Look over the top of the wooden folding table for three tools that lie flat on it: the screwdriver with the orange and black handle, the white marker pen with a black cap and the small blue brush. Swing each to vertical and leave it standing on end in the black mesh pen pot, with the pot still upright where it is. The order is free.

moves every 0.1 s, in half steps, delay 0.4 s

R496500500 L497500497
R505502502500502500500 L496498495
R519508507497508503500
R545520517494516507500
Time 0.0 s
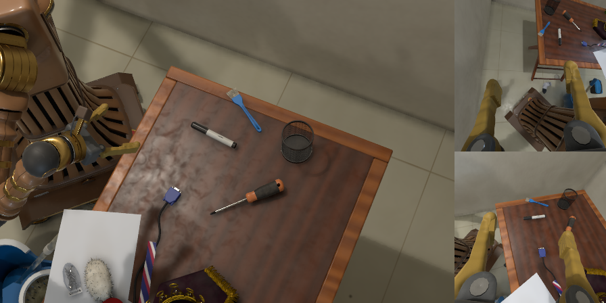C568 R421839406559558556563510423100e337865366 L413844538557566451476457413100e326781613

R571532529492526512500
R593546539489532514500
R604556545489538514460
R606566549488540512460
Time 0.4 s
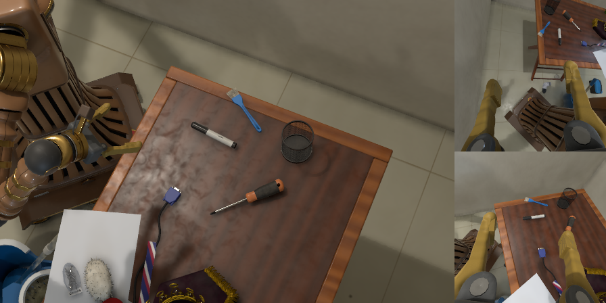C568 R423840407559559554562510422100e338865366 L413844538557566451476457413100e326781613

R602572550487542510460
R596582551488542508460
R588590552489542505477
R577598553490542502500
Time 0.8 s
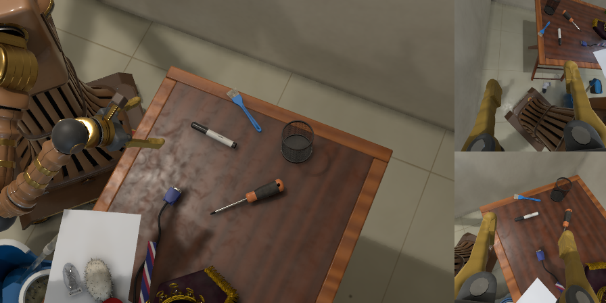C568 R438848412562567540546510412094e344857362 L413844538557566451476457413100e326781613

R564606554491542500500
R548614553491544495500
R533618553492542493500
R512622551492542488500
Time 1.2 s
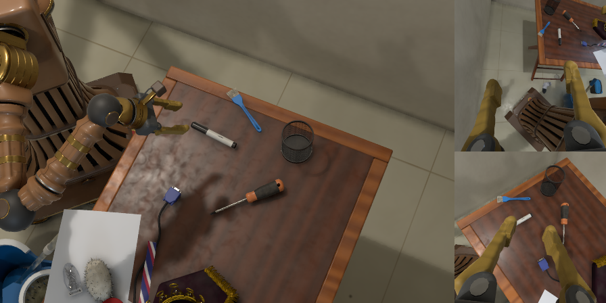C568 R453861420565573521525506403044e359845359 L413844538557566451476457413100e326781613

R495624551493540485500
R478622548497538484500
R467616544498534481500e651504609 Le528514503
R463598534499528483500
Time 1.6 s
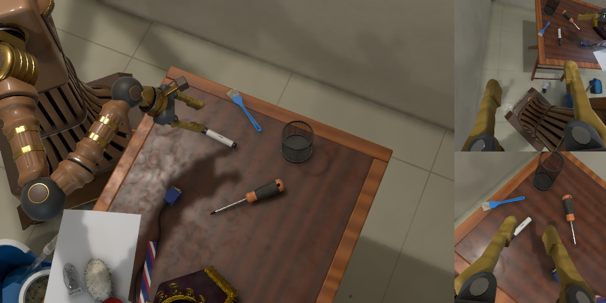C568 R462881430569572499499500400044e383833364 L413844538557566451476457413100e326781613

R468574526500522487500
R477546517
R486524508
hold
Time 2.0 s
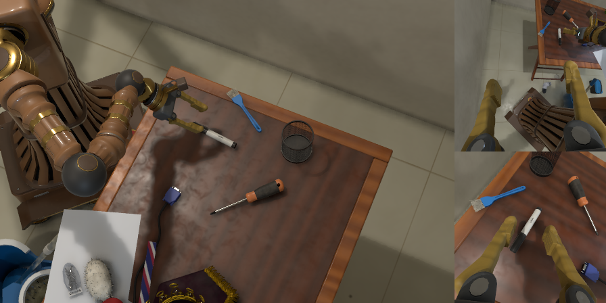C568 R459900437574566483479498402044e404832377 L413844538557566451476457413100e326781613

hold
hold
R497500499499500498500
hold
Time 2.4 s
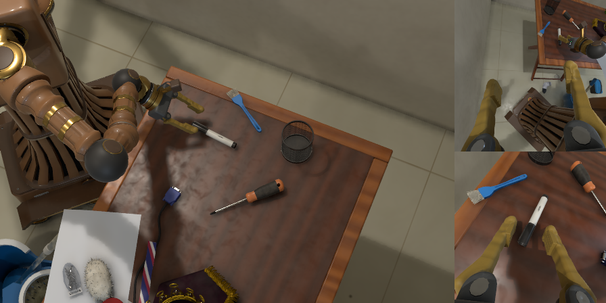C568 R456906439575563480474500403044e410834383 L413844538557566451476457413100e326781613

hold
R497500499500500500500
R497514497
R498530496
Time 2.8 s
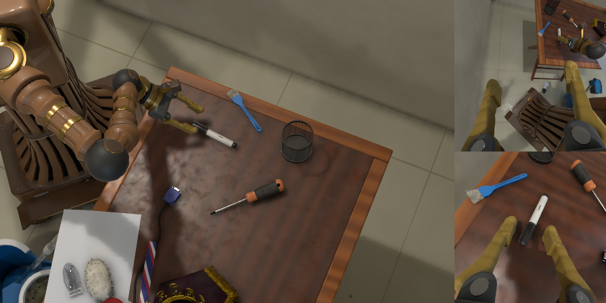C568 R456906439575563479474500404044e411835383 L413844538557566451476457413100e326781613

R500546496
R499552498
R499544498
R497530499
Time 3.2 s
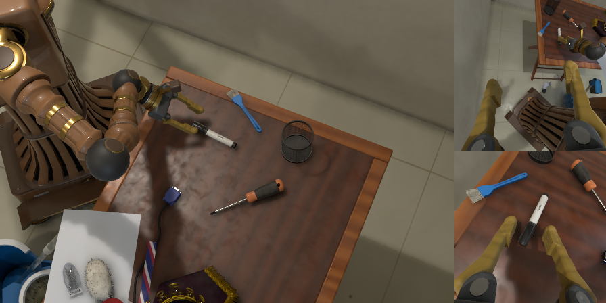C568 R456907439575563479474500404044e411835383 L413844538557566451476457413100e326781613

R497516499
hold
hold
R497504497500500500490
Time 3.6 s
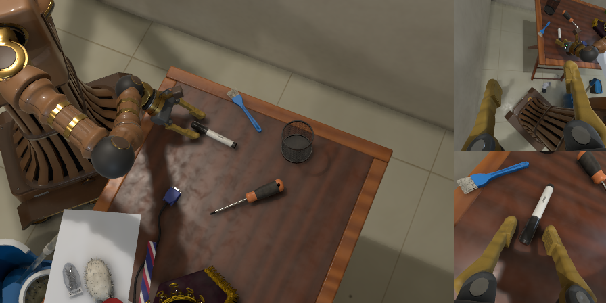C568 R456915439575563479473500404044e413838386 L413844538557566451476457413100e326781613

R497504497501500502490
R497504497501500502490
R499504498501500502490
R499504498500500500490
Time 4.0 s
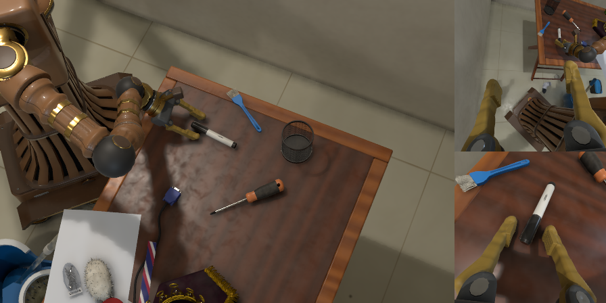C568 R456916439575562479474500404044e414838387 L413844538557566451476457413100e326781613

R499504498500500500473
hold
hold
R497502499
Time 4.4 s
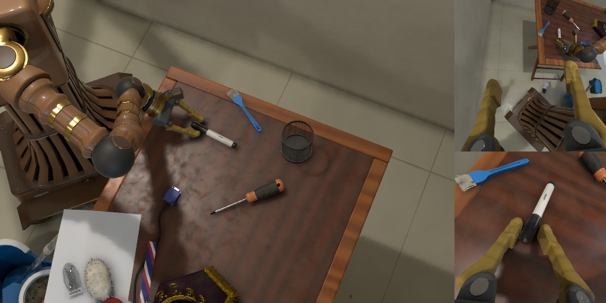C568 R456916439575563479473500404025e413838386 L412844538557566451476457413100e326781613

hold
R497500499
R497484499
R497466499
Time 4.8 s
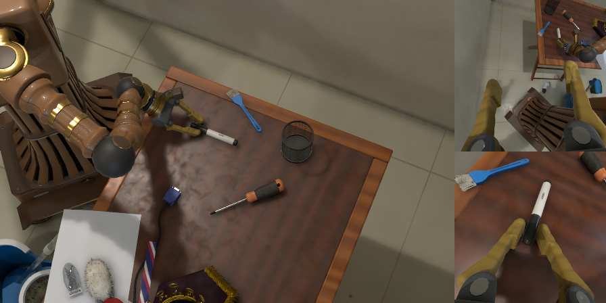C568 R456916439575563479473500404019e413838387 L413844538557566451476457413100e326781613

R499446498
R497440499
R497454499
R497472499
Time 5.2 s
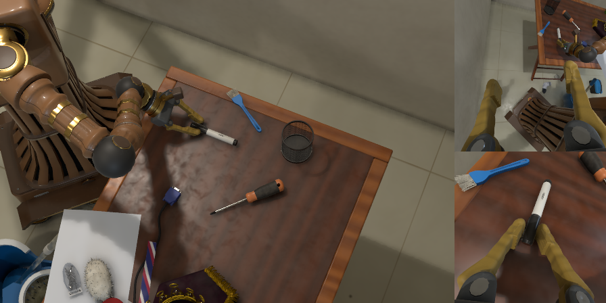C568 R456914439575563479473500404018e413838386 L413844538557566451476457413100e326781613

hold
hold
hold
hold
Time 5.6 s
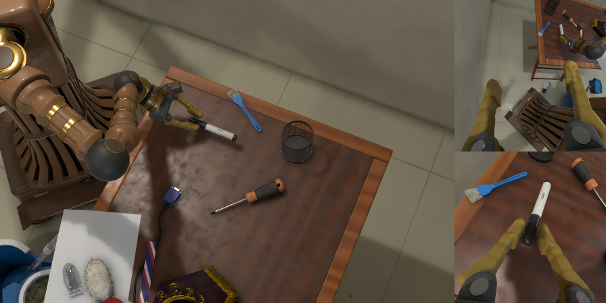C568 R456907439575563480473500404018e411835383 L413844538557566451476457413100e326781613

hold
hold
R497498497
hold
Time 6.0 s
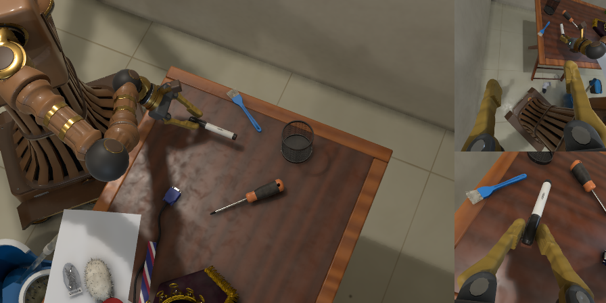C568 R456906439575563479473500404018e411834383 L413844538557566451476457413100e326781613

hold
hold
R503498501495494498500
R511498506492488497500
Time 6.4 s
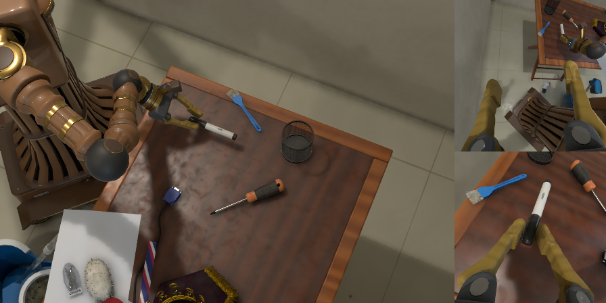C568 R456906439575563479473500404018e411834383 L413844538557566451476457413100e326781613

R528496514484478494500
R541494523479470492500
R550492528475462489500
R555492530473458488500
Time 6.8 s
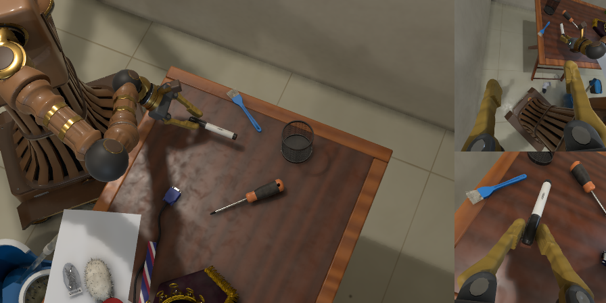C568 R457906439575562480475499403018e411834383 L413844538557566451476457413100e326781613

R555492530471456489500
R555492530471456489500
R552492527471458489500
R548490524474462490500
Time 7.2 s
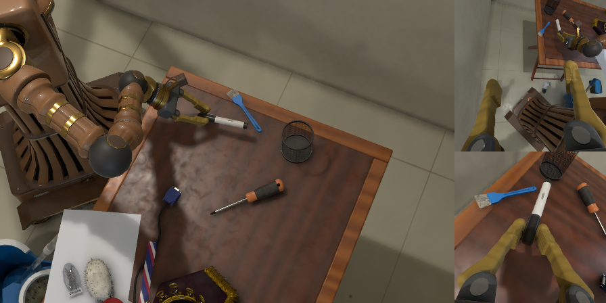C568 R463905442581557486490489401018e412834385 L413844538557566451476457413100e326781613

R539492518477468493500
R528492514482476495500
hold
hold
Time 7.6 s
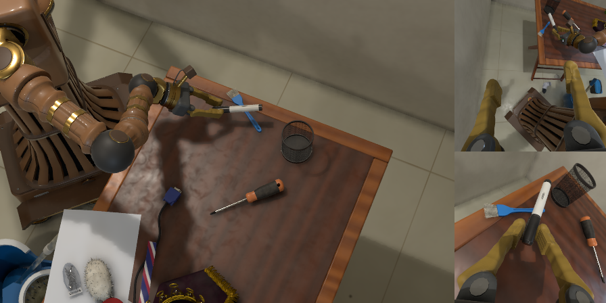C568 R472904447586551496512473404018e414832387 L413844538557566451476457413100e326781613

R500498500
hold
hold
R504498500497496497500
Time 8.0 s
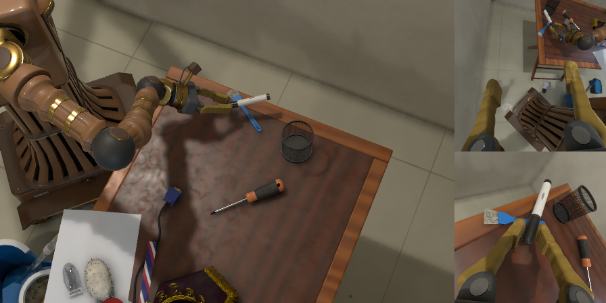C568 R477904449587549503523464409018e415830388 L413844538557566451476457413100e326781613

R513496505492490497500
R525494511484480494500
R533494514477470493500
R538494516471464494500
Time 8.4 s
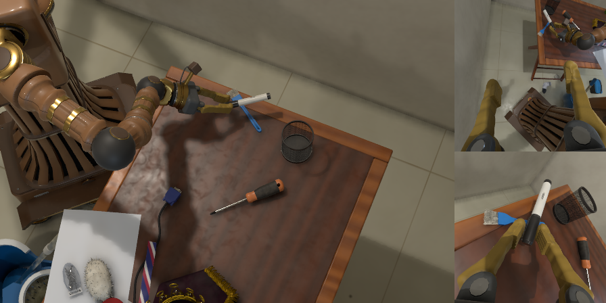C568 R477904449587549503523464410018e415830388 L413844538557566451476457413100e326781613

R542492514468462493500
R542490514467462491500
R538492511465462492500
R537492509465462490500
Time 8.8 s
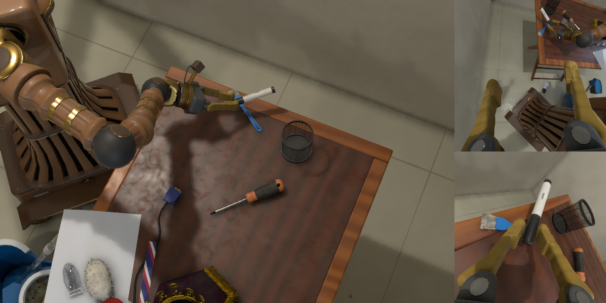C568 R482903451588546508532455416018e416829389 L413844538557566451476457413100e326781613

R536490508463462491500
R535488504463464491500
R532488503464464492500
R529486502464464492500
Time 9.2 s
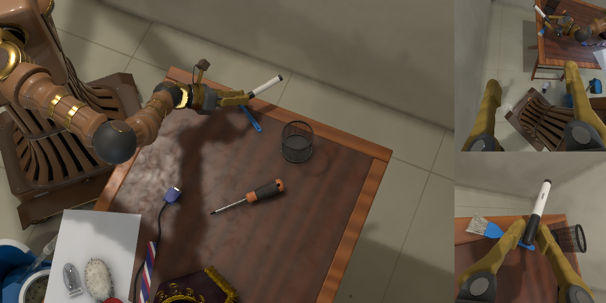C568 R489902453587545518545440434018e416826390 L413844538557566451476457413100e326781613

R529486500463466491500
R530482498463466491500
R529482496461466491500
R528480494461466491500
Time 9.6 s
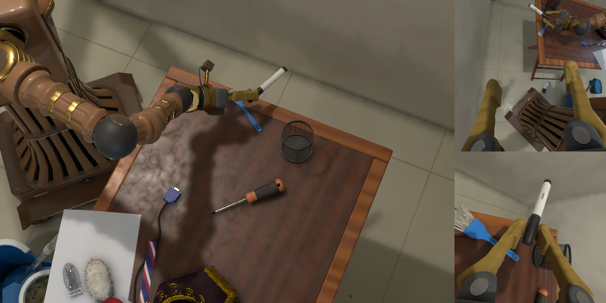C568 R495901455584546528554425460018e417822392 L413844538557566451476457413100e326781613

R525478493461468491500
R524476491460468490500
R524472489458468490500
R523470487458468490500
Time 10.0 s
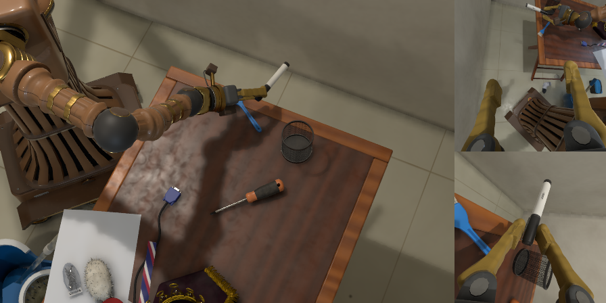C568 R500899455581548533555418484018e418818393 L413844538557566451476457413100e326781613

R522470486457470493500
R522468486457470493500
R521466484457472493500
R520462482457472493500
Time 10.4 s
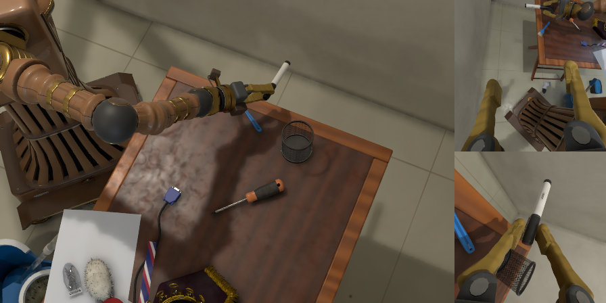C568 R504896454578551537551415512018e418813396 L413844538557566451476457413100e326781613

R520460480457472493500
R518458476457472493500
R517458475455472494500
R516456473455472494500
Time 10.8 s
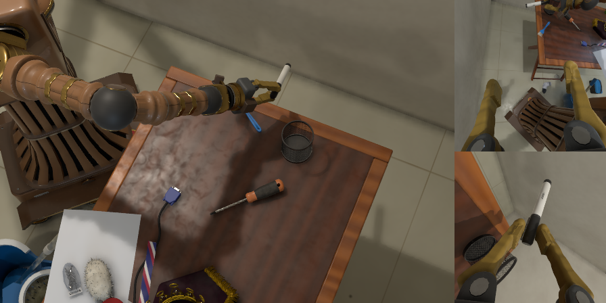C568 R508891452573557537543419539018e419806400 L413844538557566451476457413100e326781613

R515454471455474494500
R515452469454476495500
R514450467454476495500
R512450464454476495500
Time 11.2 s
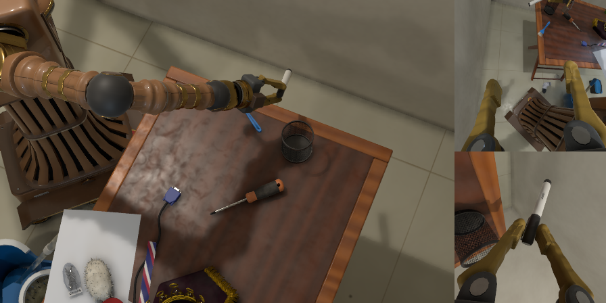C568 R511885448570563534533429563018e418799404 L413844538557566451476457413100e326781613

R509450463452476496500
R509450456452478496500
R508450455453478497500
R510452449453480497500
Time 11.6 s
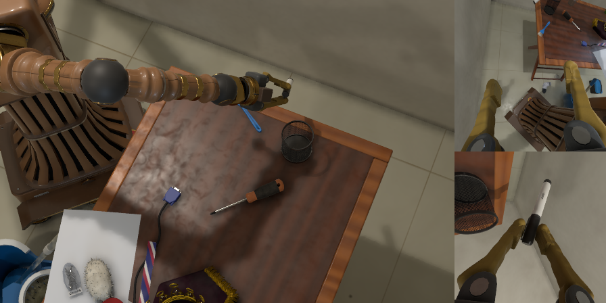C568 R514877443567569527519449584018e416791409 L413844538557566451476457413100e326781613

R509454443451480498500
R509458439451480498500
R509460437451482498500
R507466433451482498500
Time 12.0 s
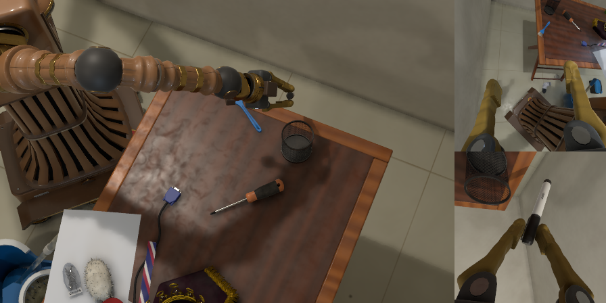C568 R517870436566574516507472596018e414787412 L413844538557566451476457413100e326781613

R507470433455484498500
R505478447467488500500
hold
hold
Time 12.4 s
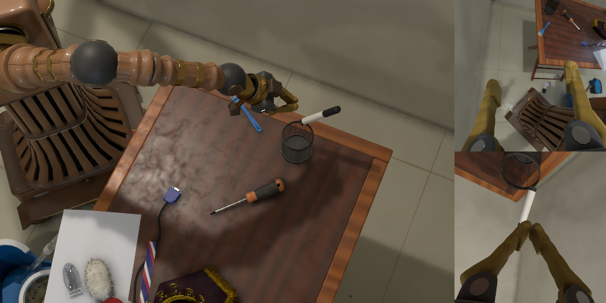C568 R518865427565576505498495600000e413784414 L413844538557566451476457413100e326781613

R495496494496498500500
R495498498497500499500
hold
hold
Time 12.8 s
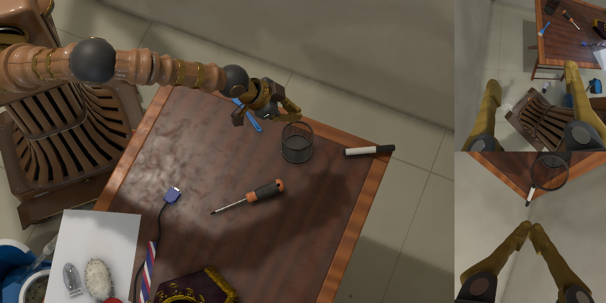C568 R520862420565576497491512599000e413783414 L413844538557566451476457413100e326781613

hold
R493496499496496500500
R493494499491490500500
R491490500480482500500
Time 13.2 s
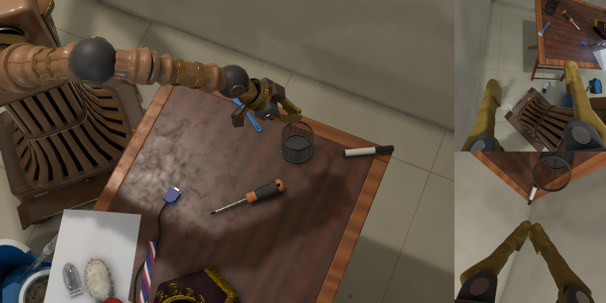C568 R520861419565576496491513599000e413783415 L413844538557566451476457413100e326781613

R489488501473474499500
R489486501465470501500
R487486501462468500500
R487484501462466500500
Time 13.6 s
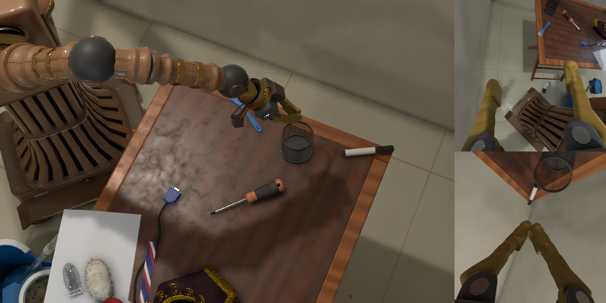C568 R519861419565576495487517598000e413783415 L413844538557566451476457413100e326781613

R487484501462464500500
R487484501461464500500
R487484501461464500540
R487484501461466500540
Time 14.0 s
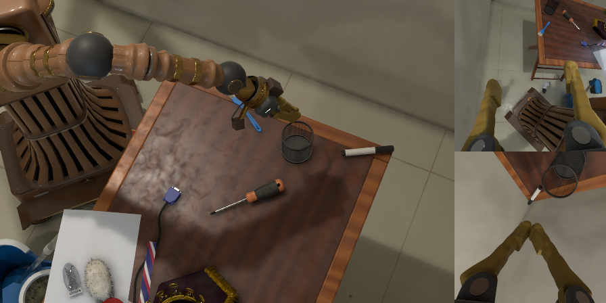C568 R518859419566575492471535589000e411781417 L413844538557566451476457413100e326781613

R487484501461466502540
R487484501461466502540
R487484501461466502540
R487484501461466500540
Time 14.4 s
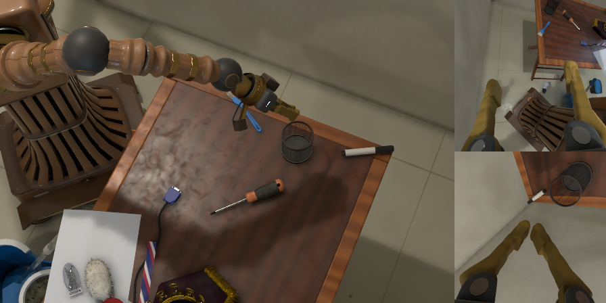C568 R517857419567573490457550575011e410779418 L413844538557566451476457413100e326781613

R487484501461466500500
R487484501461466500500
R487486501461466502500
R488486503461464502500
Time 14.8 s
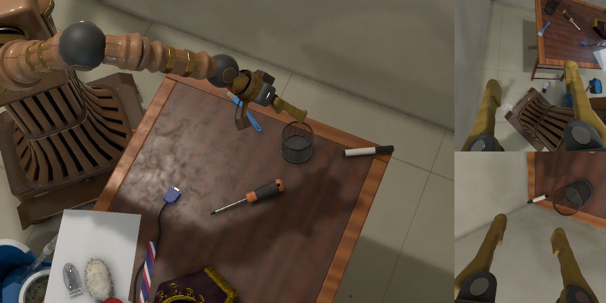C568 R516855419569571487443564551092e408776420 L413844538557566451476457413100e326781613

R488486503461466502500
R486488502461466502500e515514504
R486486502461466502500e515514504
R486486502461466500500e515514504
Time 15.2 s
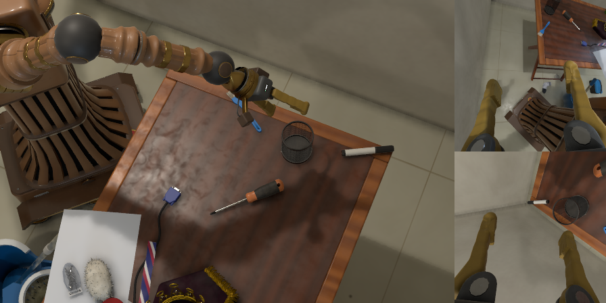C568 R515853419571569485436571528100e407774422 L413844538557566451476457413100e326781613

R486488502461466500500e517514508
R486488504461466500500e517512512
R486488504461466502500e517512512
R486490502461466502500e517512514
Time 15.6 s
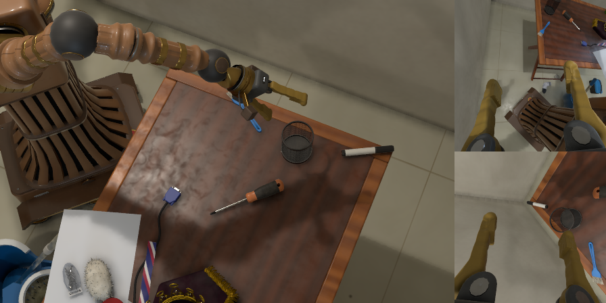C568 R514850420572567485432573500100e406772423 L413844538557566451476457413100e326781613

R485490500461466502500
R485492500461466500500
R483492501461466500500
R483492501461466500500
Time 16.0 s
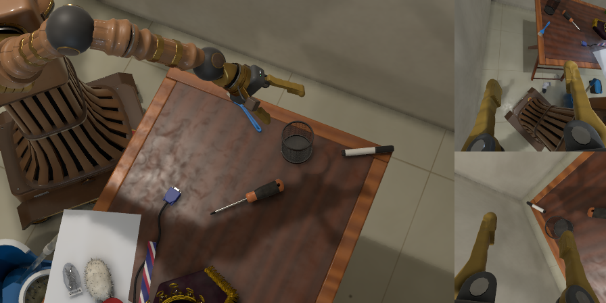C568 R513848420575565484434568469100e404770425 L413844538557566451476457413100e326781613

R485490500461468500500
R485492500461468502500
R487490500461468500500
R487488501461468500500
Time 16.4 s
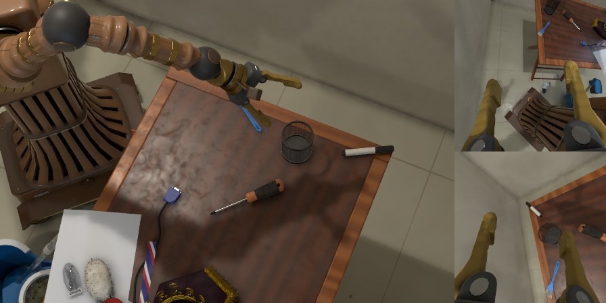C568 R512846420577562485442558443100e402769425 L413844538557566451476457413100e326781613

R487488501461468500500
R487490501461468500500
R488490503460468499500
R488490503460468499500
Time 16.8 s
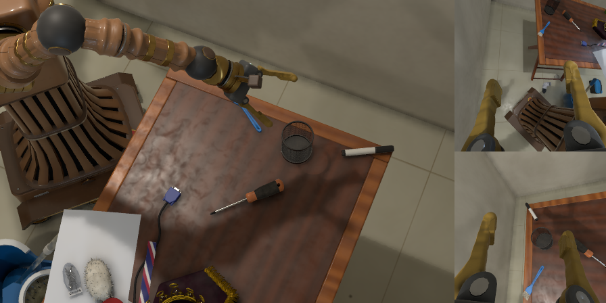C568 R511844421579559486452546425100e401768423 L413844538557566451476457413100e326781613

R488490503460468499500
R488488503461470500500
R488490503464472499500
R490490502471476498500
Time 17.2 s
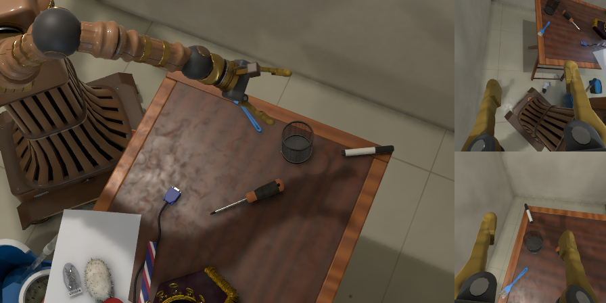C568 R510842422582556488469525408100e398767420 L413844538557566451476457413100e326781613

R491494500479482498500
R493496499487490500500
hold
hold
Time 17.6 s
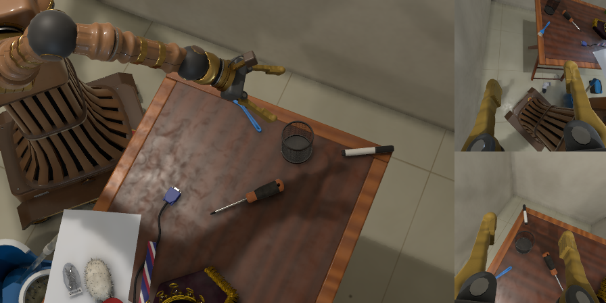C568 R509841423584554490483508402100e397767419 L413844538557566451476457413100e326781613

hold
hold
hold
hold
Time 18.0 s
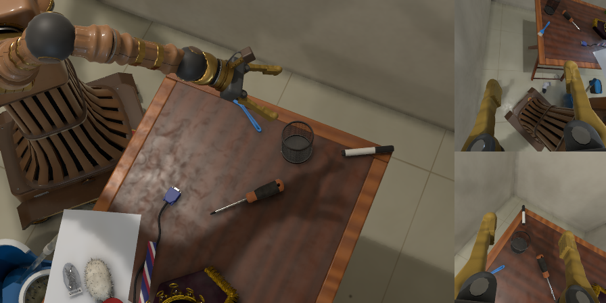C568 R508840423585553491489500401100e396766418 L413844538557566451476457413100e326781613

hold
R494498496
hold
hold
R496498495
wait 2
R496502495 L497504497
R496508495e529524526 L497510497e526522504
R497518497e530534528 L496520495e526534504
R497530497e528546529 L496532495e526548504
R497542497e528558529 L496544495e526558504
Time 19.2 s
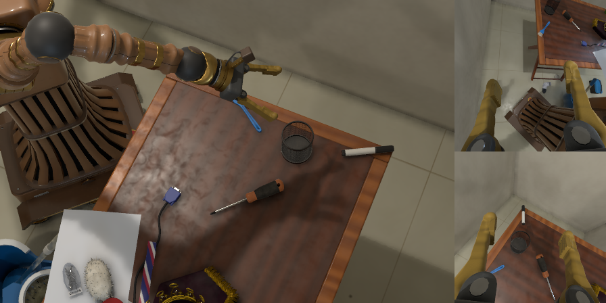C568 R508840423584553491489500401100e396766418 L413844538557566451476457413100e326781613

R495554498e531568525 L497556497e526566504
R495566498e533576520 L497568497e529568500
R495570498e534578517 L497572497e529568500
R496566495e533576520 L496568495e529568500
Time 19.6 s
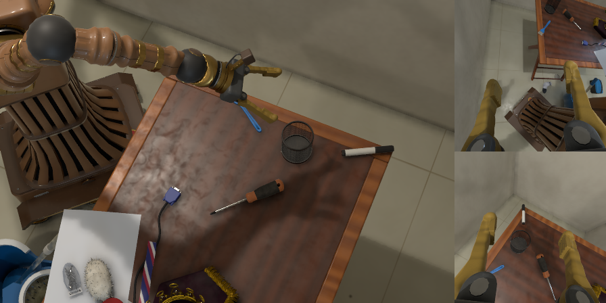C568 R508843423584553491489500401100e396769418 L413847538557566451476457413100e326784613

R496558495500500500500e529572524 L496560495e526570504
R497554497e528570527 L494556496e524570504
R497554497e529570526 L495556498e523570503
R497554497e528570527 L497556497e523568503
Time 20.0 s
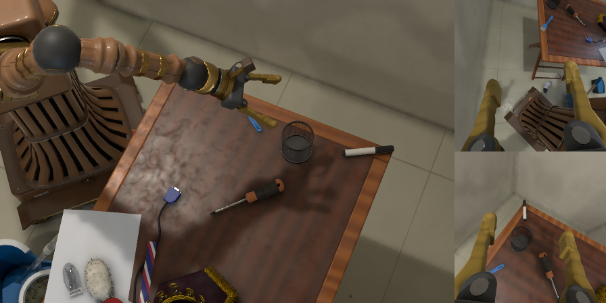C568 R508853423584553491489500401100e397778417 L413857538557566451476457413100e327792612

R497556497e527570525 L497558497e523570503
R497558497e529572524 L497560497e525570502
R497556497e527570525 L497558497e524570504
R497556497e529570524 L497560497e525570502
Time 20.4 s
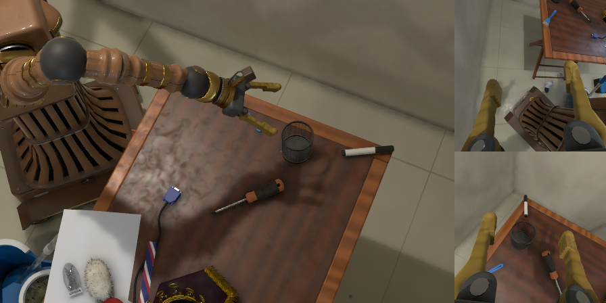C568 R508862423584553491489500401100e397787417 L413866538557566451476457413100e327801612

R497554497e527568525 L496556495e524570504
R495554498e526568523 L496556495e523568503
R495556498e526570523 L496556495e523568503
R497556497e526570523 L497558497e523570503
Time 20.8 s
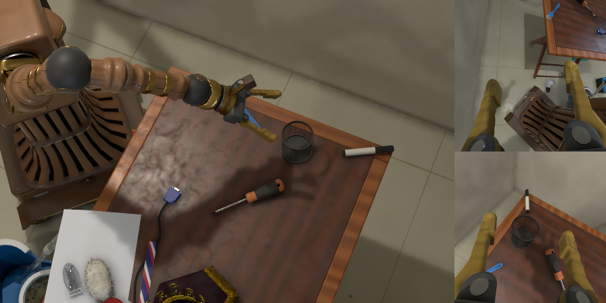C568 R508871423584553491489500401100e397796417 L413875539557566451476457413100e327810612

R497554497e525570526 L497556497e521570503
R497556497e526570523 L497560497e523570503
R497556497e526570523 L497558497e523570503
R497556497e526570523 L497558497e523570503
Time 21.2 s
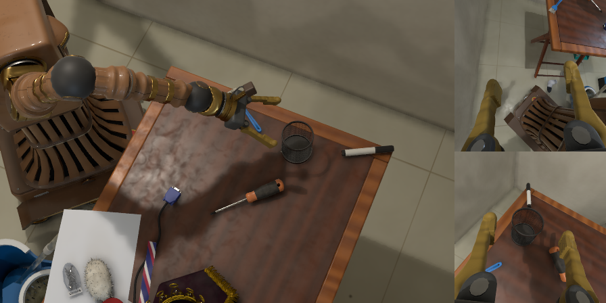C568 R508880423584553491489500401100e397805417 L413884538557566451476457413100e327819612

R497556497e526570523 L497558497e523570503
R497552497e523568527 L497554497e521570503
R497544497e520564530 L497546497e518572505
R497534497e519552533 L497536497e518562505
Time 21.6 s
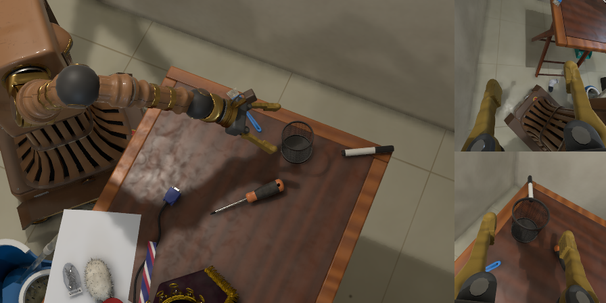C568 R508890423584553491489500401100e397817417 L413894538557566451476457413100e327830612

Re520538530 L497522497e518544505
Le521528503
hold
hold
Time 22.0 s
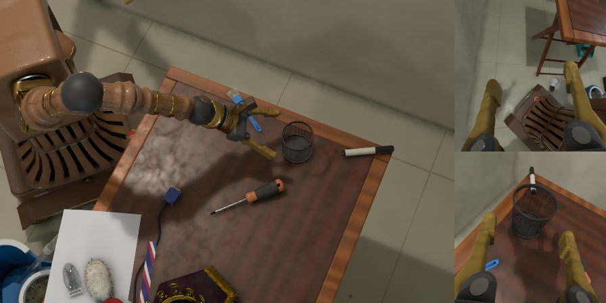C568 R508898423584553491489500401100e397823417 L413902538557566451476457413100e327837612

hold
hold
hold
hold
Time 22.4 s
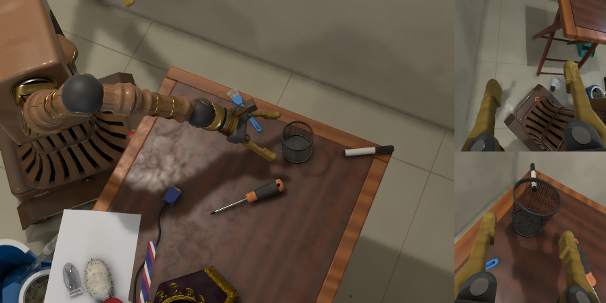C568 R508900423584553491489500401100e397826419 L413904538557566451476457413100e326841613

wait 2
R497500499
R505504498
R514508496
R528514494
R536516492
R542520492
R541518493
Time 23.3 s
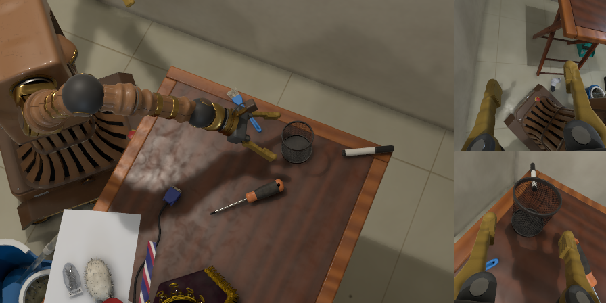C568 R508900423584553491489500401100e397827419 L413904538557566451476457413100e326842613

R534516493
R524510496
R512506497
hold
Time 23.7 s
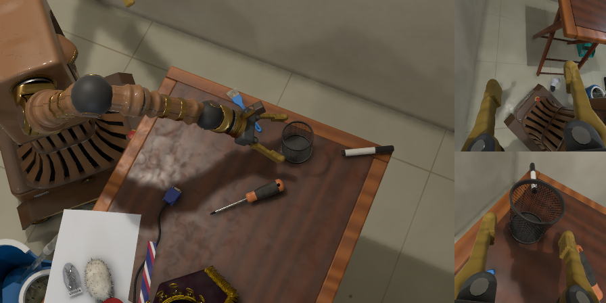C568 R514903422584553491489500401100e402830420 L413904538557566451476457413100e326842613

R498500496
R498500496500500500474
hold
hold
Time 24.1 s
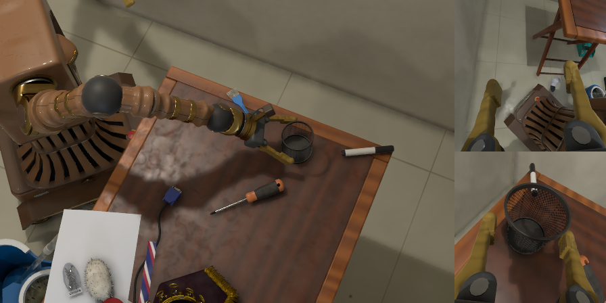C568 R519905422584553491489500401100e406833421 L413904538557566451476457413100e326842613

hold
hold
hold
R496492495500500500496
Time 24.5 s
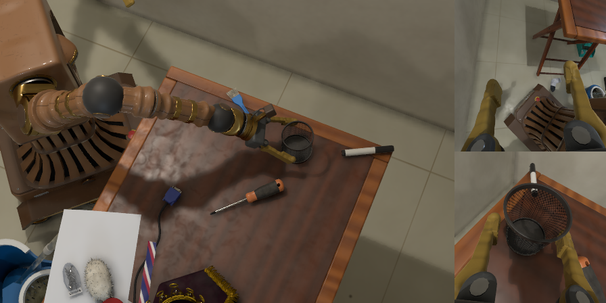C568 R519905422584553491489500401077e406834421 L413904538557566451476457413100e326842613

R497486488
R503482463
R511482438
R518488413
R522492400
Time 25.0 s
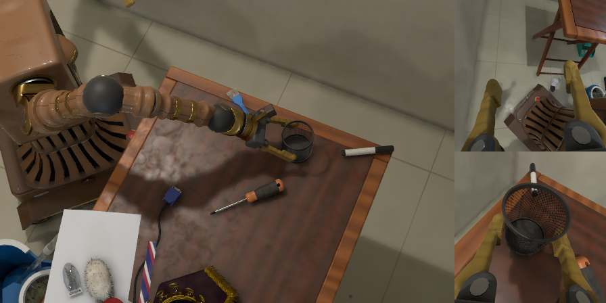C568 R519905421584553491489500401077e406833421 L413904538557566451476457413100e326842613

R523496395
R523496391
R522498393
R520502399
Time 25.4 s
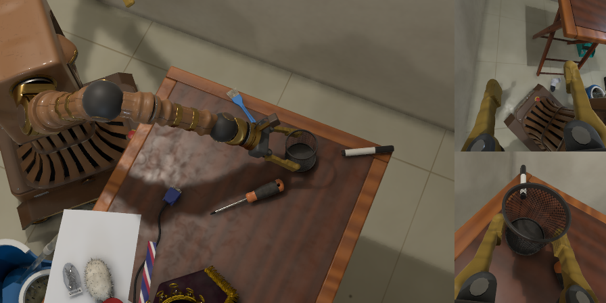C568 R522903413584553491490500401077e406834419 L413904538557566451476457413100e326842613

R514506424
R506510451
R500512476
R495510489
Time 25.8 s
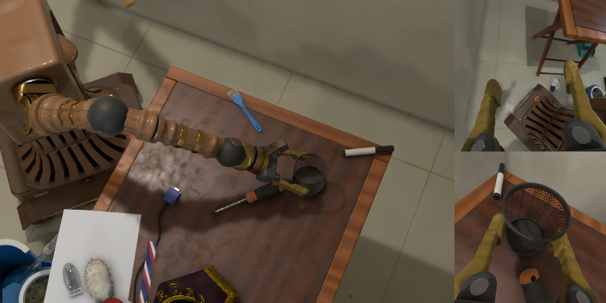C568 R526903396584554491490500401077e409840412 L413904538557566451476457413100e326842613

R495506494
R494502496
hold
hold
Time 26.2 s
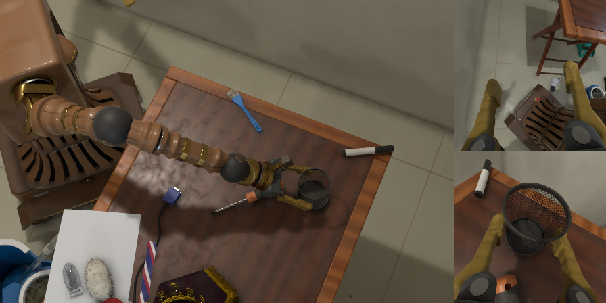C568 R528905388584553491490500401077e411844408 L413904538557566451476457413100e326842613

hold
hold
R496500500
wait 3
R496500500500500500523
hold
R495498498
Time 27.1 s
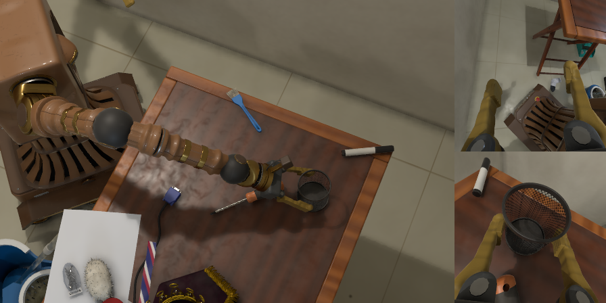C568 R528905388584553491489500401077e411845407 L413904538557566451476457413100e326842613

hold
R492496497
R482492499
R470482501
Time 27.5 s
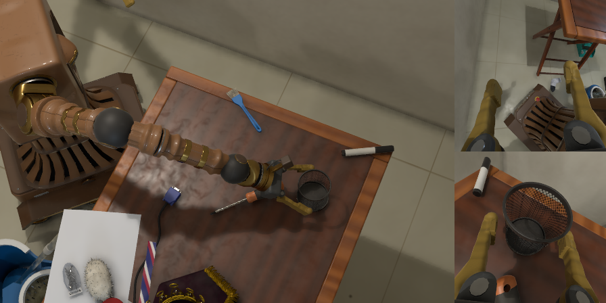C568 R528906388584553491490500401100e411845407 L413904538557566451476457413100e326842613

R452470504
R436460509
R431460531501500497500
R434468558500498496500
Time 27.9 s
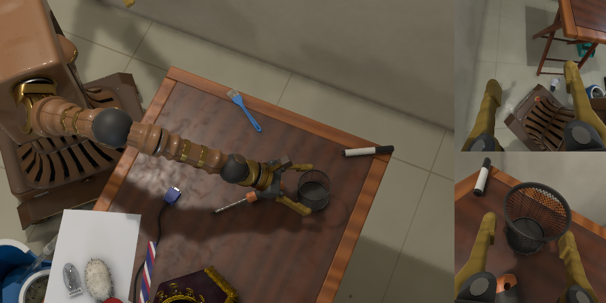C568 R527905389584553491490500401100e409844406 L413904538557566451476457413100e326842613

R451484590499498492500
R470498613498496490460
R493512624499496489460
R517518620499494487460
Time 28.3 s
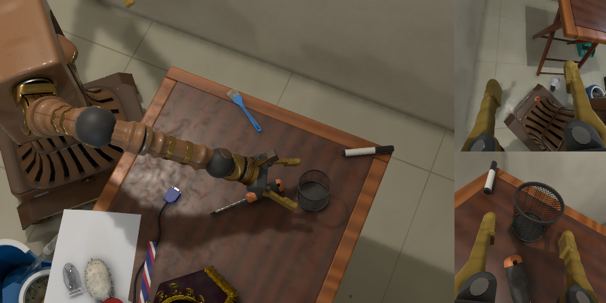C568 R519900392585552491490500401100e403838404 L413904538557566451476457413100e326842613

R550522591500494487460
R582524555500494487469
R604524525501494488500
R613526506499496489500
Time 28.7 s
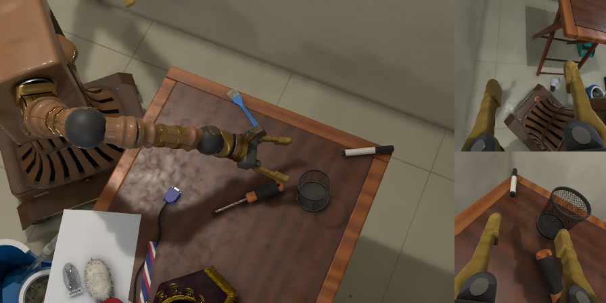C568 R516900411588547493492500400067e399836403 L413904538557566451476457413100e326842613

R613526497500496491500
R609526492500496491500
R595522492500496491500
R578518493
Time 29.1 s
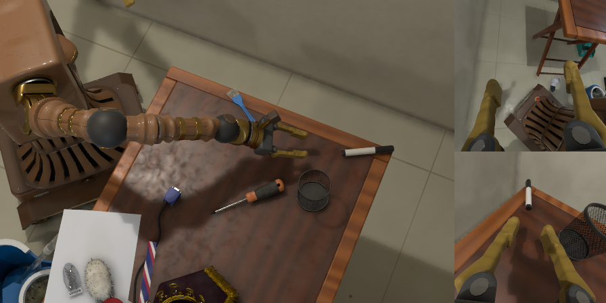C568 R528903418590542495494500400036e408842406 L413904538557566451476457413100e326841613

R556512497499498494500
R535506499
R514502502
hold
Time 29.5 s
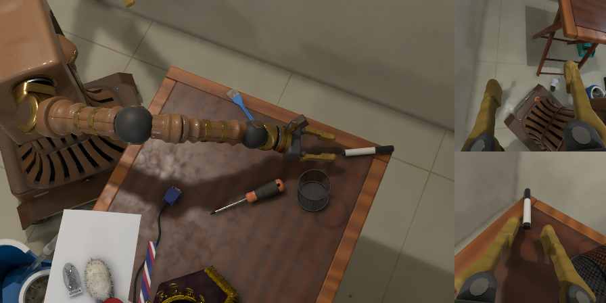C568 R547908417592539496496500400036e423859416 L413904538557566451476457413100e326841613

hold
hold
hold
R493508494500496500500
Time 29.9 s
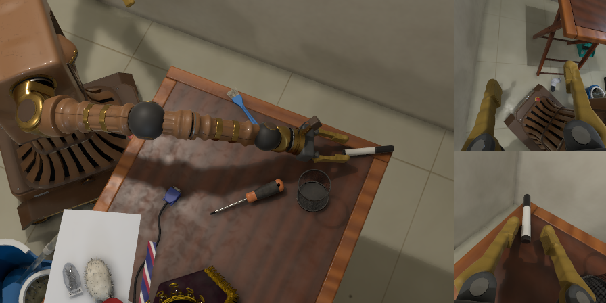C568 R553909417593537497497500400036e426865420 L413904538557566451476457413100e326841613

R498514495500494500500
R501522493501492502500
R498526496501492502500
R495526498
R490526498
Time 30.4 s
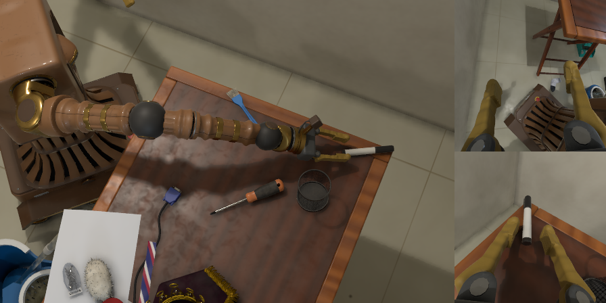C568 R554909418593537498498500400036e427867421 L413904538557566451476457413100e326842613

R487520495
R483516497
hold
R483506497
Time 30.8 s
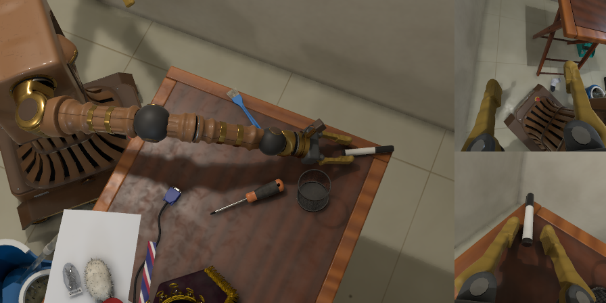C568 R556913418592538502502500400036e429872422 L413904538557566451476457413100e326842613

hold
hold
hold
R483504497500500500490
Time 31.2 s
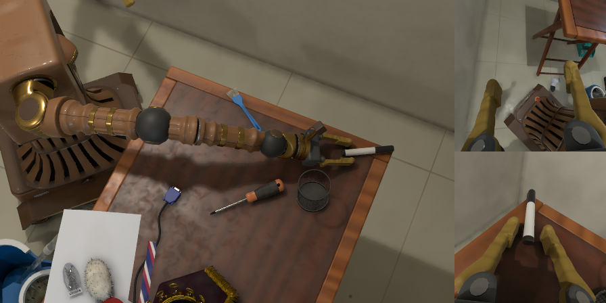C568 R556915418593538502502500400036e429874421 L413904538557566451476457413100e326842613

R483502497500500500490
R483502497500500500490
R483502497501500502487
R480498496
R475494494500502500500
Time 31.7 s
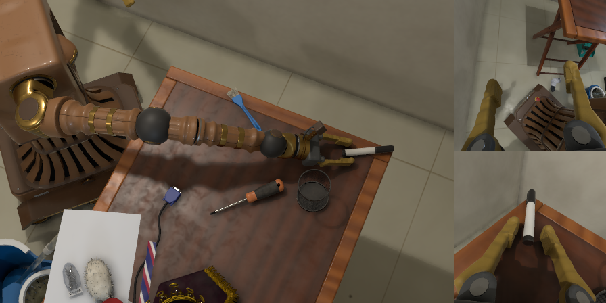C568 R556915417593537502502500400034e429875421 L413904538557566451476457413100e326842613

R462490493500502500495
R446486492
R423484495
R405482499499500498500
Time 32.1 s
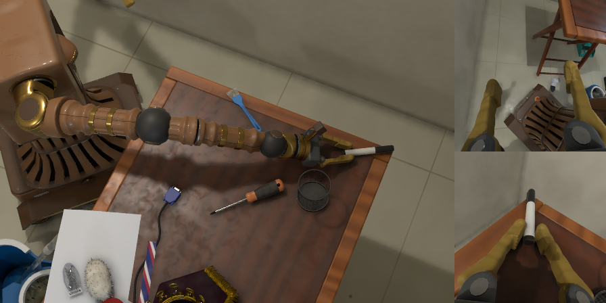C568 R556915417592538502503500400016e429874421 L413904538557566451476457413100e326842613

R392482503
R389482507
R400484508502498499500
R421488505
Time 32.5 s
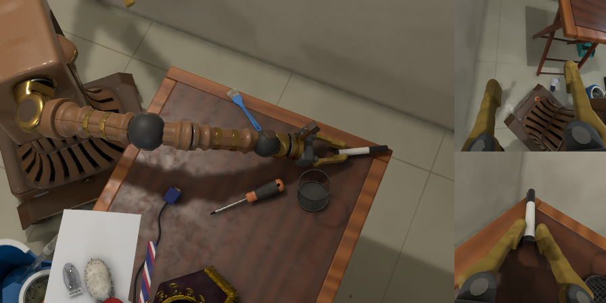C568 R550913417593538501502500400015e425867413 L413904538557566451476457413100e326842613

R448492502
R472496497
hold
hold
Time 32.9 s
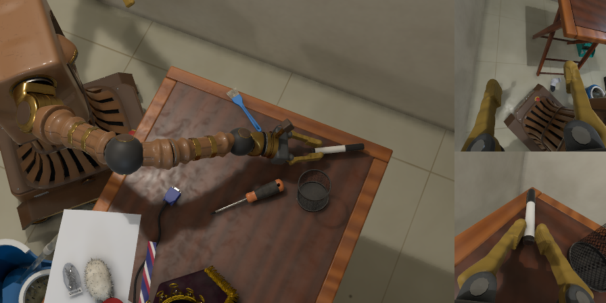C568 R534911418593537502502500400015e413860395 L413904538557566451476457413100e326842613

hold
hold
hold
hold
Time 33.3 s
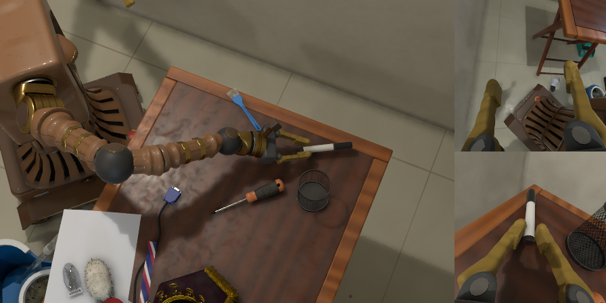C568 R529910418593537502502500400015e409859391 L413904538557566451476457413100e326842613

R496496495
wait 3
R482496499500506500500
R466496502500512500500
R438494508500524500500
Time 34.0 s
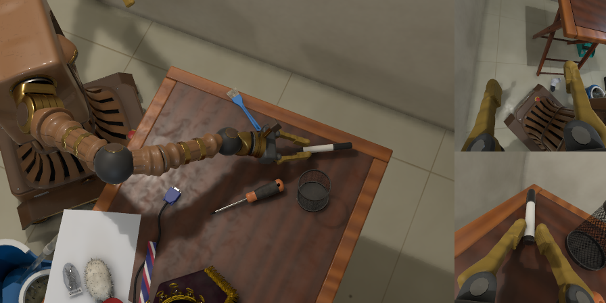C568 R528910418593537502502501400015e409859391 L413904538557566451476457413100e326842613

R412494514500536500500
R392494518497544499500e501472522
R381494519497548499500
R377494519498550501500
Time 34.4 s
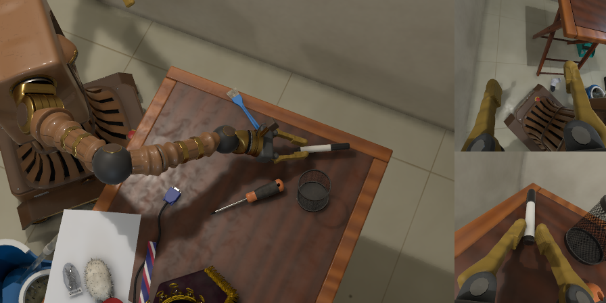C568 R525910419593537498497501400015e407858390 L413904538557566451476457413100e326842613

R375494520500552500500
R373494520498552501500e527464569
R373496520498552501500e532468575
R383510518498548501500e540480578
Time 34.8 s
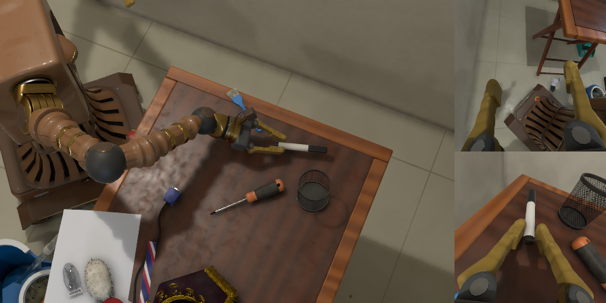C568 R510909422591536479477501403015e405855389 L413904538557566451476457413100e326842613

R397522516497542499500e546492578
R428530511497530499500
R457532506
R479526503
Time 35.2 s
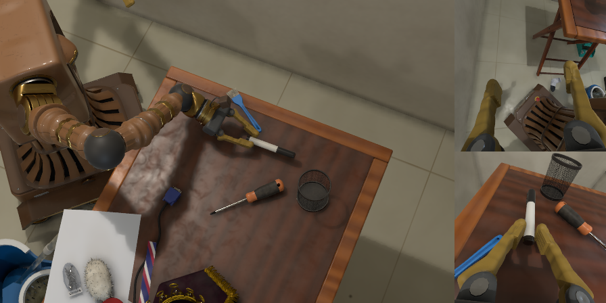C568 R489909426580537453449501414015e406847398 L413904538557566451476457413100e326842613

R491518500500504500515
hold
hold
hold
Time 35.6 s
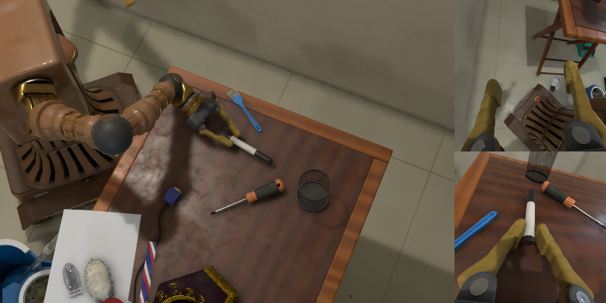C568 R480913427574536443439500421015e410847403 L413904538557566451476457413100e326841613

hold
hold
R497486499
R498468496
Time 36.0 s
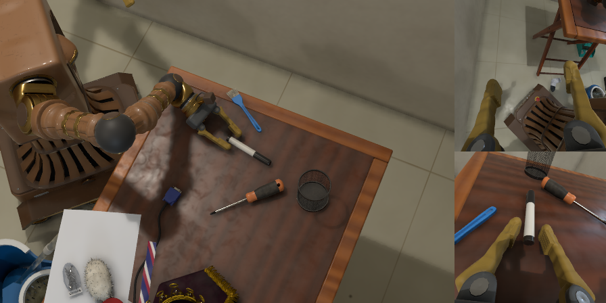C568 R480915427573536442438500422030e411847405 L413904538557566451476457413100e326841613

R508444488501496502500e483488488
R523430474503492503540e473490469
R549438449505486506540e466504445
R574452427506478508540e466520434
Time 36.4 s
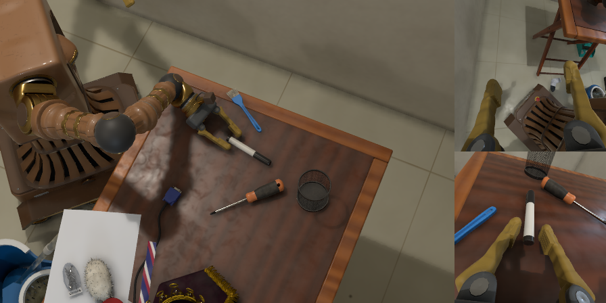C568 R480914427573536442438500422030e411847405 L413904538557566451476457413100e326841613

R591470410506474513540e471534432
R598480401506470513535e479542439
R599484398506470513500e489544452
R598486396508470512500e498540468
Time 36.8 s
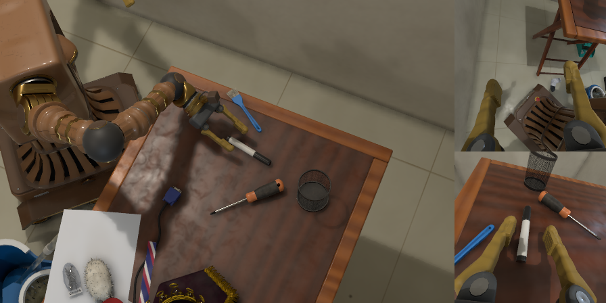C568 R485905423575539446441500419055e405845399 L413904538557566451476457413100e326842613

R594488402507472510500e511532486
R585488411507474510500e521524503
R564488429505478506500
R545490449503484503500
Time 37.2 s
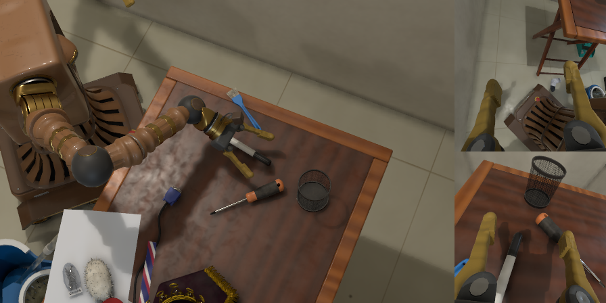C568 R502902406579548461456499410100e398852384 L413904538557566451476457413100e326842613

R523490470
R510494482500496500500
hold
hold
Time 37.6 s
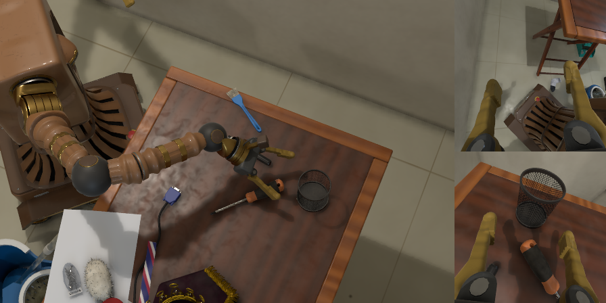C568 R514901394580553473468500405100e398856382 L413904538557566451476457413100e326842613

R495498498
hold
hold
hold
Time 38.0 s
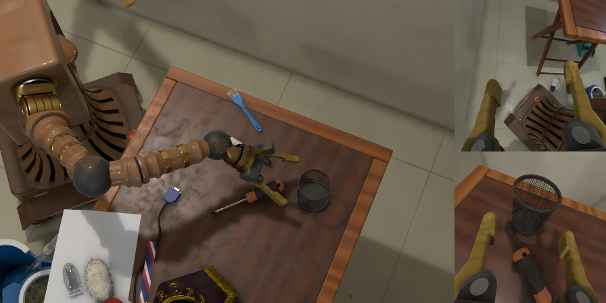C568 R516901392581553474469500405100e398856382 L413904538557566451476457413100e326842613

hold
R494498501
hold
hold
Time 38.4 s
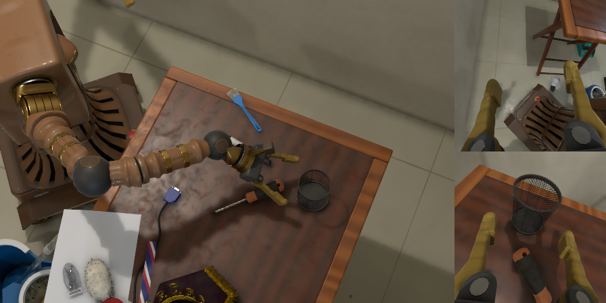C568 R516901392581553474469500405100e398856382 L413904538557566451476457413100e326842613

hold
hold
R504500494
R516504491
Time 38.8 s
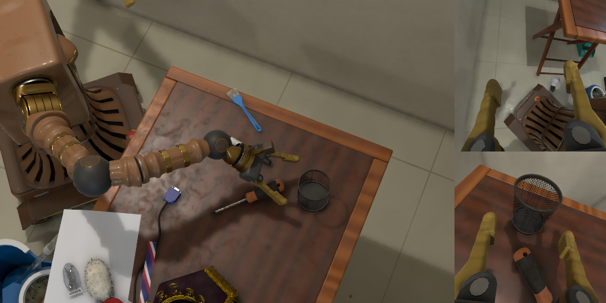C568 R516901393581553474469500405100e398856382 L413904538557566451476457413100e326842613

R529510487
R536514483
R540516482
R540514482
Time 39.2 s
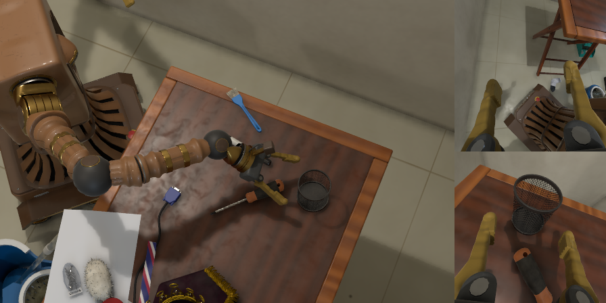C568 R517901393581553474469500405100e398856382 L413904538557566451476457413100e326842613

R533510485
R524508489
hold
hold
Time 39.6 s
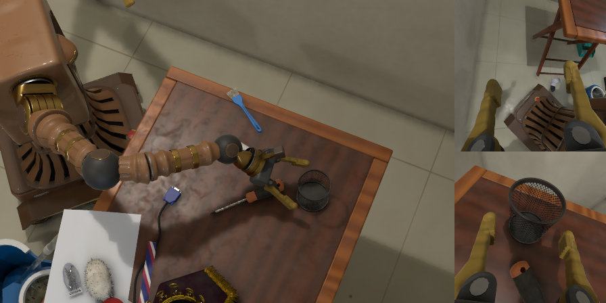C568 R523903390581553474469500405100e403856386 L413904538557566451476457413100e326842613

hold
R495498498500500500474
hold
hold
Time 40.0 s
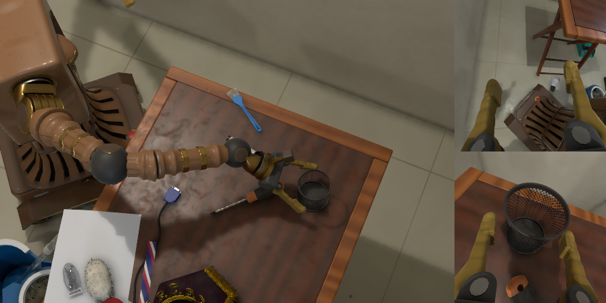C568 R528905389581553474469500405100e407858390 L413904538557566451476457413100e326842613

hold
hold
hold
R494492501
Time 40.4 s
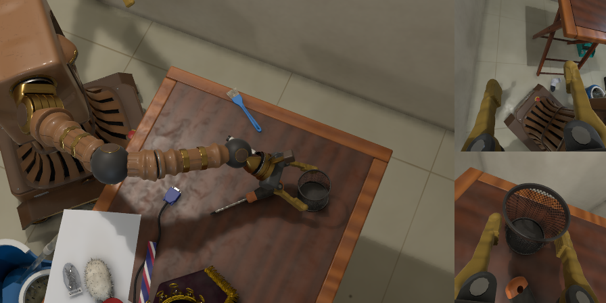C568 R528905389581553474469500405076e408858390 L413904538557566451476457413100e326842613

R492486506
R487480530
R480480557e519488531
R474486582e519482537
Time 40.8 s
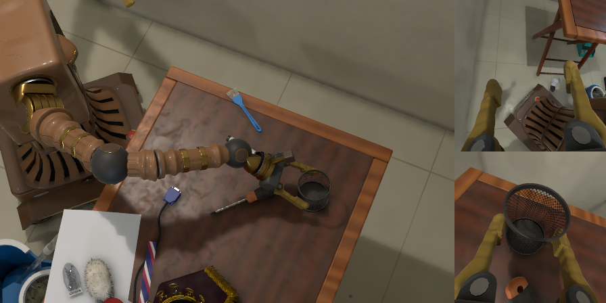C568 R528905389581553474470500405076e408858390 L413904538557566451476457413100e326842613

R469492596e522482543
R467496601e525480550
R466496603e527480556
R468498603e529480559
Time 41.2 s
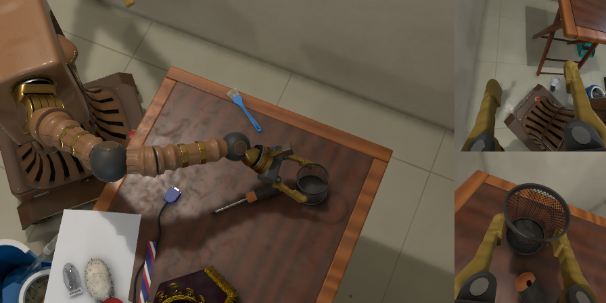C568 R526903396581553474469500405076e407855391 L413904538557566451476457413100e326842613

R469502596e532484560
R476508573e530494552
R481512546
R490512522
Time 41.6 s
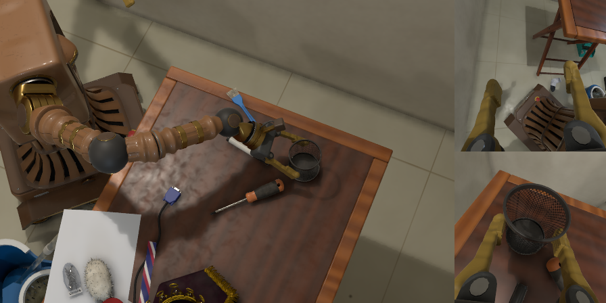C568 R522902412581553474469500405076e408851396 L413904538557566451476457413100e326842613

R493510508
hold
hold
hold
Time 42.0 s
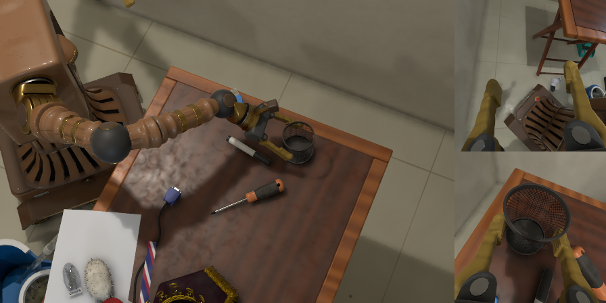C568 R519904421581553474469500405076e409849399 L413904538557566451476457413100e326842613

hold
R497500497500500500524
hold
hold
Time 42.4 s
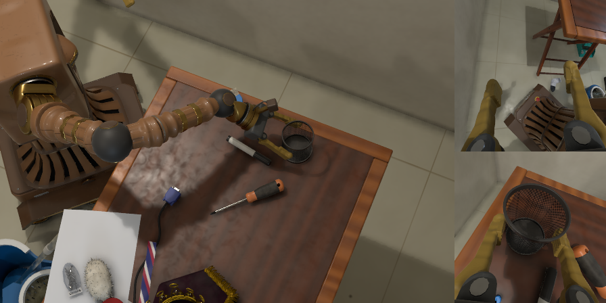C568 R519905422581553474469500405076e410849400 L413904538557566451476457413100e326842613

hold
hold
hold
R489494501
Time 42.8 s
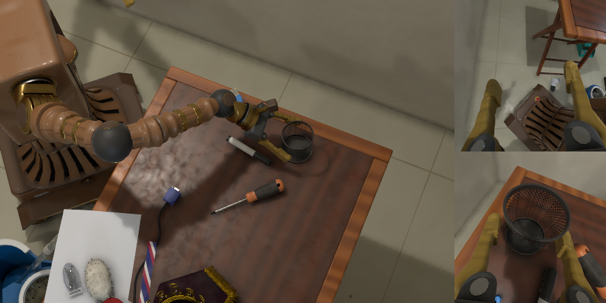C568 R519905422581553474470500405098e410849400 L413904538557566451476457413100e326842613

R480488505
R461476511500502500500
R441466520501504502500
R424462535502514504500
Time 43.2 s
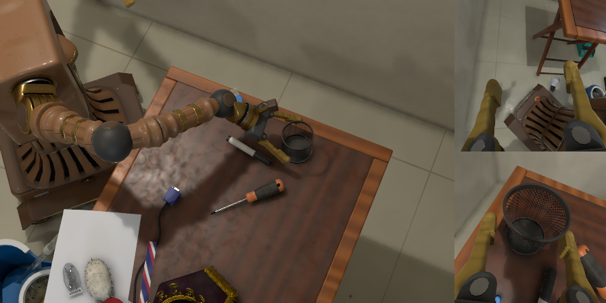C568 R519905422581553474470500405100e410849400 L413904538557566451476457413100e326842613

R416468552503524507500e505464550
R421482567502534510460e521466580
R430496574503542512460e537474606
R438508576503546512460e547484623
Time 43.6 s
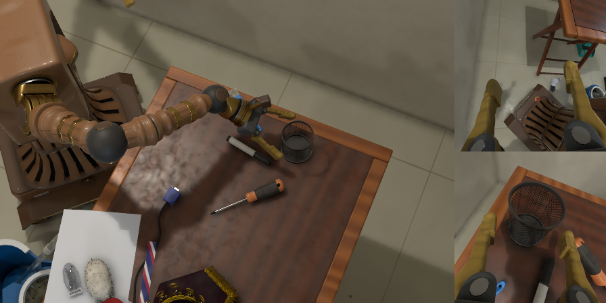C568 R513902424580553473468500405100e407847399 L413904538557566451476457413100e326842613

R442516579504550509471e552494633
R438520581502550505500e551504635
R432522583502550504500e546512635
R428524583501548502500e540520631
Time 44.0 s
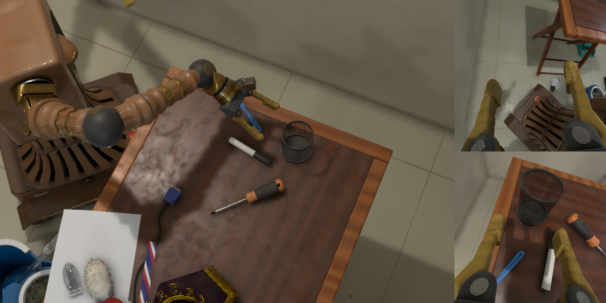C568 R502899434572558461452500412069e406840406 L413904538557566451476457413100e326842613

R427522581500546500500e535526625
R433520570500540500500
R448516554499530498500
R463510534500520500500
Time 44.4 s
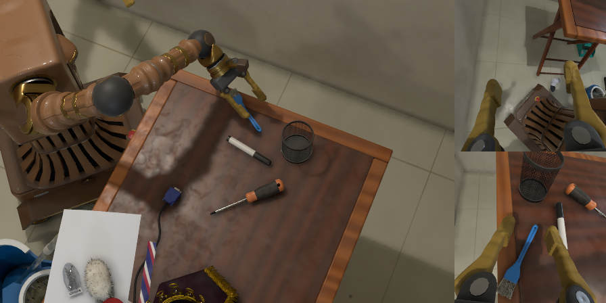C568 R493902447557560444430500428050e411837423 L413904538557566451476457413100e326841613

R479506516500512500500
hold
hold
hold
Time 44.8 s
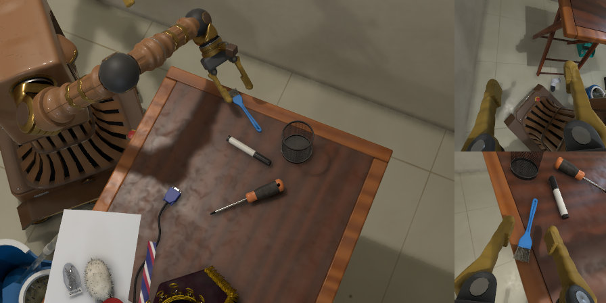C568 R484905458545560434417500444050e413838438 L413904538557566451476457413100e326842613

R497498499
hold
hold
hold
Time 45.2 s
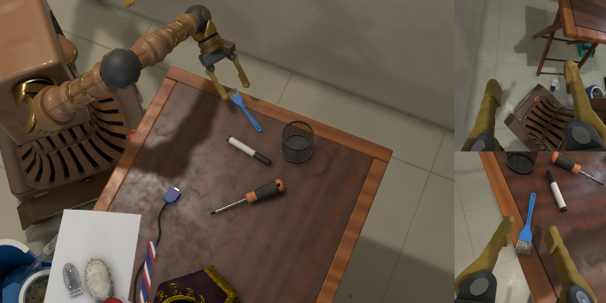C568 R482906459542560432415500447050e414839442 L413904538557566451476457413100e326842613

R499498498
hold
hold
hold
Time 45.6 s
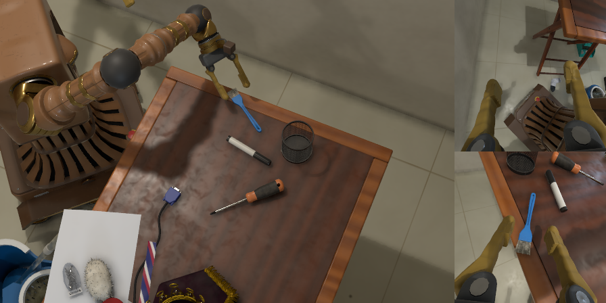C568 R482906460542560432415500447050e414839442 L413904538557566451476457413100e326842613

R497516499
R496532500
R496546500
R496550500
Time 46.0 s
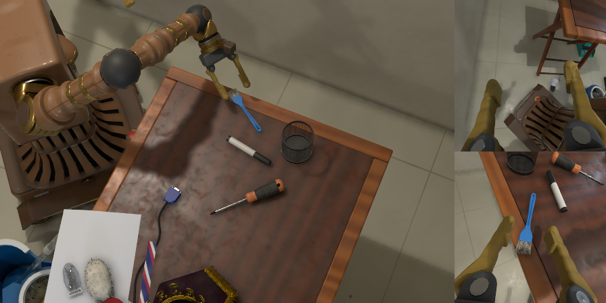C568 R482906459542560432415500447050e414839442 L413904538557566451476457413100e326842613

R497540497
R497530497e526536514
hold
hold
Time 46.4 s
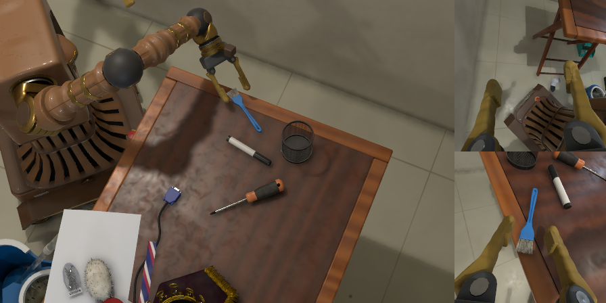C568 R482911460542560432415500447050e415841443 L413904538557566451476457413100e326842613

hold
R497502499500500500460
R497502499500500500460
R497502499502500499460
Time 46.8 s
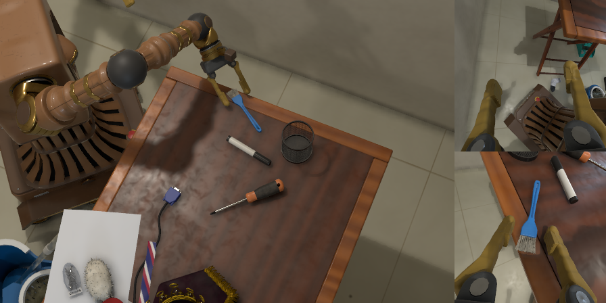C568 R482915459542560432415500447050e417843443 L413904538557566451476457413100e326841613

R497502497500500500464
hold
hold
R499498498
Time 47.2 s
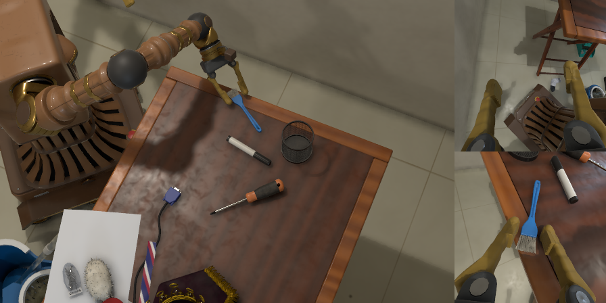C568 R482916460542560432415500447028e417843443 L413904538557566451476457413100e326841613

R497484499
R497464499
R497446497
R497438497
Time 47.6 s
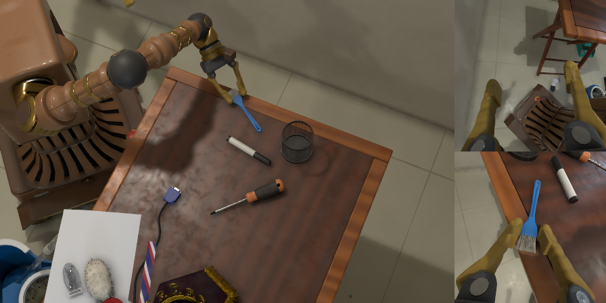C568 R482916460542560432415500447026e417843443 L413904538557566451476457413100e326841613

R497454497
R497472499
hold
hold
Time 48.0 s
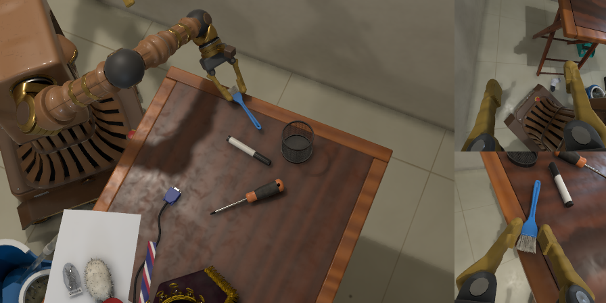C568 R482909460542560432415500447026e415840443 L413904538557566451476457413100e326841613

hold
hold
hold
R497492499 L497496497
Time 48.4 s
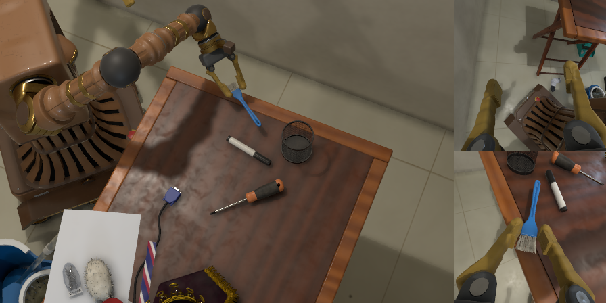C568 R482906460542560432415500447026e414839442 L413904538557566451476457413100e326841613

R497484499e518508510 L497486497e521498503
R497470499e518496510 L497472497e521484503
R497458497e518480510 L497460497e523468503
R497448497e515468513 L497450497e523458503
R497436499e513460514 L497438497e521454503
R497428499e511456515 L497430497e518452505
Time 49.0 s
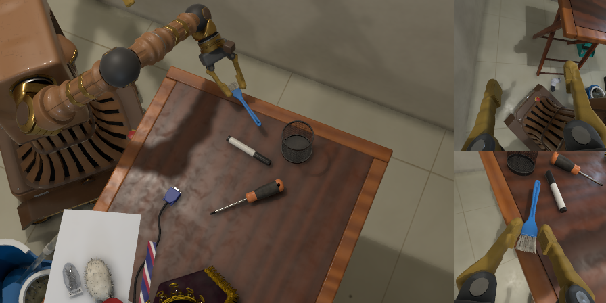C568 R482905460542560432415500447026e414837442 L413903538557566451476457413100e326840613

R497428499e509456516 L497428497e518452505
R497432499e512458517 L497434497e520452504
R497436499e512458517 L497438497e521452503
R497438499e515460518 L497440497e523452503
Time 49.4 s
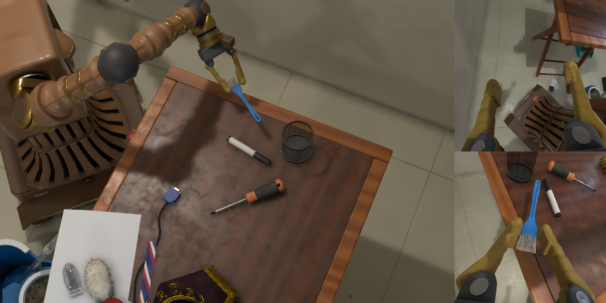C568 R482898460542560432415500447026e414831441 L413896538557566451476457413100e326834613

R497438497e515460518 L497440497e523452503
R495442498e516462517 L497442497e523452503
R497440497e515462518 L497442497e523452503
R497440499e515462518 L497442497e523454503
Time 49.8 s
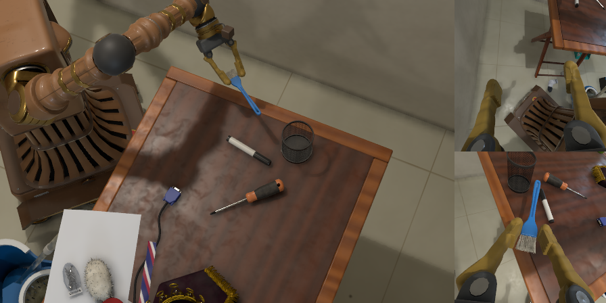C568 R482886460542560432415500447026e413819441 L413884538557566451476457413100e326822613

R497442499e515464518 L496444495e523454503
R497442499e515464518 L496442495e523456503
R497444499e516466517 L497446497e525456502
R497444499e516466517 L497446497e526456504
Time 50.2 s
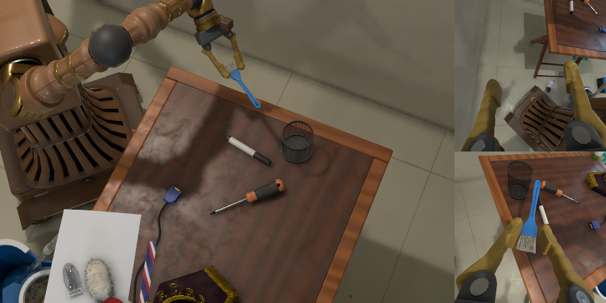C568 R482877459542560432415500447026e413809441 L413875538557566451476457413100e325813613

R495442498e516464517 L497444497e526454504
R495440498e516462517 L497442497e526454504
R495438498e515460518 L497440497e523452503
R497440499e515462519 L497442497e525454502
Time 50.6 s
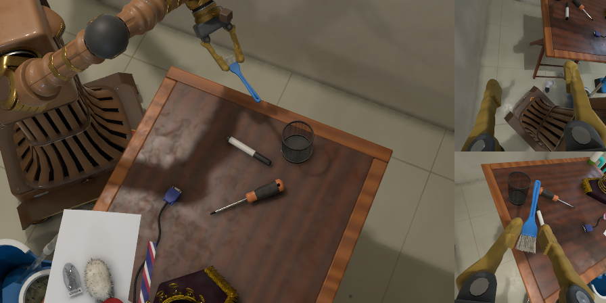C568 R482869460542560432415500447026e413803441 L413867538557566451476457413100e325806613

R497440499e515464519 L497442497e525454502
R497444499e518466520 L496446495e526454504
R497452499e520470520 L496454495e529452500
R497466497e522482519 L496466495e529464502
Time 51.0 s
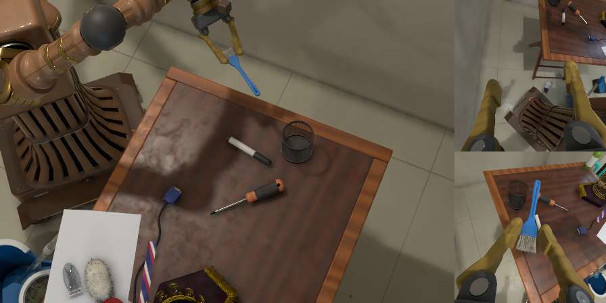C568 R482859460542560432415500447026e413791441 L413857538557566451476457413100e325795613

R497480497e520496520 L497480497e529482502
hold
hold
hold
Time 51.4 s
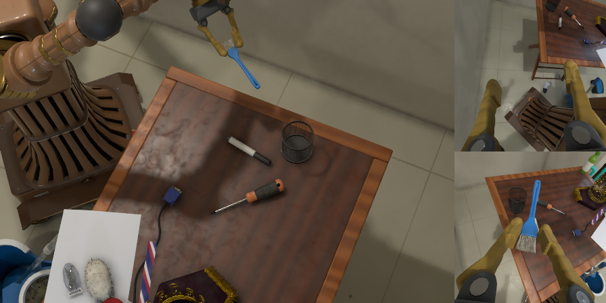C568 R482850460542560432415500447026e414783441 L413849538557566451476457413100e326786613

hold
R502496495505502498500
R509496491510506493500
R521496484518514487500
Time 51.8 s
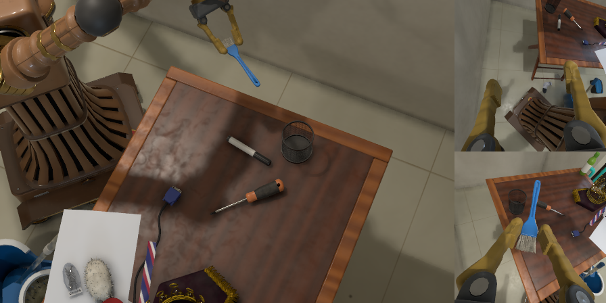C568 R482849459542560432415500447026e414781441 L413847538557566451476457413100e326784613

R531498477527520481500
R539500474531524477500
R543500469534526474500
R545498469536526473500
R545498469536526473500
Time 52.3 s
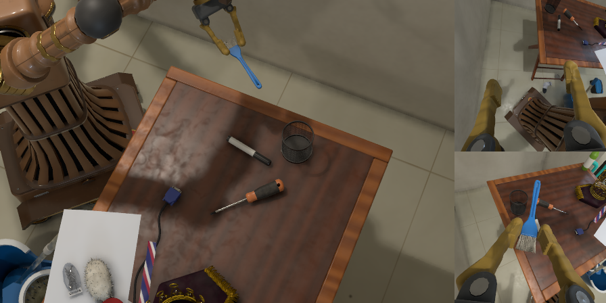C568 R485849458542563435412509452026e414782439 L413847538557566451476457413100e326784613

R545498469536526473500e527540483
R543500469536526473500
R543500469536526473500
R542500468536526473500
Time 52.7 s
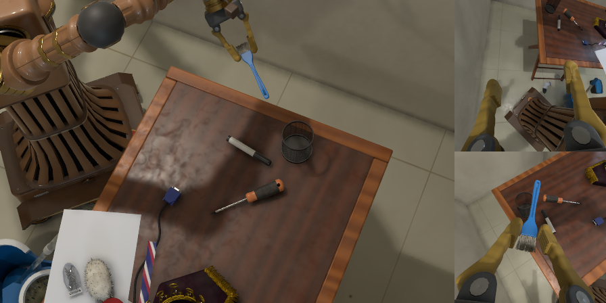C568 R493849453542569441409529469026e415784434 L413847538557566451476457413100e326784613

R542498468538526472500
R542498466539526474500
R540498467539526474500
R538500467538526476500
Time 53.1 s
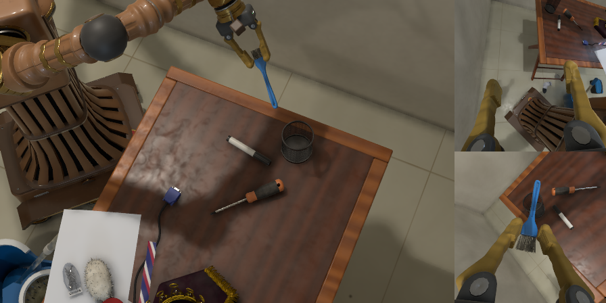C568 R499849449544573448411544487026e416786429 L413847538557566451476457413100e326784613

R536502468538526476500
R534502469538526476500
R533502467540526477500
R531504466541526479500e522544486
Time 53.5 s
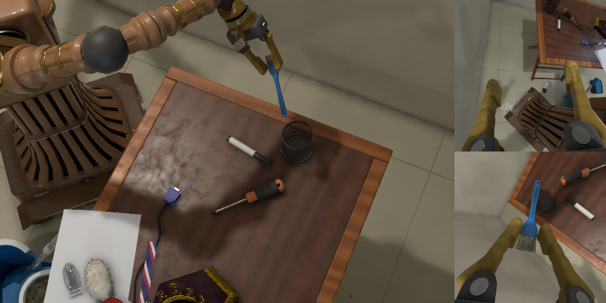C568 R506849444548576457418557510026e417788424 L413847538557566451476457413100e326784613

R529504467542526481500e524546485
R526506466542526481500e522546486
R523506468543526483500
R521508469542526485500
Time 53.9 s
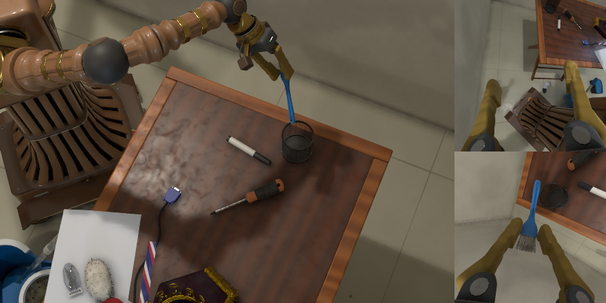C568 R513850440552578466429562533026e417790418 L413847538557566451476457413100e326784613

R517508470543524487500
R515510469543524489500
R512510468544526491500
R510512469545526493500
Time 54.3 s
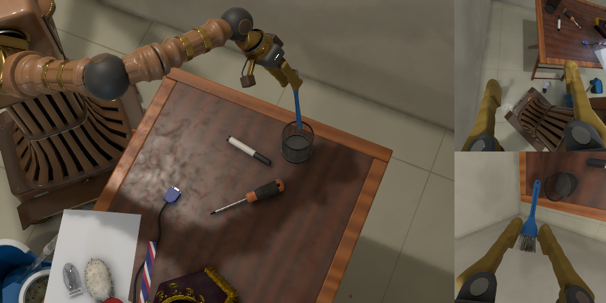C568 R518851435555580476441558557026e417794411 L413847538557566451476457413100e326784613

R506512471545526493500
R505512472544526495500
R502514471545526497500
R500516471546526499500
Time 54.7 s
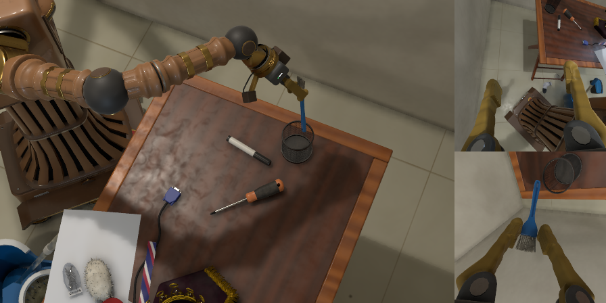C568 R521853430557581488453545576026e417798406 L413847538557566451476457413100e326784613

R498516472544526500500
R497514475540524501500
R495510480533520500500e519540502
R493508485525514502500
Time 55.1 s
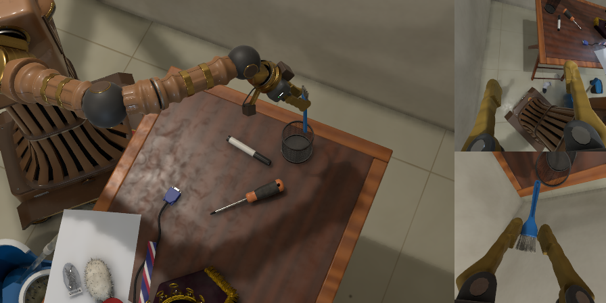C568 R523856426558581500466525591026e416802400 L413847538557566451476457413100e326784613

R493504490
hold
hold
hold
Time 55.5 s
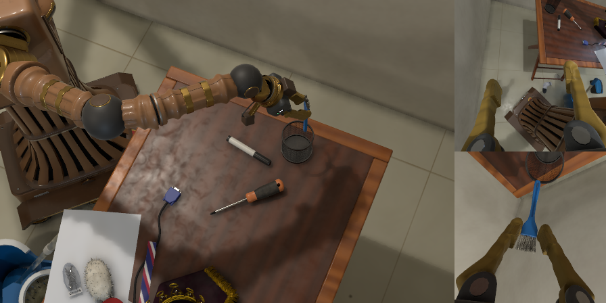C568 R523858423559580510478505597026e415807395 L413847538557566451476457413100e326784613

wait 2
R495516498
R499540498499500503500
R504574498500500509500
R506598499499500512500
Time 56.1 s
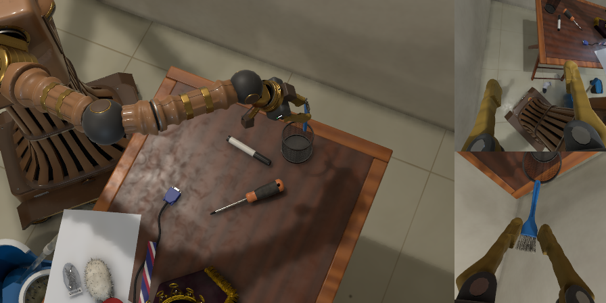C568 R523859422559580512480500598026e414809394 L413847538557566451476457413100e326784613

R506608499500500513500
R506606499500502513500
R502588499499502512500
R500568500
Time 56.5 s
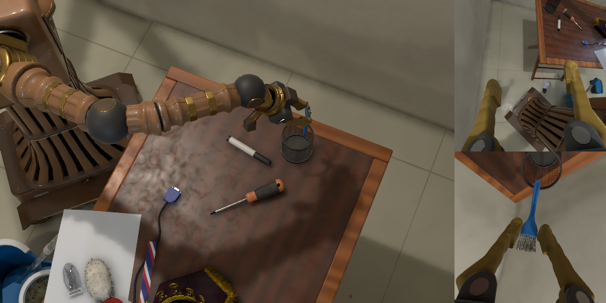C568 R524866422556582512480499598026e416811395 L413847538557566451476457413100e326784613

R496544500498500505500
R494526501499500503518
R493512499
hold
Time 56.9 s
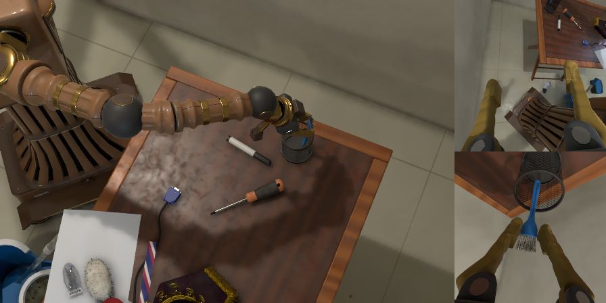C568 R527883422550586512480498598026e422818401 L413847538557566451476457413100e326784613

hold
hold
hold
R483484497
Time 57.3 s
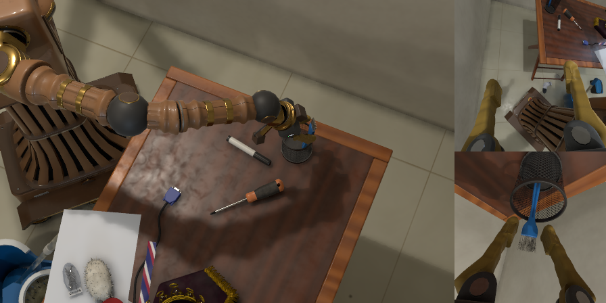C568 R527888422548587512480498598044e424822404 L413847538557566451476457413100e326784613

R473468495498500501500
R459442492491496500500e493478494
R448428491484490499500
R444434493474482496500
R450452496465478496500
R456472500459474497500
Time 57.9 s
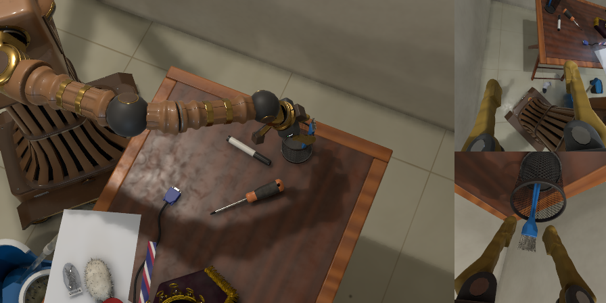C568 R526887422548587511480498598044e423820403 L413847538557566451476457413100e326784613

R465486505455472498500
R468494508456470500500
R469498510456470500494
R471502509456470500500
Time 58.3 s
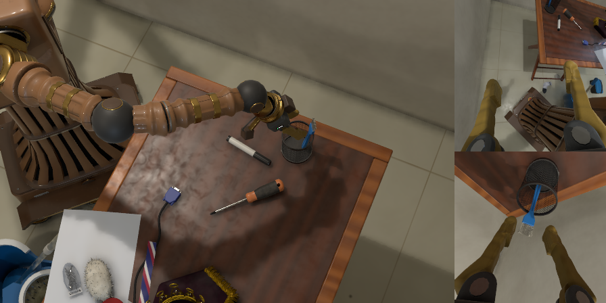C568 R519877421549587505473510596044e418813396 L413847538557566451476457413100e326784613

R472504511454470501500
R473508512455470503500
R473512512456470505500e528500553
R473516512457470506500
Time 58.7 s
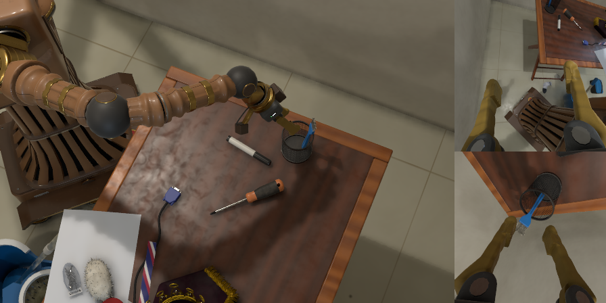C568 R515876423550586493458531585044e416807397 L413847538557566451476457413100e326784613

R471518513459468506500
R470518511459468507500
R468518512458468510500
R468520512458468510500
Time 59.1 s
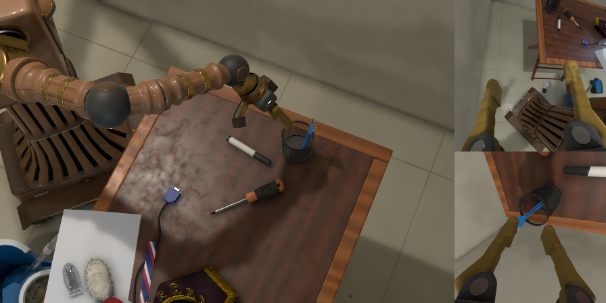C568 R512877425551584481445549567038e417803401 L413847538557566451476457413100e326784613

R468522512458468510500
R467524509459468512500
R466524507461466511500e526514547
R466526507462466513500e524516544
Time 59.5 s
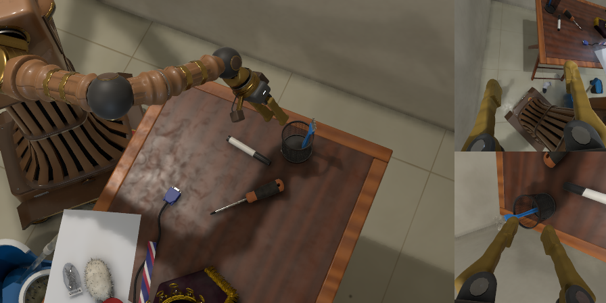C568 R508881427552580471433560544038e418801405 L413847538557566451476457413100e326784613

R465528505462466513500
R464528503463466515500
R463530501463466515500
R464528499463464515500
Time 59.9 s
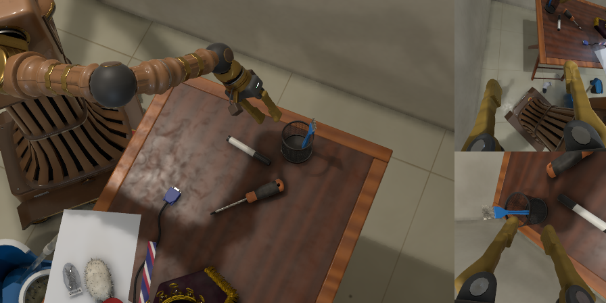C568 R503885429554576463423562514038e420799411 L413847538557566451476457413100e326784613

R465530496463464515500
R464530494463464515500
R464530494464466517500
R462530493464466517500e520522539
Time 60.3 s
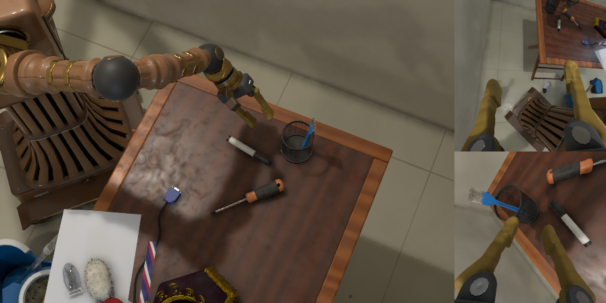C568 R498889430555572458418557490038e421799414 L413847538557566451476457413100e326784613

R464530492464466517500
R461530491464464517500
R464528492464464517500
R463528491465464516500
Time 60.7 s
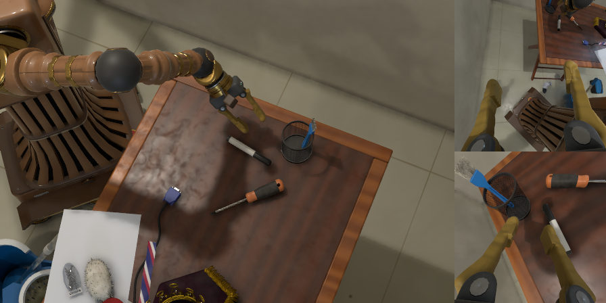C568 R493894430558568455419545463038e422799418 L413847538557566451476457413100e326784613

R463528491465464516500
R462528489465466516500
R465524492467468515500
R471518494473474512500
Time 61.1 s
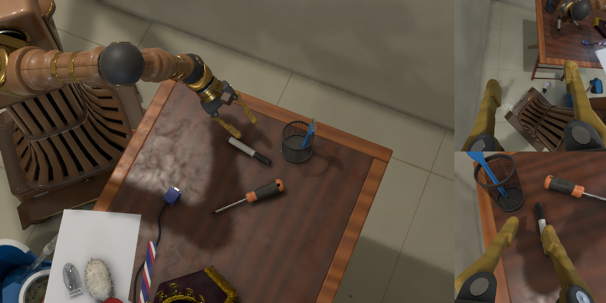C568 R487900429561564454426526438038e424800423 L413847538557566451476457413100e326784613

R478514495480480509500
R485508496e511520515
R491504495495494502500
hold
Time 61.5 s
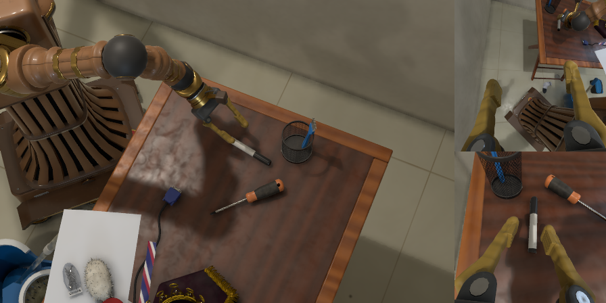C568 R483904428564561454436510424038e425800427 L413847538557566451476457413100e326784613

hold
hold
R497514497
R497530497
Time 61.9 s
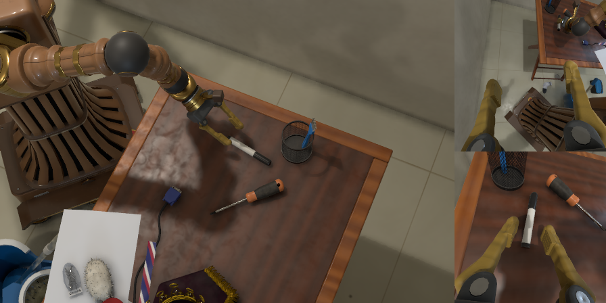C568 R480906428566560455443501418038e425801428 L413847538557566451476457413100e326784613

R497544497
R497550497
R497540497
R495530498
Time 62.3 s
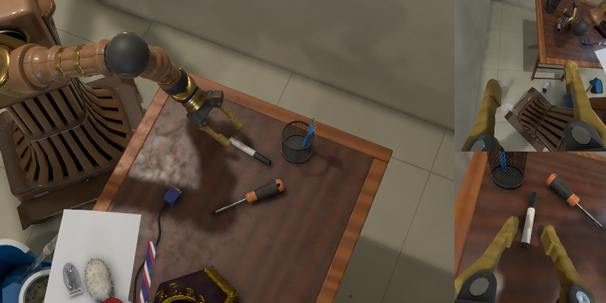C568 R480907427566560455443500418038e426802428 L413847538557566451476457413100e326784613

hold
hold
hold
R497500499500500500474
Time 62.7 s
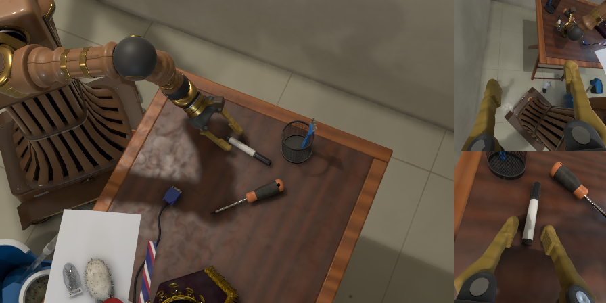C568 R480914427566560454443500418038e428808430 L413847538557566451476457413100e326784613

hold
hold
hold
R497494497
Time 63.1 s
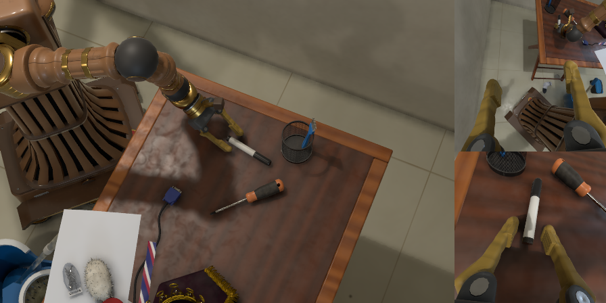C568 R480915427566560455443500418038e429810430 L413847538557566451476457413100e326784613

R497480497
R497462497500500500496
R497446497e489470496
R497440497
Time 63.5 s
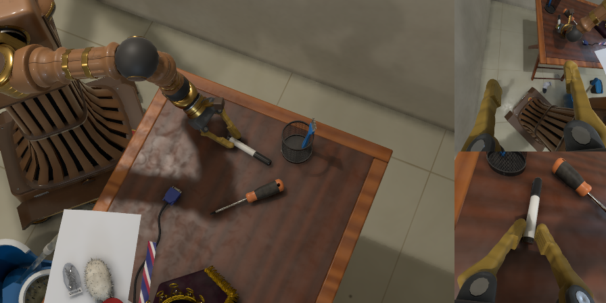C568 R480916427566560455443500418016e429810431 L413847538557566451476457413100e326784613

R497454497
hold
hold
hold
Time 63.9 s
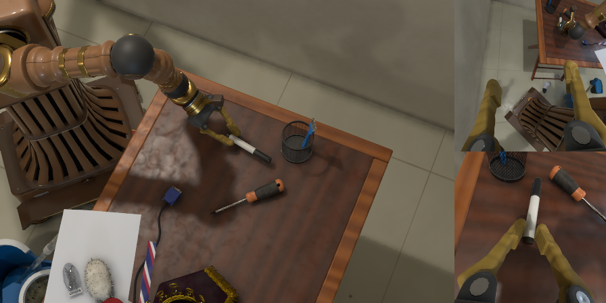C568 R480910427566560455443501418015e427806430 L413847538557566451476457413100e326784613

hold
R497496497
hold
hold
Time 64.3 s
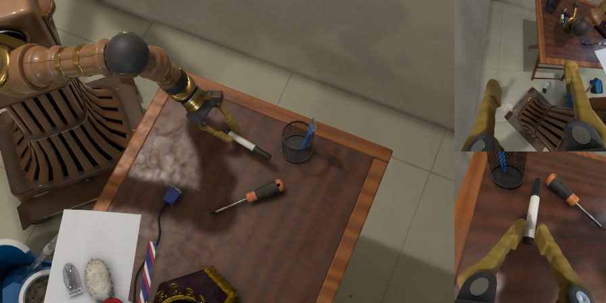C568 R480906427566560455443500418015e425801428 L413847538557566451476457413100e326784613

hold
R502490495504504500500
R508482488508510499500
R518466481519518498500
R525452473525526497500
R535440471532532494500
R541434470534534493500e481482458
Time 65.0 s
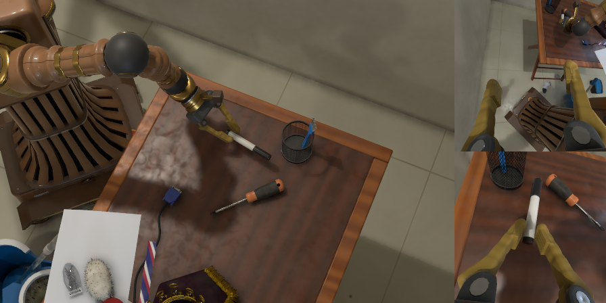C568 R480905427566560455443501418015e425801428 L413847538557566451476457413100e326784613

R546432475536534492500
R547432478538534492500
R549432482539532489500
R547434483538532487500
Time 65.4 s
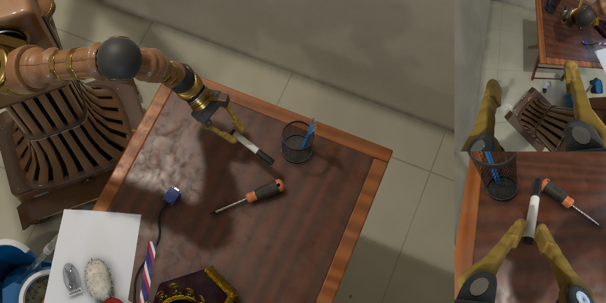C568 R484899424561565454433511426015e422796422 L413847538557566451476457413100e326784613

R546436486538532487500
R545438488538532487500
R544440491539532484500e506522484
R541442493539530484500
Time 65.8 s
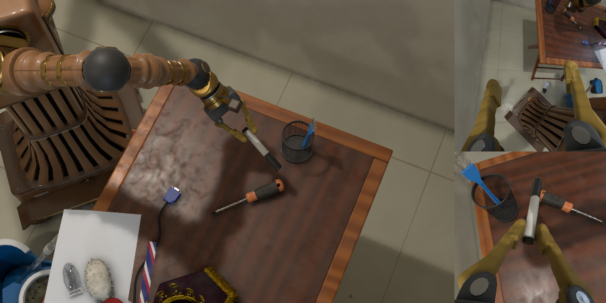C568 R492889420556571457422527444015e417792414 L413847538557566451476457413100e326784613

R539446493539530484500
R535448495539530484500
R532450494539530484500
R531450495539528484500
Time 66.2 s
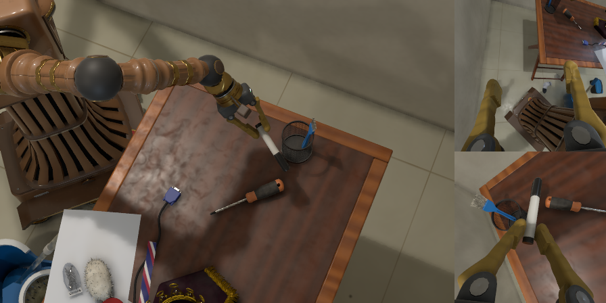C568 R501879419554576464416544468015e413791407 L413847538557566451476457413100e326784613

R528454494540528486500
R526456495540528486500
R524458494541530488500
R520460495541530488500
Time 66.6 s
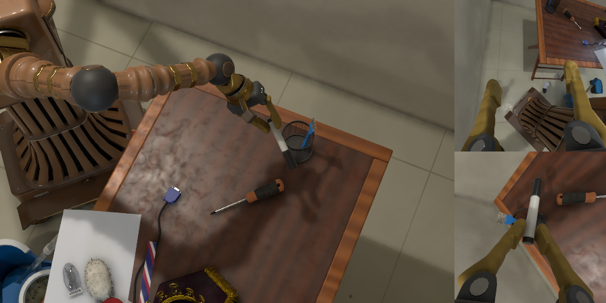C568 R506872418555578471417554490015e412792404 L413847538557566451476457413100e326784613

R518462496542530490500
R516464497542528492500
R514464496543528494500
R511466495541528494500
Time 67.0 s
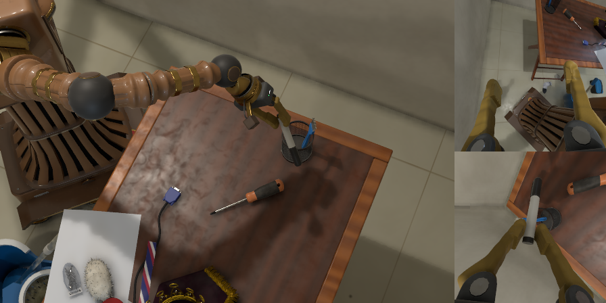C568 R511865418557580480421560515015e411793400 L413847538557566451476457413100e326784613

R509468496542530496500e523530507
R507470497542528496500
R505472498544528500500
R505472498544528500500
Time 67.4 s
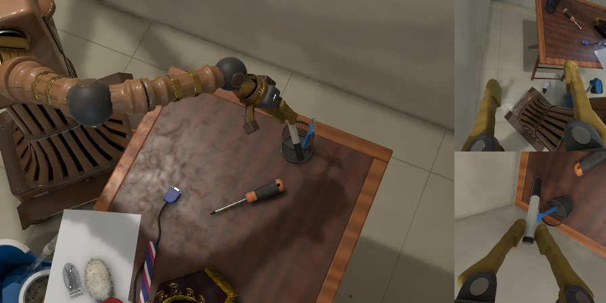C568 R515859417558581491430556544015e410796397 L413847538557566451476457413100e326784613

R502474499543528502500
R502476499544528504500
R500478500543528507500
R501478502544526509500
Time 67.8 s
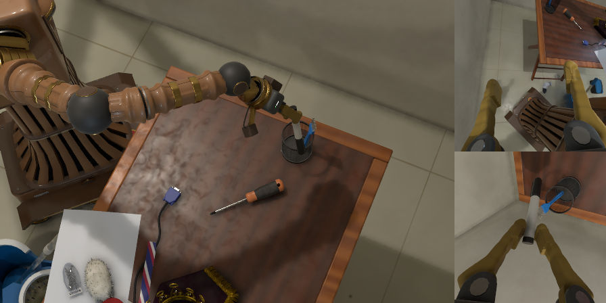C568 R517855417558581499438546564015e410798394 L413847538557566451476457413100e326784613

R501480502542524510500
R500482504539524509500
R499486503532520507500
R496490502524514504500
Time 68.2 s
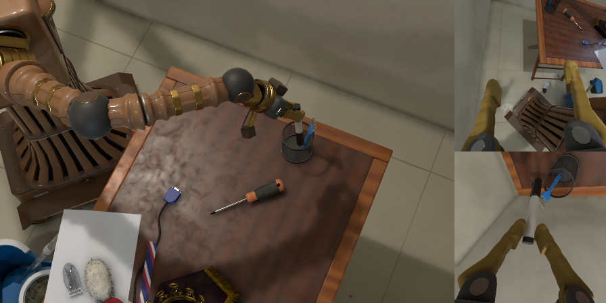C568 R519852417557581510448527581015e410800393 L413847538557566451476457413100e326784613

R496492500514508502500
hold
hold
hold
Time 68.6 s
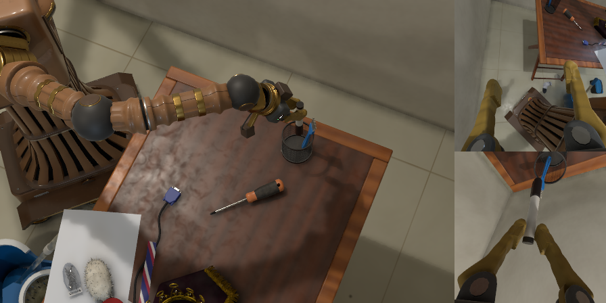C568 R520849418555581520458506591015e411802393 L413847538557566451476457413100e326784613

hold
R492518497501500502500
R493542494503500501500
R493576490507500501500
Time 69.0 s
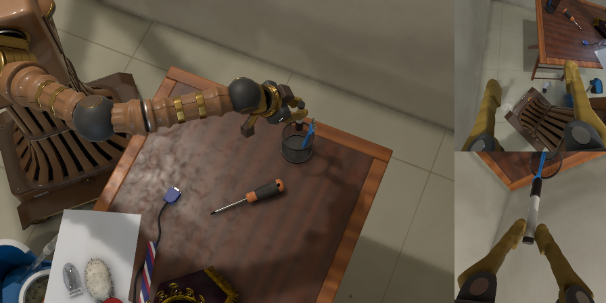C568 R521849418555580524461499592015e411803393 L413847538557566451476457413100e326784613

R494604487512502501500
R493620485513502500500e534578507
R493626484513502500500
R493622484513500500500
R493610484513500499500
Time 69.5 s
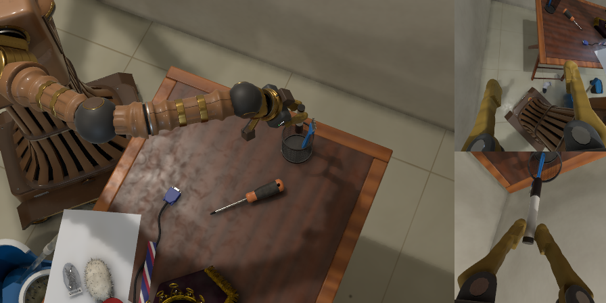C568 R521856418554580525461497592015e412807391 L413847538557566451476457413100e326784613

R492590488511500499500
R491570491
R492546493504500500500
R491528495502500499517
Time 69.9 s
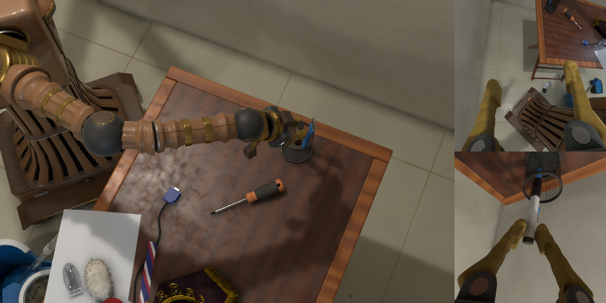C568 R521876416554578531462490592015e414818389 L413847538557566451476457413100e326784613

R492514497
hold
hold
hold
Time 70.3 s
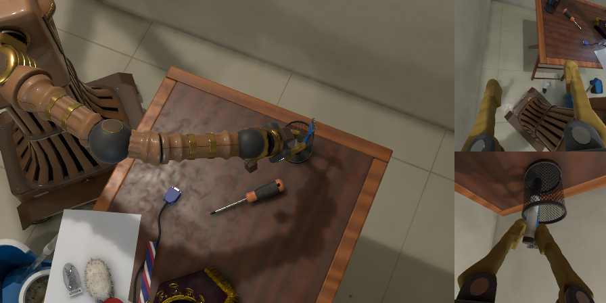C568 R521887414554577534462486591015e415823389 L413847538557566451476457413100e326784613

hold
R484484494500502500500
R475470487503502501500
R455454474508506503500
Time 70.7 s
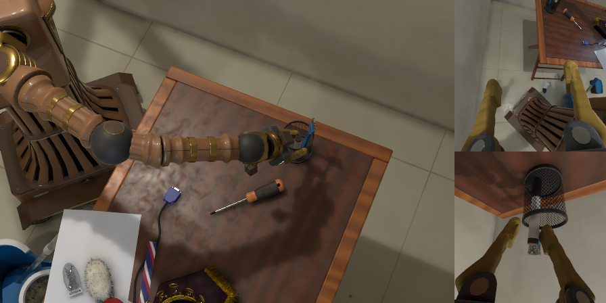C568 R521889414554577535461485591032e415825389 L413847538557566451476457413100e326784613

R439446462515512504500
R434462462524518509500
R439484466532524512500
R447504471537528514500
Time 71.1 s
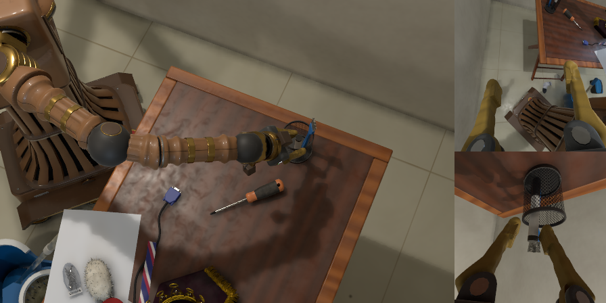C568 R519887413554577535462485591032e414824388 L413847538557566451476457413100e326784613

R455514474540532515500
R459518477542532514500
R461520478542534514503
R461522478540534515500
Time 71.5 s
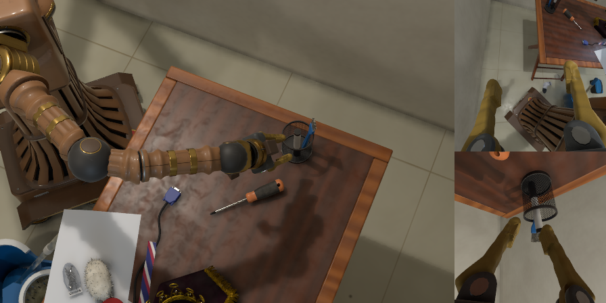C568 R511883407554574540472471592032e405822379 L413847538557566451476457413100e326784613

R464520479539534513500
R462520480539534513500
R464518479539534513500
R463518482540534515500
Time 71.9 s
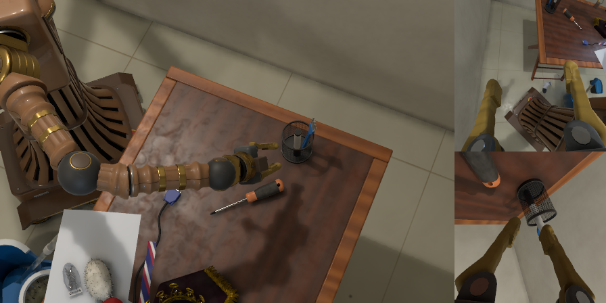C568 R506886404557568546491450586035e399827373 L413847538557566451476457413100e326784613

R465516481538536516500
R464514483538536516500
R466512483538536516500
R465512485536536517500
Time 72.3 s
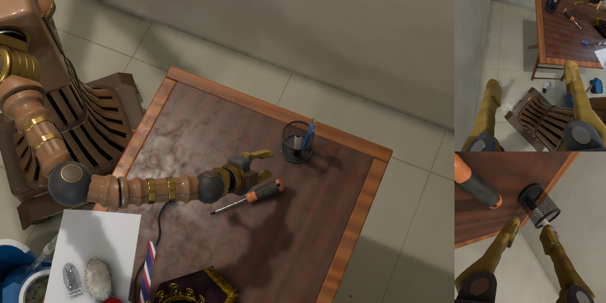C568 R501890401561563549511433573035e393831369 L413847538557566451476457413100e326784613

R465510485536534517500
R466508487536534517500
R467508486537536518500
R468506488537536518500
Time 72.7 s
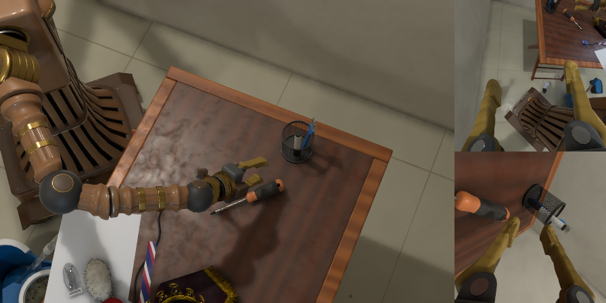C568 R497893398566558549529421554035e387835366 L413847538557566451476457413100e326784613

R471506489535536519500e499496498
R471504489535536519500e504490498
R474504490535536519500e507490501
R475506489536536521500
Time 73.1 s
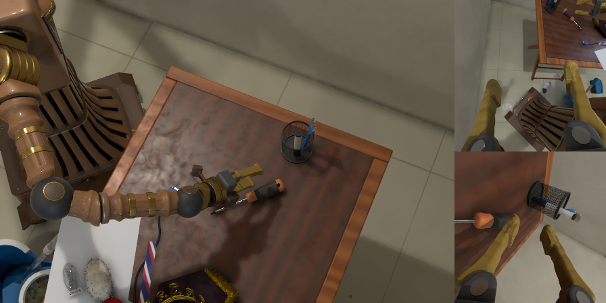C568 R493896396570555547545416530035e382839363 L413847538557566451476457413100e326784613

R477506488536536521500
R477506488536534521500
R480504489534534522500
R482506489534534522500
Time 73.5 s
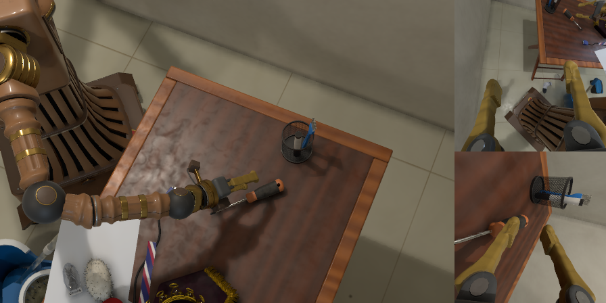C568 R490898393573553542559419500035e376840361 L413847538557566451476457413100e326784613

R483506488534536522500
R485508487534536522500
R488508488534536522500
R489508490534536522500
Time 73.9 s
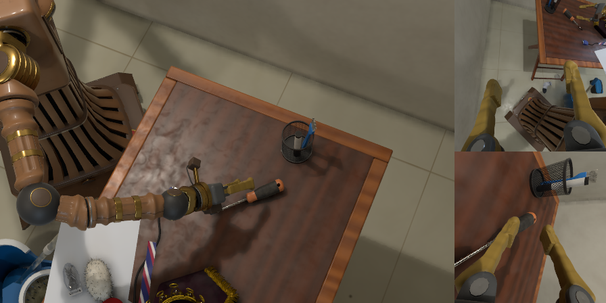C568 R487900391575554539565429474035e374840361 L413847538557566451476457413100e326784613

R489508490534534522500
R489506490534534522500
R491506489534534522500
R492508488535536524500
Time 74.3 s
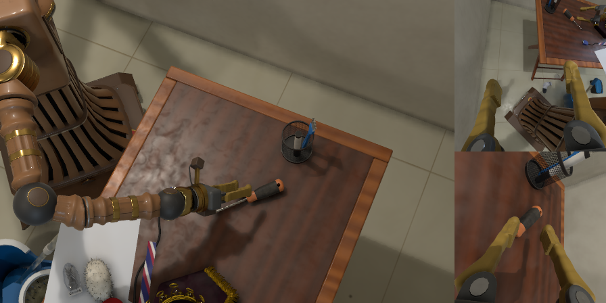C568 R486901389575556535566442452035e373839360 L413847538557566451476457413100e326784613

R493510490535536524500
R493510490533536524500
R494510492533534524500
R494510492532534523500
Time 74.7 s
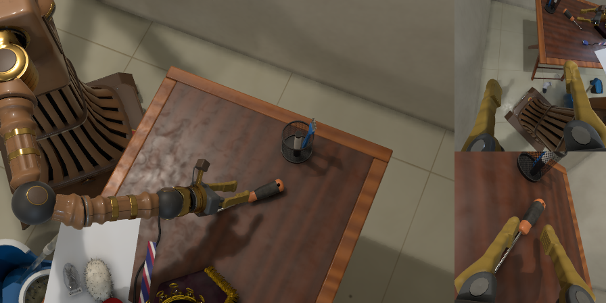C568 R484903388574559531560461431035e373837360 L413847538557566451476457413100e326784613

R497508493530532522500
R498506495524526520500
R498506495517520514500
R498502496510512508500
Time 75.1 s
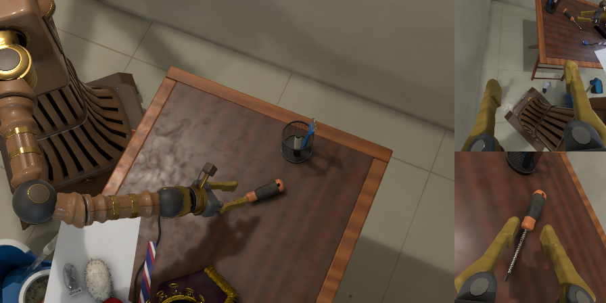C568 R484904387572563529549482415035e374835360 L413847538557566451476457413100e326784613

hold
hold
hold
hold
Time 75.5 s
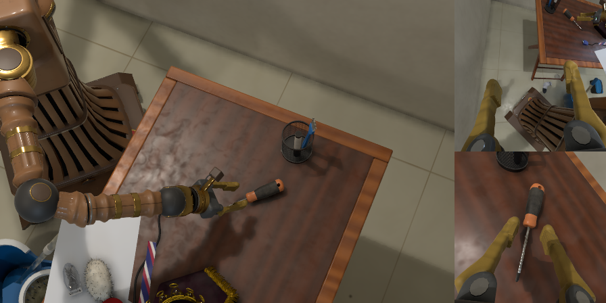C568 R484906386570567527538498407035e375835361 L413847538557566451476457413100e326784613

R497516497
R497532497
R498548496
R499550498
R499542498
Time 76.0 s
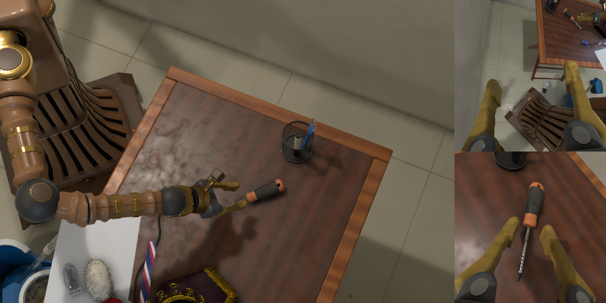C568 R484906386569567527536500407035e375834361 L413847538557566451476457413100e326784613

R498530496
R498516496
hold
hold
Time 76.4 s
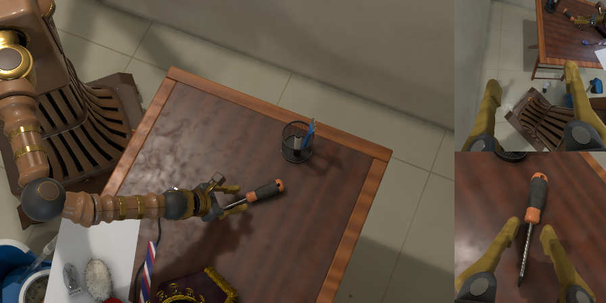C568 R484913386569567527536500407035e378836362 L413847538557566451476457413100e326784613

R497502499500500500464
hold
hold
hold
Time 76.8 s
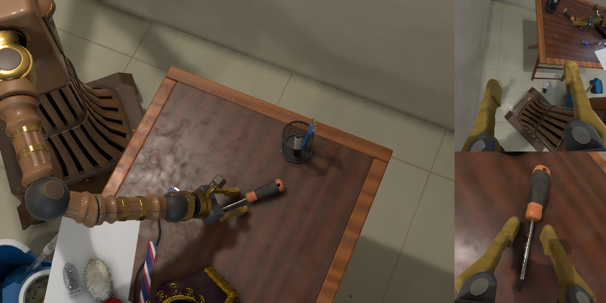C568 R484916386569567527536500407035e380836362 L413847538557566451476457413100e326784613

hold
hold
R497498499
R497492499
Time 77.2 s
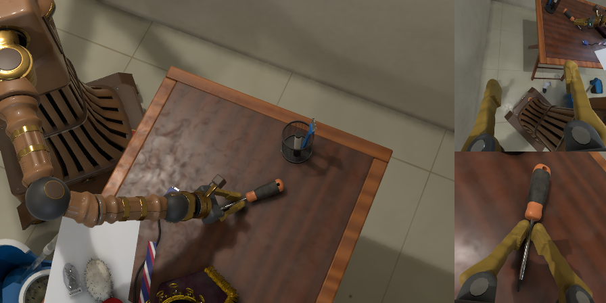C568 R484916386569567527536500407005e380837362 L413847538557566451476457413100e326784613

R497486499
R497470499
R497458499
R497440497
R497430497
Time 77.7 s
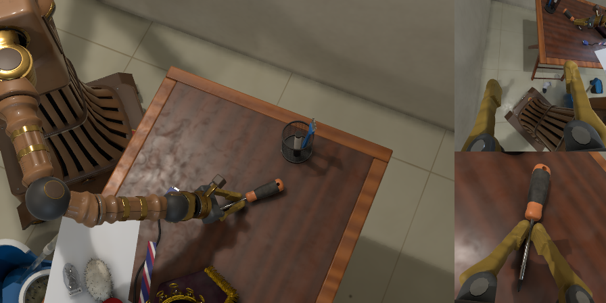C568 R484916386569567527536500407004e380836362 L413847538557566451476457413100e326784613

R497430497
R497438499
R497458499
hold
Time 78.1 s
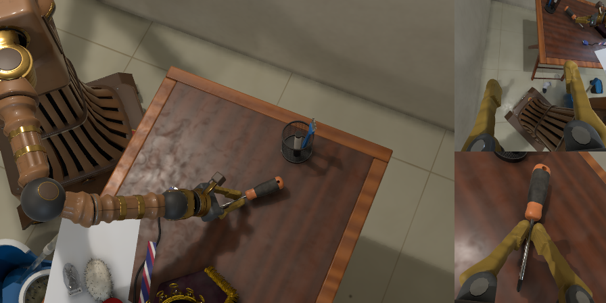C568 R484911386569567527536500407004e377835362 L413847538557566451476457413100e326784613

R497490499
hold
hold
hold
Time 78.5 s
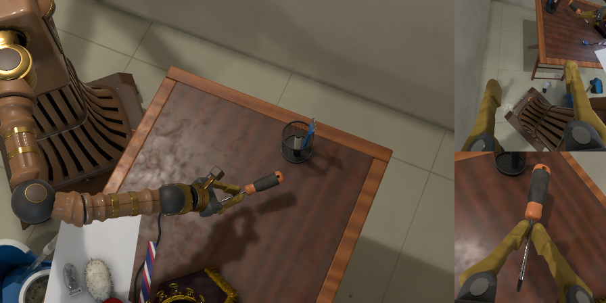C568 R484901386569567527536500407004e373834360 L413847538557566451476457413100e326784613

R495498502497494499500
R488502508493488499500
R481506515488478497500
R474512525480468496500
R475514536475460494500
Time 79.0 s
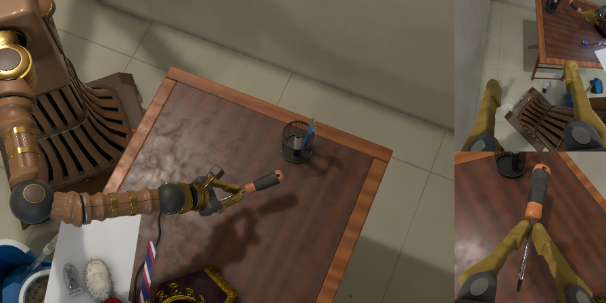C568 R484900386569567527536500407004e373834360 L413847538557566451476457413100e326784613

R478514543473456495500
R485510549473454493500
R493506552471456494500
R501500555470456492500
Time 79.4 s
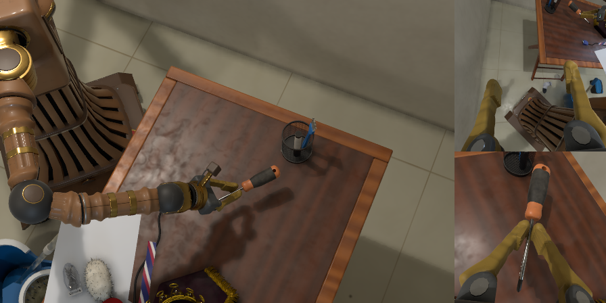C568 R482901388567568530545494411004e372834360 L413847538557566451476457413100e326784613

R513492558470456492500
R523484560469458490500
R534478559468458488500
R540470559468460488500
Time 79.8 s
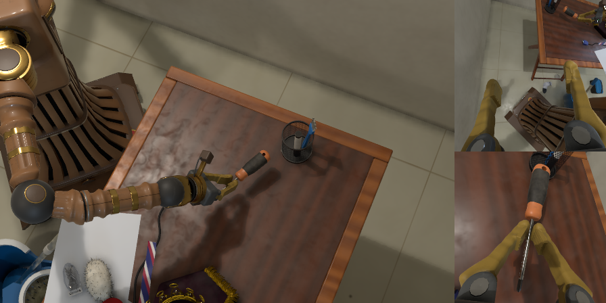C568 R479903396561571535567478429004e374835361 L413847538557566451476457413100e326784613

R544464559467460486500
R544458557467462486500
R543454555467462484500
R540450554467462484500
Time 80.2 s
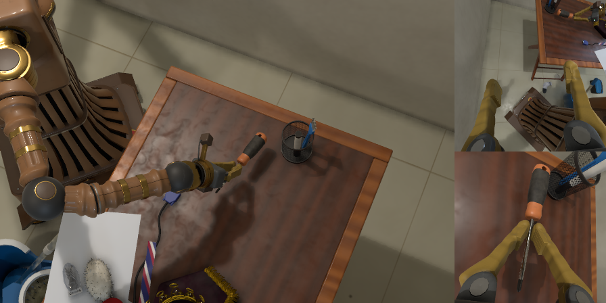C568 R482902404557574536578465448004e379835362 L413847538557566451476457413100e326784613

R539446552464464483500
R538446549464464483500
R539444546463466482500
R541446541463466482500
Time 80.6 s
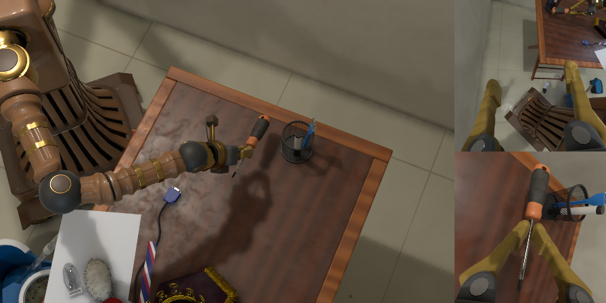C568 R490896413554576535584453473004e388835366 L413847538557566451476457413100e326784613

R543446536461468482500
R545446530461468482500
R547446525459470483500
R545446521458470484500
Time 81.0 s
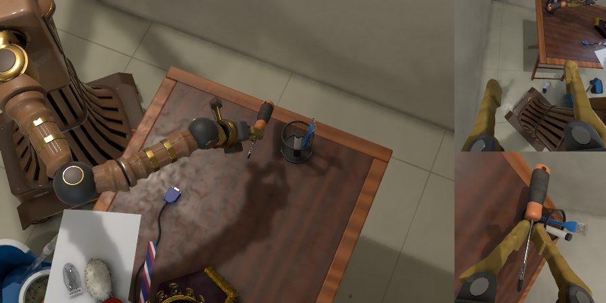C568 R497887422555578530581442504004e397834372 L413847538557566451476457413100e326784613

R545446517458472484500e566490562
R541446512456472485500e561488562
R537446509457474487500
R532444507455474488500
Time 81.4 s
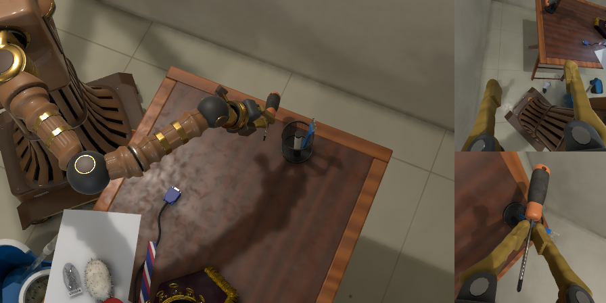C568 R504880427557579524574439527004e403832376 L413847538557566451476457413100e326784613

R528442505455476488500
R523442503454476490500
R519440498452478491500
R512440497451478494500
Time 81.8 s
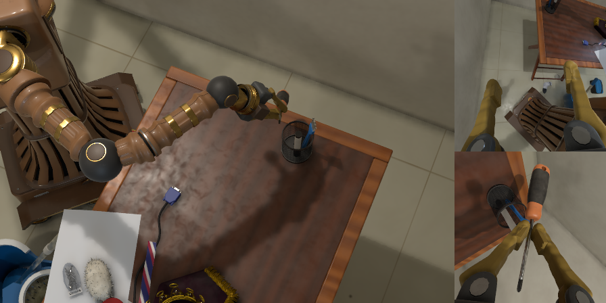C568 R511872429560579514563443552004e409829382 L413847538557566451476457413100e326784613

R508438494451480494500
R504440489450482496500
R502442486450482496500
R502446481452484496500
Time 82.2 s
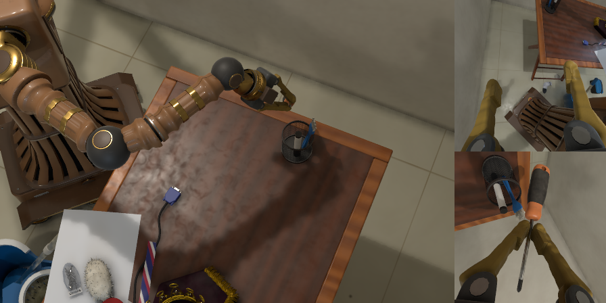C568 R516863430563578502552456573004e414825387 L413847538557566451476457413100e326784613

R502452479454484495500
R500462480462488498500
R500472485471492498500e524496538
hold
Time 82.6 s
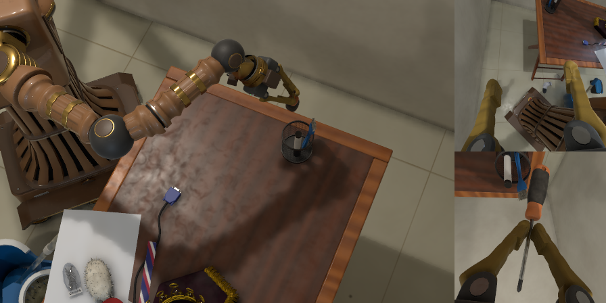C568 R518853428566574487541479589004e416819391 L413847538557566451476457413100e326784613

hold
hold
hold
hold
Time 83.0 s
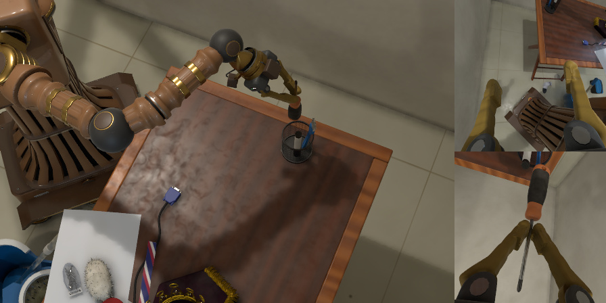C568 R519847425568570477535497594004e417817393 L413847538557566451476457413100e326784613

R497518499499502503500
R498542501498508505500
R496576502498522505500
R493600503498534501500
R491616504497544499500e551544578
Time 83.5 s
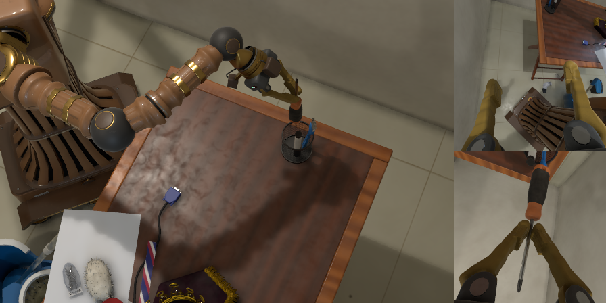C568 R519847425568569475535499594004e417817393 L413847538557566451476457413100e326784613

R490624502497546499500
R490624502497538499500
R492616501499528498500
R492598501499516498500
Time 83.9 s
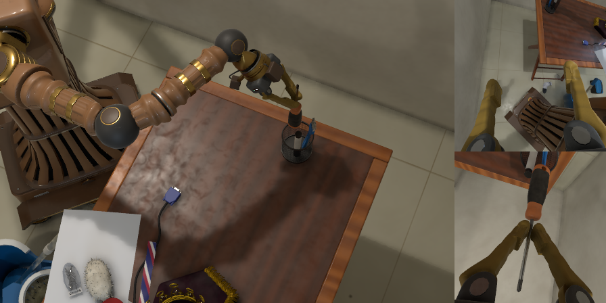C568 R519859425563570467546501589004e421820398 L413847538557566451476457413100e326784613

R492576501499508498500
R493552499
R493532499
R495516498
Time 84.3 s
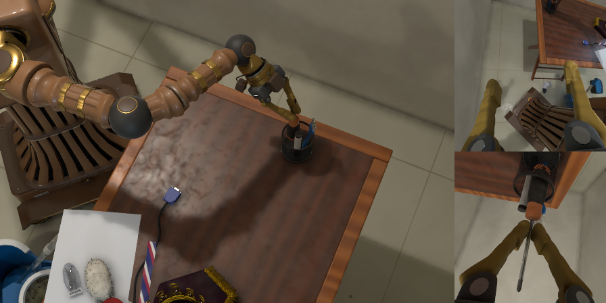C568 R519876426556569455562502579004e425825404 L413847538557566451476457413100e326784613

hold
hold
hold
R495498498500500500516
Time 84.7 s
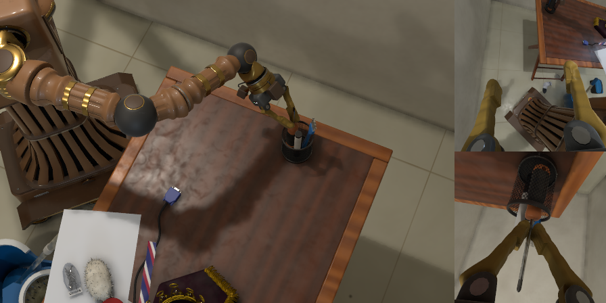C568 R518887426555569452564502577004e426829407 L413847538557566451476457413100e326784613

hold
hold
hold
R496496500
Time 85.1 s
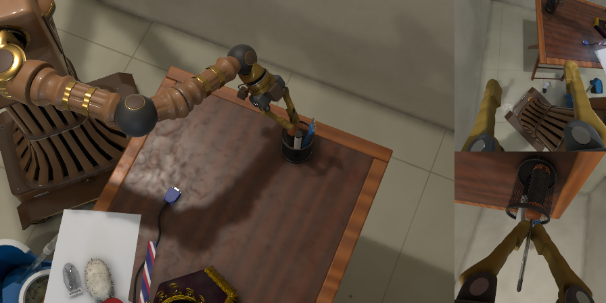C568 R518888426555569452564502577004e426830407 L413847538557566451476457413100e326784613

R491490504
R483482510e508510523
R470466520
R459450530
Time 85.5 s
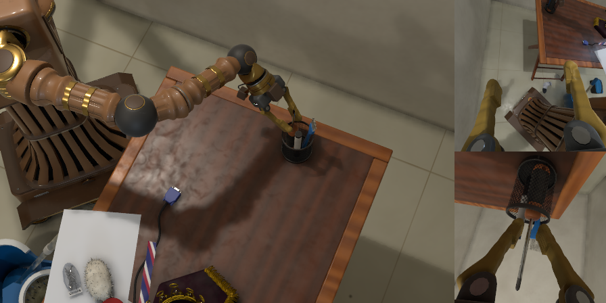C568 R518888426555569452564502577022e426830407 L413847538557566451476457413100e326784613

R448432541
R444420545
R441416544
R446418540
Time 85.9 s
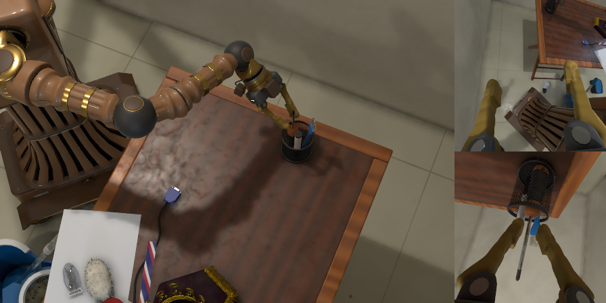C568 R516885428555569452564501577022e426829406 L413847538557566451476457413100e326784613

R455432531e511484528
R467450524e511490528
R480470514
hold
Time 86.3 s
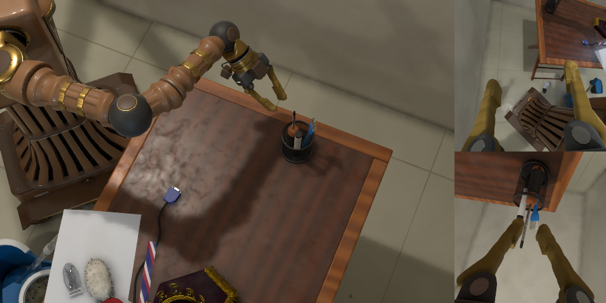C568 R507872436555568453564501577022e424822404 L413847538557566451476457413100e326784613

hold
hold
hold
hold
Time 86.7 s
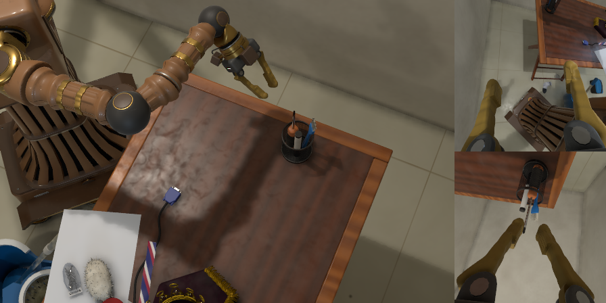C568 R503865439555569452564502577022e424820404 L413847538557566451476457413100e326784613

hold
hold
hold
hold
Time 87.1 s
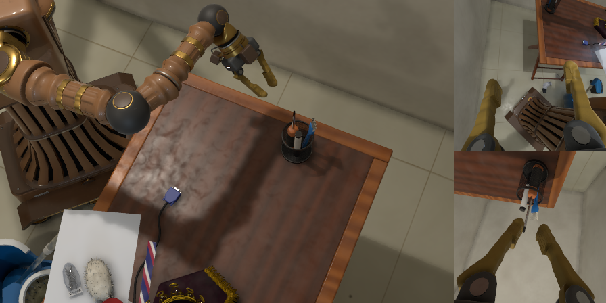C568 R503865439555569452564502577022e424820404 L413847538557566451476457413100e326784613

hold
hold
hold
hold
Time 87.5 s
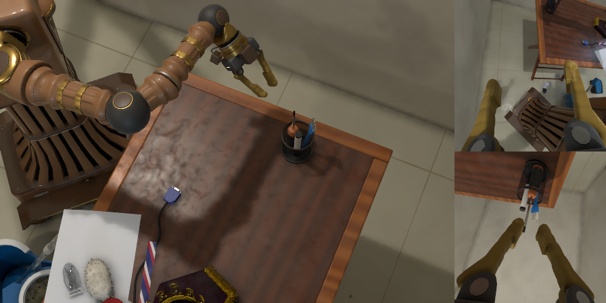C568 R503865439555569452564502577022e424820404 L413847538557566451476457413100e326784613

done
